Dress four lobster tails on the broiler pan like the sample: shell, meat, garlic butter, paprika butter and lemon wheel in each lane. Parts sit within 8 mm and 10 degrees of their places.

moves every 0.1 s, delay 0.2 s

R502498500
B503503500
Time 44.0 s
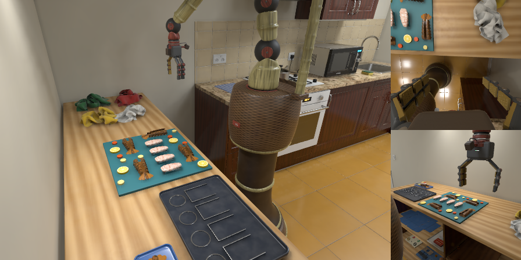C527 R464588601501600500447500585132e541449581

B511511500
B521521500
B528528500
B530531500
B527527500
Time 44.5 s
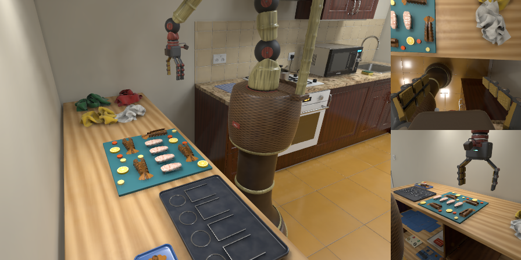C527 R463588594501600499447501585132e540449576

B519519500
hold
hold
R502499506
hold
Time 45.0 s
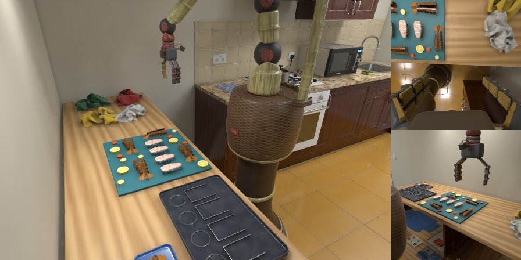C527 R460587579501600501447500585132e537449561

hold
hold
hold
hold
hold
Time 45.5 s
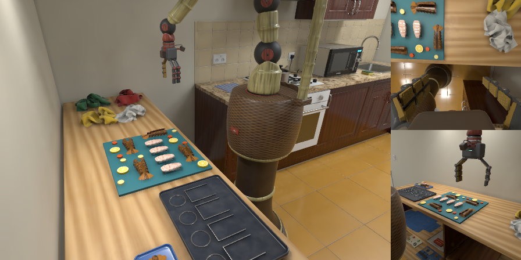C527 R459588580501600500447500585132e536449561

R503500496500503501460
R505504488500506501460
R508509475500512501460
R511513465500518500500
R514517456500523500500
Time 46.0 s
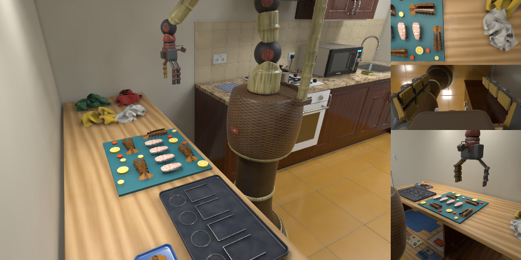C527 R461589577500600500452500588132e537449560

R517520451499526500460
R518522449499528501460
R518522449499529500460
R517522448499529500464
R517522448498529500500
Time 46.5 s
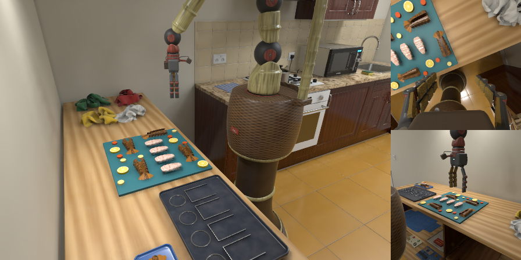C527 R468599555500600501493499600097e537450552

R517522448498529501500
R517522448498529500500
R517522448499528500500
R517522448499528500500
R517522448499529500500
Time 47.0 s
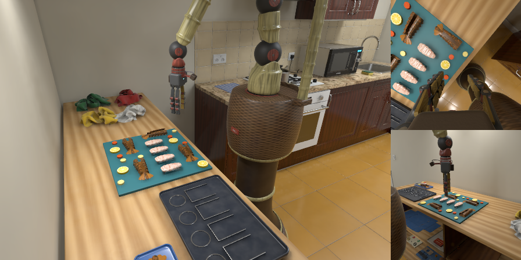C527 R476611529500600501543499590065e533454541

R516522448498529501500
R516523448498529500500
R516525451498527500500
R512528460498522500500
R509531473499516500500
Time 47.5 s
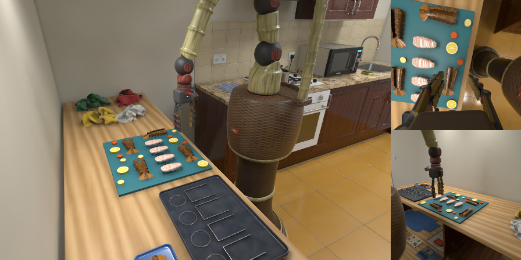C527 R484623503500600501581499559065e530460525

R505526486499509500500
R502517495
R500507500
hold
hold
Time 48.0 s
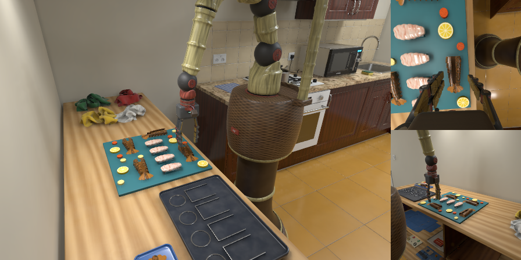C527 R488635492500600501591500542065e524470514

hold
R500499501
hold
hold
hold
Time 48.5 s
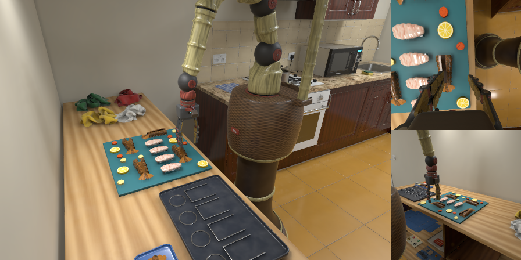C527 R488636492500600500591500542065e524470514

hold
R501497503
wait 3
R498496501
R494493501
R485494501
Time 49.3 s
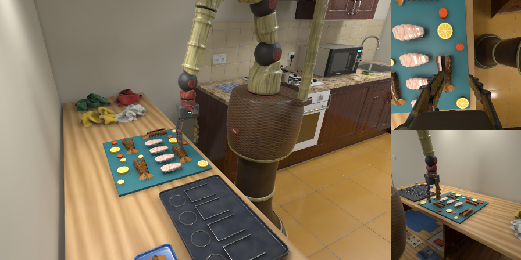C527 R488636493500600500591500542065e524470514

R477498502499499500500
R478503502
R484504502
R494503502
hold
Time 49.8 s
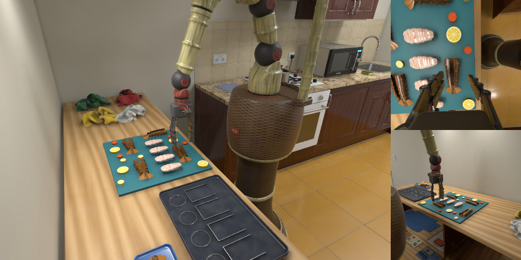C527 R480635493500600499590500543065e520471515

hold
R501498501
hold
hold
hold
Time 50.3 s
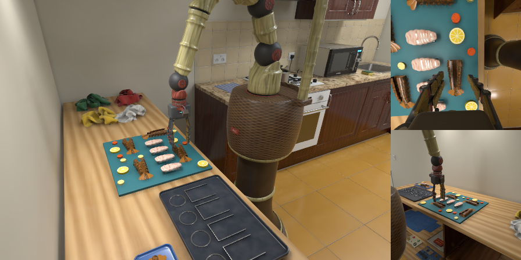C527 R478636493500600499590500543065e519472515

R500504500
R500510500
R500518499
R499521499500500500482
R500518500
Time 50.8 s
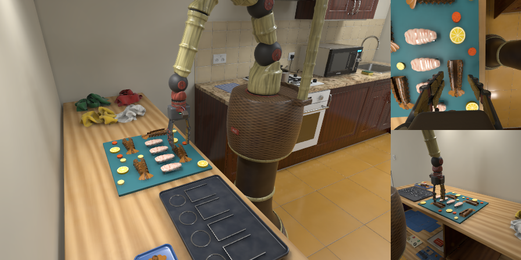C527 R478638493500600500590500543065e518474515

R501512501
R501504501500500501500
hold
hold
hold
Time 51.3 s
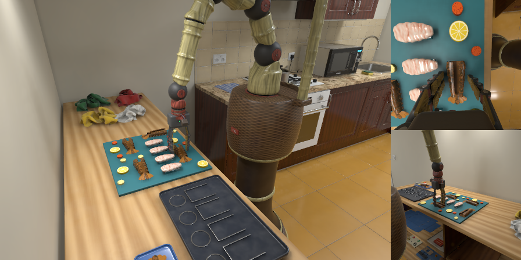C527 R478646492500600500590500543065e514480512

R500499501
hold
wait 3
R501493501
R501485500
R502474496500498500500
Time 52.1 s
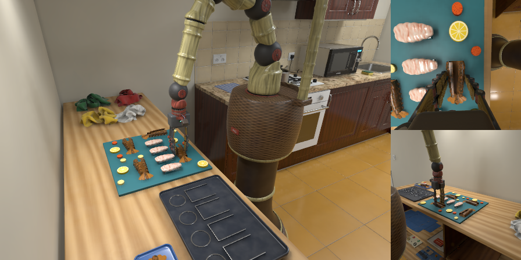C527 R478646492500600500590500543049e514480512

R506467489500496500500
R512471475500491500500
R517480462500486500500
R521491451500483499500
R522496446500481499500
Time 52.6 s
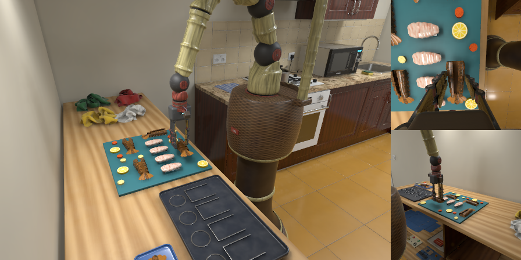C527 R480635487499600500588501548049e521472512

R523499445500480499500
R524499445499480500500
R524499446499480500500
R524498446499480500500
R524498446499480499500
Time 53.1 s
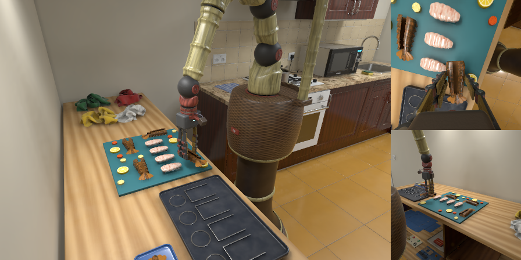C527 R491633461500600501568500574049e530473498

R523498445499480499500
R523499445499480499500
R523499445499480500500
R524498445499480500500
R524498446499480500500
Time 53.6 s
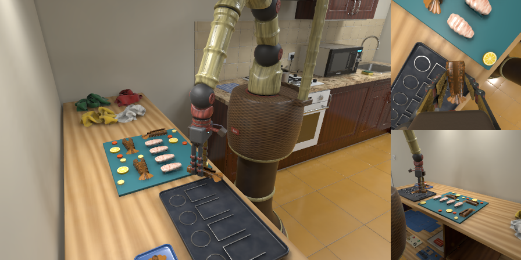C527 R502633436500600501542499591049e538478483

R523498446499480500500
R523498445499481499500
R523498445499481499500
R523498446499480500500
R523498446498480500500
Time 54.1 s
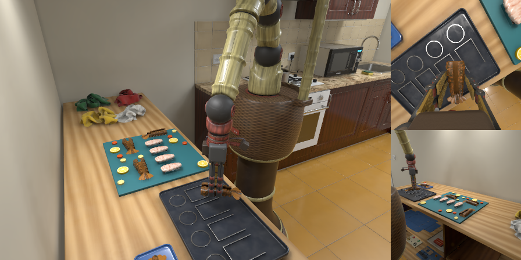C527 R516633405500600501505499600049e546486470

R524498446498480500500
R523498447499481500500
R523500449499481500500
R519507457499484500500
R514515468499488500500
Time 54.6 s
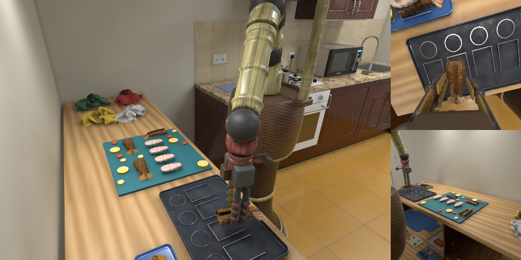C527 R528633377499600501471499596049e554498456

R507518483499493500500
R503514494
R501507501
hold
hold
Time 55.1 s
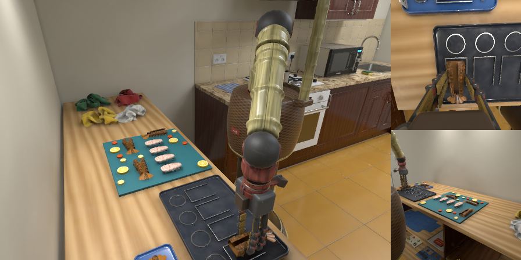C527 R534640362499600501453499588049e557512448

hold
hold
R500501502
R499505503
R500510504
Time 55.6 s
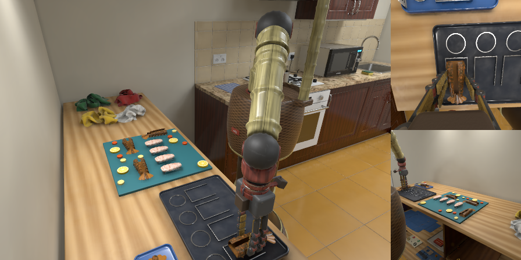C527 R534641363499600500454500589049e557512448

R500511503
R501509502
R500505501499499500509
R500502502
R500499502500500500500
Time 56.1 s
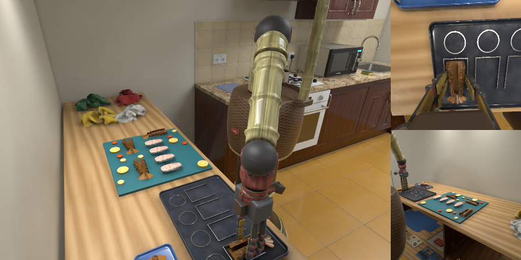C527 R534646363500600500454500589049e557516447

hold
hold
hold
R501498502
hold
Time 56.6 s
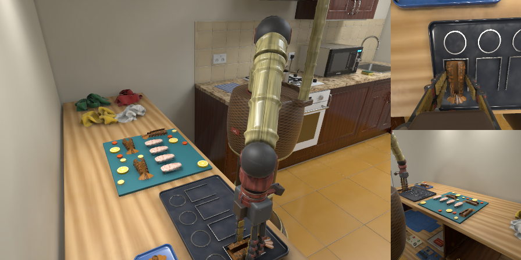C527 R534647363500600500453500588055e556517447

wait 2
R500492502
R500485502
R498473505499502500500
R496466512500505500508
R490468524500511500500
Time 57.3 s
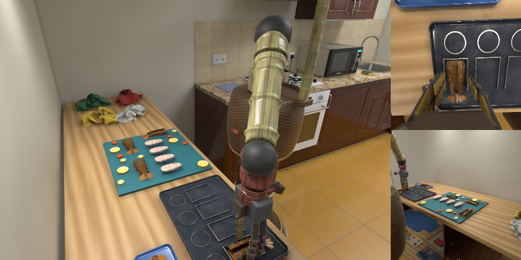C527 R534645363500600500453500588058e557515448

R484478536500517499500
R478489546500522499500
R474495551500525500500
R474498553501526500500
R475499554501526500500
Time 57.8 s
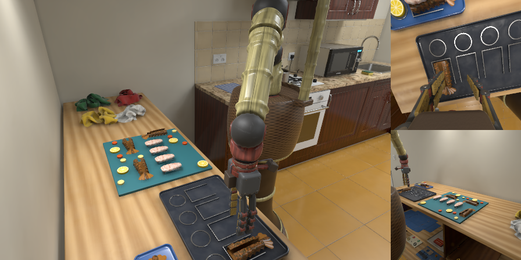C527 R528633376500600499474501597066e553499456

R475498553501526500500
R474498554501526500500
R474498554500526500500
R474498554500526500500
R475498554501526500500
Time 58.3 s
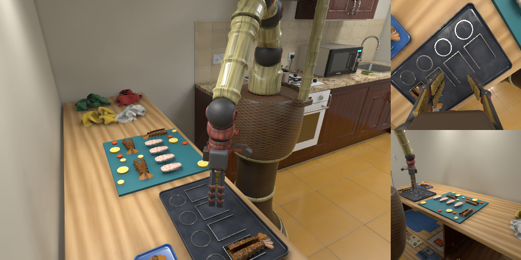C527 R514633402500600499519501598066e545487469

R475498553501526500500
R474499553501526500500
R474499554501526500500
R474499554501526500500
R474498553501526500500
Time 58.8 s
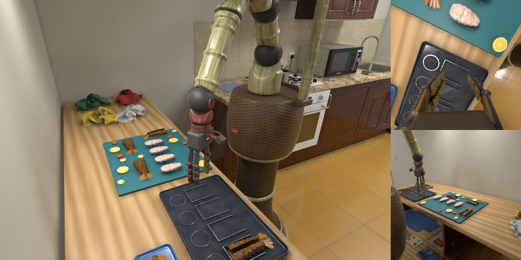C527 R500633428500600499561501579066e537480482

R475498553501526500500
R474498553500526500500
R474499554500526501500
R474498554501526501500
R475499554501527500500
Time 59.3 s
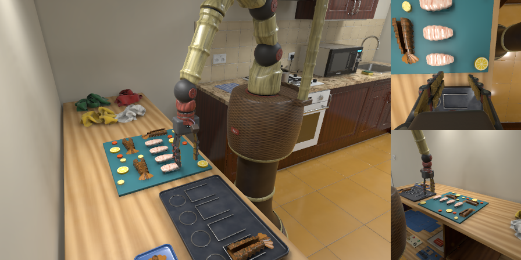C527 R487634454501600499590500544066e528476495

R474498553501527500500
R474499554501526500500
R474498553501526500500
R474498553501526501500
R474498554501526501500
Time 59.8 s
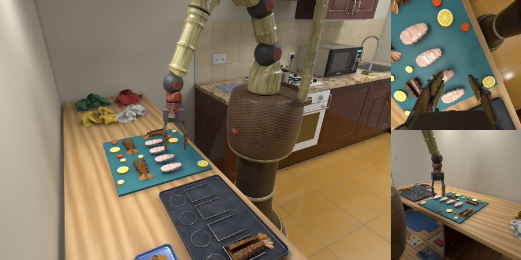C527 R473634480501600499600499498066e520474510

R474499554501526501500
R474499554500526500500
R474499553500526500500
R474498553501526500500
R474498553501526501500
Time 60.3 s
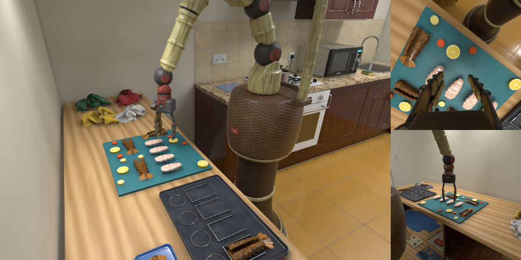C527 R460634507500600499589499454066e512475525

R474498552501525501500
R477501547501523500500
R480503540501520500500
R487506526501514500500
R494508513501507501500
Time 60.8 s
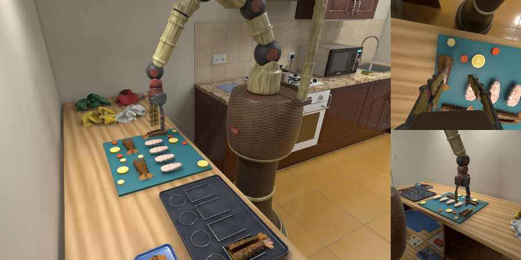C527 R446634532500600499560499420066e505477540

R499505503501502501500
R501501500
hold
hold
hold
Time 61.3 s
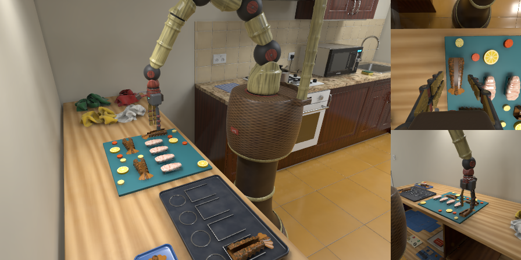C527 R442637540500600499549499413066e502481544

hold
R501498499
R501498498
hold
R502498499
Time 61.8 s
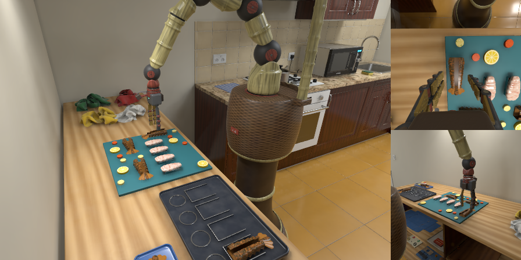C527 R442637540500600500549500413066e502481544

hold
hold
R500503500500502500500
R499509499500503500500
R499516499500503500500
R500519499500502500479
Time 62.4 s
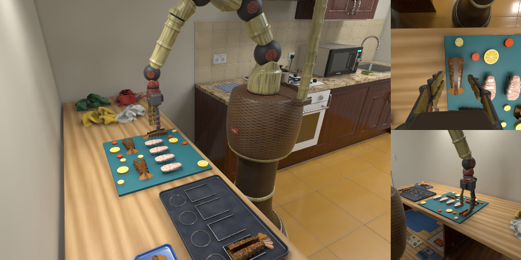C527 R442638539500600500548500412066e501481544

R501517500
R502510500
R502503500
R502499500
hold
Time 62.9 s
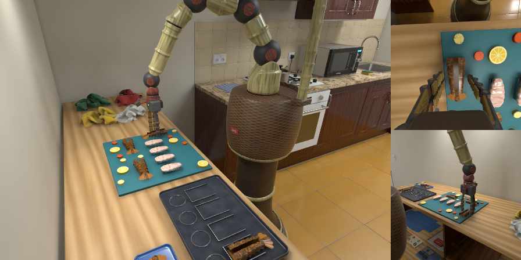C527 R441646539501600500546499411061e497487543

hold
hold
R501493500
R502485499
R504473495500497501500
R508467488500493501500
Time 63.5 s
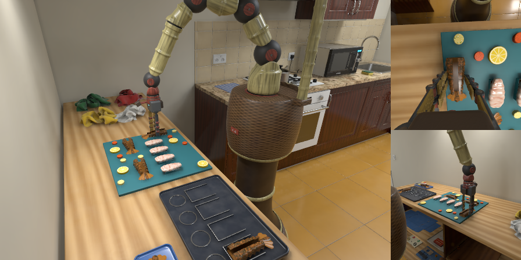C527 R442646539501600500546499411047e497487543

R514471475500486500500
R521481462501479499500
R526491452501473499500
R527496447500470500500
R529499447499469500500
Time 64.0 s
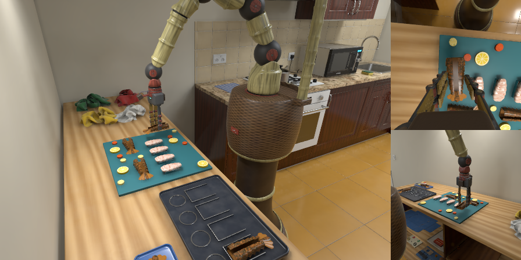C527 R447634531500600500561500421047e505477538

R529499447499469500500
R529498447499469500500
R529498447500469500500
R529499447500470499500
R528499447499470499500
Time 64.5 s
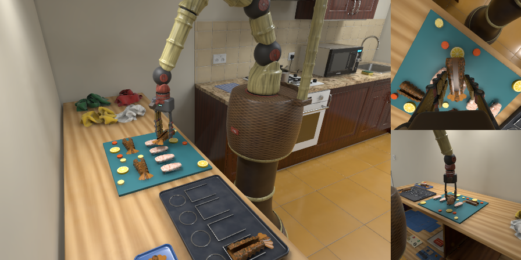C527 R460633504499600500593501462047e513474523

R528499447499469499500
R528498448499469500500
R529498447499469500500
R528498447499469499500
R528499448499469499500
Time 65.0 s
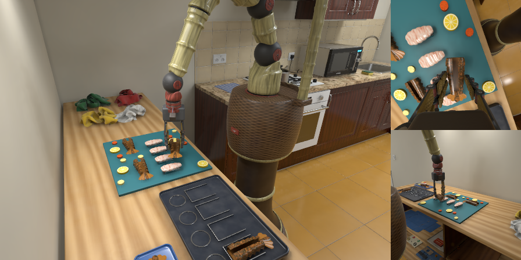C527 R473633480500600501600500510047e521474508

R527499448499470499500
R528498448499470499500
R528498448499469500500
R528498447499469500500
R528499448499469499500
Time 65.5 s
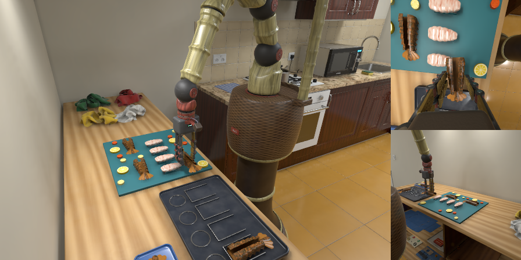C527 R489633451500600501577499563047e530476493

R527498447499469499500
R527498448499469500500
R527498448499470500500
R528498448499470499500
R528498448499469499500
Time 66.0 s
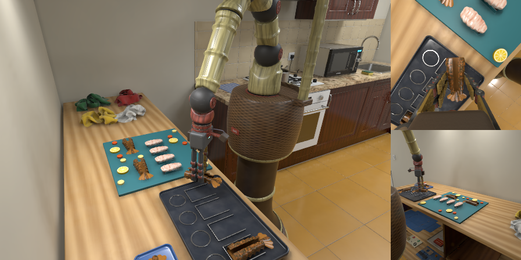C527 R504633425499600501533499594047e539481480

R528498448499469500500
R527498449499470500500
R527500451499471500500
R522508459499475500500
R517516469499481500500
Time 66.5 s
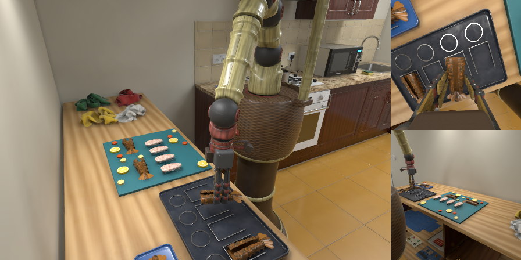C527 R518634398500600501481499598047e548489467

R509518484499490499500
R504514494499496499500
R500506501
R500501502
R500498502
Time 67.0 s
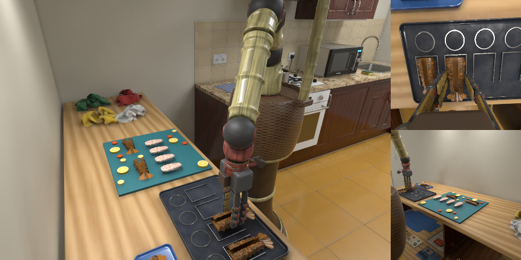C527 R526641384500600501454499589047e551499458

hold
hold
hold
hold
R500497503
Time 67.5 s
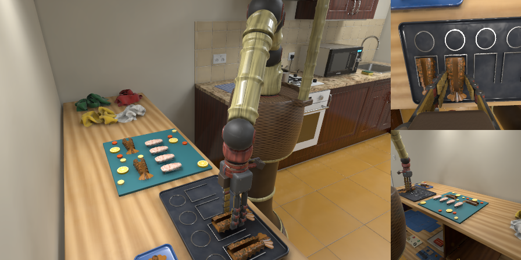C527 R526642384500600500454500589047e551500458

R500497504
hold
R500498502
hold
hold
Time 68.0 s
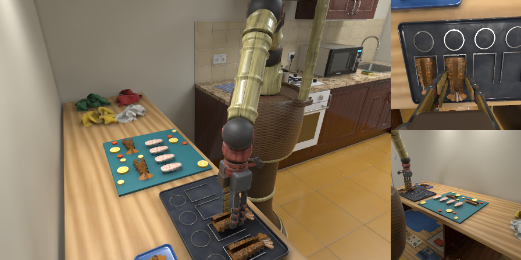C527 R525641385500600500454500589047e551500458

R500501501
R501505501500499500500
R501509501
R501511501
R500509501499500501500
R501506502499500501511
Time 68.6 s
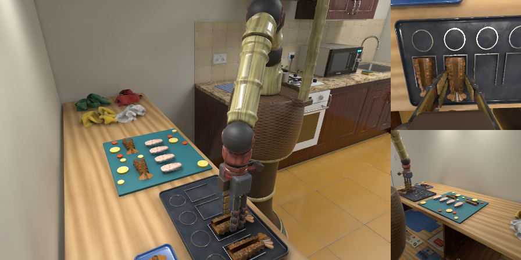C527 R525645384500600501453500588047e551502457

R501501501
R501499502
hold
hold
hold
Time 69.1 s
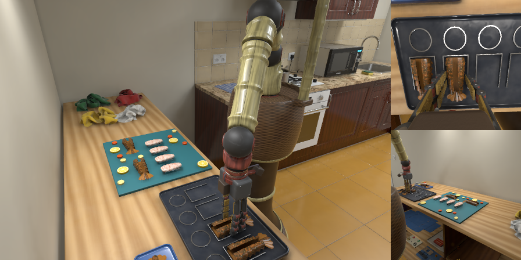C527 R526647384499600500453500588054e551504456

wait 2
R500492502
R500485502
R497473504500501500500
R494467508500504499504
R484468516500509500500
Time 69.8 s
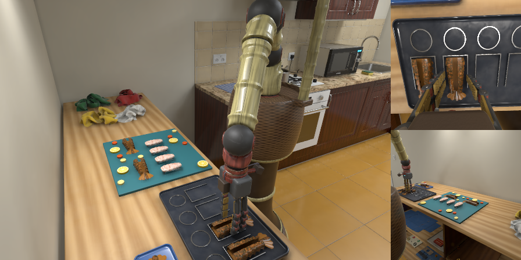C527 R525645384499600500453500588058e551502457

R474477525500514500500
R465488534500519500500
R459494537500522499500
R458498539500523500500
R458498539501523500500
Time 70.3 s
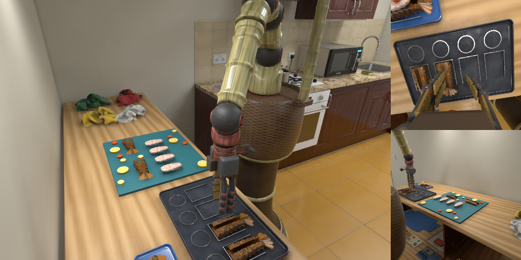C527 R516633393500600499470500595061e547492465

R459498540501523500500
R458498540500523500500
R458498540500523501500
R458498540501523501500
R458499540501523500500
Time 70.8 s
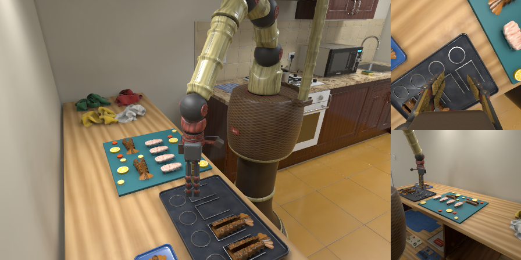C527 R494633412501600500510500599062e534488474

R457498539500523500500
R458498539500524500500
R458498540500523501500
R458498540501523501500
R458498540501523501500
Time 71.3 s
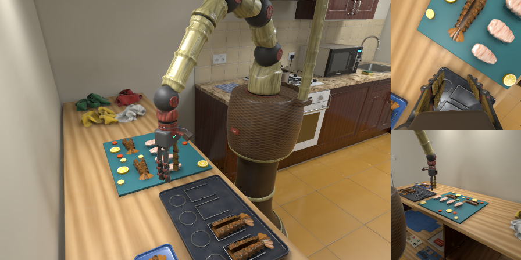C527 R472633431501600499549500587062e522488485

R458498539500523500500
R459499539500523500500
R463500535500521501500
R470503530501517501500
R481507520500511501500
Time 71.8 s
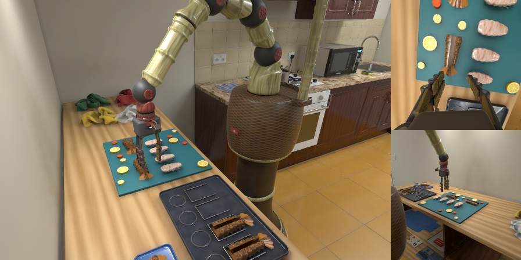C527 R452633448501600499577500564062e510490495

R490508511500506501500
R497505504
hold
hold
R501498502500500500500
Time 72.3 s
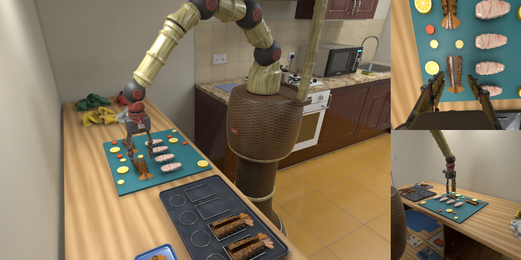C527 R440637458500600500589500545062e505493499

hold
hold
hold
R500503501
R499509501
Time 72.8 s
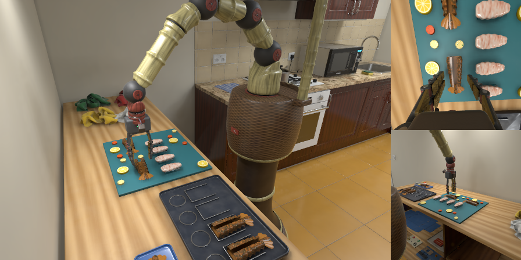C527 R440637458500600500589500545062e505493499

R499517502500499500500
R499520502500499500483
R500518502
R500510501
R501503501
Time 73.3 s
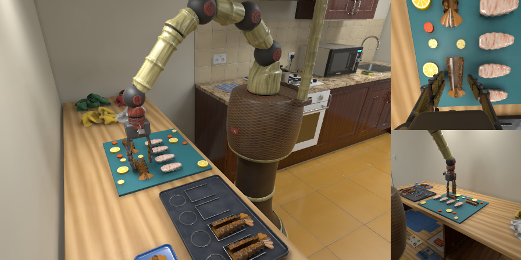C527 R440643458500600500589500546062e503498498

hold
hold
hold
hold
hold
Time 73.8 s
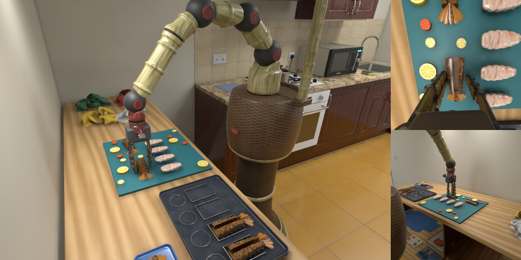C527 R440646458500600500589500546048e502500498

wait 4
R501499502
hold
hold
R501493501
R501485501
R505473497500497500500
R512467494500493500500
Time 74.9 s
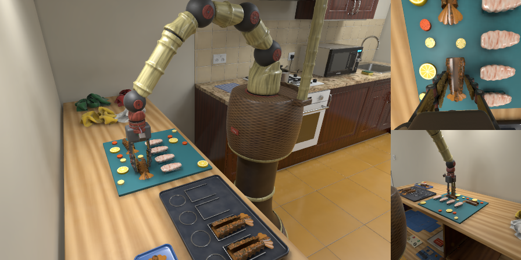C527 R440645458500600500589500546047e502500498

R523471484500486500500
R534481476500480500500
R544491469500474500500
R547496466500472500500
R548498465500471500500
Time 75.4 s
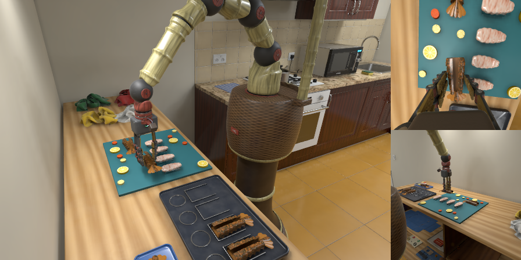C527 R451634451500600500577500564047e510490496

R549499466500471499500
R548498466500470499500
R549498467500470499500
R548498466499471500500
R549498465499471499500
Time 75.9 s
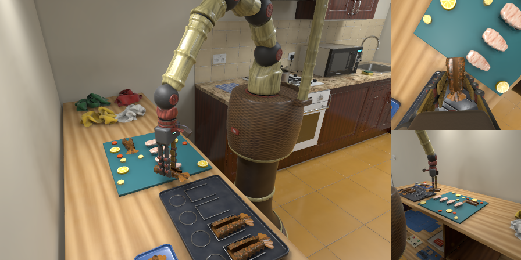C527 R475634433500600501535500594047e523486486

R549498466500471499500
R548498466500471499500
R548499466499471500500
R547500467499472500500
R540507473500476499500
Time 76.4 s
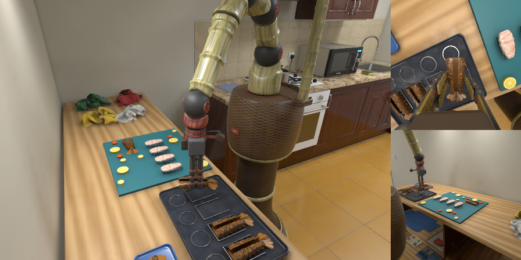C527 R500633416500600501485499599047e536485477

R529515480500482499500
R516518489499490499500
R506515496499496500500
R501507501499499500500
hold
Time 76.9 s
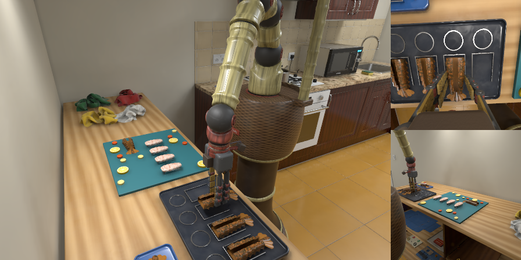C527 R515640405500600501454499589047e545490468

hold
hold
hold
R500502500
R500505500500499500500
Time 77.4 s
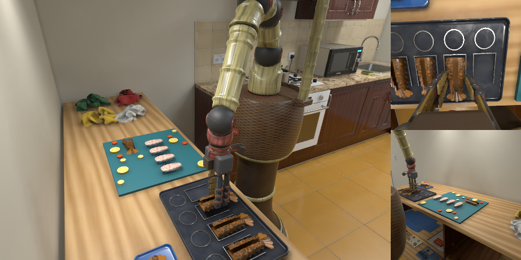C527 R515641405500600500454500589047e545492467

R500509501
R500511501500498500500
R500510502
R500506501499500500511
R500501501
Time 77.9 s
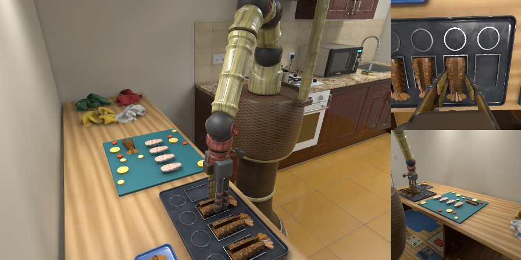C527 R515646404500600501452500588047e544495466

R501500502500500500500
R501499502
Re496502494
hold
hold
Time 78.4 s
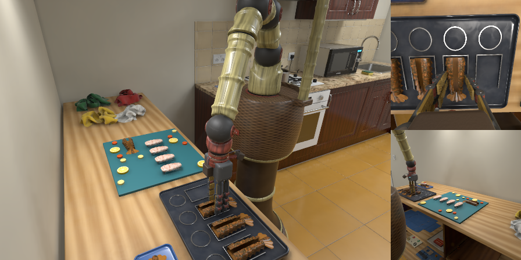C527 R515647404500600500452500588050e544496465

hold
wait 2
R500492501
R500484502
R497472504499501500500
R493466510500504500500
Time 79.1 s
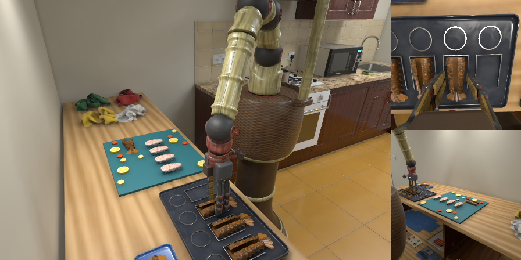C527 R515646404500600500452500588058e544495465

R483468520500508500500
R474479530500512500500
R465490539500516500500
R460496542500518500500
R458498545501519500500
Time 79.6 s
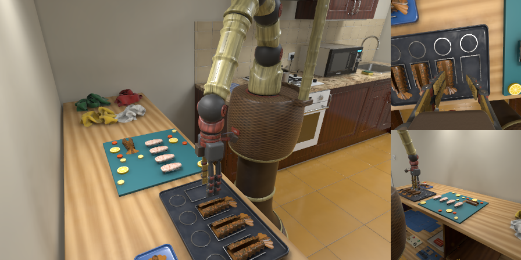C527 R509634411500600500461500592058e542485473

R459498545501519500500
R459498545500519500500
R460498544500519500500
R459498545500519500500
R459498545501519501500
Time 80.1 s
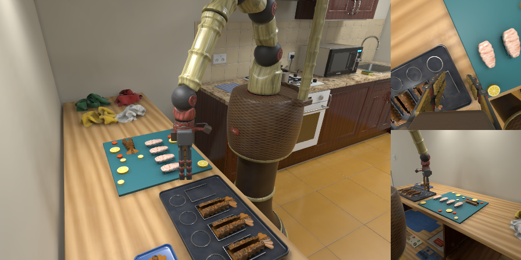C527 R486634434500600499496501600058e530482484

R459499545501520501500
R459499544501519501500
R459499545500519500500
R459498545500519500500
R459498545501519501500
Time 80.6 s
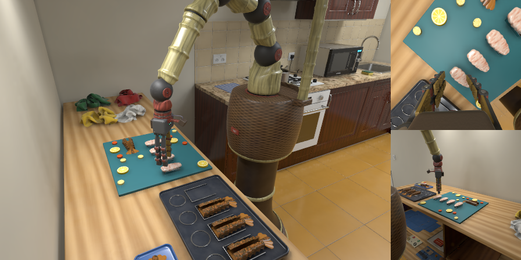C527 R464634455500600500529500596058e518482496

R459498544501519501500
R459498544501519501500
R459498544500519500500
R459498545500519500500
R459498545500519501500
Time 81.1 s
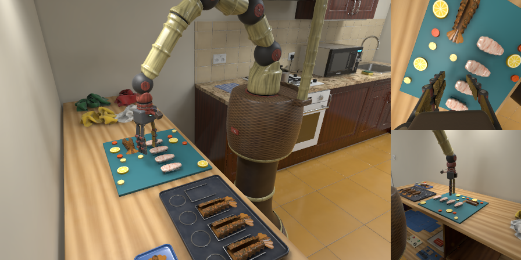C527 R443634477500600500559500580058e507485508

R459498545501519501500
R461499543501518501500
R464501539500517501500
R469503533500515501500
R480506523501510500500
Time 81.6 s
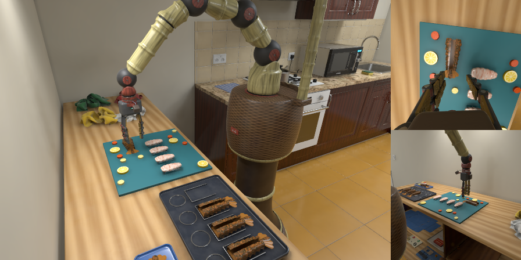C527 R422634499501600500582500557058e496491521

R490507512501505501500
R497505503
hold
hold
R502497500
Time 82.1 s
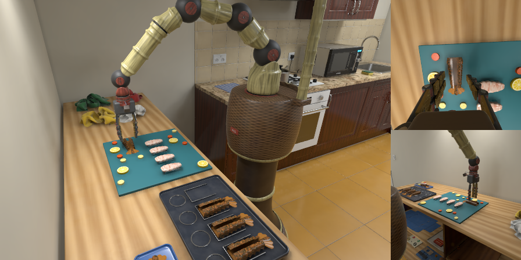C527 R414637507500600500589500546058e490497526

hold
hold
hold
hold
hold
R502498498
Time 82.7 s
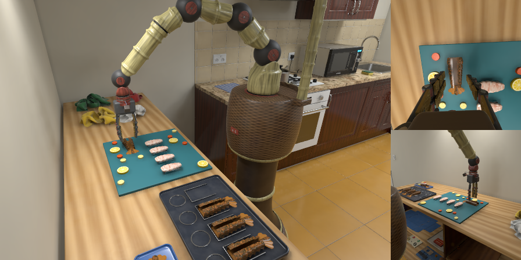C527 R414637507500600500589500546058e490497526

hold
R502498498
hold
hold
hold
R502503500
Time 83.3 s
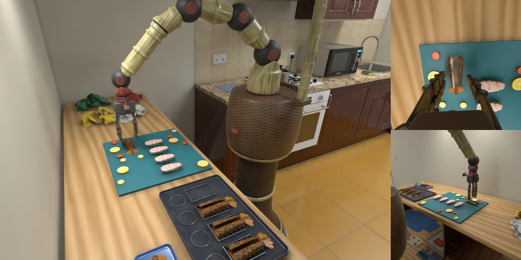C527 R414637506500600500589500546058e490497526

R502509499
R502517499
R500519499
R501517500
R501510500
hold
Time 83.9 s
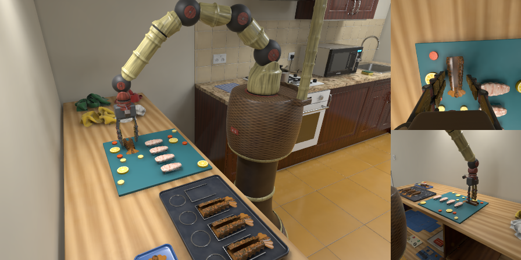C527 R414643506500600500589500546058e489501525

R502499500
hold
R502498500500500500487
hold
hold
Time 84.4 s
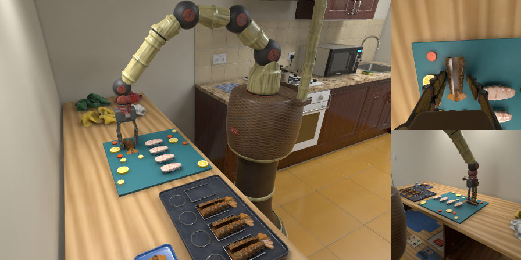C527 R414646506500600500589500546058e488503525

hold
hold
hold
hold
hold
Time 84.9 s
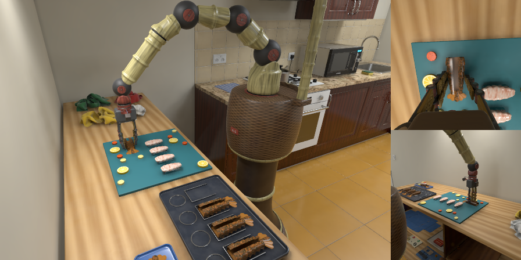C527 R414646506500600500589500546047e488503525

R501492500
R502484499500499500500
R505472495500497500500
R512467490500495500500
R522470480500490500500
R533481472500485500500
R539491464500481500500
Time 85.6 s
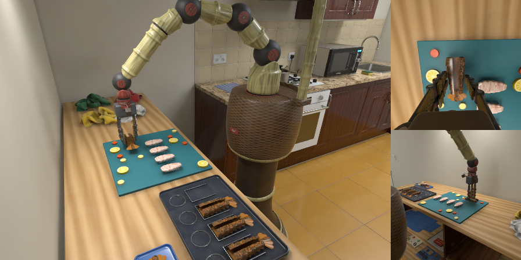C527 R415640505500600500588500548047e491496524

R541497462500480500500
R542499462500479499500
R543499462500479499500
R542498462500479500500
R542498463500479500500
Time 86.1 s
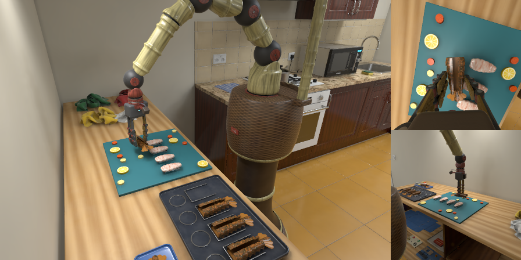C527 R434634488500600500568500574047e501487515

R542498463500480499500
R541498463500480499500
R541498463499479499500
R542499463499479500500
R541498463499480500500
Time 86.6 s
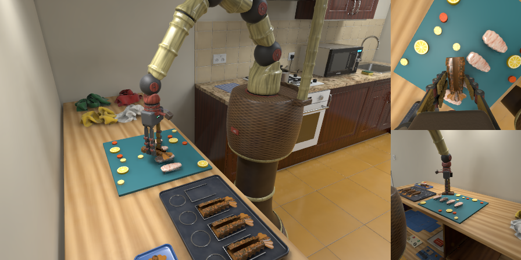C527 R455633469500600501537500593047e512482504

R542498463500480499500
R541498463500479499500
R541498464499479499500
R541498464499479500500
R541498464499480500500
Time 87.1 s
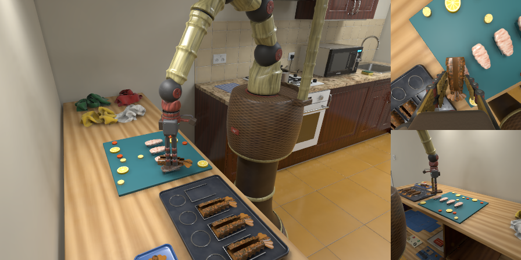C527 R476633450500600501501499600047e524480493

R542499463500480499500
R540500464500480499500
R534507469499482499500
R527515477499486499500
R516519488499492499500
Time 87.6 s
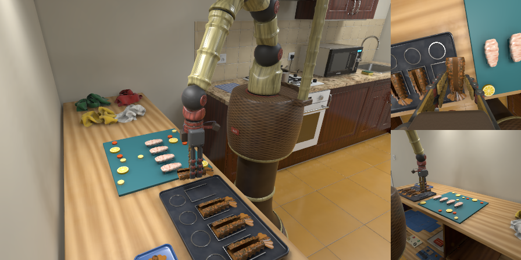C527 R497634431500600501466499594047e535480483

R506515495499497500500
R501508501
hold
hold
R500497501
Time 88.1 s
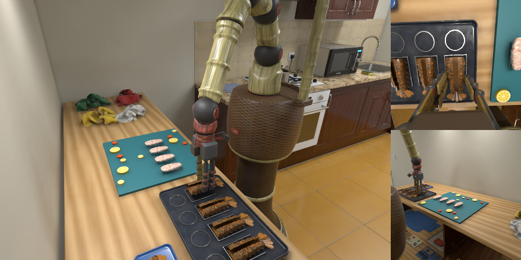C527 R505641424500600501453499588047e538486477

hold
hold
hold
hold
R499498503
hold
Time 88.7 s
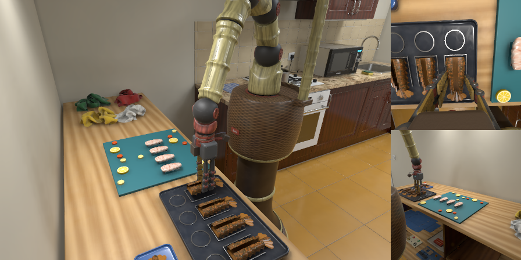C527 R505641424500600500454500589047e538486477

hold
hold
R501501502
R501505502500499500500
R501510502
R501511501
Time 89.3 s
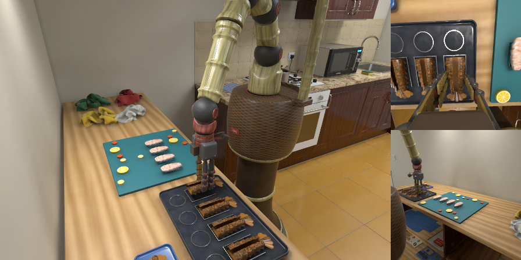C527 R505642425500600500454500589047e538486477

R501510501
R500506501500500500511
R500502502
hold
hold
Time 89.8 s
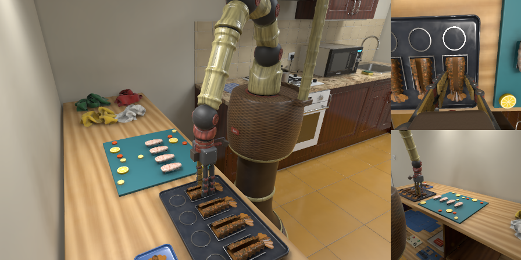C527 R505647425500600500453500588047e536490475

hold
hold
hold
hold
hold
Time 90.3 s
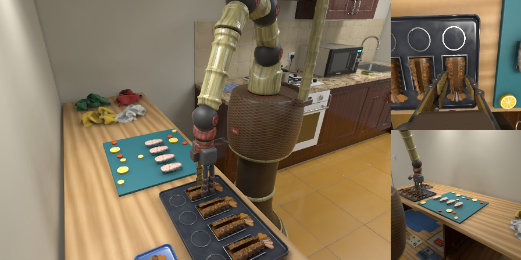C527 R505647425500600500453500588048e536490475

hold
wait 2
R501492501
R500485501
R497473504
R493465509
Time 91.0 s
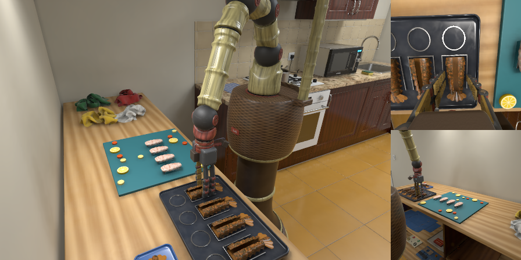C527 R505647425500600500453500588058e536490475

R484467518
R475477527
R466489537
R460495540500501500500
R458499543
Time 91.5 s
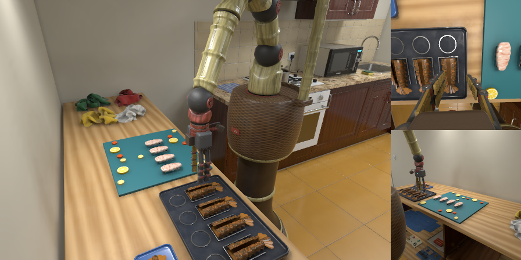C527 R499634431500600500453500588058e536480483

R459499543
R463501540
R469503534
R479506523
R489508512
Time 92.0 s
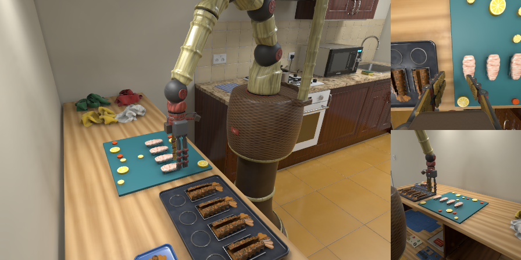C527 R480633449501600499454501589058e524479494

R497506504
hold
hold
hold
R500498502
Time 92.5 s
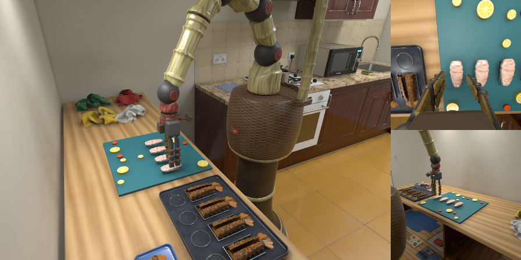C527 R472637456500600500454500589058e520482496

hold
hold
R500503502
R499507503
R499514503
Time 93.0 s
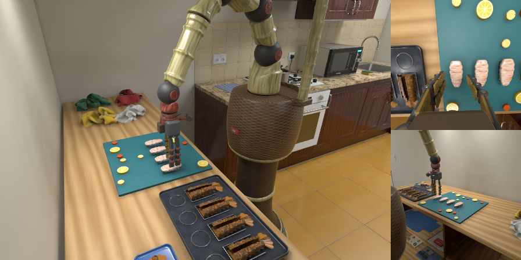C527 R472637456500600500454500589058e520482496

R499516502500500500482
R500515502
R500509502
hold
hold
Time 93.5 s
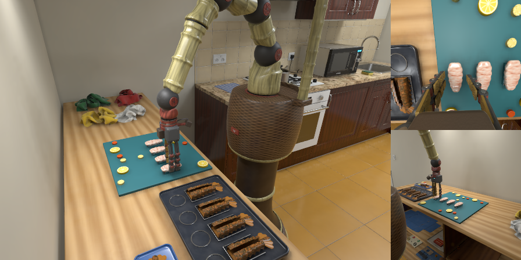C527 R471643457500600500454500589058e517487495

hold
hold
hold
hold
hold
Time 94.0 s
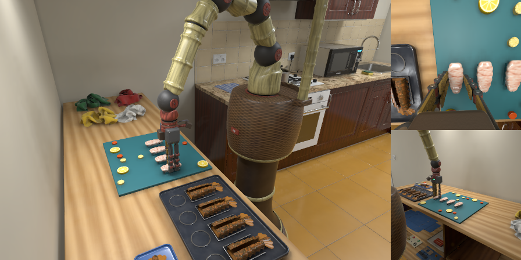C527 R472645457500600500454500589041e517487494

R501499501500500500497
R501499501500500500496
R501499501499500500508
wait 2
R500499502500500500490
R500495502
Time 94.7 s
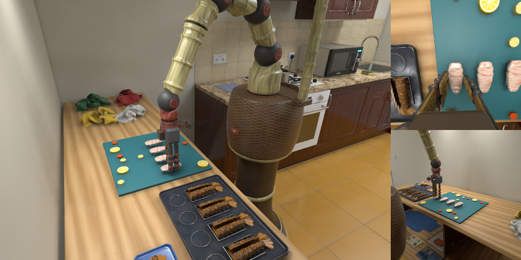C527 R472645457500600500454500589040e517487494

R500489502500500500509
R502479498
R506469493
R512467483
R520475470
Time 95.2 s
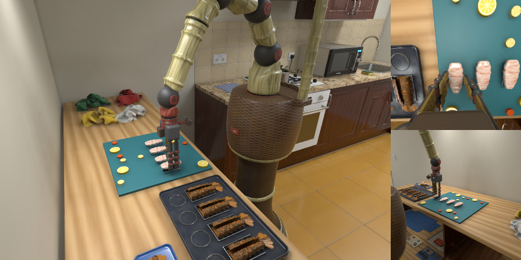C527 R472641457500600500454500589040e518485495

R527487458
R531496451
R533499449
R533498449
R533497450
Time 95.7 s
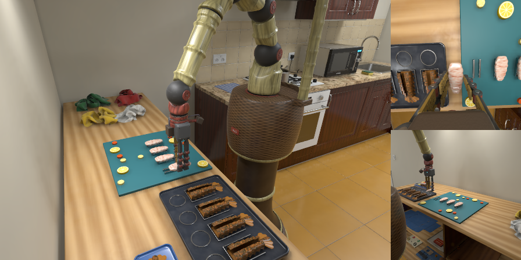C527 R484632438500600501454499589040e528480489

R533497450
R533498450
R533498449
R533498449
R533498450
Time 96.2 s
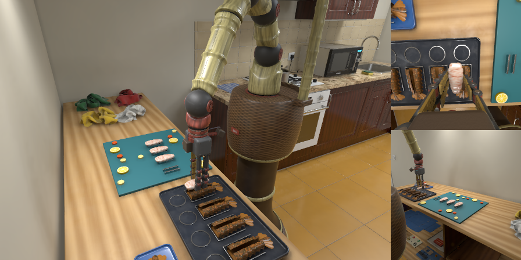C527 R501632412500600501454499589040e538485476

R532497450
R532497450
R533497450
R533498450
R531499453
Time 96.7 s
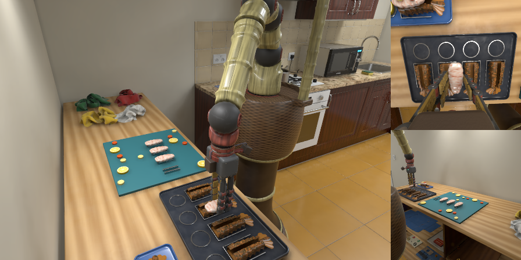C527 R518632386500600501454499589040e547493463

R528501457
R522504467
R514507481
R506506493
hold
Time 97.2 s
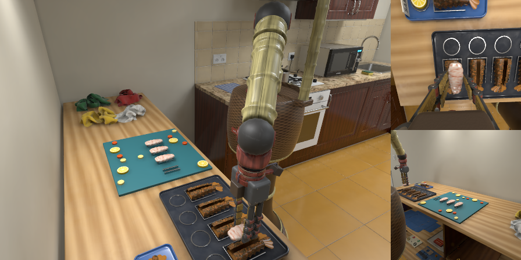C527 R532634364500600501454499589040e556506451

hold
hold
hold
hold
hold
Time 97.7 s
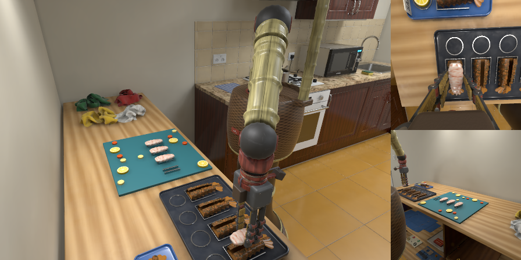C527 R532635363500600500454500589040e556509450

R500501502
R500505502500499500500
R501511502
R501513501500499500500
R501511501
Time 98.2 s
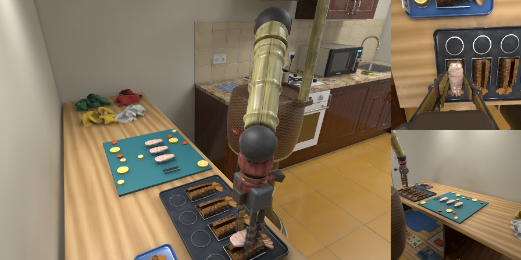C527 R532637363500600500453500588040e556510450

R500507501499499500511
hold
hold
hold
hold
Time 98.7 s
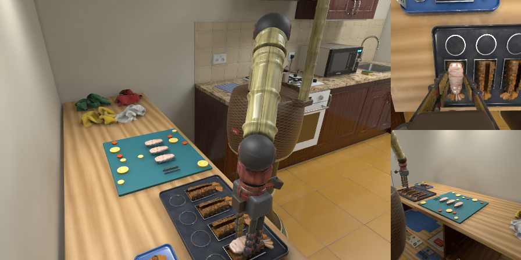C527 R532642363500600500452500588040e556514449

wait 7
R501498502
hold
hold
R501492502
R500485503
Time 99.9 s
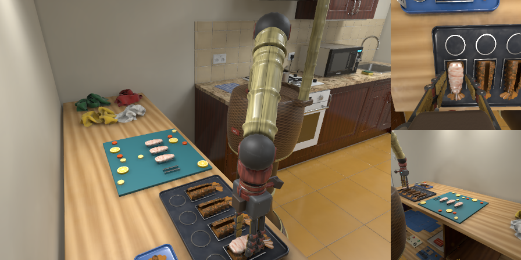C527 R533642363500600500452500588051e556513449

R497476508
R492474516500500500507
R484479529
R477489540
R472496548501501500500
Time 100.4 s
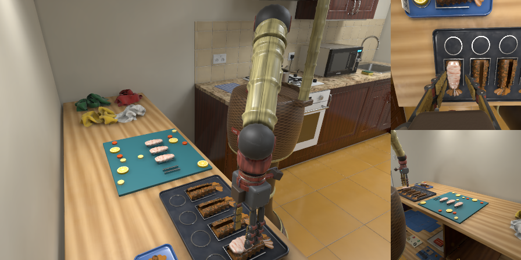C527 R531635365500600499452500588051e556506452

R470498550
R470498551
R470498552
R471498552
R470498552
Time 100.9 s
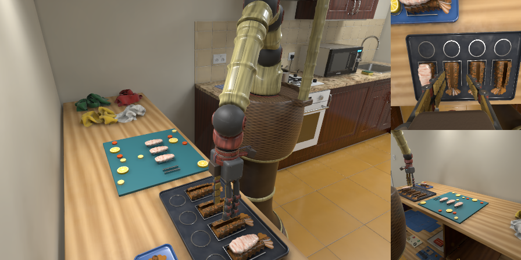C527 R517633387500600500453500588058e548494462

R470498552
R470498552
R470498552
R470499552500501500500
R470499552
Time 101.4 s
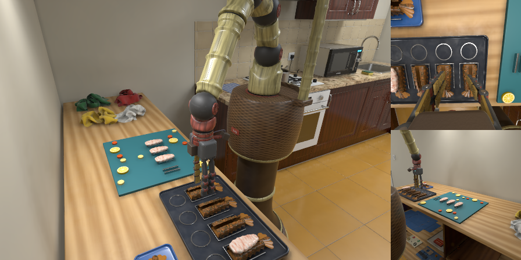C527 R502632413500600500453501588058e539485475

R470499552
R470498551501500501500
R470498552
R470498552
R469498552
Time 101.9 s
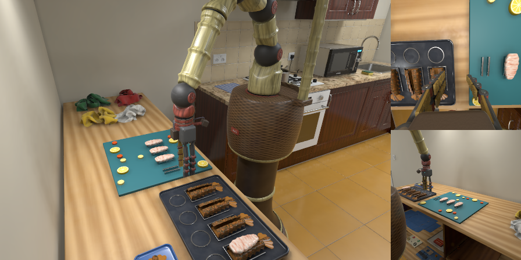C527 R486633438501600499453501588058e529481488

R470499552
R471499551
R474501546501501500500
R478504540
R485508526
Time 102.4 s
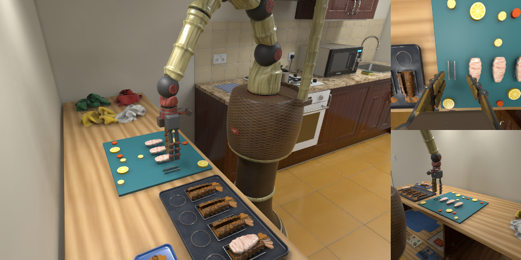C527 R470633463500600499453501588058e520478502

R493509514
R498506505
hold
R501498500500500501500
hold
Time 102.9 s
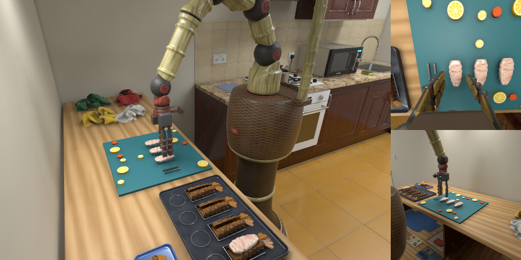C527 R463636475501600500454501589058e514481507

hold
hold
hold
hold
hold
R500499501
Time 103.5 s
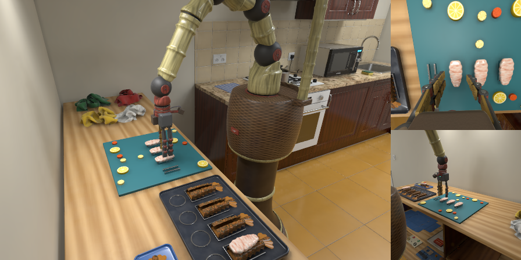C527 R463636474500600500454500589058e515481507

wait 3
R500503501
R500508502
R500514502
R500517502500500500481
R500514501
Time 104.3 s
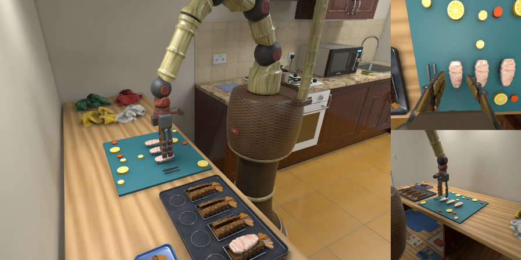C527 R463638474500600500454500589058e514482506

R501509501
hold
R501500502
Re494500497
hold
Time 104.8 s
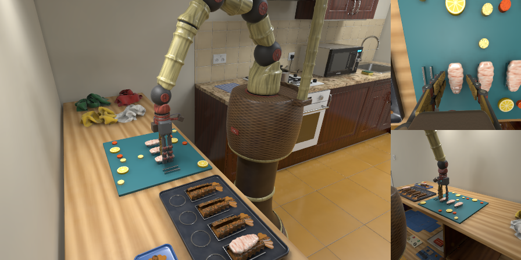C527 R462645474500600500454500589057e511487504

hold
hold
hold
hold
R501492501
R502485500
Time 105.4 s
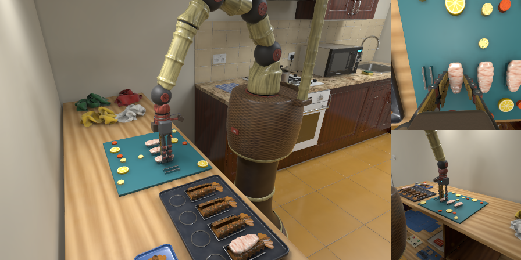C527 R462645474500600500454500589040e511486504

R503473496
R508467491
R515471477
R523481465
R529492455
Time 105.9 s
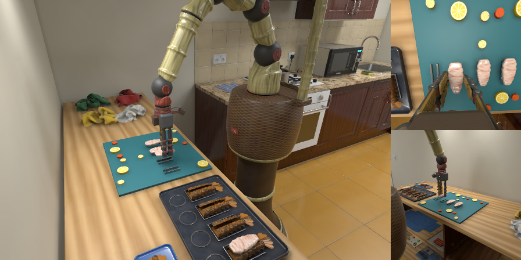C527 R465635472500600500454500589040e515480505

R531496450
R533499450
R532498450
R533498452
R533498451
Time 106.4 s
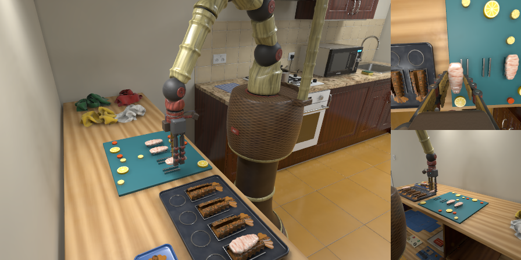C527 R480632448500600501454499589040e525478494

R532497451
R532498450
R532498451
R533498451
R532497450
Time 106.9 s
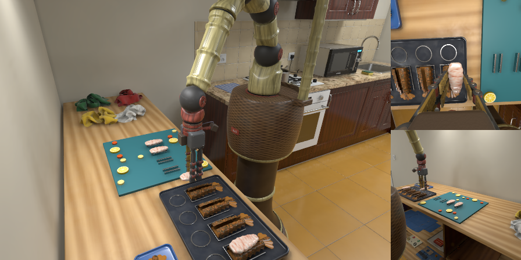C527 R496632423500600501454499589040e535482481

R532498451
R532498451
R532498452
R530500456
R525502462
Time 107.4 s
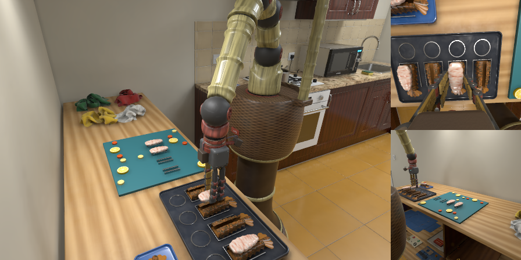C527 R513632397500600501454499589040e544489468

R517506475
R508507487
R503505498
hold
R501498502
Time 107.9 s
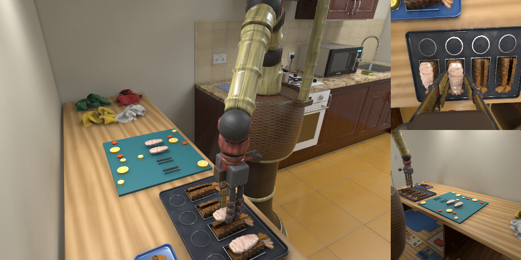C527 R522635383500600501454499589040e550497459

R501498501499499500500
hold
hold
R500498502
hold
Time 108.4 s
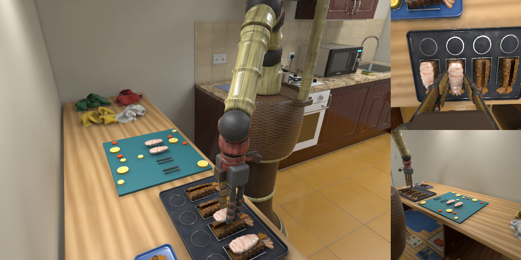C527 R522635383500600500453500588040e550497459

hold
R500497503
hold
hold
hold
R501501502500501500500
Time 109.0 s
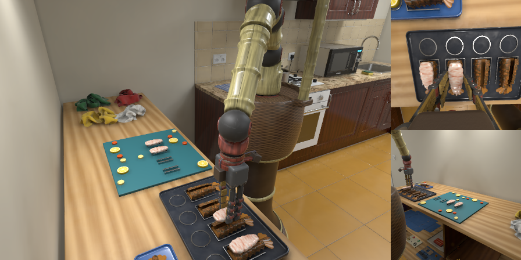C527 R522635383500600500453500588040e550497459

R501506501
R501511501
R500513501
R500511502
R500507502500500500511
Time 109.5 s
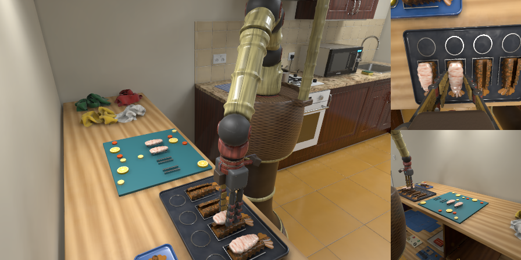C527 R522639383500600500454500589040e550499458

hold
R501499502
hold
hold
hold
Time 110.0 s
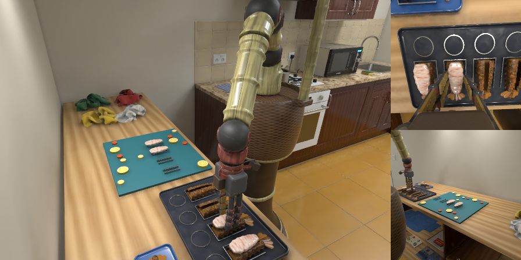C527 R522642383500600500454500589042e550502457

hold
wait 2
R500493502
R500486503
R497477507
R493473514499500500507
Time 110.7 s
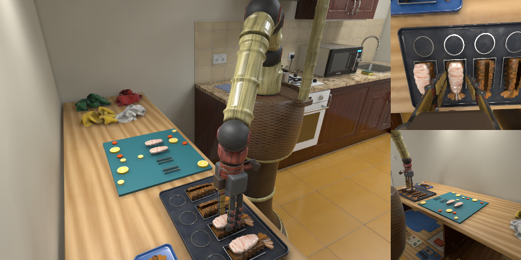C527 R522642383500600500454500589051e550501457

R485478527
R478488538500500500500
R472496547
R470498550
R470498550
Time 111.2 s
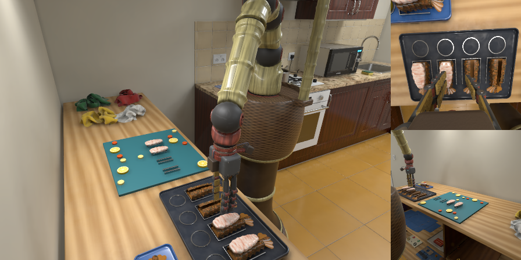C527 R517633392500600499454501589051e547491465

R471498551
R471498551
R471498551
R470498551
R470499551
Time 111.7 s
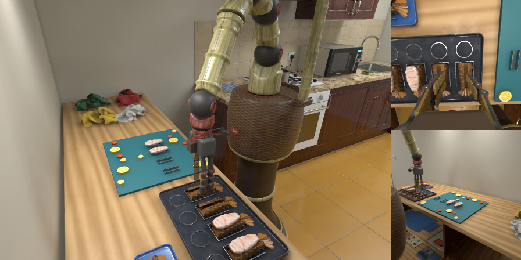C527 R501633417500600499454501589058e538484477

R470499551
R470498551
R470498551
R471499551
R470498551
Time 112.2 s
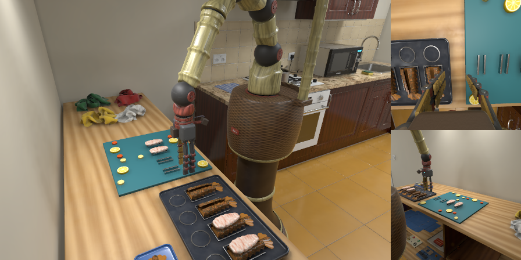C527 R485632441501600499454501589059e529479490

R470498551
R470498551
R471499550
R470498550501500501500
R471499550
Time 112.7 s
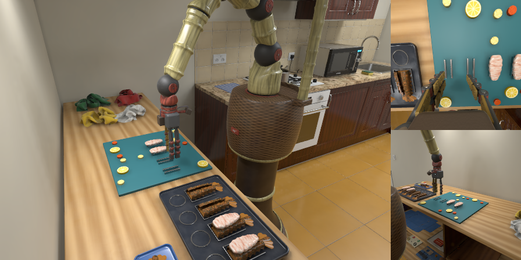C527 R470633466501600499454501589058e519477503

R473501546
R478505539
R486508525
R493509513
R498506504
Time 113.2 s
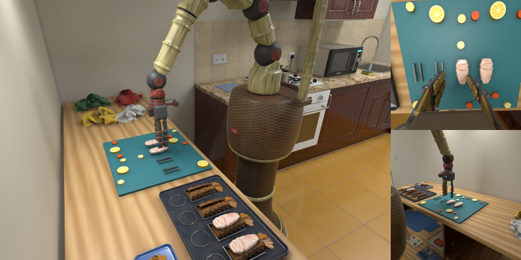C527 R455634489500600499454501589058e511479516

hold
hold
hold
hold
hold
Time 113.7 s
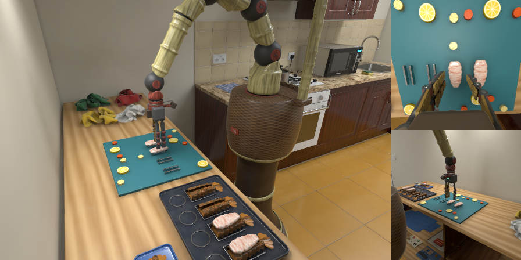C527 R453637492500600500454500589059e509481517

hold
hold
R502498500
R502499499
hold
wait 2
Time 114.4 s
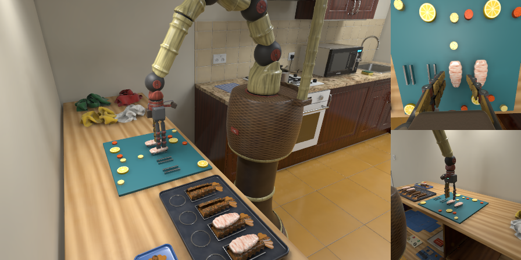C527 R454637492500600500454500589058e509481516

R501502501
R501507501
R501514501
R500517500500500500481
R500514500
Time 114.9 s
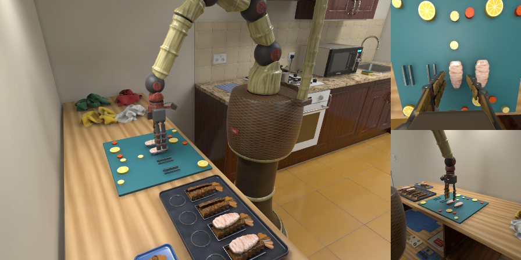C527 R454639492500600500454500589058e508482516

R501509500
hold
hold
hold
hold
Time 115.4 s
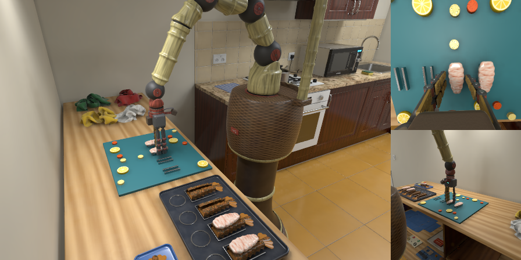C527 R454645492500600500454500589050e506486515

R500499501
hold
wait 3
R501493501
R501486500
R503474496
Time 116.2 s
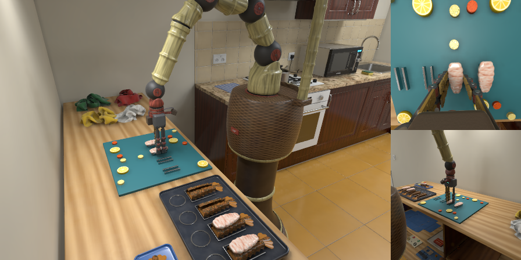C527 R454645492500600500454500589040e506486515

R508467491
R515470478
R523481466
R529492456
R531497452
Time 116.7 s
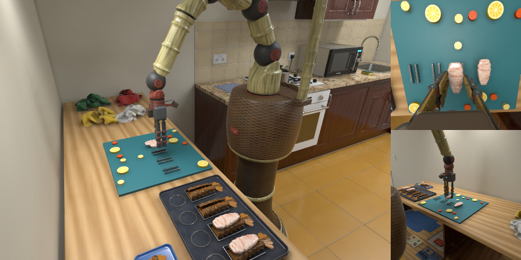C527 R455635489500600500454500589040e512478515

R532498451
R532498451
R532498451
R533498452
R532498452
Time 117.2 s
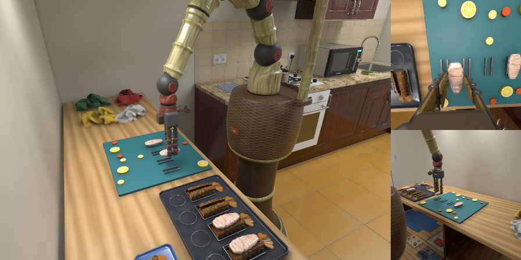C527 R472632464500600501454499589040e521477502

R532498451
R532498451
R532498451
R531498452
R532499452
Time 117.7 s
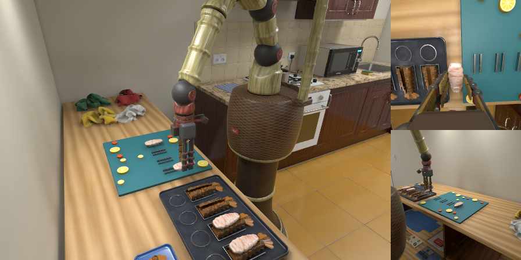C527 R488632439500600501454499589040e531479488

R532498451
R531498452
R528500457
R524503464
R517506477
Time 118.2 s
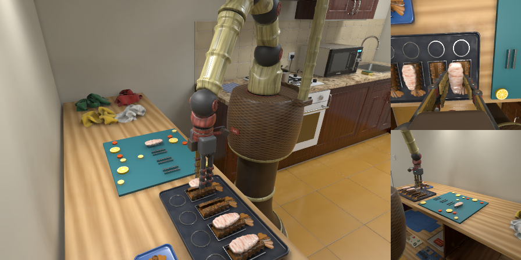C527 R504632414499600501454499589040e540484475

R509507488
R503504498
hold
hold
hold
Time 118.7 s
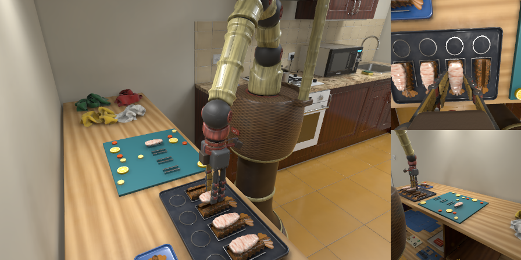C527 R512635403500600501454499589040e544489469

hold
hold
R500498501
hold
hold
R500498502
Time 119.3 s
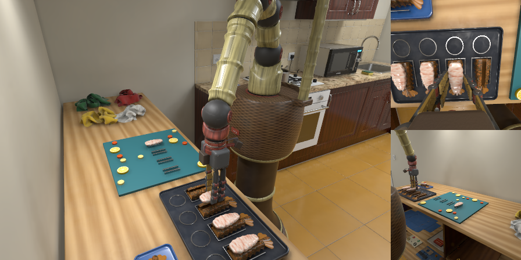C527 R512635403500600500454500589040e544489469

hold
R500498502
Re496501495
hold
R500499501
R500502501
R501508501
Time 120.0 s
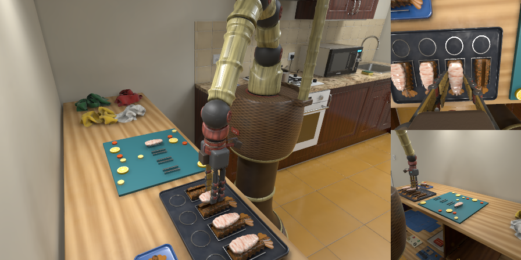C527 R512635403500600500454500589040e544489468

R501513501
R501513501
R500509502
R500504502499500500511
hold
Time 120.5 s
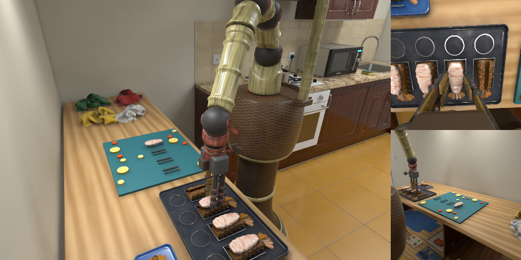C527 R512641403500600500454500589040e543492466

hold
hold
hold
hold
hold
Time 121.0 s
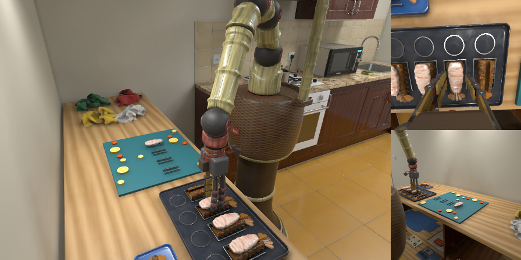C527 R512642403500600500454500589052e543493466

hold
R501492502
R500486503
R497477506
R493474513500500500507
R485479526
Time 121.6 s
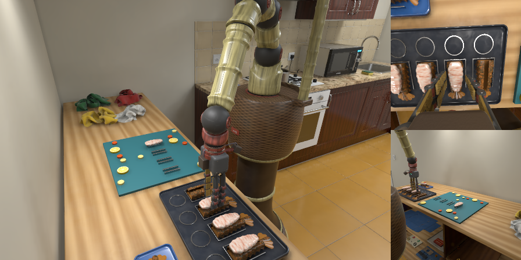C527 R512639403500600500454500589052e543492467

R479488538
R473495546
R471497548
R471499550
R471499550
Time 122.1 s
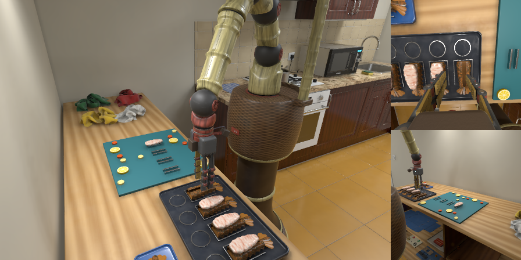C527 R502632419500600499454501589057e539483476

R471499550
R471499550
R470498550
R470498551
R470498551
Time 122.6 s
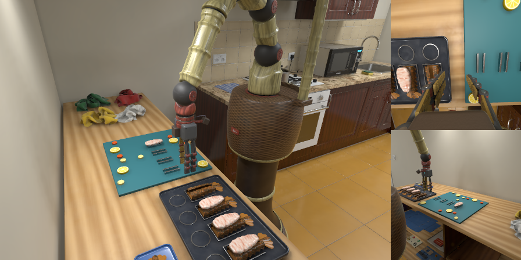C527 R486632443500600499454501589059e530479489

R470498550
R471499550
R471499550
R471498549
R470498550
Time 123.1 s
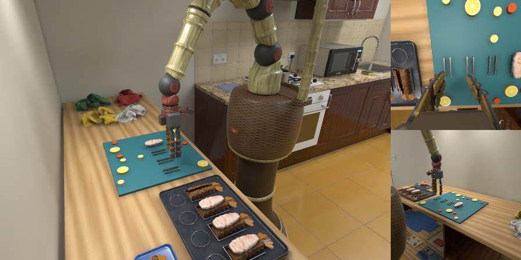C527 R471633467501600499454501589059e521477502

R470498550
R470498550
R471498550501499501500
R471499549
R474502544
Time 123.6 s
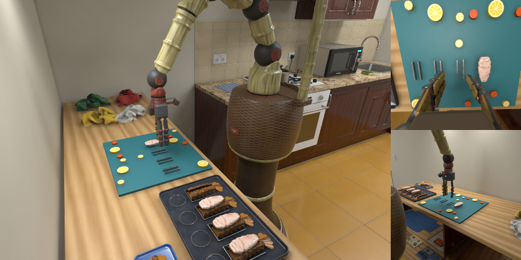C527 R457633489501600499454501589059e512477516

R478505537
R486508524
R495509512
R500505503
hold
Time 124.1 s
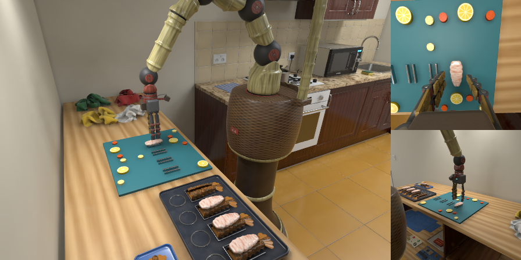C527 R444635509501600499453501588059e504480527

hold
hold
R501499500
hold
hold
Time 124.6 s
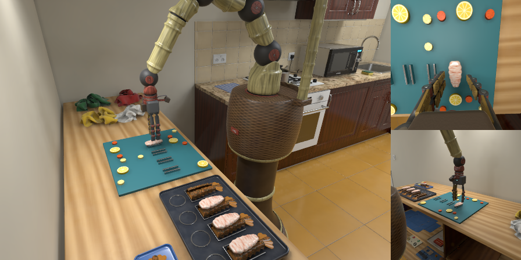C527 R444636510500600500453500588059e504482527

hold
hold
R502498499
hold
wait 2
R502503500
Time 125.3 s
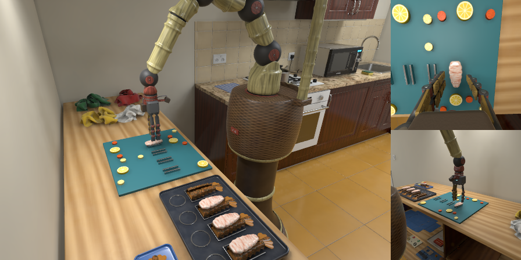C527 R444637510500600500453500588059e504482527

R502508500
R502514500
R501516499500500500481
R502514500
R501509500
hold
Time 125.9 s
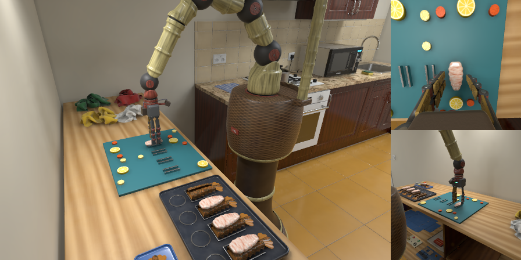C527 R444641509500600500453500588059e501485526

hold
R502498500
hold
R501499500
hold
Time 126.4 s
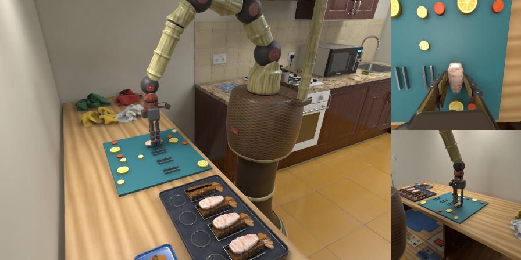C527 R444645509500600500453500588041e500487526

hold
R501493500
R502486500
R503475496
R508468491
R515470479
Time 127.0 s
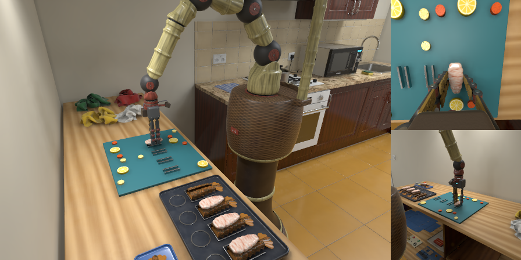C527 R445642509500600500453500588041e501486526

R522479468
R528491457
R530496452
R533499451
R532498451
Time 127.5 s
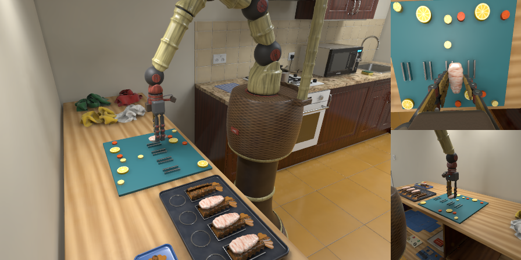C527 R454632495500600500453500588041e510477520

R532498452
R533498452
R533499452
R532499452
R531499452
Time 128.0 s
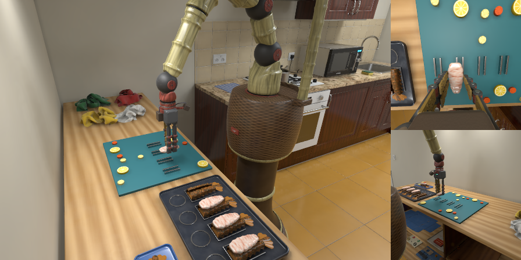C527 R470632470499600501453499588041e519476506

R531498453
R531498453
R532498452
R532498452
R531498453
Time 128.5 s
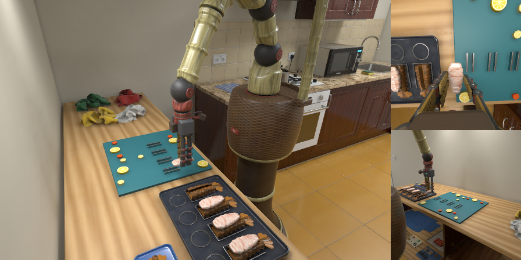C527 R486632446499600501453499588041e529477493

R528500458
R523503465
R516507477
R508507488
R503505498
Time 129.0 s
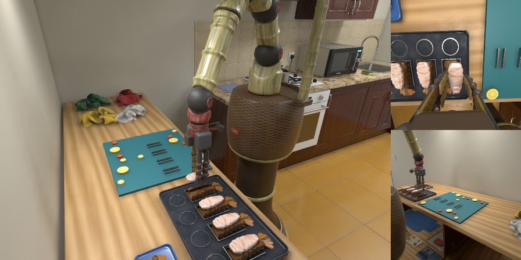C527 R501633424499600501453499588041e537481481

R500500501
hold
hold
hold
hold
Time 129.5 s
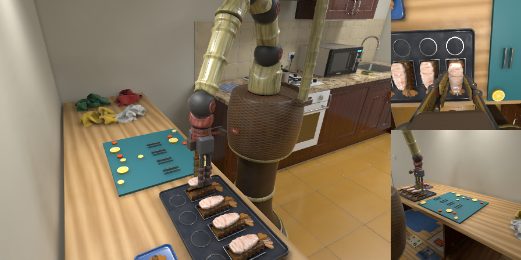C527 R502635423500600500453500588041e538483478

hold
R500498502
R499498503
hold
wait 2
R501501501500501500500
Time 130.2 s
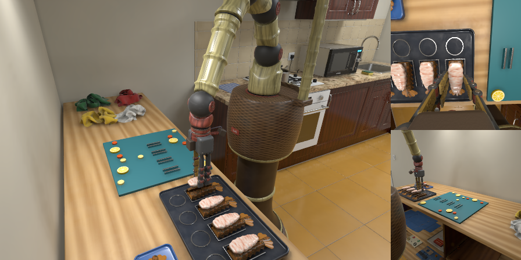C527 R501635423500600500453500588041e537483478

R501506501
R500511501
R500513501
R500511501
R501507502499500500511
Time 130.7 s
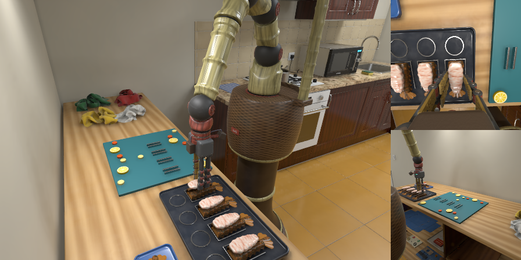C527 R501639423500600500454500589041e537485477

R501502502
hold
hold
hold
hold
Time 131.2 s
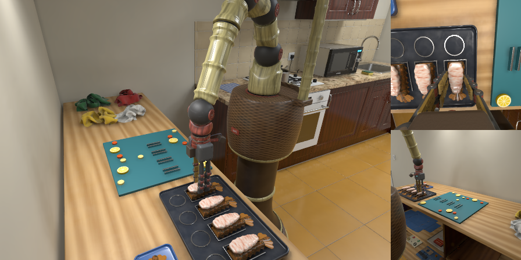C527 R502642423500600500454500589046e536488476

hold
R500498501
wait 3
R501493502
R500486502
R495477506
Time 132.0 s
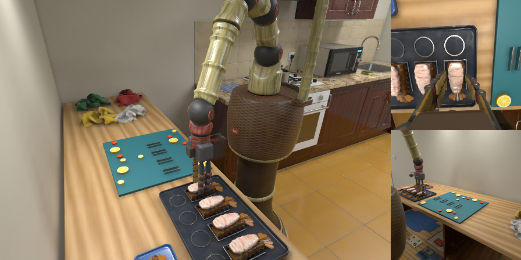C527 R501642423500600500454500589052e536488476

R489474512500500500490
R478479521
R468489530
R461496537
R457499539
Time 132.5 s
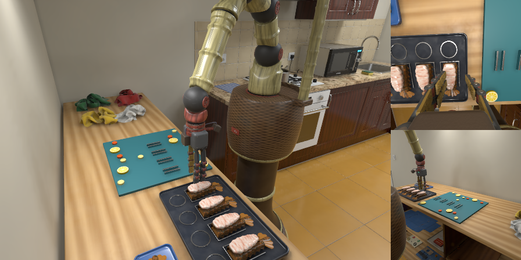C527 R495633428500600499454501589052e535481482

R457499540
R458498540
R458497540501500501500
R458498540
R457499540
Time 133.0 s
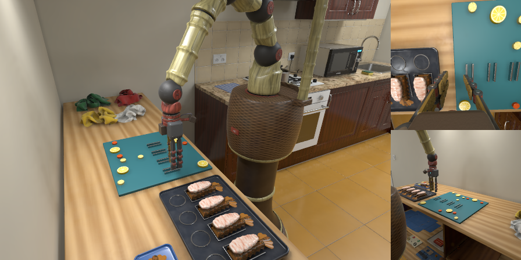C527 R476633445501600499454501589042e524481492

R456498540
R457498540
R458499540
R458499540
R459500538
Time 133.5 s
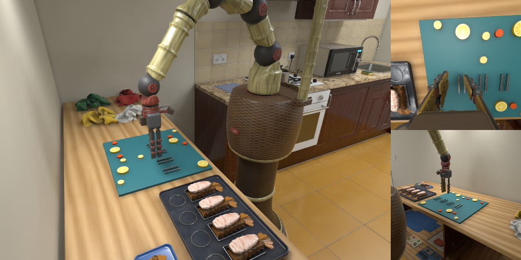C527 R451633466501600500454501589042e512484503

R466508532
R475516524
R487518513
R495513505
R501506501
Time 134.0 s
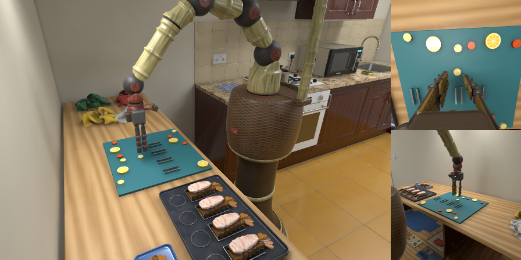C527 R434637481501600500454501589042e501490511

hold
hold
hold
hold
hold
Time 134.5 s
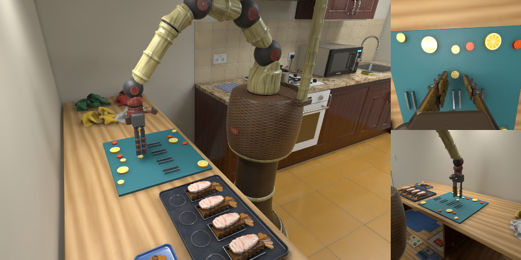C527 R433640482500600500454500589042e499493511

hold
R501499500
hold
hold
R501498500
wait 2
R502502501
R502507501
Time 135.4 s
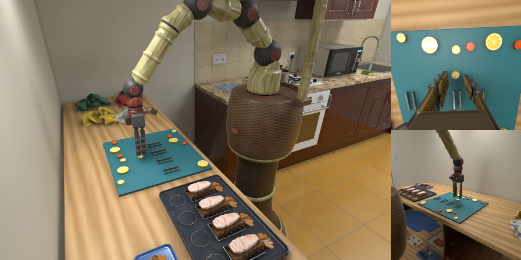C527 R433640481500600500454500589042e499493511

R502513500
R501515500500500500480
R502513500
R501507501
R501502501
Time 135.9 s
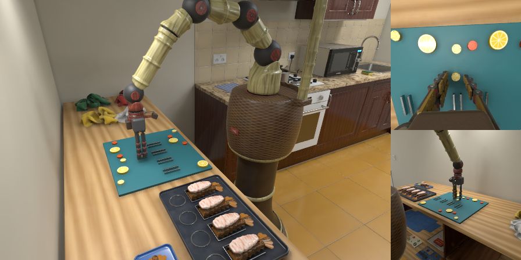C527 R434646481500600500454500589042e498497510

hold
hold
R501499501
hold
hold
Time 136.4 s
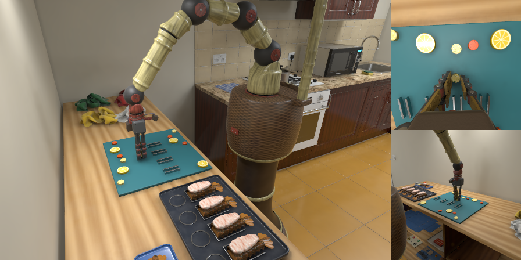C527 R434648481500600500454500589023e497498510

R501492501
R501484500
R501469500
R504460498
R509458490
R517465480
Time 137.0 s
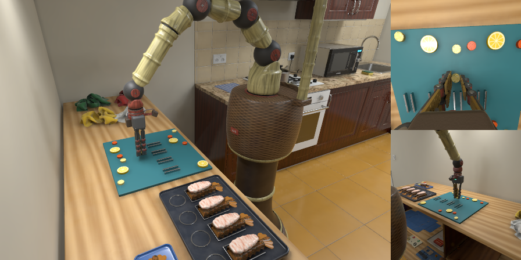C527 R434640481500600500454500589023e499494511

R526478467
R533490457
R538498452
R538498452
R538498452
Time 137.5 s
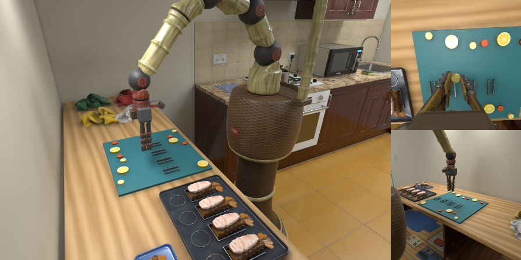C527 R445629467500600500454500589023e508484506

R539499453
R538499454
R537498454
R537498453
R538498453
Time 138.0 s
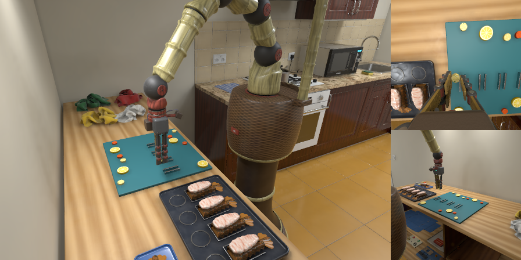C527 R465629442500600501454499589023e519483493

R538498453
R538498453
R537498453
R537498453
R537498454
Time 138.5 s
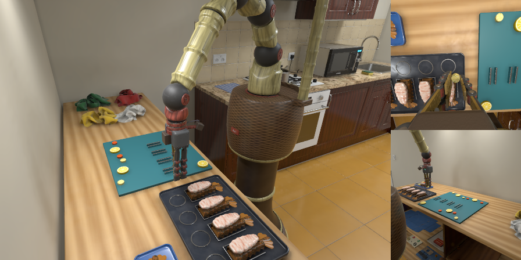C527 R484629418500600501454499589023e529485480

R538498454
R538497453
R538498453
R537498453
R537498454
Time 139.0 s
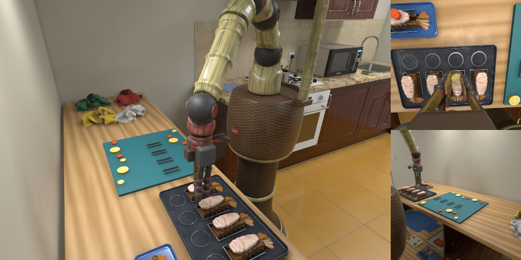C527 R503628394500600501454499589023e540491468

R538498454
R537498455
R534500458
R529502464
R520506476
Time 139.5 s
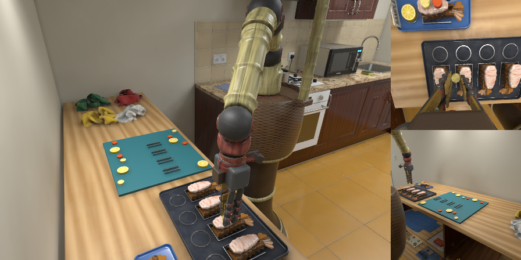C527 R522629370499600501454499589023e550501456

R511507488
R504505498
hold
hold
hold
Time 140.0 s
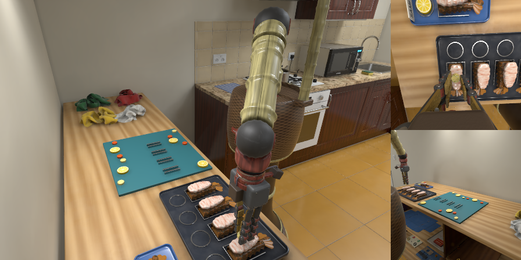C527 R530632361500600501454499589023e555510450

hold
hold
hold
hold
R500497503
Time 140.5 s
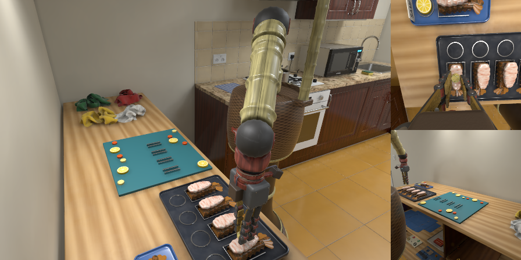C527 R530632361500600500454500589023e555510450

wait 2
R500498502
hold
R500499502
R500501502
R500505502
R500509502
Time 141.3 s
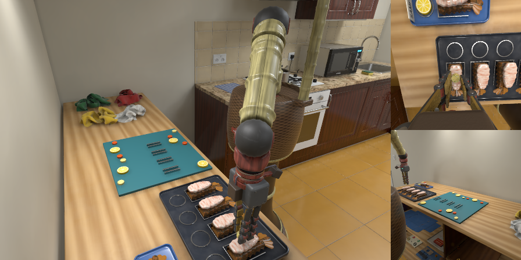C527 R529632361500600500454500589023e555509450

R501512502
R501509501
R501505501499500500510
R500501502
hold
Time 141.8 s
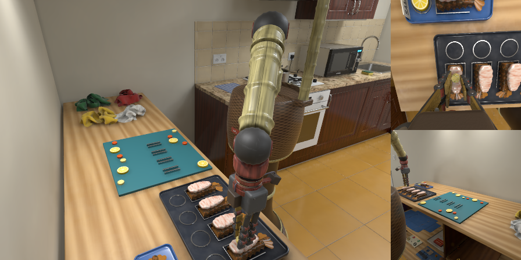C527 R529637361500600501454499589023e555513449

hold
hold
hold
hold
hold
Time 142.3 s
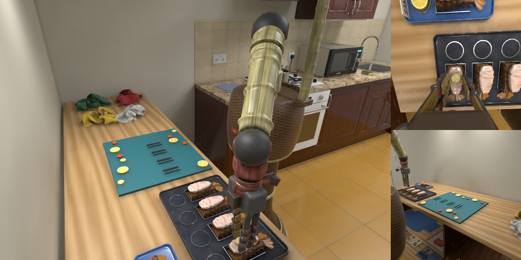C527 R529638361500600500454500589033e554513449

R501492502
R499485503
R494477506
R486475513500500500508
R473481522
R462490529
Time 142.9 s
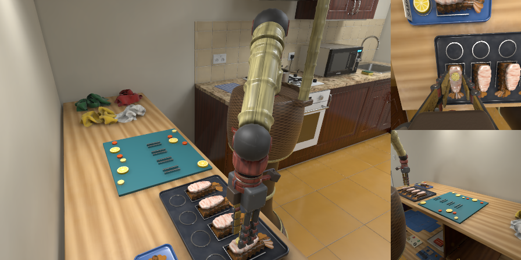C527 R528634362500600500454500589033e554510450

R454497535
R453498536
R452498537
R453498537
R452498537
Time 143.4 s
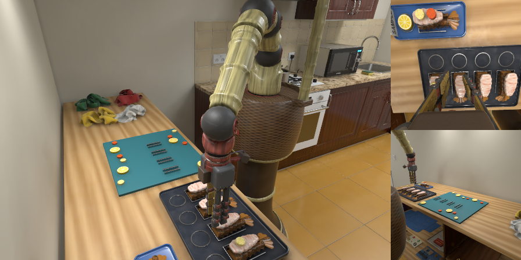C527 R509629375500600500454501589040e544502458

R453498537
R452497536
R452498537
R452498537
R452498537
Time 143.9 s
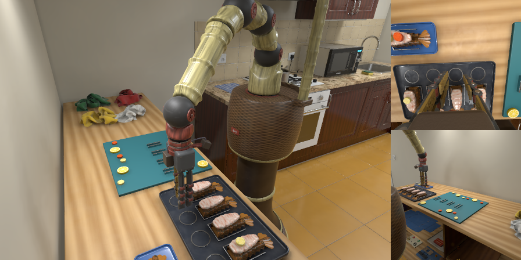C527 R485629392500600499454501589041e531499467

R452498537
R452499537
R452498536
R452497536
R453498537
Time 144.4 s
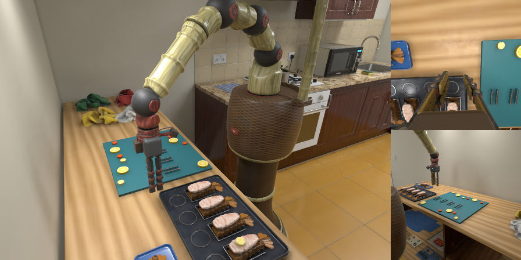C527 R460630410501600500454501589041e518500476

R453499537
R453500536
R457504534
R468515526
R479523517
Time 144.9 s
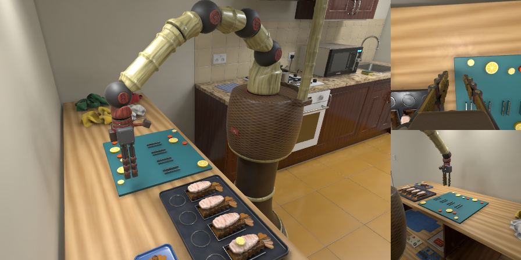C527 R435630427501600500454501589041e505505485

R491524508
R497517504
R501507501
R502501502
hold
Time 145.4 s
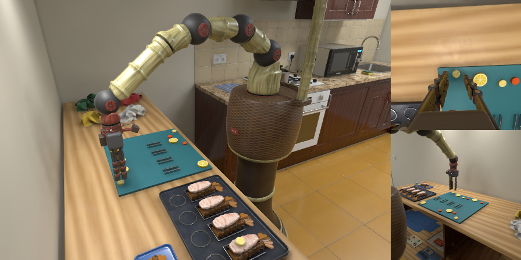C527 R424639434501600500454500589041e498515488

R501498502
hold
hold
hold
hold
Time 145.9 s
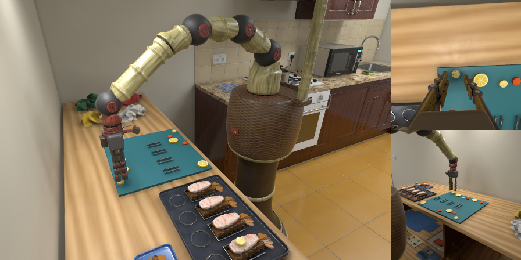C527 R425640434500600500454500589041e498515488

hold
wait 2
R501502502
R501506502
R500512502
R500515502500500500481
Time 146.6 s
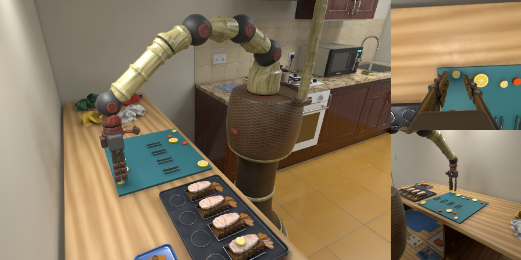C527 R425640434500600500454500589041e498515487

R500514502
R501508502
hold
R502499502
hold
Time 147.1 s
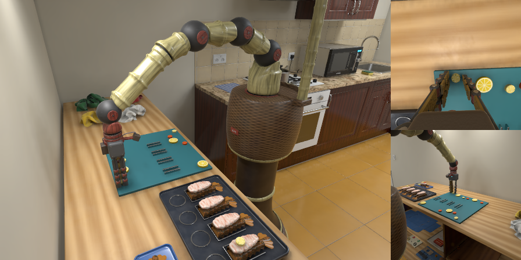C527 R424647434500600500454500589032e497520487

hold
hold
hold
R501493502
R501485502
R501471501
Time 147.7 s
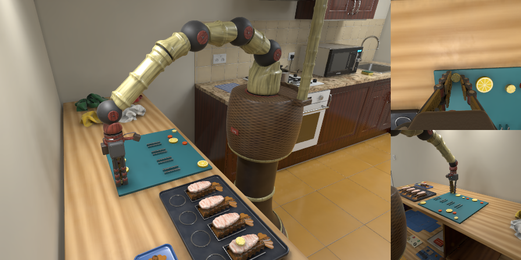C527 R425648434500600500454500589023e497520487

R502461500
R509458496
R519464492
R532476483
R542487477
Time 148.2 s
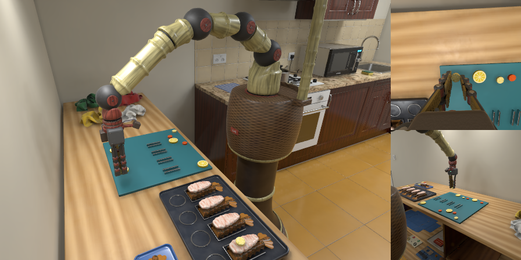C527 R427633433500600500454500589023e500510488

R549496472
R550498472
R550498472
R551498473
R550498473
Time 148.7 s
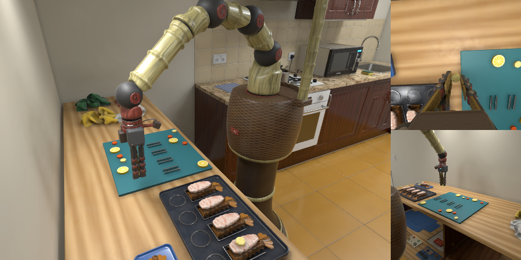C527 R446628422500600500454500589023e511500482

R550498472
R551499473
R550498471
R550498472
R550498473
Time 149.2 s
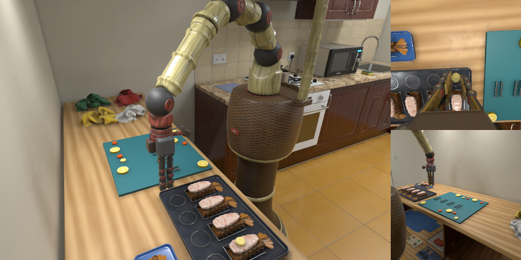C527 R474628406500600500454500589023e525495474

R551497473
R551497472
R551498472
R549499473
R545501476
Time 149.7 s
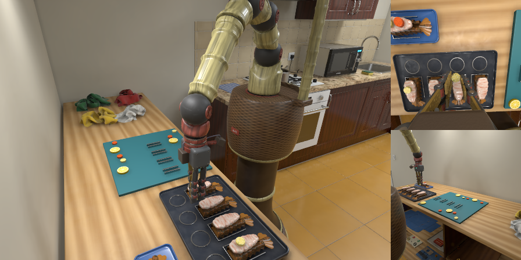C527 R500628392500600500454499589023e538493467

R538503479
R525506487
R513507494
R504504500
hold
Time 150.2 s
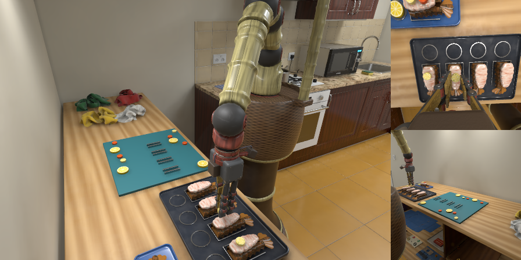C527 R518631381500600501454499589023e549496460

R500498502
hold
hold
hold
hold
hold
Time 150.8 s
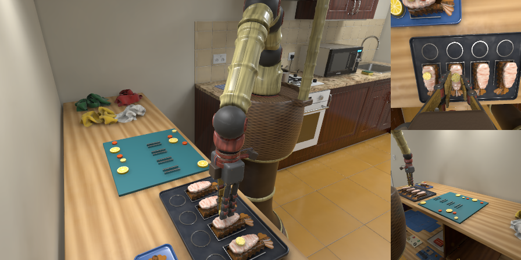C527 R519632381500600500454500589023e549497460

hold
R500498502
hold
R500498502
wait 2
R500501502
R500504501
R501509501
R501511501
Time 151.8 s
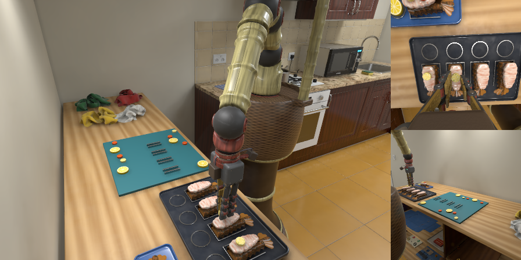C527 R519633381500600500454500589023e549497460

R501510502
R500506502499499500510
hold
R501499502500500500500
hold
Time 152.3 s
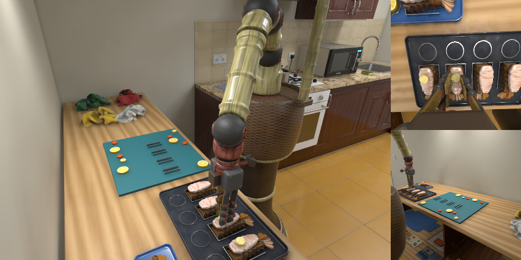C527 R519638381500600500453500588023e548501458

hold
hold
hold
hold
R500492503
R499485503
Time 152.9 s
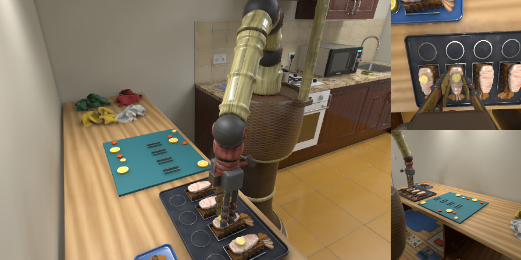C527 R519638381500600500454500589033e548501458

R494477507500501500500
R488475514500503500508
R476482524500505500500
R466491533500506500500
R459497539500507500500
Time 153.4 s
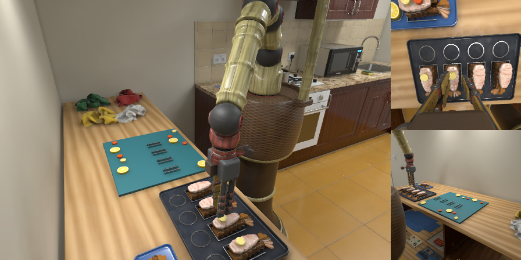C527 R515630384500600500456500590033e548495461

R457498541500508500500
R457498542500508500500
R457498543501508500500
R457497542501508501500
R456497541500508501500
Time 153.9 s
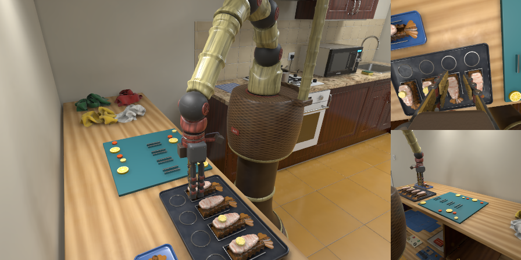C527 R496629401501600499466501594041e537490471

R457499542500508501500
R456499542500508500500
R456498542501508500500
R456498542501508501500
R457498542500508501500
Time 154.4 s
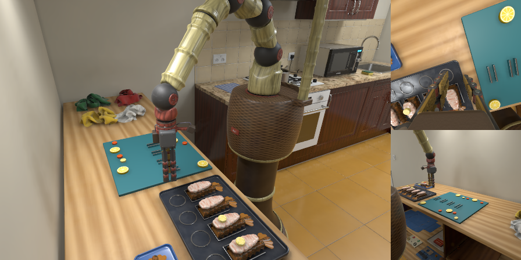C527 R474629421500600499480501598041e525488481

R457498542500508501500
R457497542500508500500
R457498542501508500500
R457499542500508501500
R457499542500508501500
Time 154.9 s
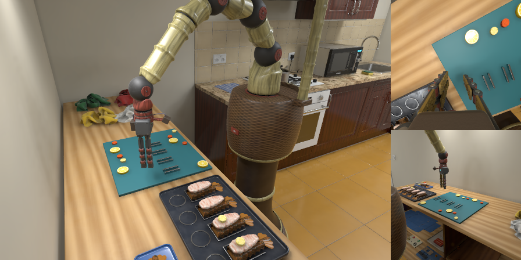C527 R449629443501600499496501600041e513489492

R457498542500508501500
R457498542501508501500
R458500540501508501500
R462505537500508500500
R472516528500506500500
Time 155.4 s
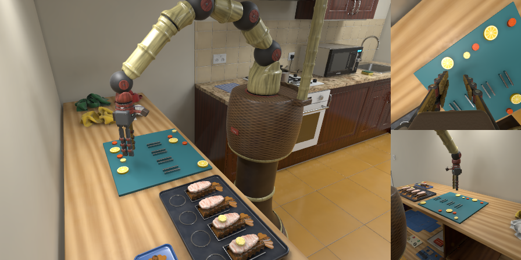C527 R427629463500600500509500600041e501494503

R481524519
R492524509501501501500
R498517503
R502507500
hold
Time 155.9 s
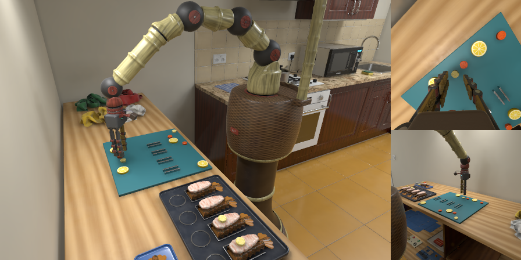C527 R415639474501600500517500599041e492504508

R502498500
hold
hold
hold
hold
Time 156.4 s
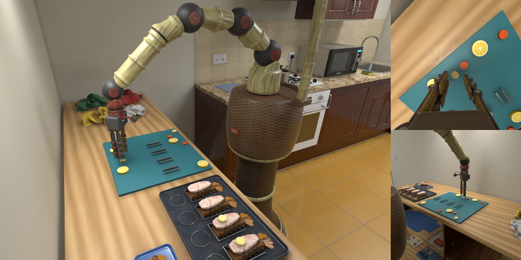C527 R415640474500600500517500599041e492506508

R502498500
R502498499
hold
hold
R501499501
hold
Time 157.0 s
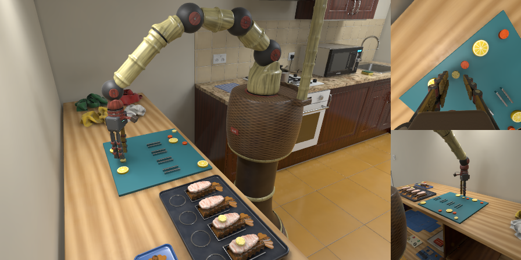C527 R415640473500600500517500599041e492506508

R502501501
R501504501
R501509501
R501514500
R501515500499500500481
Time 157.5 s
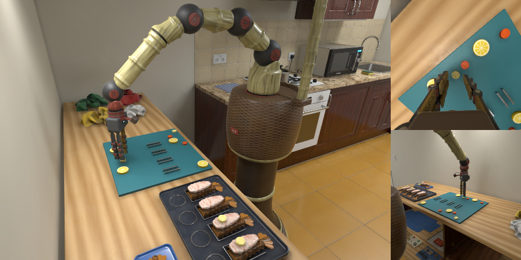C527 R416641473500600500517500599041e492506507

R501511500
R501504501
R501500501
hold
hold
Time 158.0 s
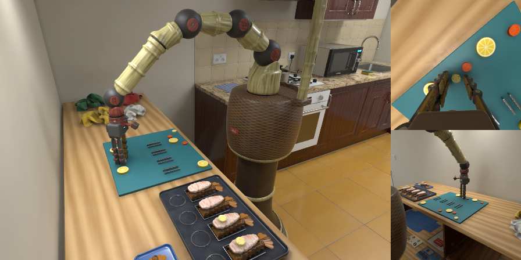C527 R416648473500600500517500599040e490511507

hold
hold
hold
hold
R501493501
R502485501
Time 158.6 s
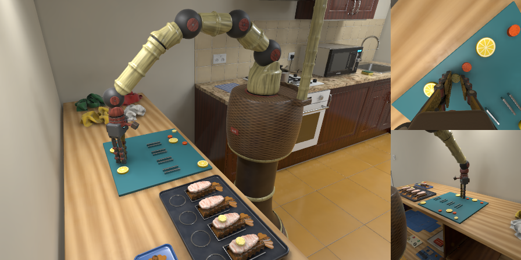C527 R415648473500600500517500599023e490511507

R501472501
R503463499
R509460494500499500500
R517464488501497500500
R529476479501494500500
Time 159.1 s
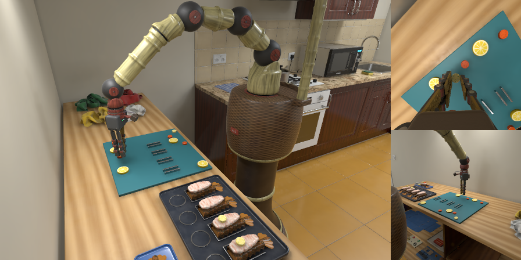C527 R416637473500600499517501599023e492504508

R537487471500493500500
R544496466500492499500
R545498465500491500500
R545498465500490500500
R545498465500491500500
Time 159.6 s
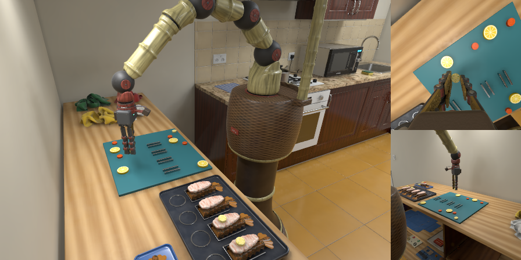C527 R432629460500600500506500600023e502493503

R545498466500491499500
R545499466499491499500
R545499466499491499500
R545498466500491499500
R545498466500491499500
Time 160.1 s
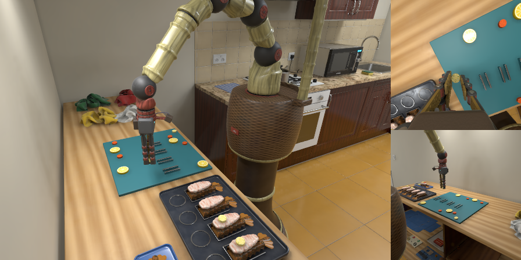C527 R455629442499600500489500599023e514487493

R545498465499491500500
R545498466499491500500
R545498466500491499500
R545498466500491499500
R544499466499491499500
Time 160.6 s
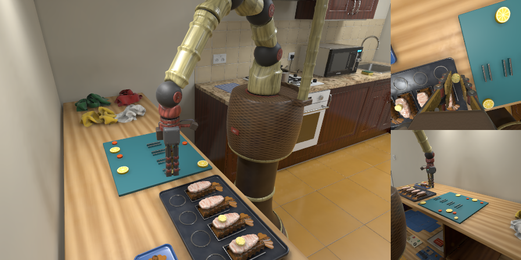C527 R478629425499600500474499596023e526485483

R545498466499491500500
R544498467499491500500
R540500470500491499500
R533504476500493499500
R521507484499496499500
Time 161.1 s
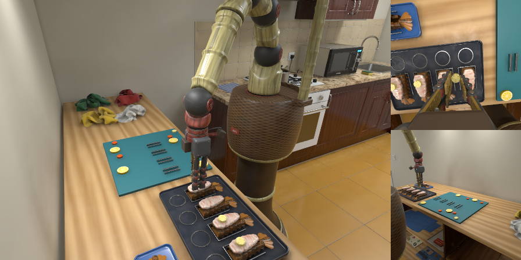C527 R501629407499600500459499591023e538486474

R511507492499498500500
R504504499
hold
hold
hold
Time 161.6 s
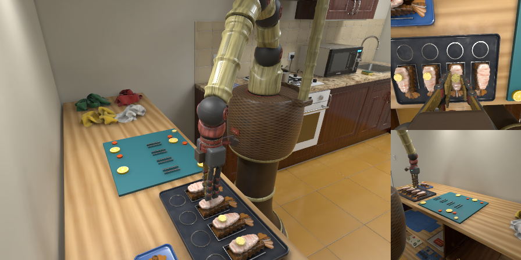C527 R509632401499600501454499589023e543489469

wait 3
R500498502
R499498503
hold
R500498502
hold
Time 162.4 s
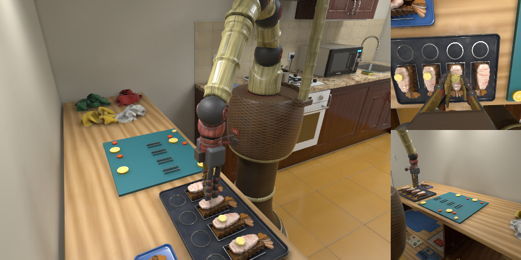C527 R508632401500600500454500589023e543489469

hold
R501501501
R501505501
R501510502
R500511502
R500509501
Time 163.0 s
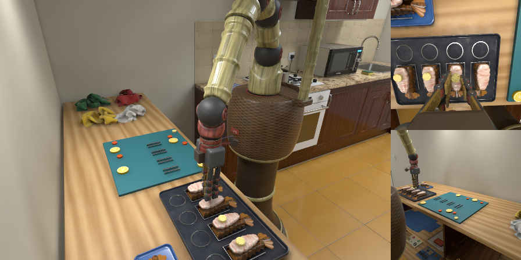C527 R508633401500600500454500589023e543490469

R500506501499500500510
hold
hold
R501498502
Re496504492
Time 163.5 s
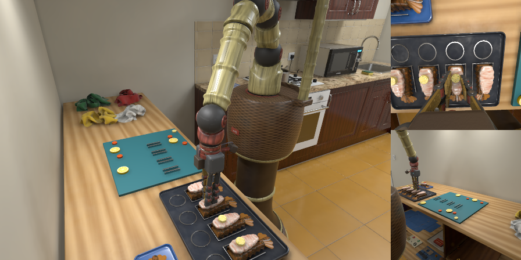C527 R508638401500600500454500589023e542493467

hold
hold
hold
hold
hold
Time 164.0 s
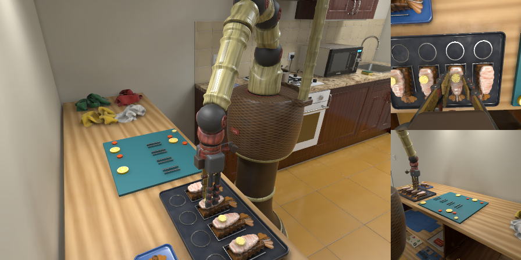C527 R508638401500600500454500589033e542492467

hold
R500492502
R500485503
R498477510
R496475520500500500508
R491482535
R488491547
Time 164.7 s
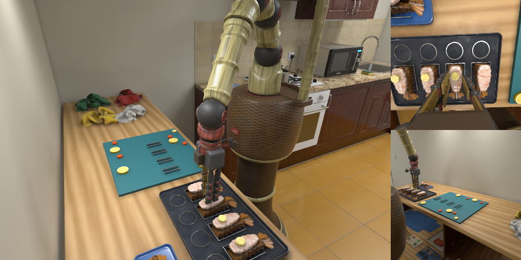C527 R508634402500600500454500589033e542489469

R485498557
R484498559
R484498560
R485498559
R485498559
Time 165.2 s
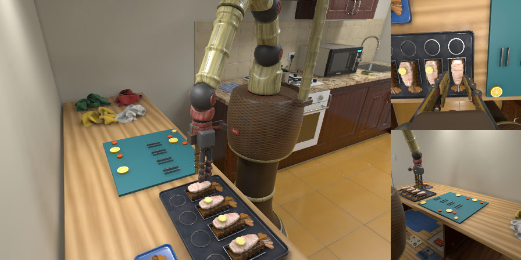C527 R502629422500600499454501589039e539478482

R485499560
R484499560
R484499560
R484498560
R484498560
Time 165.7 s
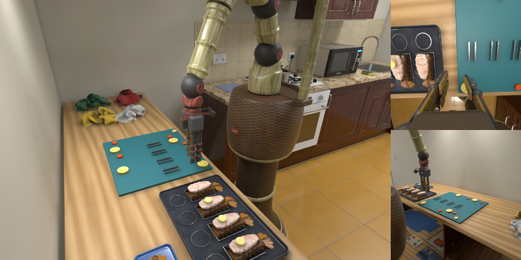C527 R493629454500600499454501589041e533472497

R485499560
R484499559
R484499560
R484499560
R484498560
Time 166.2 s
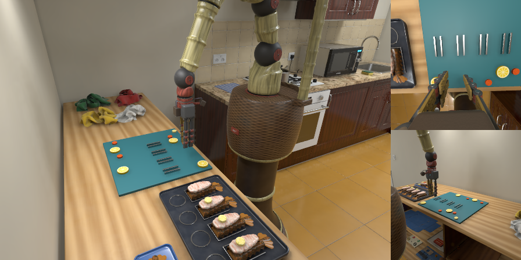C527 R485629483500600499454501589041e527468513

R484498560
R484499561
R483499560
R483499560
R483499559
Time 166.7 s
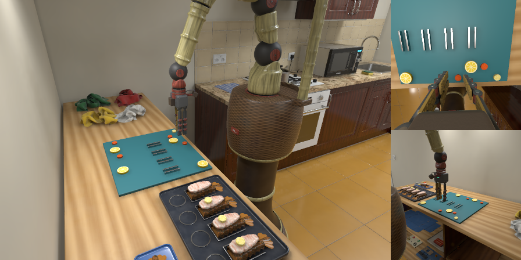C527 R476629513500600498454502589041e522467529

R485501558
R486504554
R489514542
R492522528502500501500
R497524514
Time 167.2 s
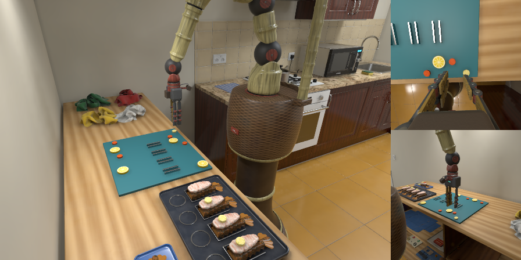C527 R468631542501600498454502589041e517468546

R498518505
R500508500
hold
hold
hold
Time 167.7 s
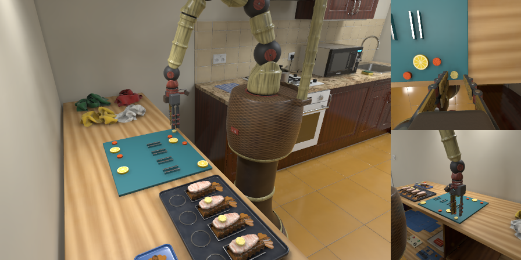C527 R465640549500600500454501589041e510476549

R501499500
hold
hold
hold
R502498499
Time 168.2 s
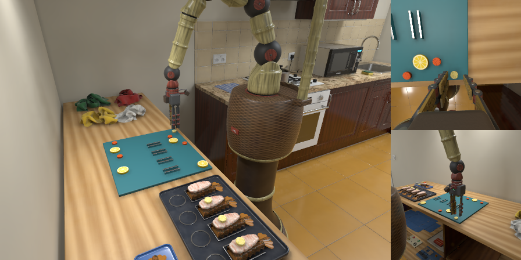C527 R465640549500600500454500589041e510476549

R502498498
R502498498
hold
hold
R502503499
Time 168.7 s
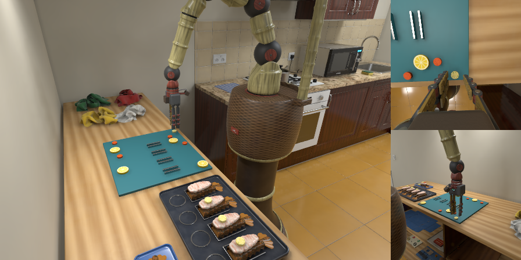C527 R465640549500600500454500589041e510476549

R503507498
R503513498
R502514498500500500481
R503513499
R502508500
R502503500
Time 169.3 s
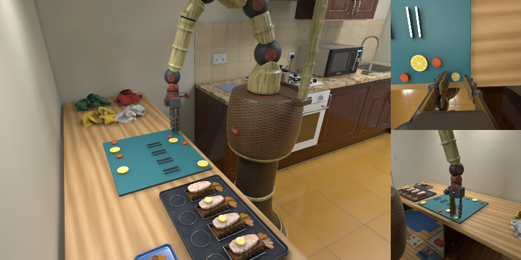C527 R466645548500600500454500589041e507479549

hold
hold
hold
hold
hold
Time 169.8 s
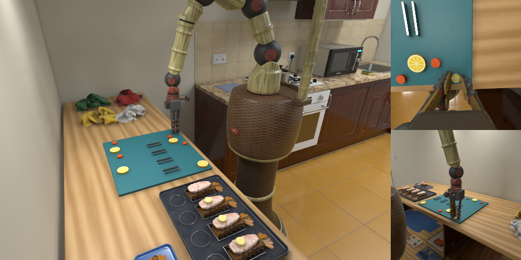C527 R466648548500600500454500589023e506481549

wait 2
R501493500
R502485500
R501472500
R503463497
R504460489
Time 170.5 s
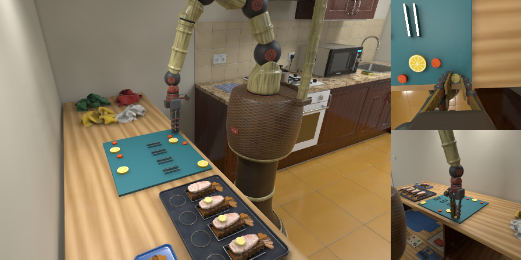C527 R466645548500600500454500589023e507479549

R507464479
R509476464
R511488453
R513496445
R514498443
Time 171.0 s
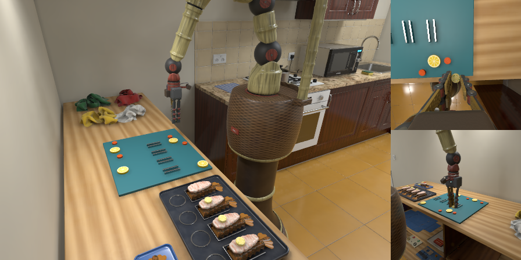C527 R468629541499600500454500589023e518467544

R515499443
R515499444
R515499444
R514499443
R514499443
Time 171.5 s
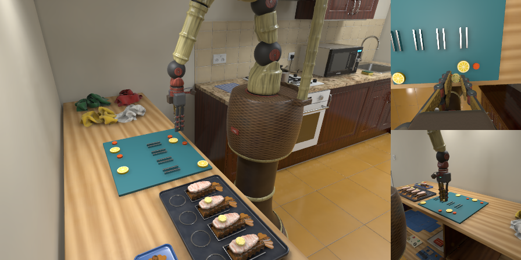C527 R475628513500600501454499589023e522466528

R514499443
R514499443
R514499443
R514499444
R514499444
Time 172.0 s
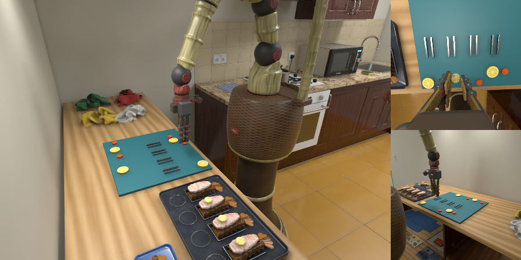C527 R482628484500600501454499589023e527468513

R513498444
R513498444
R513499445
R513499445
R513499444
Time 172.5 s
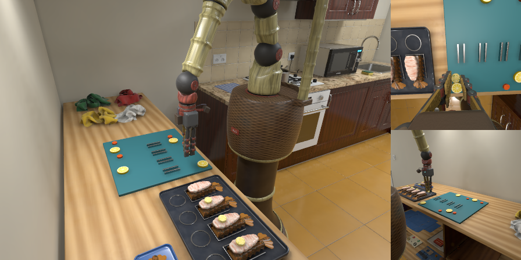C527 R489628456499600501454499589023e532472498

R514499445
R512501451
R510503459
R507506474
R504507486
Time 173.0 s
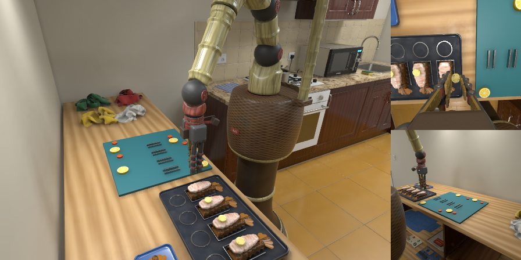C527 R496629428499600501454499589023e536479483

R501505498
R500501501
hold
hold
hold
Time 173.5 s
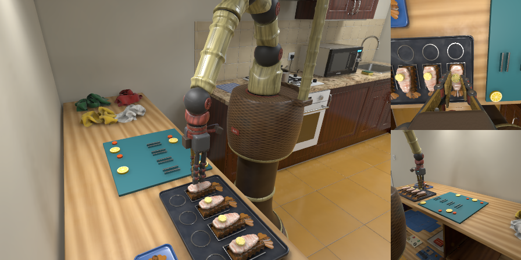C527 R498632420500600501454499589023e537483479

hold
hold
R500498503
R499498504
hold
hold
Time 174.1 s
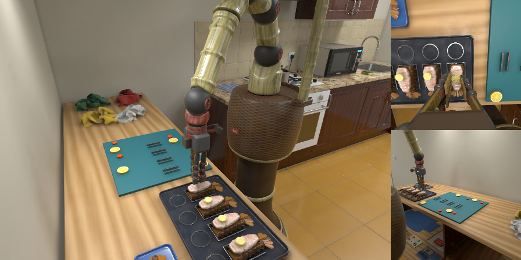C527 R498632421500600500454500589023e537483479

hold
R501502501
R500505501
R500510502
R500511502
R501510502
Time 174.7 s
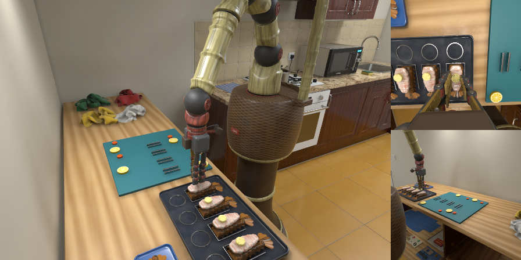C527 R498633421500600500454499589023e536484478

R500506501499500500510
R500502501
hold
hold
hold
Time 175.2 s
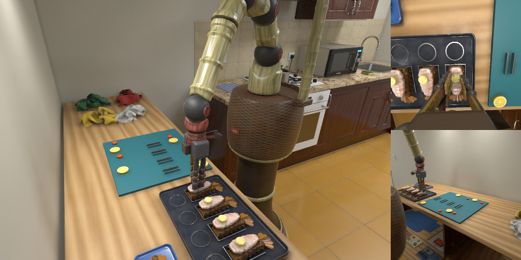C527 R498638421500600500454500589023e535487477

hold
hold
hold
R501493502
R500486502
R495478505
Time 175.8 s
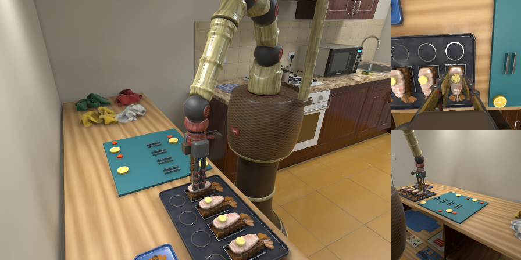C527 R498638421500600500454500589033e535487477

R488476511500500500508
R476481519
R466490526
R458496531
R455498533
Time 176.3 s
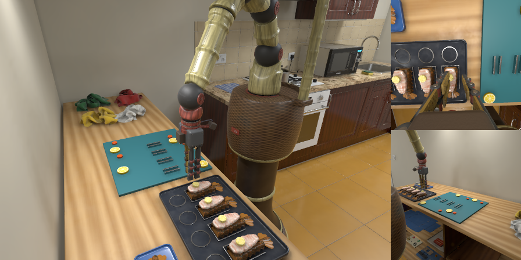C527 R493630424500600500454500589033e534481482

R454499534
R455499535
R455498535
R454497534
R454497534
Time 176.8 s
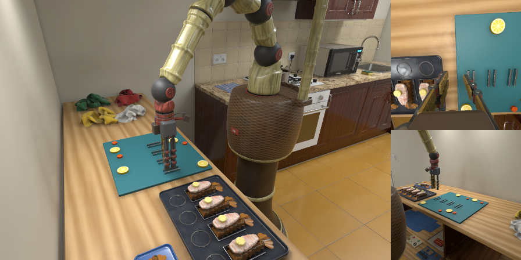C527 R468630441501600499454501589041e522483490

R454499535
R454499535
R454498534
R455498534
R455498535
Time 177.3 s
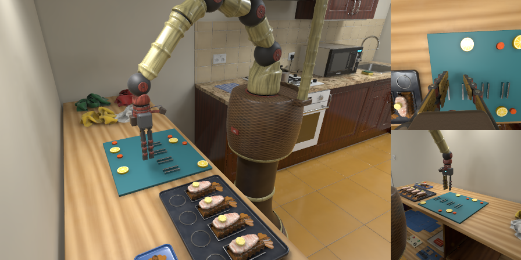C527 R444629458501600499454501589041e510487499

R454498534
R455498534
R457502533
R461506530
R471515522
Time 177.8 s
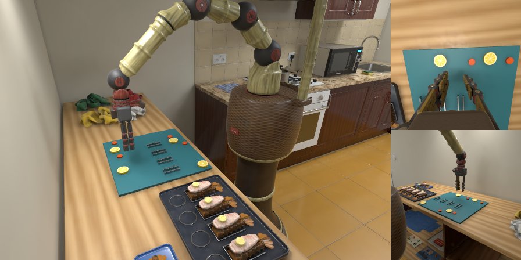C527 R421629474501600499454501589041e498494508

R482523514
R493523507501500501500
R499515502
R501506499
hold
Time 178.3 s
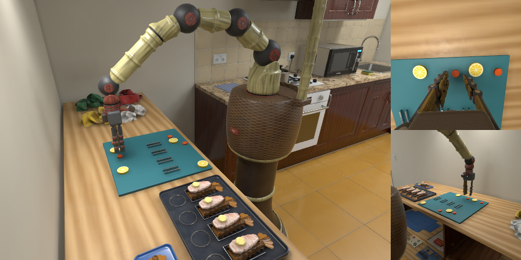C527 R409639482501600500454500589041e489506513

R502498500
hold
hold
hold
hold
hold
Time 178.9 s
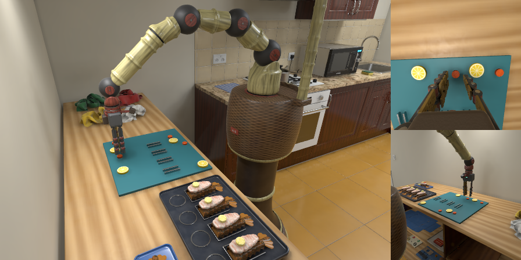C527 R409640482500600500454500589041e489507513

R502498499
hold
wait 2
R501502501
R501507501
R502513501
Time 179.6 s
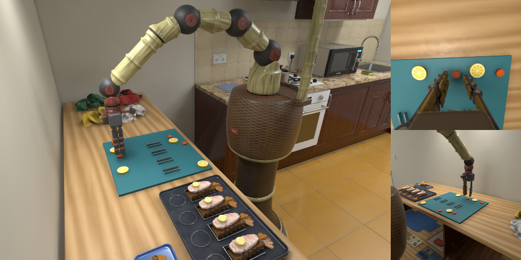C527 R409640481500600500454500589041e489507512

R502516500500500500481
R502513500
R501508500
R501502501
hold
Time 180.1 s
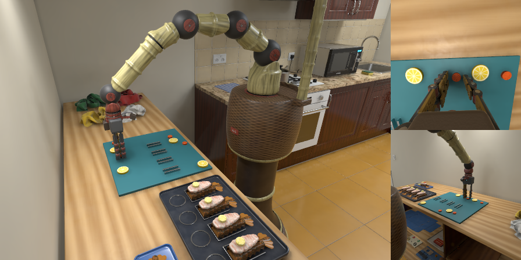C527 R409647481500600500454500589041e487512512

hold
hold
hold
hold
hold
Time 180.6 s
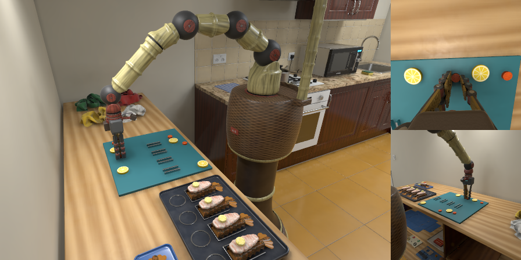C527 R409648482500600500454500589023e487512512

R501492500
R501485500
R501471500
R504461499
R510457492
R519464484
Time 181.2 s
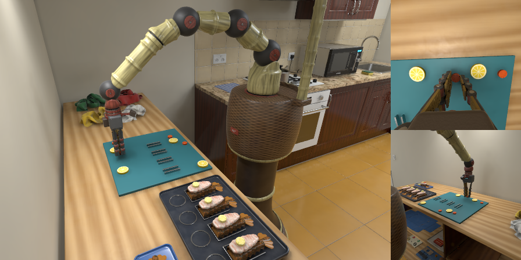C527 R409643481500600500454500589023e488509512

R530478473
R538489465
R544497459
R544498459
R544498459
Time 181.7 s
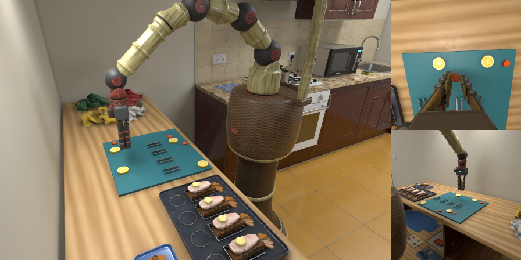C527 R422629470500600500454500589023e497495508

R544498460
R544498460
R544499461
R544499461
R543498460
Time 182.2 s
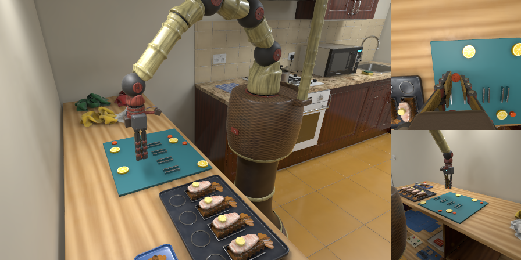C527 R445628449499600501454499589023e509490497

R543498461
R543498460
R543498461
R544498461499500499500
R544498461
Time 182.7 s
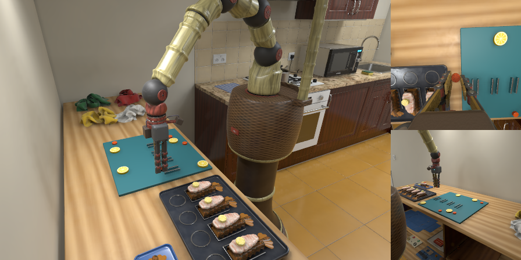C527 R467628429499600501454499589023e520488486

R544498460
R543498460
R543498460
R543498461
R544498461
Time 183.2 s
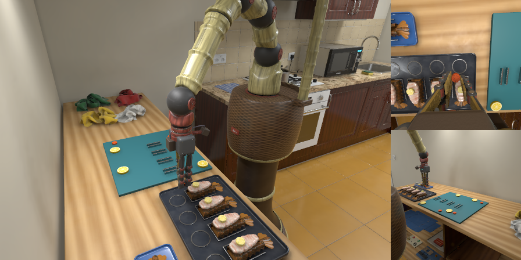C527 R489628408500600501454499589023e532488475

R543498461
R544498461
R543498461
R543497460
R543498461
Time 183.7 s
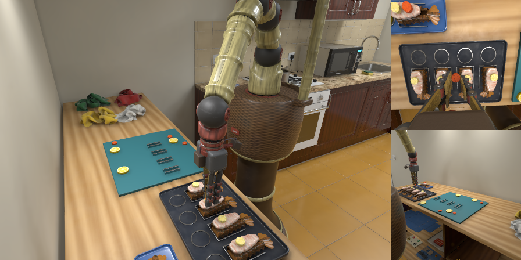C527 R511629388500600501454499589023e544492465

R543499462
R540500465
R534502470
R522505481
R511507491
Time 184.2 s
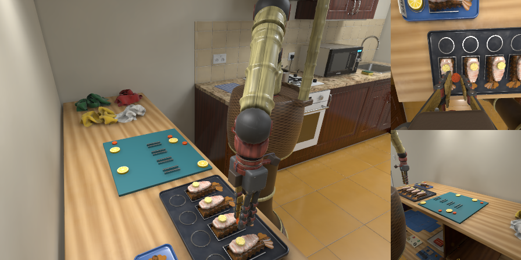C527 R532629369500600501454499589023e556500455

R504505498
R501500501
hold
hold
hold
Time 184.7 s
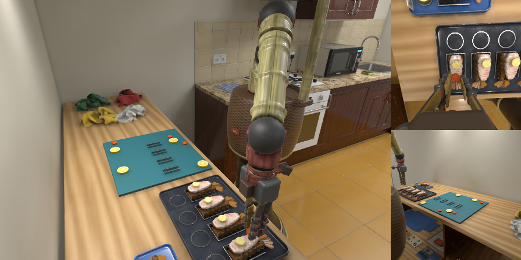C527 R537632364500600500454500589023e559505451

hold
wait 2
R499498503
hold
hold
R501497502
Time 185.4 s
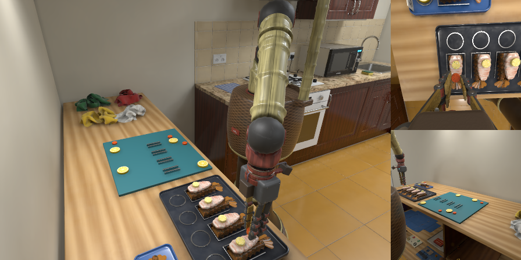C527 R536632365500600500454500589023e559505451

hold
hold
R500501502
R500505502
R500510502
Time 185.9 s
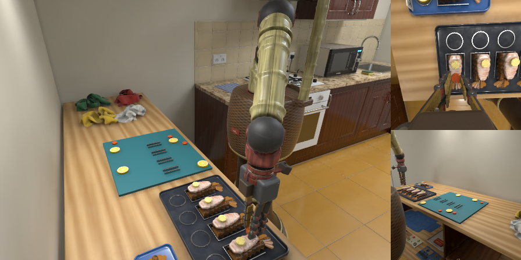C527 R536632365500600500454500589023e559505452

R500511501
R500510502
R500506502500500500510
R501501502
hold
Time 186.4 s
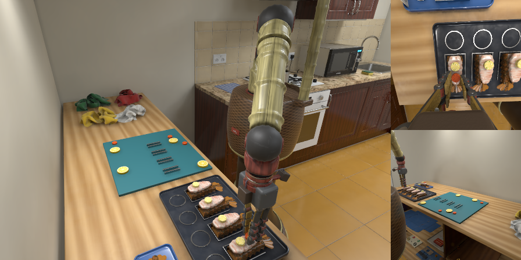C527 R536638365500600500454500589023e558508450

hold
hold
hold
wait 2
R500492502
R500486503
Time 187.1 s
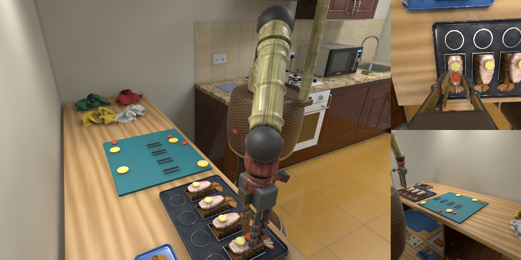C527 R536638365500600500454500589033e558509450

R498478509499500500500
R495476518499500500509
R490481532
R486489544
R483497553501500500500
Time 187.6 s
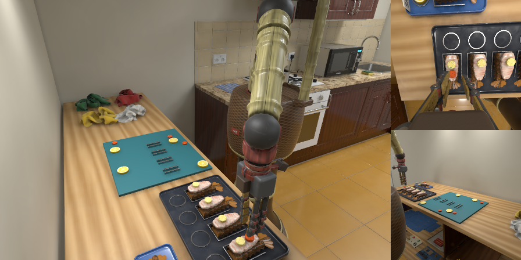C527 R535630369500600499454501589033e558502454

R481498555
R482499557
R482498557
R482498557
R481498557
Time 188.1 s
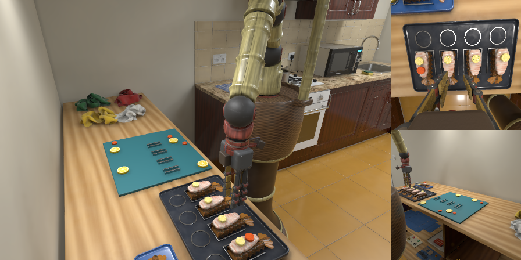C527 R525629395500600499454501589042e553487466

R481498557
R481499557
R482499556
R482499556
R482498557
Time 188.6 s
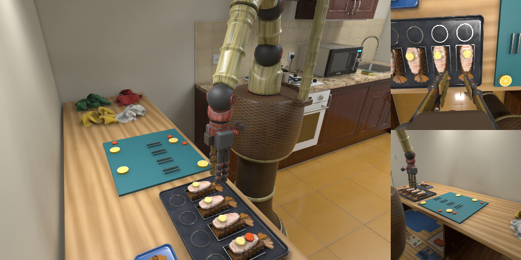C527 R515629423500600499454501589042e547477480

R481498557
R481498557
R481499556
R482499557
R482499557
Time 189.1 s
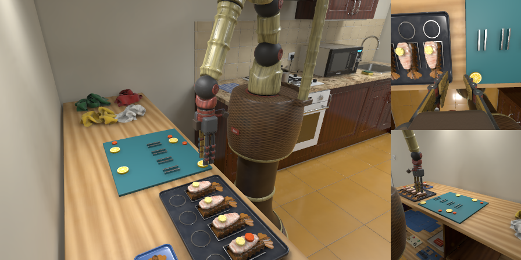C527 R505629451500600499454501589042e541471494

R481498557
R481499557
R481499557
R481498556
R481499557
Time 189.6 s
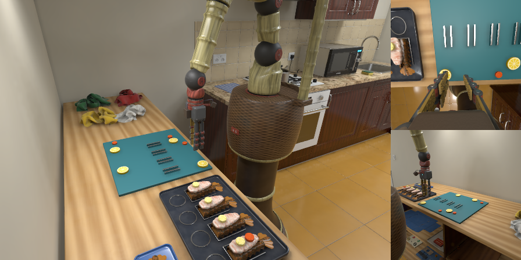C527 R496629479501600499454501589042e534467508

R481499556
R482502555
R483505550
R487515539
R491524525
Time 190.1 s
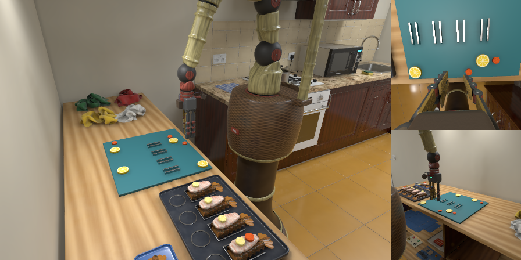C527 R486630506501600499454502589042e528466523

R496524512
R499518504
hold
R501502500
hold
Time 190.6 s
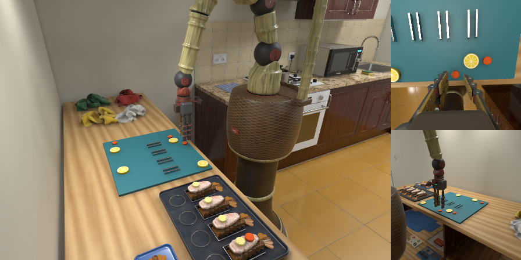C527 R482639515501600499454501589042e519473528

R501499501
Re492498495
Re492498495
hold
hold
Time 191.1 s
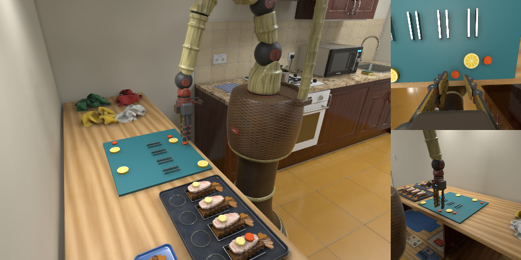C527 R483640515500600500454500589042e518473527

hold
hold
hold
R501499500
hold
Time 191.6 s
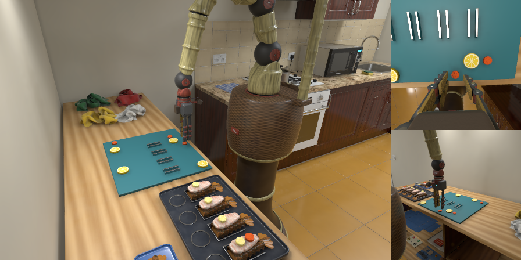C527 R483640515500600500454500589042e517473527

hold
hold
R502503500
R502507501
R502513501
R500515501500500501480
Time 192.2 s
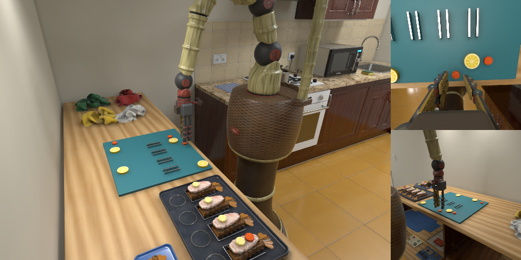C527 R483641515500600500454500589042e517473527

R501513501
R500507500
R501503500
hold
hold
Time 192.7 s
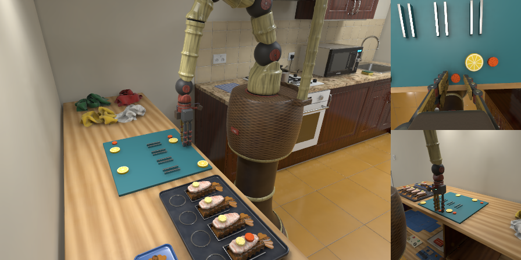C527 R483648515500600500454500589041e513478525

R501498501
hold
hold
hold
hold
R501493501
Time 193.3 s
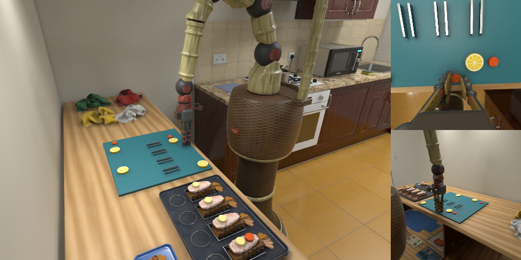C527 R483648515500600500454500589023e513478525

R501485501
R501471500
R502461498
R505459489
R508466477
R513479462
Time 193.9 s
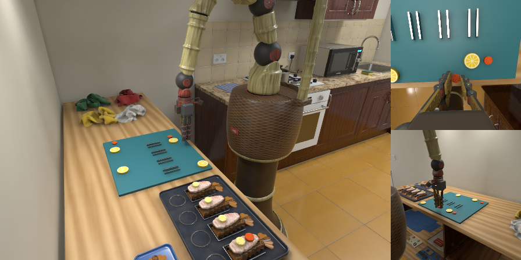C527 R483638514499600500454500589023e519471527

R515489450
R518497444
R518499442
R519499443
R520498444499500499500
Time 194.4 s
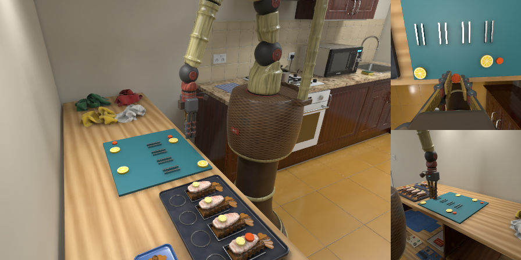C527 R489629495499600501454499589023e529465518

R519498443
R519499444
R518499443
R518499443
R518498443
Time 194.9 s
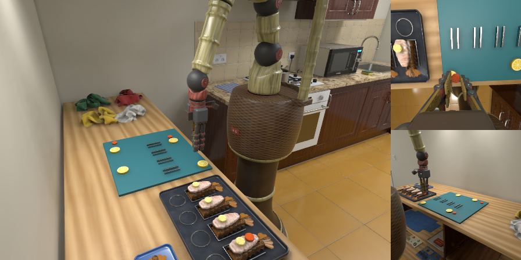C527 R499629467499600501454499589023e536467502

R519499444
R519498444
R519499444
R518499444
R518498444
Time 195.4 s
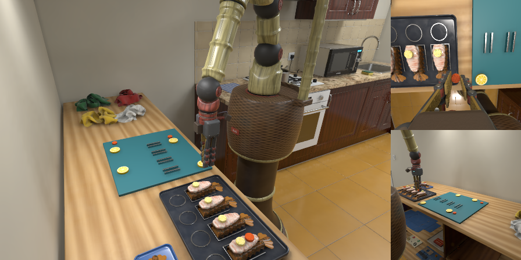C527 R508629438499600501454499589023e542473488

R518498444
R518498444
R518499445
R518498446
R517500450
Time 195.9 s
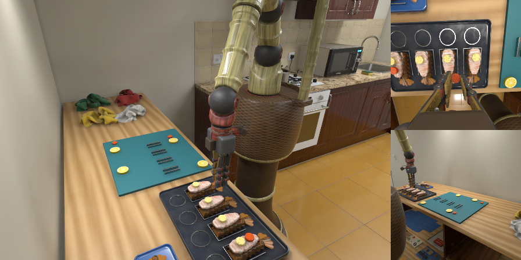C527 R518629409500600501454499589023e548481473

R515503458
R510506473
R505507487
R501504497
hold
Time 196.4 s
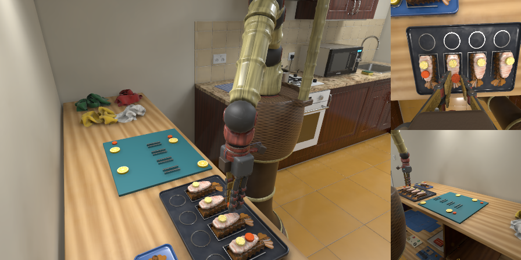C527 R526631386500600501454499589023e553492461

hold
R500498501499500500500
hold
hold
hold
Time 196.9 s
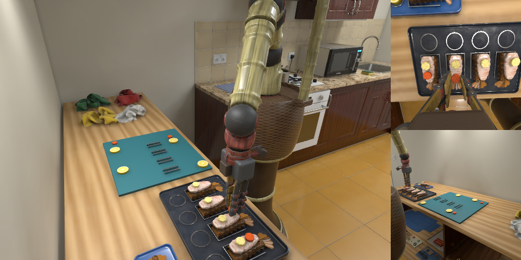C527 R526632385500600500454500589023e553493461

hold
hold
R500497503
hold
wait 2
R500501501
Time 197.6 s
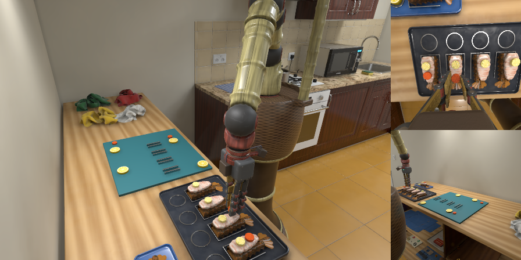C527 R526632385500600500454500589023e553493461

R500505501
R500510502
R501512501
R501510501
R501506501500500500510
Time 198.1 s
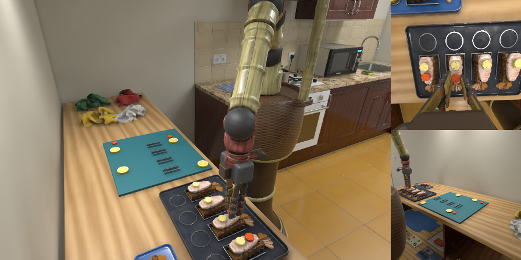C527 R526635385500600500454500589023e552495460

hold
hold
R500497502
hold
hold
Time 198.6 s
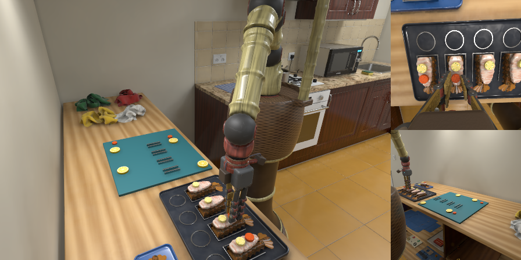C527 R526638385500600500454500589027e552497459

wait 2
R500492502
R499486503
R495478507
R489476514500500500508
R477480524
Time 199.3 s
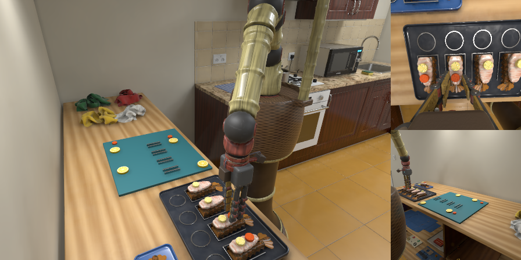C527 R526636385500600500454500589033e552495460

R468490534
R461497540
R459499542
R459499543
R459498543
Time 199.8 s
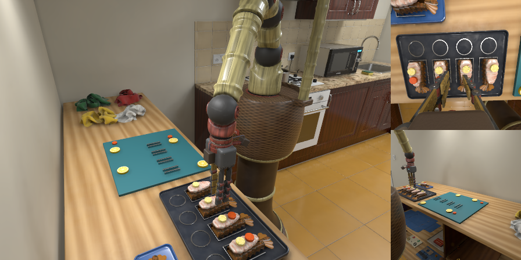C527 R513629397500600500454500589039e546488468

R459498544
R459498543
R458498543
R458498543
R459498544
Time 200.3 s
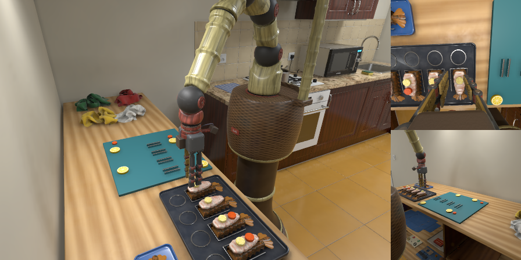C527 R492630418501600500454501589041e534484478

R459499544
R459498543
R459499543
R459498543
R459498543
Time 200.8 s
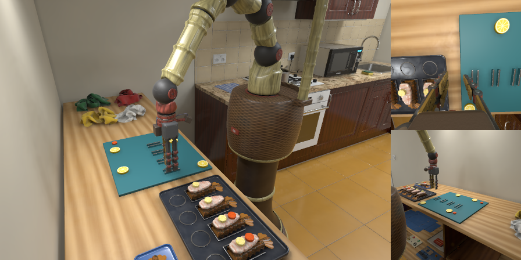C527 R470629438501600500454501589041e522483490

R459498543
R459498543
R458498543
R458498543
R459499543
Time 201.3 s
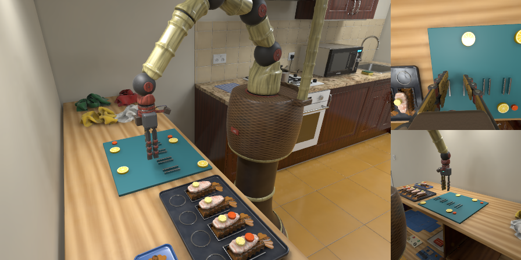C527 R451630457501600500454501589041e511485501

R459498543
R459498543
R459498543
R460499543
R459499543
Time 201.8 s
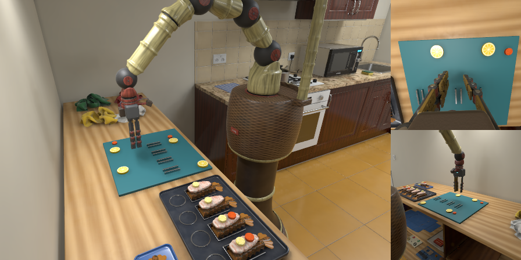C527 R427629480501600500454501589041e499490512

R459498542
R460498542
R462500540
R464504537
R473515528
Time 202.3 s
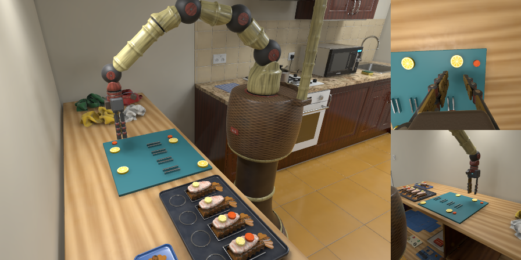C527 R406630501501600499454501589041e489499524

R483523519
R494524508
R499516502
R502506499
hold
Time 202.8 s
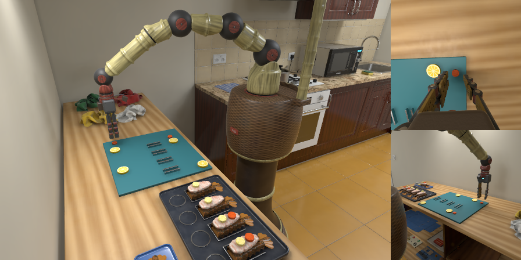C527 R393638514501600500454501589041e481512530

R502498500
hold
hold
hold
hold
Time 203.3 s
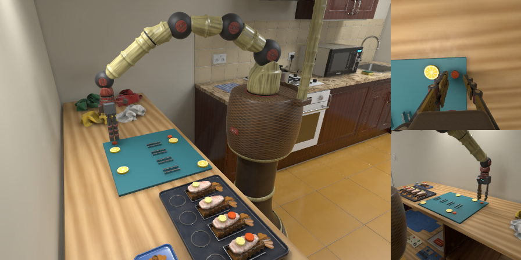C527 R393640514500600500454500589041e480513530

hold
hold
R503498498
R503498497
hold
hold
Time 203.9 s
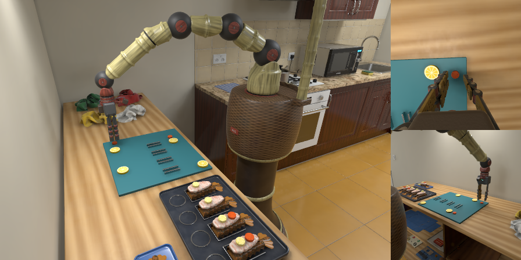C527 R393640513500600500454500589041e480513530

hold
R502502500
R502506500
R502512500
R502515500500500501481
R502513500
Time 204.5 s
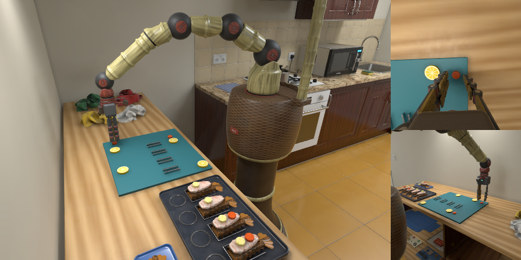C527 R393642513500600500454500589041e480514529

R502507500
R501501499
hold
hold
R502498500
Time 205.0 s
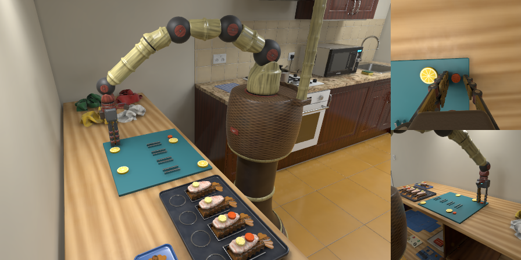C527 R393648513500600500454500589038e479518529

hold
hold
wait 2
R502492500
R502484500
R502470499
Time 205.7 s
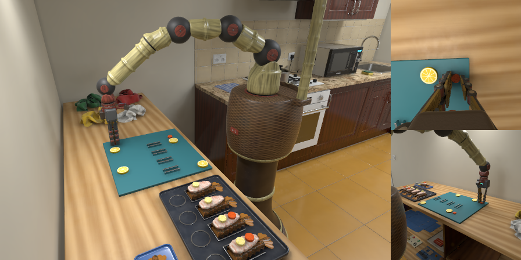C527 R393648513500600500454500589023e479518529

R504460498
R511457491
R521464483
R532478472
R540490464
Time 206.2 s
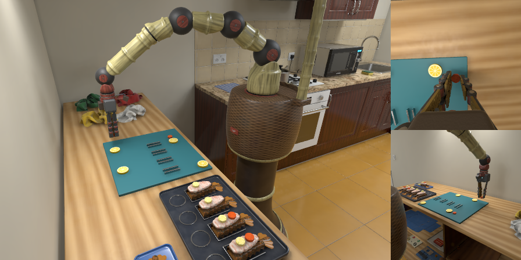C527 R394634512499600500454500589023e483507529

R545497459
R546498459500500499500
R546498459
R546498460
R546499459
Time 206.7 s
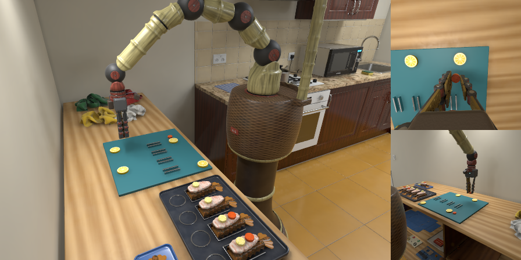C527 R414629495499600500454500589023e494493520

R546498459
R546498459
R545498460
R545499460
R545499460
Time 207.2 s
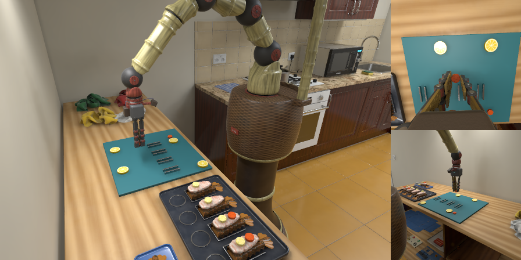C527 R437628474499600500454499589023e505486509

R545498461
R546498461
R545498461
R545498461
R544498461
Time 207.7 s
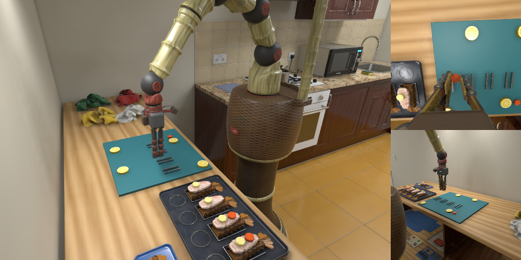C527 R460628454499600500454499589023e517481498

R544498461
R545499461
R545499461
R545498461
R545498461
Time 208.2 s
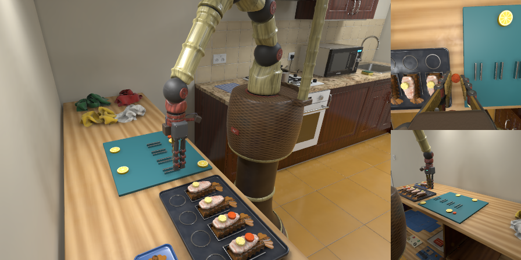C527 R482628434499600501454499589023e529480487

R545498461
R544498462
R541500465
R535503470
R523506480499500499500
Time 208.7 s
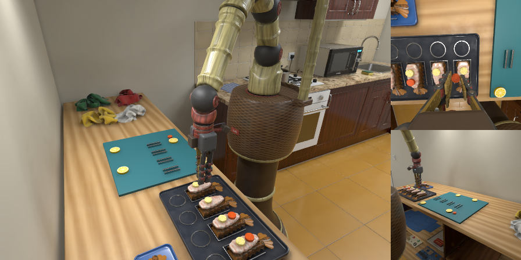C527 R505629414499600501454499589023e542482476

R512507490
R504505498
hold
hold
hold
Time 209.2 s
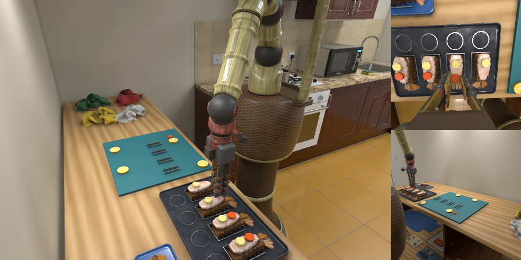C527 R516632404500600501454499589023e547486470

hold
hold
hold
hold
R499498503
R498498504
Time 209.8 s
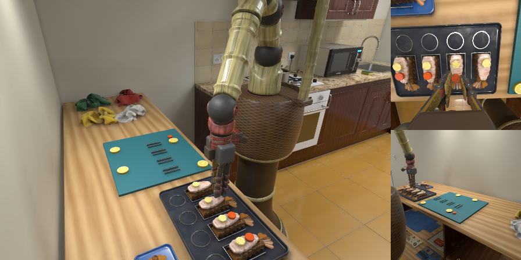C527 R516632404500600500454500589023e547485470

hold
hold
hold
R501502501
R500505500
R500510501
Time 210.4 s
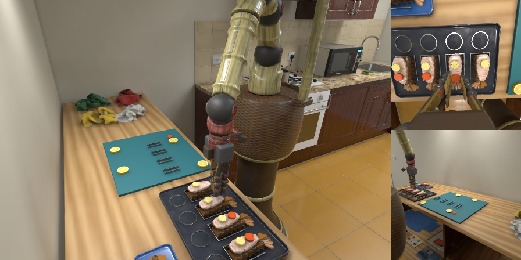C527 R515632405500600500454500589023e546485471

R500511501
R501511502
R501506501500500500510
hold
R500499502
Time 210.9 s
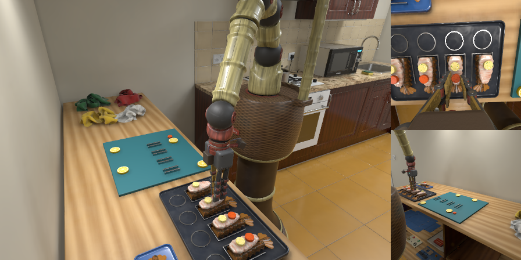C527 R515637405500600500454500589023e545489469

hold
hold
hold
hold
hold
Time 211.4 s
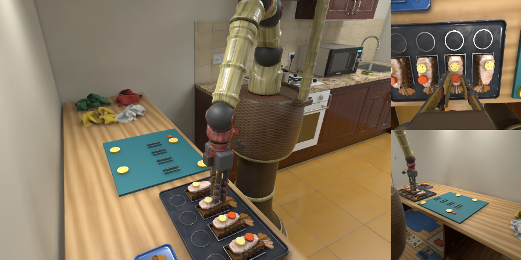C527 R515638405500600500454500589029e545490468

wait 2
R501492502
R500485503
R497477509499503500500
R493475520500507500508
R487482535500512500500
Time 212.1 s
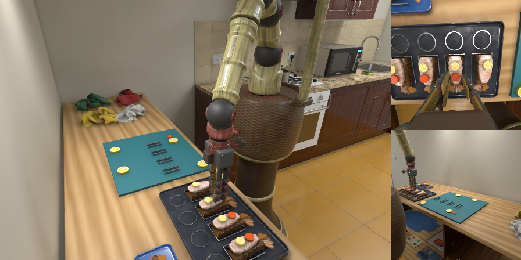C527 R515635405500600500454500589033e546488469

R483491546500517500500
R480498554500520500500
R478498554500520500500
R478499555501520500500
R479499555501521500500
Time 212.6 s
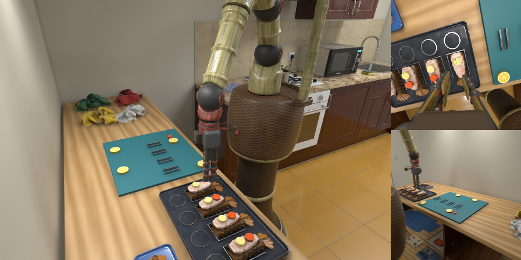C527 R507629424500600499478501598033e543478480

R479499556501521500500
R479498556500521500500
R478498556501521500500
R478499556501521500500
R478499556501520500500
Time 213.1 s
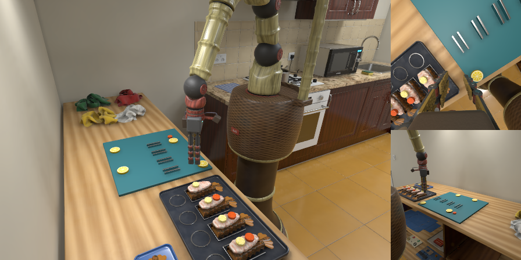C527 R496629451500600499515501599041e535473494

R479498556501520500500
R479498556501521501500
R479499556501521501500
R478499556501521500500
R478498555501520500500
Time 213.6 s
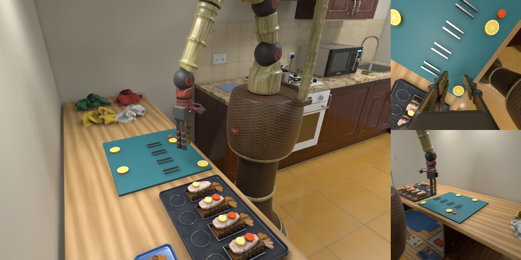C527 R484629479500600499549500587041e528469509

R478499556501520500500
R478499556501521501500
R478499556501521501500
R478498555501521500500
R478500554501520500500
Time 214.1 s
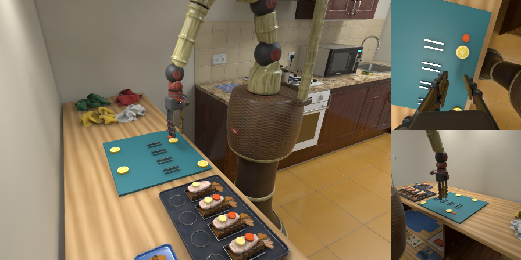C527 R473630506500600499577500564041e521469524

R479504551501519500500
R484515541501515501500
R489523527501510501500
R495524513501505501500
R498518504
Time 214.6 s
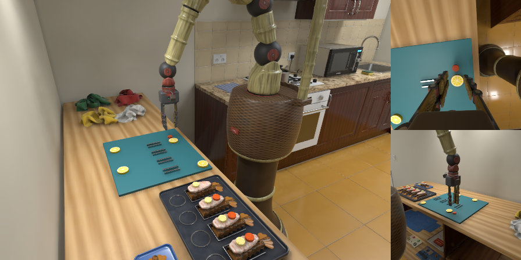C527 R463632529501600499592500539041e514471538

R501509500
hold
hold
R501498500500500500500
hold
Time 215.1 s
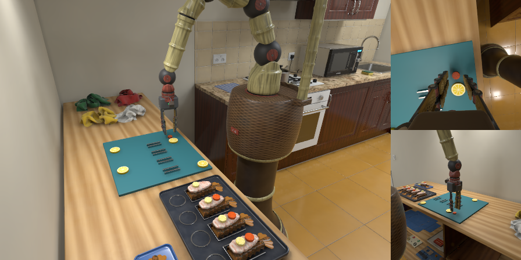C527 R462640532500600500594500535041e509477539

hold
hold
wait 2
R503498499
hold
hold
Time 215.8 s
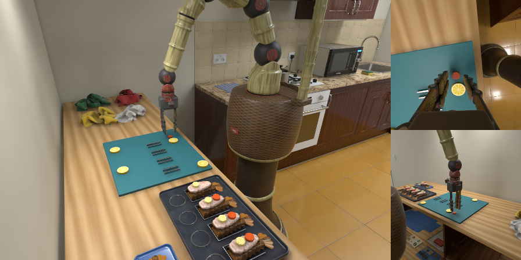C527 R462640532500600500594500535041e509477539

hold
R501502499
R502507499
R502513499
R502515499500500500481
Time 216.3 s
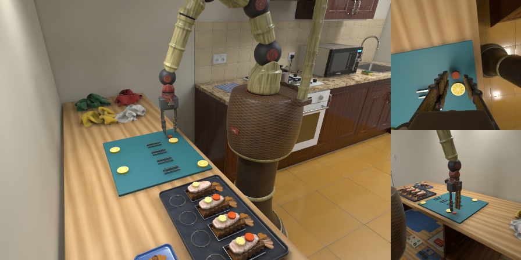C527 R462641532500600500594500535041e509477539

R501512499
R502507500
R501502500
hold
hold
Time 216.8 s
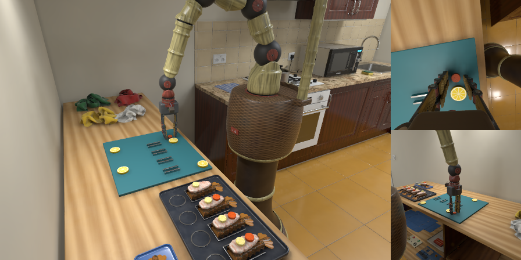C527 R462647531500600500594500535041e505482538

hold
hold
hold
hold
hold
R502492500
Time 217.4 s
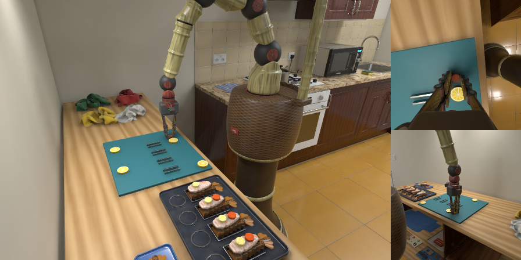C527 R462647531500600500594500535023e505483538

R502484500
R501470499
R503460497500499500500
R506458487500494500500
R511465475500489500500
R516479460500482500500
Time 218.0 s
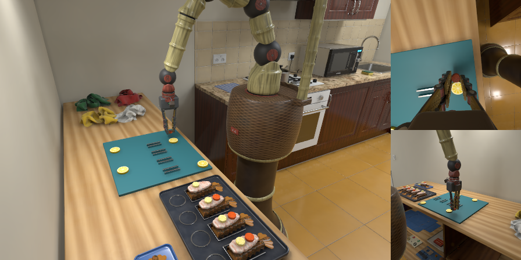C527 R462638531500600500594500535023e511475538

R520491449500478500500
R523498444500475499500
R523499443500474500500
R523498443500474500500
R523498444499474500500
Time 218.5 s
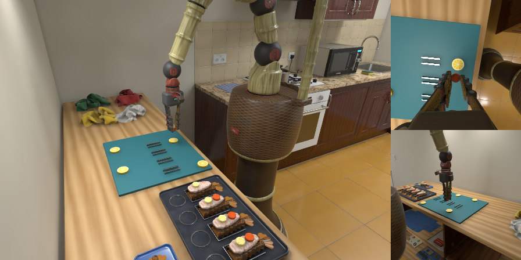C527 R470629511500600500579500562023e520468528

R522498444499474499500
R522499444499474499500
R522499443499474500500
R523499444499475500500
R522499444499475499500
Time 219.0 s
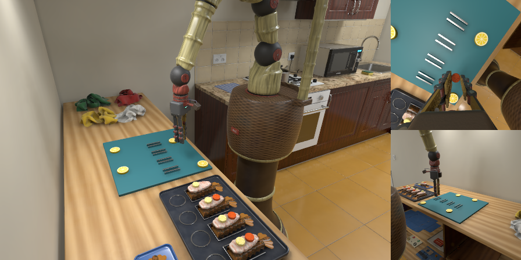C527 R482628483500600501544499590023e527469512

R522499444499474499500
R522499444498474499500
R522498444498474500500
R522498444499474500500
R522499445499474500500
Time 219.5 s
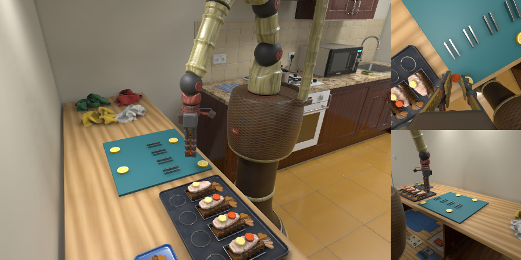C527 R493628455500600501500499600023e534472497

R520501450499477499500
R517503457499480499500
R511506472499486499500
R506508486499492500500
R502505496
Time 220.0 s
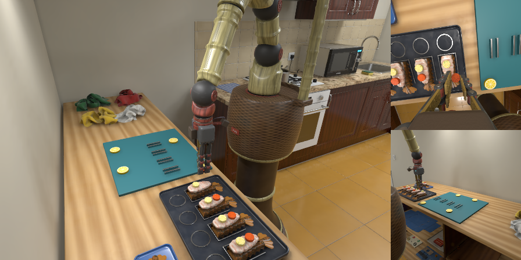C527 R504629428500600501460499592023e540477483

hold
hold
hold
hold
hold
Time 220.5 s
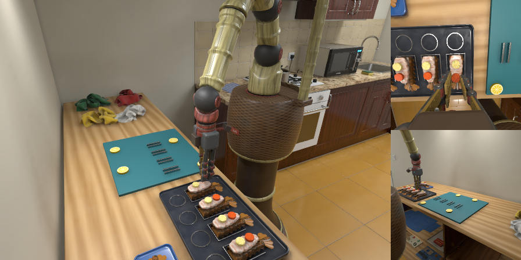C527 R506632424500600500454499589023e541480480

hold
R500499503
R499499503
hold
Re495500495
hold
R501498502
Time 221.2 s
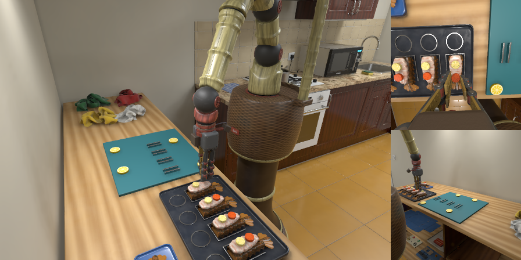C527 R505632425500600500454500589023e540480481

hold
R501501502
R500505502
R500510502
R500511501
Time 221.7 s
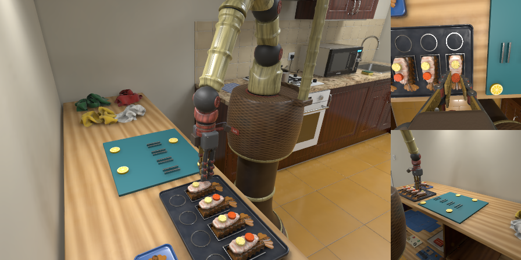C527 R505632425500600500454500589023e540480480

R501510501
R500506501499500500510
R500502502
hold
R501498502500500500500
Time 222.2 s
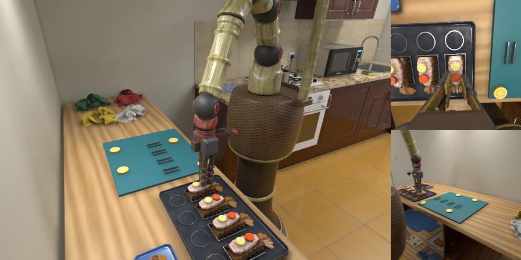C527 R505638425500600500454500589023e539483478

hold
hold
hold
hold
R500492502
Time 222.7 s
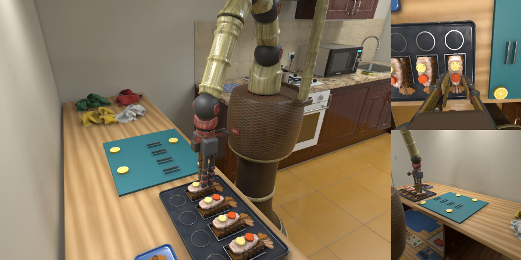C527 R505638425500600500454500589033e539484478

R500486503
R500479510
R501479520500500500530
R502484535
R502492547
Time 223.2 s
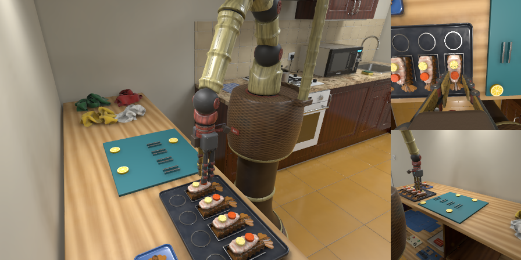C527 R505633427500600500454500589033e540480480

R502498556
R501499559
R501501559
R501503555
R501512544
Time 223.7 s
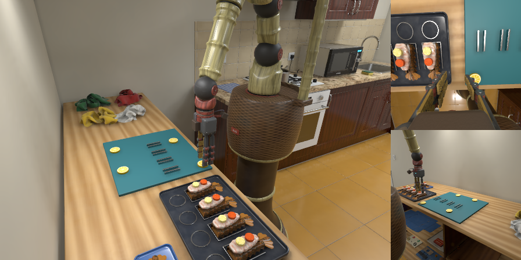C527 R505630451500600499454501589052e539471493

R501520531
R501522516
R500517507
R500507502
R501501502
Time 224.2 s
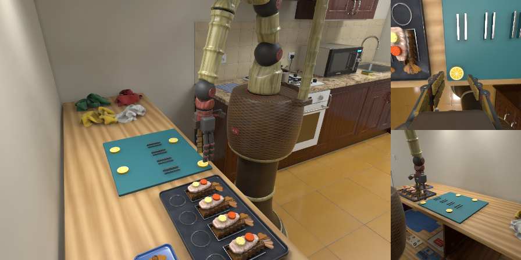C527 R506637468500600500454501589063e535472499

hold
hold
hold
R500499501
hold
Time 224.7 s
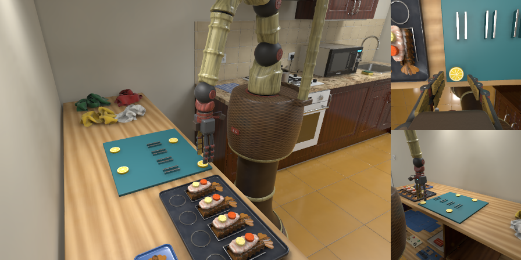C527 R505640468500600500454500589063e534474498

hold
R500502502
R500507502
R500513502
R499515502500500500481
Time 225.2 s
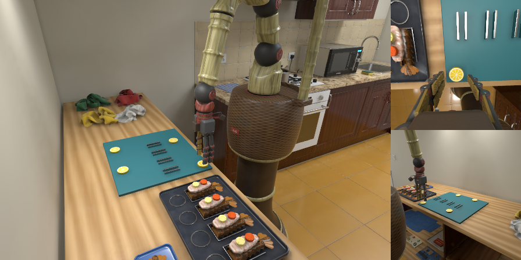C527 R505640468500600500454500589063e534474498

R500513502
R500508501
hold
R501500502
hold
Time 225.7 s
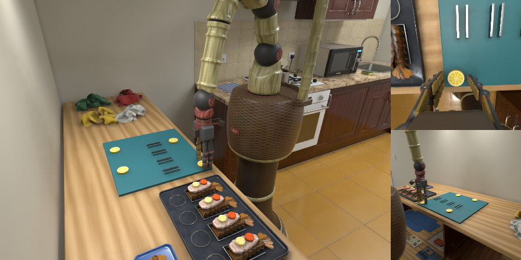C527 R505647468500600500454500589062e531479495

hold
hold
hold
hold
hold
R500493501
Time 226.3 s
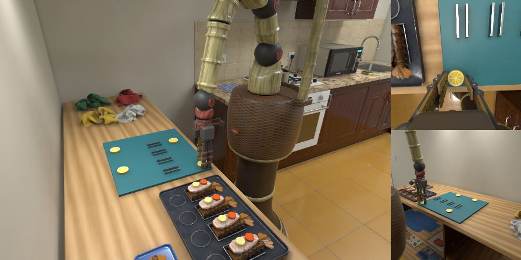C527 R505647468500600500454500589045e531480495

R500485501
R500471500
R501462497
R501461486500499500500
R502468474500498500500
R502481458500497500500
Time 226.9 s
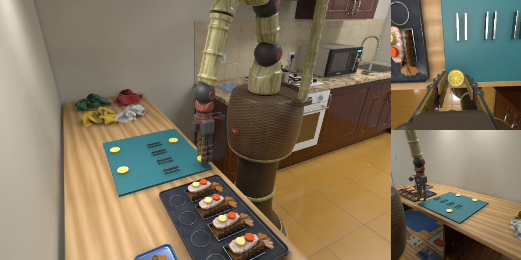C527 R505638467500600500454500589045e535472499

R503492447500496499500
R503498442500495499500
R503498441500495500500
R504498443499495500500
R504497443499495500500
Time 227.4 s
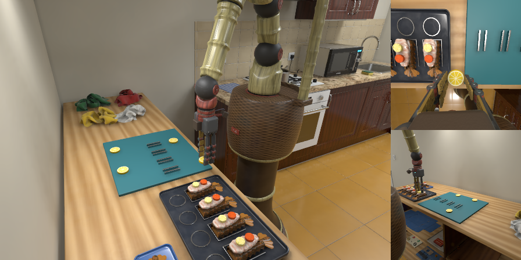C527 R506630446500600501449500586045e540472491

R503497443499495500500
R503497442499495500500
R503499442499495500500
R503498442498495500500
R503498443498495500500
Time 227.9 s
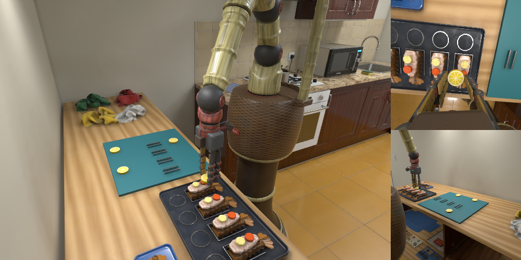C527 R508629416500600501441499581045e543481477

R504497443499495500500
R504498443499496500500
R503498442499496500500
R503498443499495500500
R503498443498495500500
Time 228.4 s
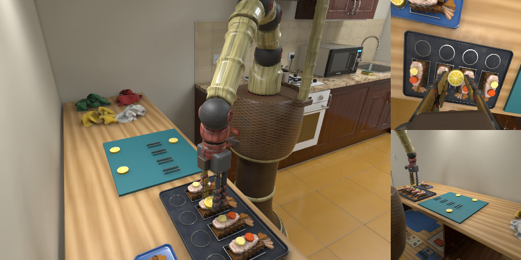C527 R511629386500600501435499576045e545495462

R503502447498495500500
R503508453499496500500
R502519468499497501500
R502528482
R501526495
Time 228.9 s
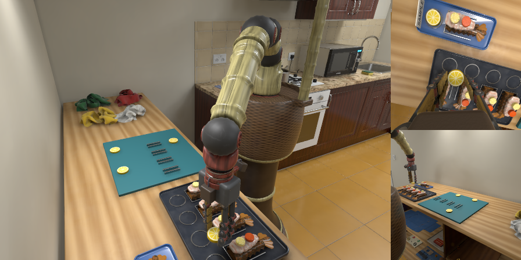C527 R512631358501600501429499570045e546519449

R500517500
R500506503
hold
hold
hold
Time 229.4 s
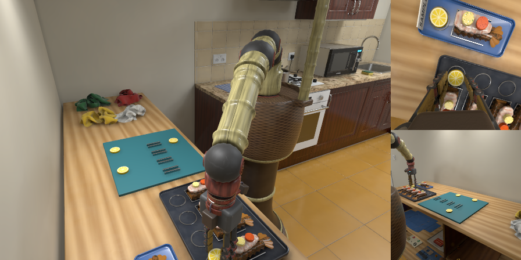C527 R513642352500600501428499569045e546533445

R500499502
hold
hold
R501500503
R501504503
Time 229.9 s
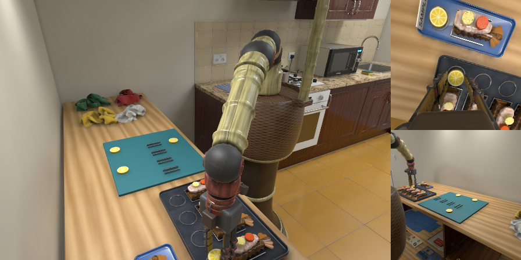C527 R513642352500600500428500569045e546533445

R501509503
R501511502
R501510503
R501506503500500500511
hold
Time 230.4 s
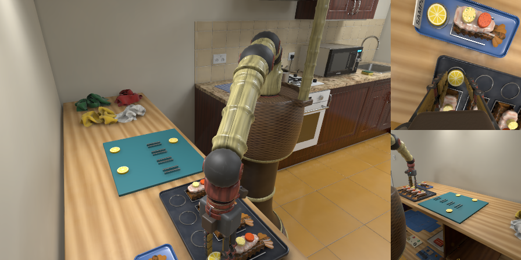C527 R513646352500600500428500569045e546536445

R501498503
hold
hold
R501498503
hold
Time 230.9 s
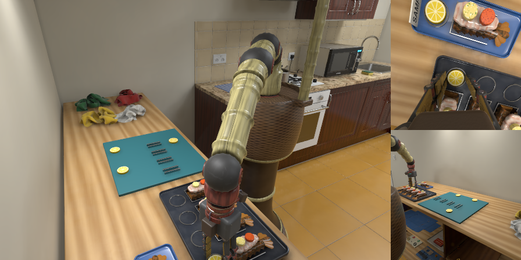C527 R513648352500600500428499569056e546538445

hold
R501492503
R501484503
R500471503
R499461505499500500508
R494459511
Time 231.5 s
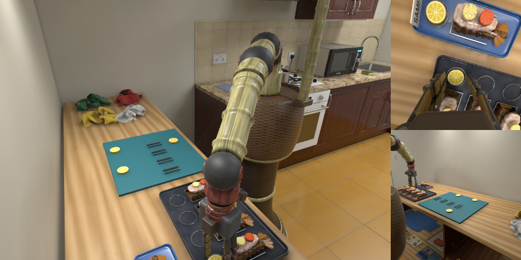C527 R513646352500600500428500569056e546536445

R487464520500502499500
R476477531501503499500
R468488539501503500500
R463496544500504500500
R463497546500504500500
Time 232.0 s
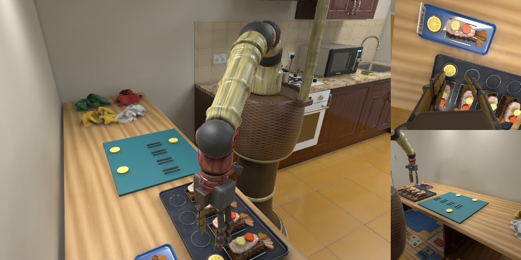C527 R509631357500600499429501570057e543518450

R463497546500504500500
R463497546501504500500
R463498545501504500500
R462499546501504500500
R462498545500504501500
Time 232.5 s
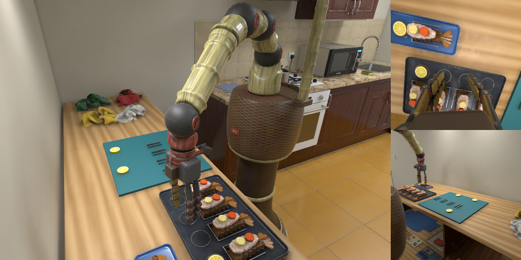C527 R488629380500600499434501575064e533506461

R462498546500504501500
R463497546501504500500
R463497546501504500500
R463499545501504500500
R462498545500504501500
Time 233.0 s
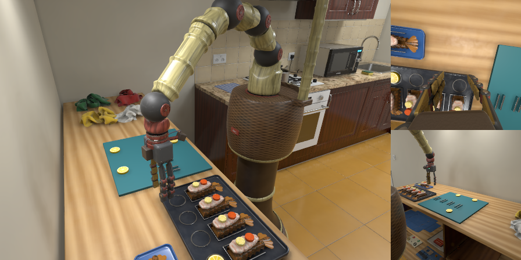C527 R470630400500600499439501579064e522500472

R462498545500504501500
R463498546500504500500
R463498546501504500500
R462498546501504500500
R462498545500504501500
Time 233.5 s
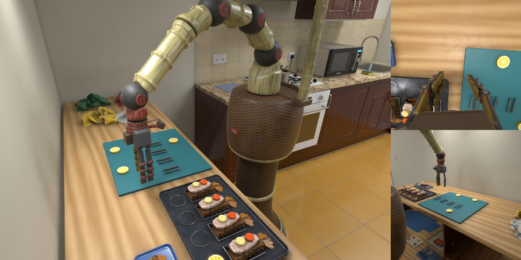C527 R449630424500600499445501584064e512498483

R463499545500504501500
R464500544500504501500
R467504541501503500500
R475514531500502500500
R483522521500502501500
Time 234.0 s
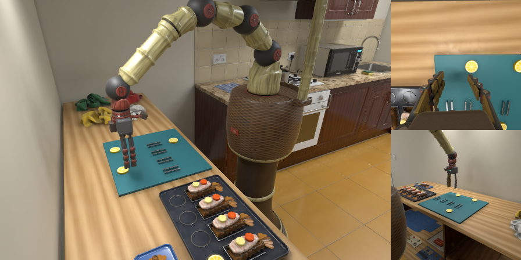C527 R429630445500600499451501587064e502500494

R493523511
R498516504
R502507501
hold
R501498501500500500500
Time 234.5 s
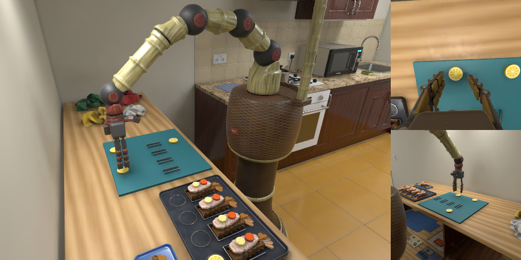C527 R421638455500600499454501589064e495507498

hold
hold
hold
hold
hold
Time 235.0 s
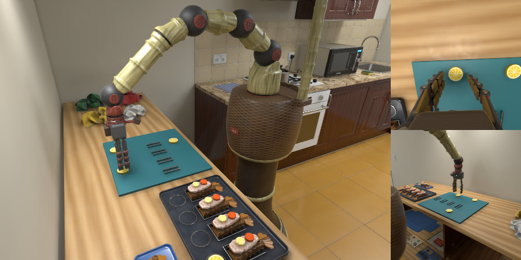C527 R421640455500600500454500589064e495508498

hold
R502498501
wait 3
R500502502
R500507502
R500513502
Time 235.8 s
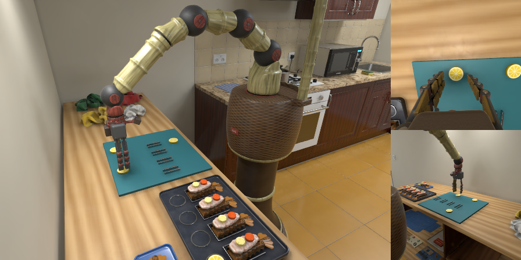C527 R421640455500600500454500589064e495508498

R500515501500500500480
R500512501
R501507501
R501502501
hold
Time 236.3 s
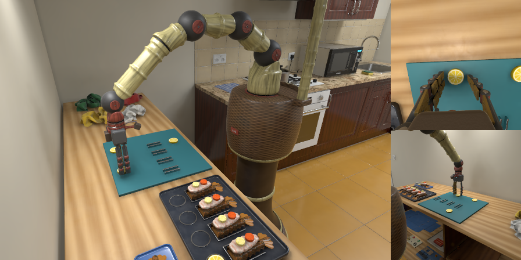C527 R421646455501600500454500589064e494513497

hold
hold
hold
hold
R501492502
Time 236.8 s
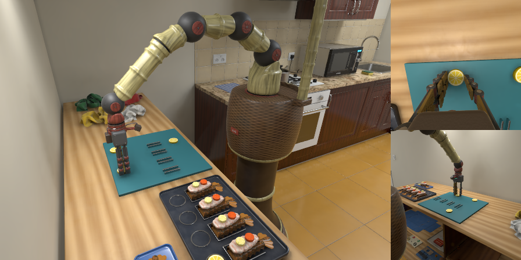C527 R421647455500600500454500589045e494513497

R501484502
R501469501
R504460498
R510459490
R520467482500501500500
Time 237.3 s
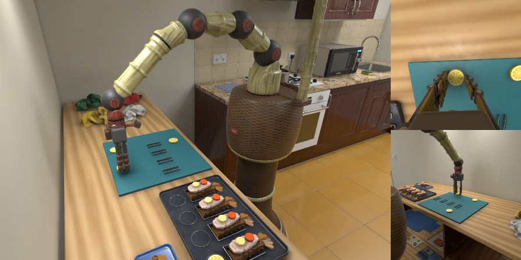C527 R421642455500600500454500589045e495509498

R530480471500502500500
R537490463500502500500
R542497458500502499500
R542498457500502499500
R542498457500503500500
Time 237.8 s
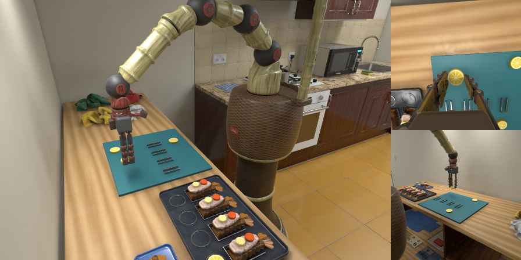C527 R432629444500600500456500590045e503498494

R542498459
R543498459499502499500
R542498459499502499500
R542498458499503500500
R542498458500503500500
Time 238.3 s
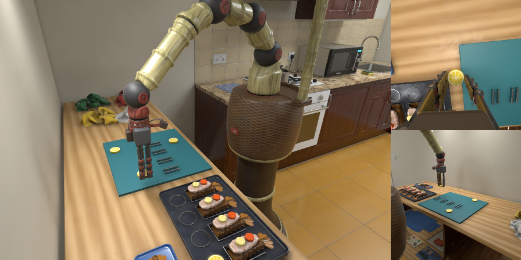C527 R453629422500600500459499591045e515496482

R542498458
R542498458499502499500
R542498459499502499500
R542497458499503500500
R542498458
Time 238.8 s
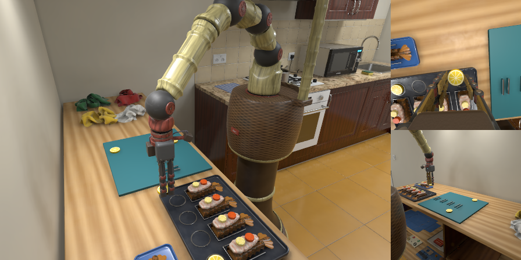C527 R475629401500600501463499593045e526498471

R542499459499502500500
R538503462499502499500
R533509467499502499500
R523521478
R514529489499501500500
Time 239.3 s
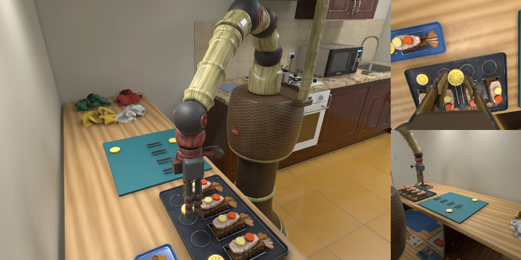C527 R496629379499600500467499594045e537504460

R505527497
R501517500
R500507502
hold
hold
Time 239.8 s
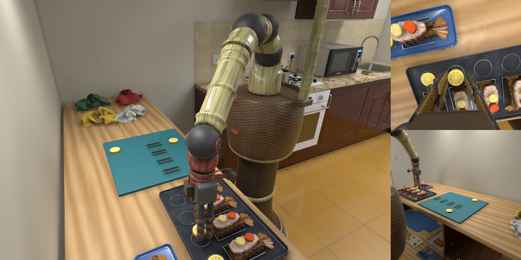C527 R502641372500600500468500595045e540514454

hold
hold
hold
hold
hold
R500498503
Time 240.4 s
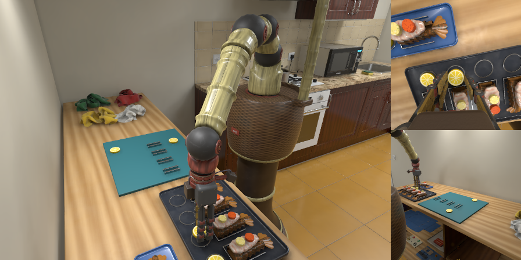C527 R502642373500600500468500595045e540515454

hold
R500498502
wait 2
R501501502
R501504502
R501509502
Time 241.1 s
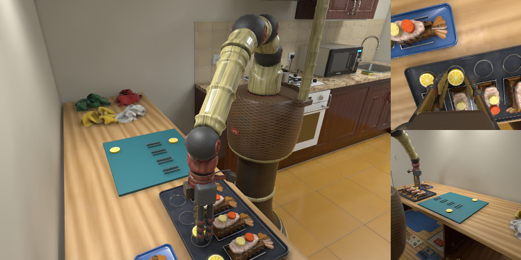C527 R502642373500600500468500595045e540515454

R501511501
R501510501
R501506501500500500511
R501501502
hold
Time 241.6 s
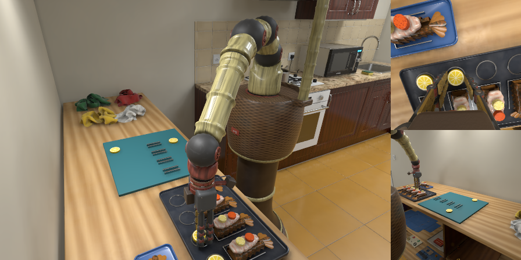C527 R502647373500600500468500595045e539518453

hold
hold
hold
hold
hold
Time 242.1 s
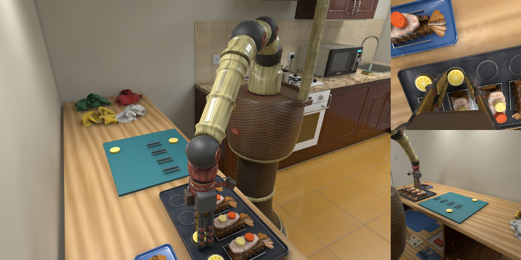C527 R503648373500600500468500595052e539519453

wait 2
R501492502
R501485502
R500471502
R500461505500500500508
R497458513
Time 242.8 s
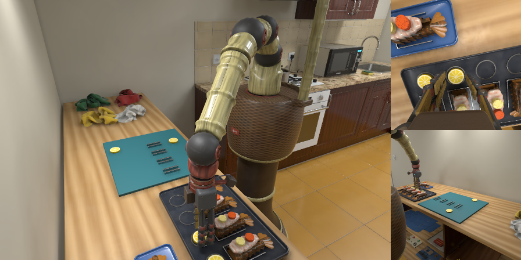C527 R503646373500600500468500595056e540517453

R495465526500499500500
R492478541
R489488551500499500500
R488496558501498500500
R487498559
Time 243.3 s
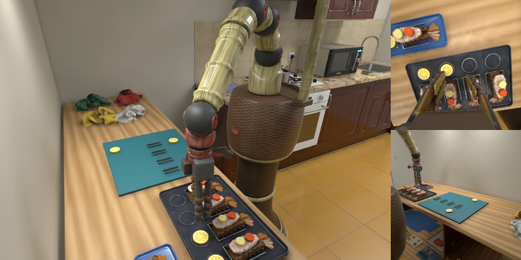C527 R500630384500600499467501595059e540500461

R488499558501498500500
R488499558
R488498559501498500500
R488498560501498500500
R488498559501498500500
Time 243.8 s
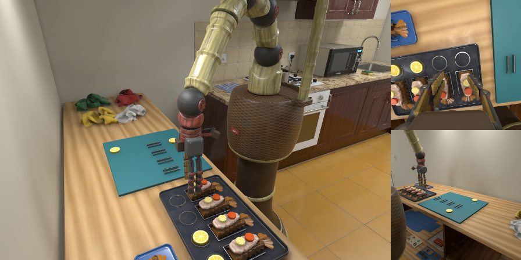C527 R493630413500600499465501594064e535487475

R487498559501498500500
R487499559
R488499559500498500500
R488499559
R488498559501498500500
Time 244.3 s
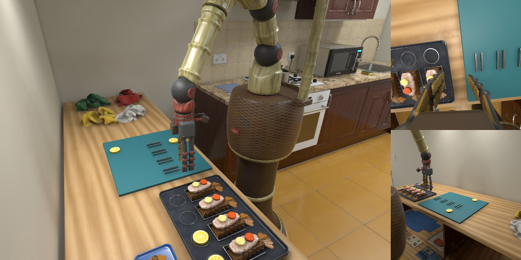C527 R486630442500600499462501592064e531478490

R488498559
R487498559501498500500
R487499559
R488499560501498501500
R488498559501498501500
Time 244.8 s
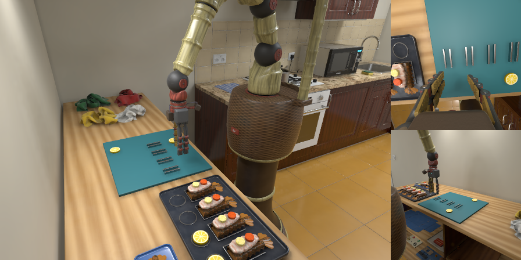C527 R479630471501600499458501591064e526472505

R488498559501498500500
R487499559
R487500559501499500500
R487501557501498501500
R488504553
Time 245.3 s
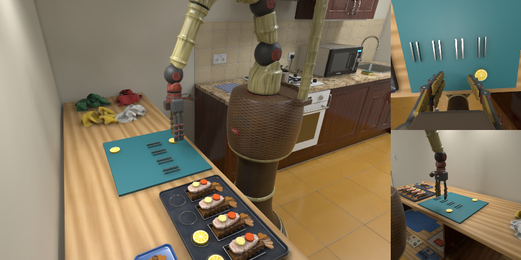C527 R473630500501600499456501590064e521470521

R492514542
R495523528501499500500
R498523514
R498516504
R500507500
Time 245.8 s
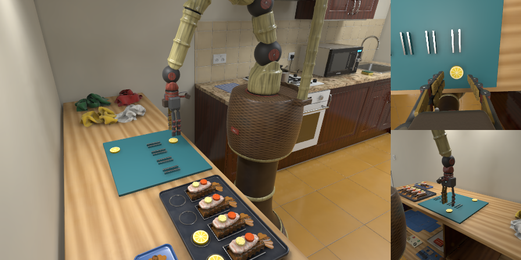C527 R468635520500600499454501589064e515473532

R502502500
hold
hold
hold
R501499500
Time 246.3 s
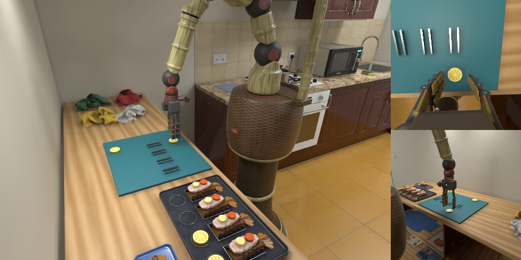C527 R467640522500600500453500589064e512476532

hold
hold
hold
R502499499
hold
hold
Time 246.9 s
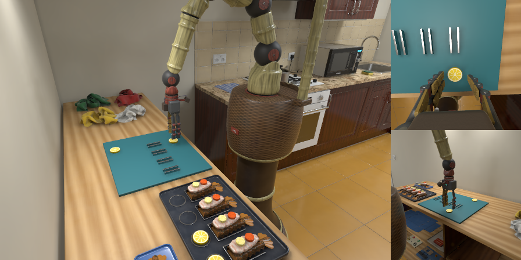C527 R467640521500600500453500589064e512476532

hold
R502502500
R502507499
R502512499
R501515499500500500480
R501513500
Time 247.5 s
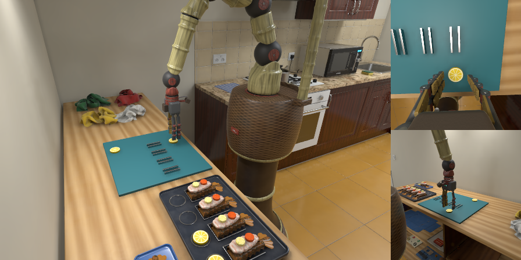C527 R468642521500600500453500589064e511477532

R502508501
R501502501
hold
hold
hold
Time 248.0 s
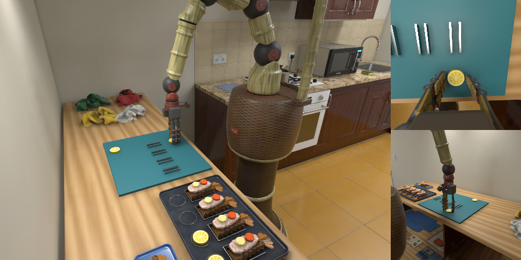C527 R468647521501600500453500589055e508481531

hold
R501492500
R501484500
R501470498
R503461495
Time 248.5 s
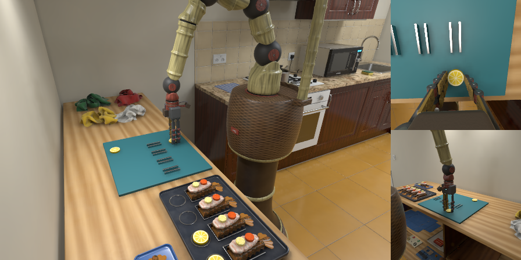C527 R468647521501600500453500589044e508481531

R504461484
R507469472500499500500
R508482456500498500500
R509492446500498500500
R512499441500498499500
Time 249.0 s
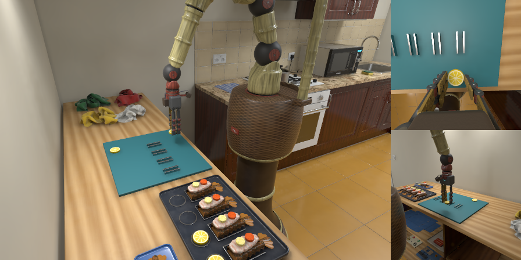C527 R469631515500600500453500588044e518470530

R511499440500498499500
R511498440499497500500
R512498441499497500500
R512498441
R511498441499498500500
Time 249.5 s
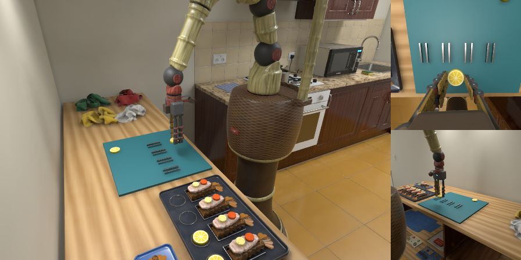C527 R474630486500600501450499586044e523471514

R510499441499497500500
R510499441
R511499441498498499500
R511498441498498500500
R511498441499497500500
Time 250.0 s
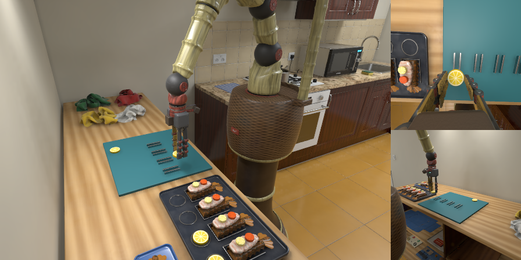C527 R480630456500600502446498584044e527475498

R510498441499497500500
R510498441
R510498442498498500500
R511498442499497500500
R511498443499497500500
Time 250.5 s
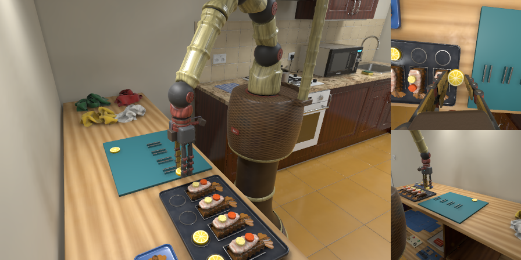C527 R486630426500600501443499582044e531483483

R510503447499498500500
R508508453
R506519466499499500500
R504527480
R502527494
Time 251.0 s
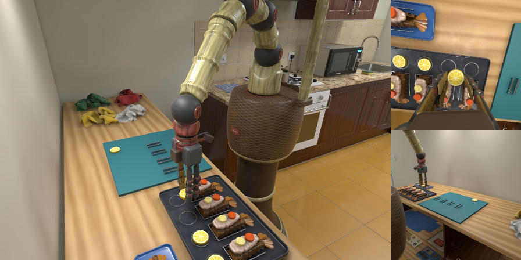C527 R491631398500600501440499580044e534495468

R500518500498500500500
R500507502
R500502503
hold
hold
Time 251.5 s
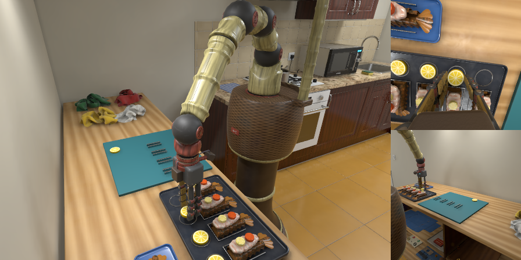C527 R492642392500600500439500579045e533505463

hold
hold
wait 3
R500497503
hold
hold
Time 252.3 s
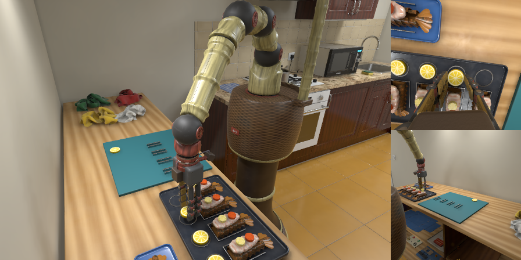C527 R492642392500600500439500579044e533505463

hold
R501502502
R501505502
R501510503
R500511502
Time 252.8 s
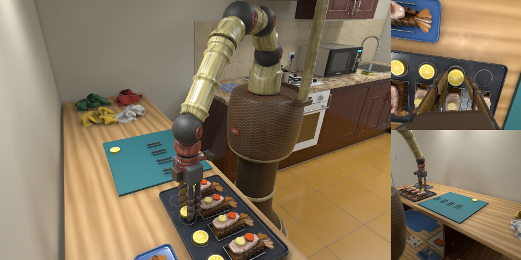C527 R492643393500600500439500579044e533505463

R501510502
R501506501500500500511
hold
hold
hold
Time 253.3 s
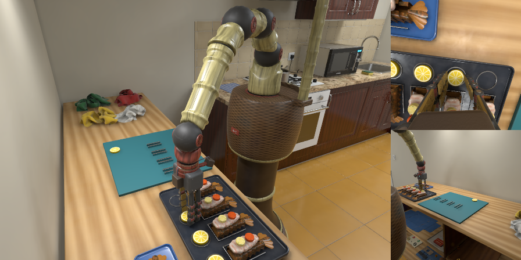C527 R492648393500600500439500579044e533509462

R500498502
hold
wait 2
R501492502
R501485502
R500472502
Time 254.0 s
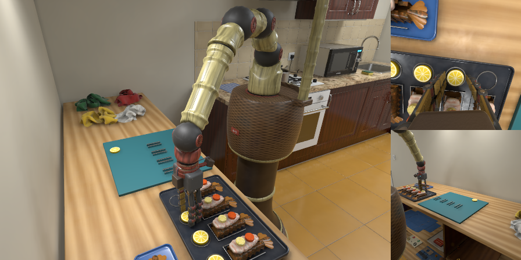C527 R492649393500600500439500579056e532509462

R498463504500500500508
R492459510
R485466519
R475479531500501500500
R467489539500502500500
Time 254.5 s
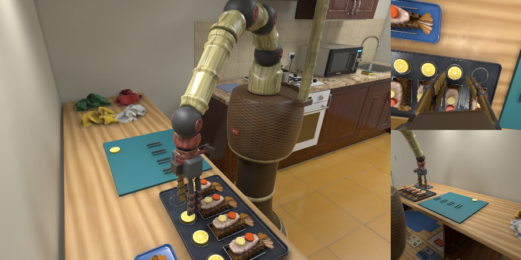C527 R491635394500600500439500579056e534500466

R463496544500502500500
R462497545500502500500
R463499545501502500500
R463498545501503500500
R463498545
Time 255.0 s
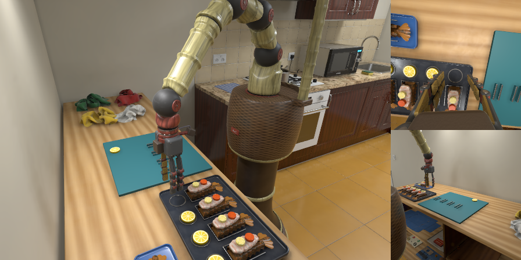C527 R475630412500600499441501581064e525493476

R462498545500502501500
R462498545500502501500
R462498545500502501500
R462498545501502500500
R462498545501502500500
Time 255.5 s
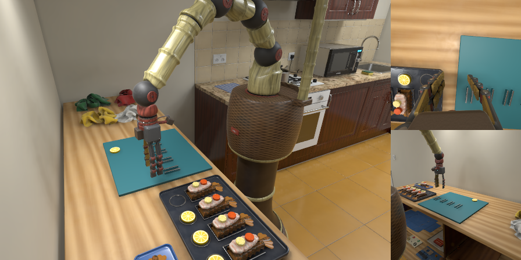C527 R455630434500600499444501583064e515491488

R463498545500503500500
R463499545500503501500
R463498546
R462498546501502501500
R462498545
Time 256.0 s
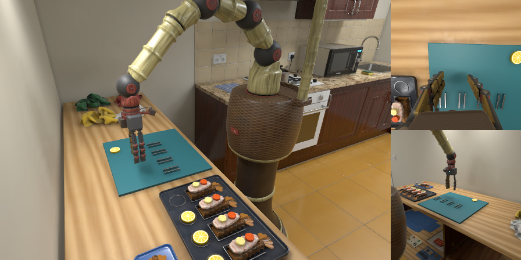C527 R435630455501600499448501585064e504493499

R463499545500502500500
R463498545500502501500
R463499545500503501500
R463499543
R466503541501502500500
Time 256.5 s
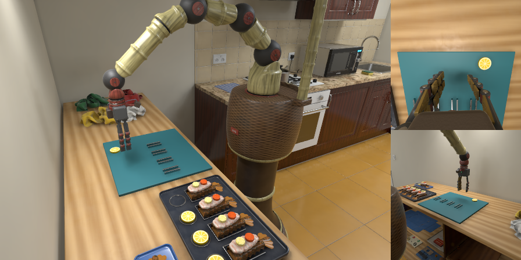C527 R416630477501600499451501587064e494498511

R474513532
R483521521501501501500
R493521510500501501500
R498514504
R502506500
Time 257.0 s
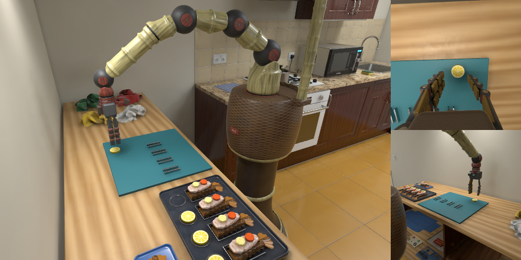C527 R400636495501600500453501588064e485508520

hold
hold
hold
hold
hold
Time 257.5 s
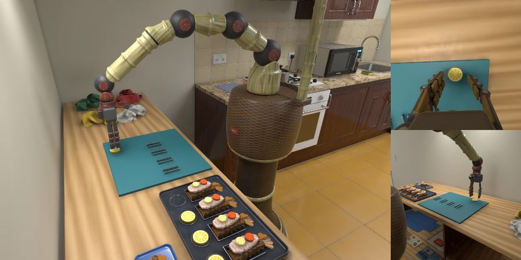C527 R399640496500600500454500589064e484511520

hold
R502498498
hold
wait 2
R502502500
R502507499
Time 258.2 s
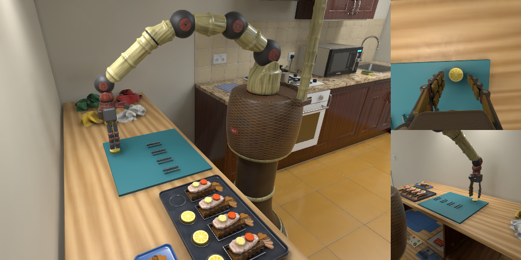C527 R399640495500600500454500589064e484511520

R502513499
R502515499500500500480
R502513500
R502507500
R501502501
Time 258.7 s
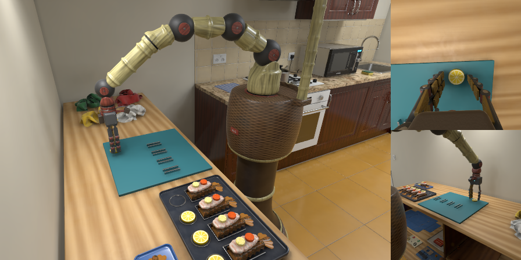C527 R399646495501600500454500589064e483515520

hold
hold
hold
R502498499
hold
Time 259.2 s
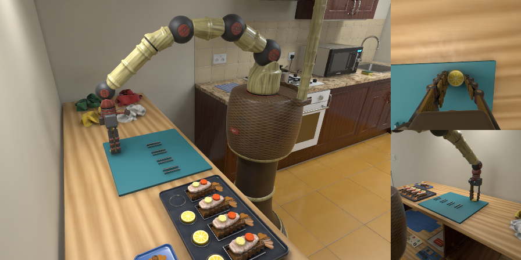C527 R399647495500600500454500589045e482517520

hold
R502493500
R502485500
R503472499
R506464496
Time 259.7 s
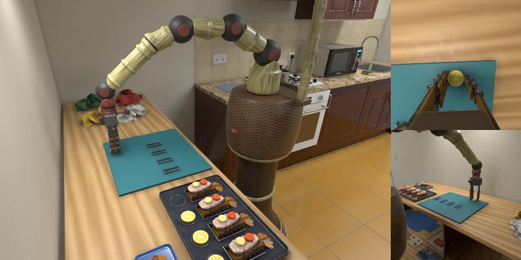C527 R399646495500600500454500589044e483516520

R514464487500499500500
R524473477500498500500
R533485467501497500500
R538493460501496500500
R541497457500496500500
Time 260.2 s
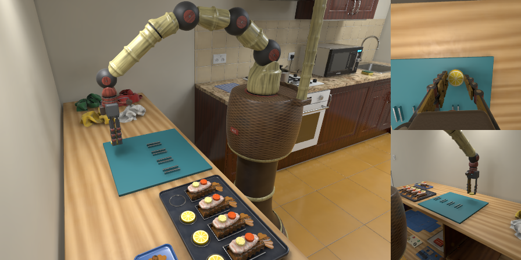C527 R406632489500600500452500588044e488504518

R542498458500497499500
R541498459499497499500
R541499459499497499500
R541498459499496500500
R541498458500496500500
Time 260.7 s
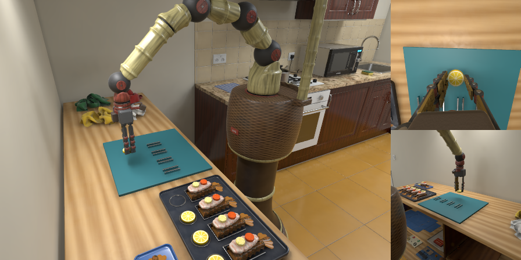C527 R426632468500600500447500585044e498496507

R542498459500496500500
R541498459500497499500
R540498459499497499500
R540499460499497499500
R541498460499496500500
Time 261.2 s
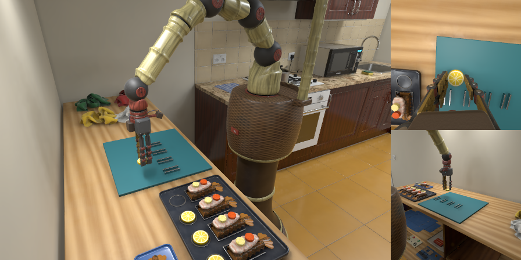C527 R447632447500600501442499581044e509491495

R541498460500496500500
R541498459500496499500
R540499460499497499500
R539501462499497499500
R536505465499497500500
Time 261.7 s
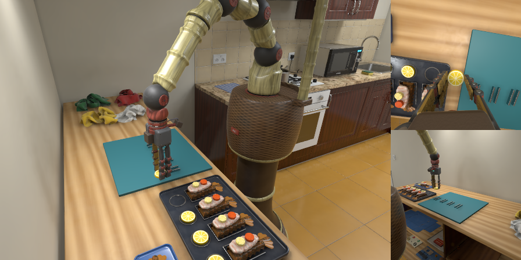C527 R468632426500600501437499577044e520490484

R527514474
R517522483499498500500
R508523494
R503517498
R501507501
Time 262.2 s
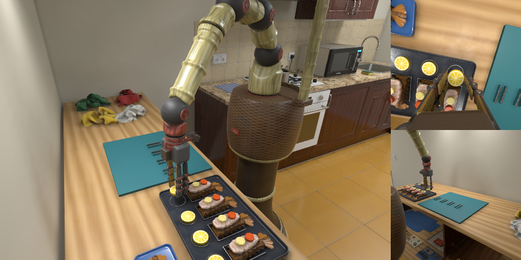C527 R482639412499600501434499575044e527495474

hold
hold
hold
hold
hold
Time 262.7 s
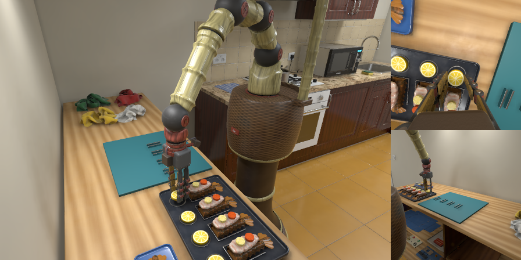C527 R482642412500600500434500575044e527498473

hold
R500498502
R499498503
R499498504
hold
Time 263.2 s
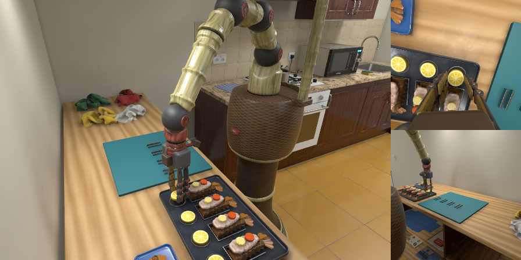C527 R482642412500600500434500575044e527498473

hold
hold
R501501501
R501505501
R500509502
R500511502
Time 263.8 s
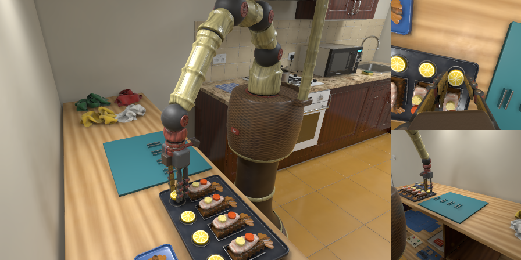C527 R481643412500600500434500575044e527498473

R500510502
R501506501500500500511
hold
hold
hold
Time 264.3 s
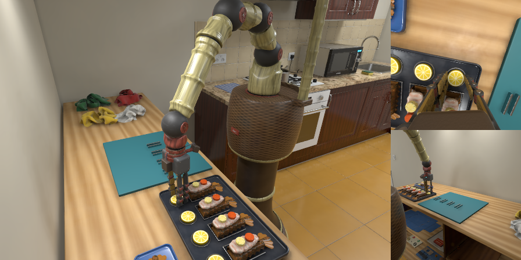C527 R481648412500600500434500575044e526502472

hold
hold
hold
hold
R500493502
R500485502
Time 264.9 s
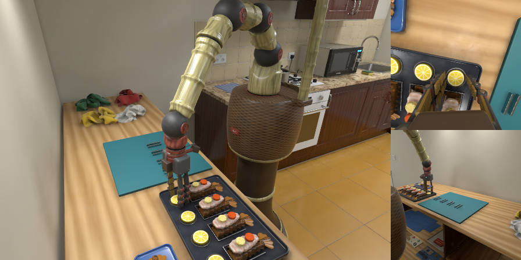C527 R482648412500600500434500575055e526502471

R500472501
R501460501500500500540
R504449503500500500540
R508444506500500500540
R517446512500500499540
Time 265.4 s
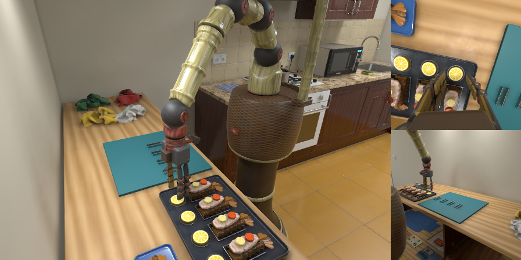C527 R482637412500600500434500575056e527496474

R527453518501500499540
R537462524501500499540
R542468526501500500540
R541474526500500500540
R535479523500500499537
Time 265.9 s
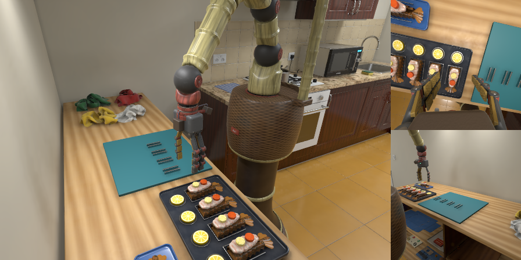C527 R493614420500600500434500575091e537476484

R525485517
R515491511
R507496505
R503498503
hold
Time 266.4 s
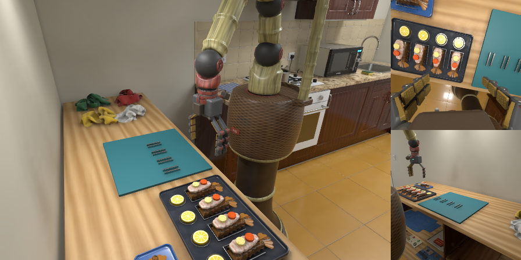C527 R507606428500600499433500575132e548464493

hold
hold
hold
hold
hold
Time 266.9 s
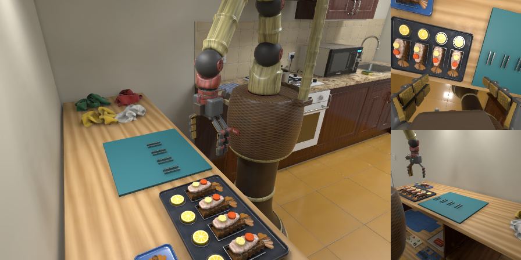C527 R507606428500600500434500575132e548464494

hold
hold
hold
hold
hold
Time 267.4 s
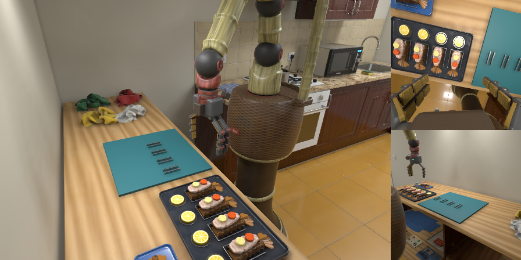C527 R507606428500600500434500575132e548464494

hold
hold
hold
hold
hold
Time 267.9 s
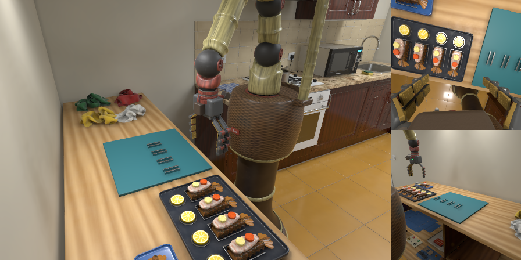C527 R507606428500600500434500575132e548464494

done
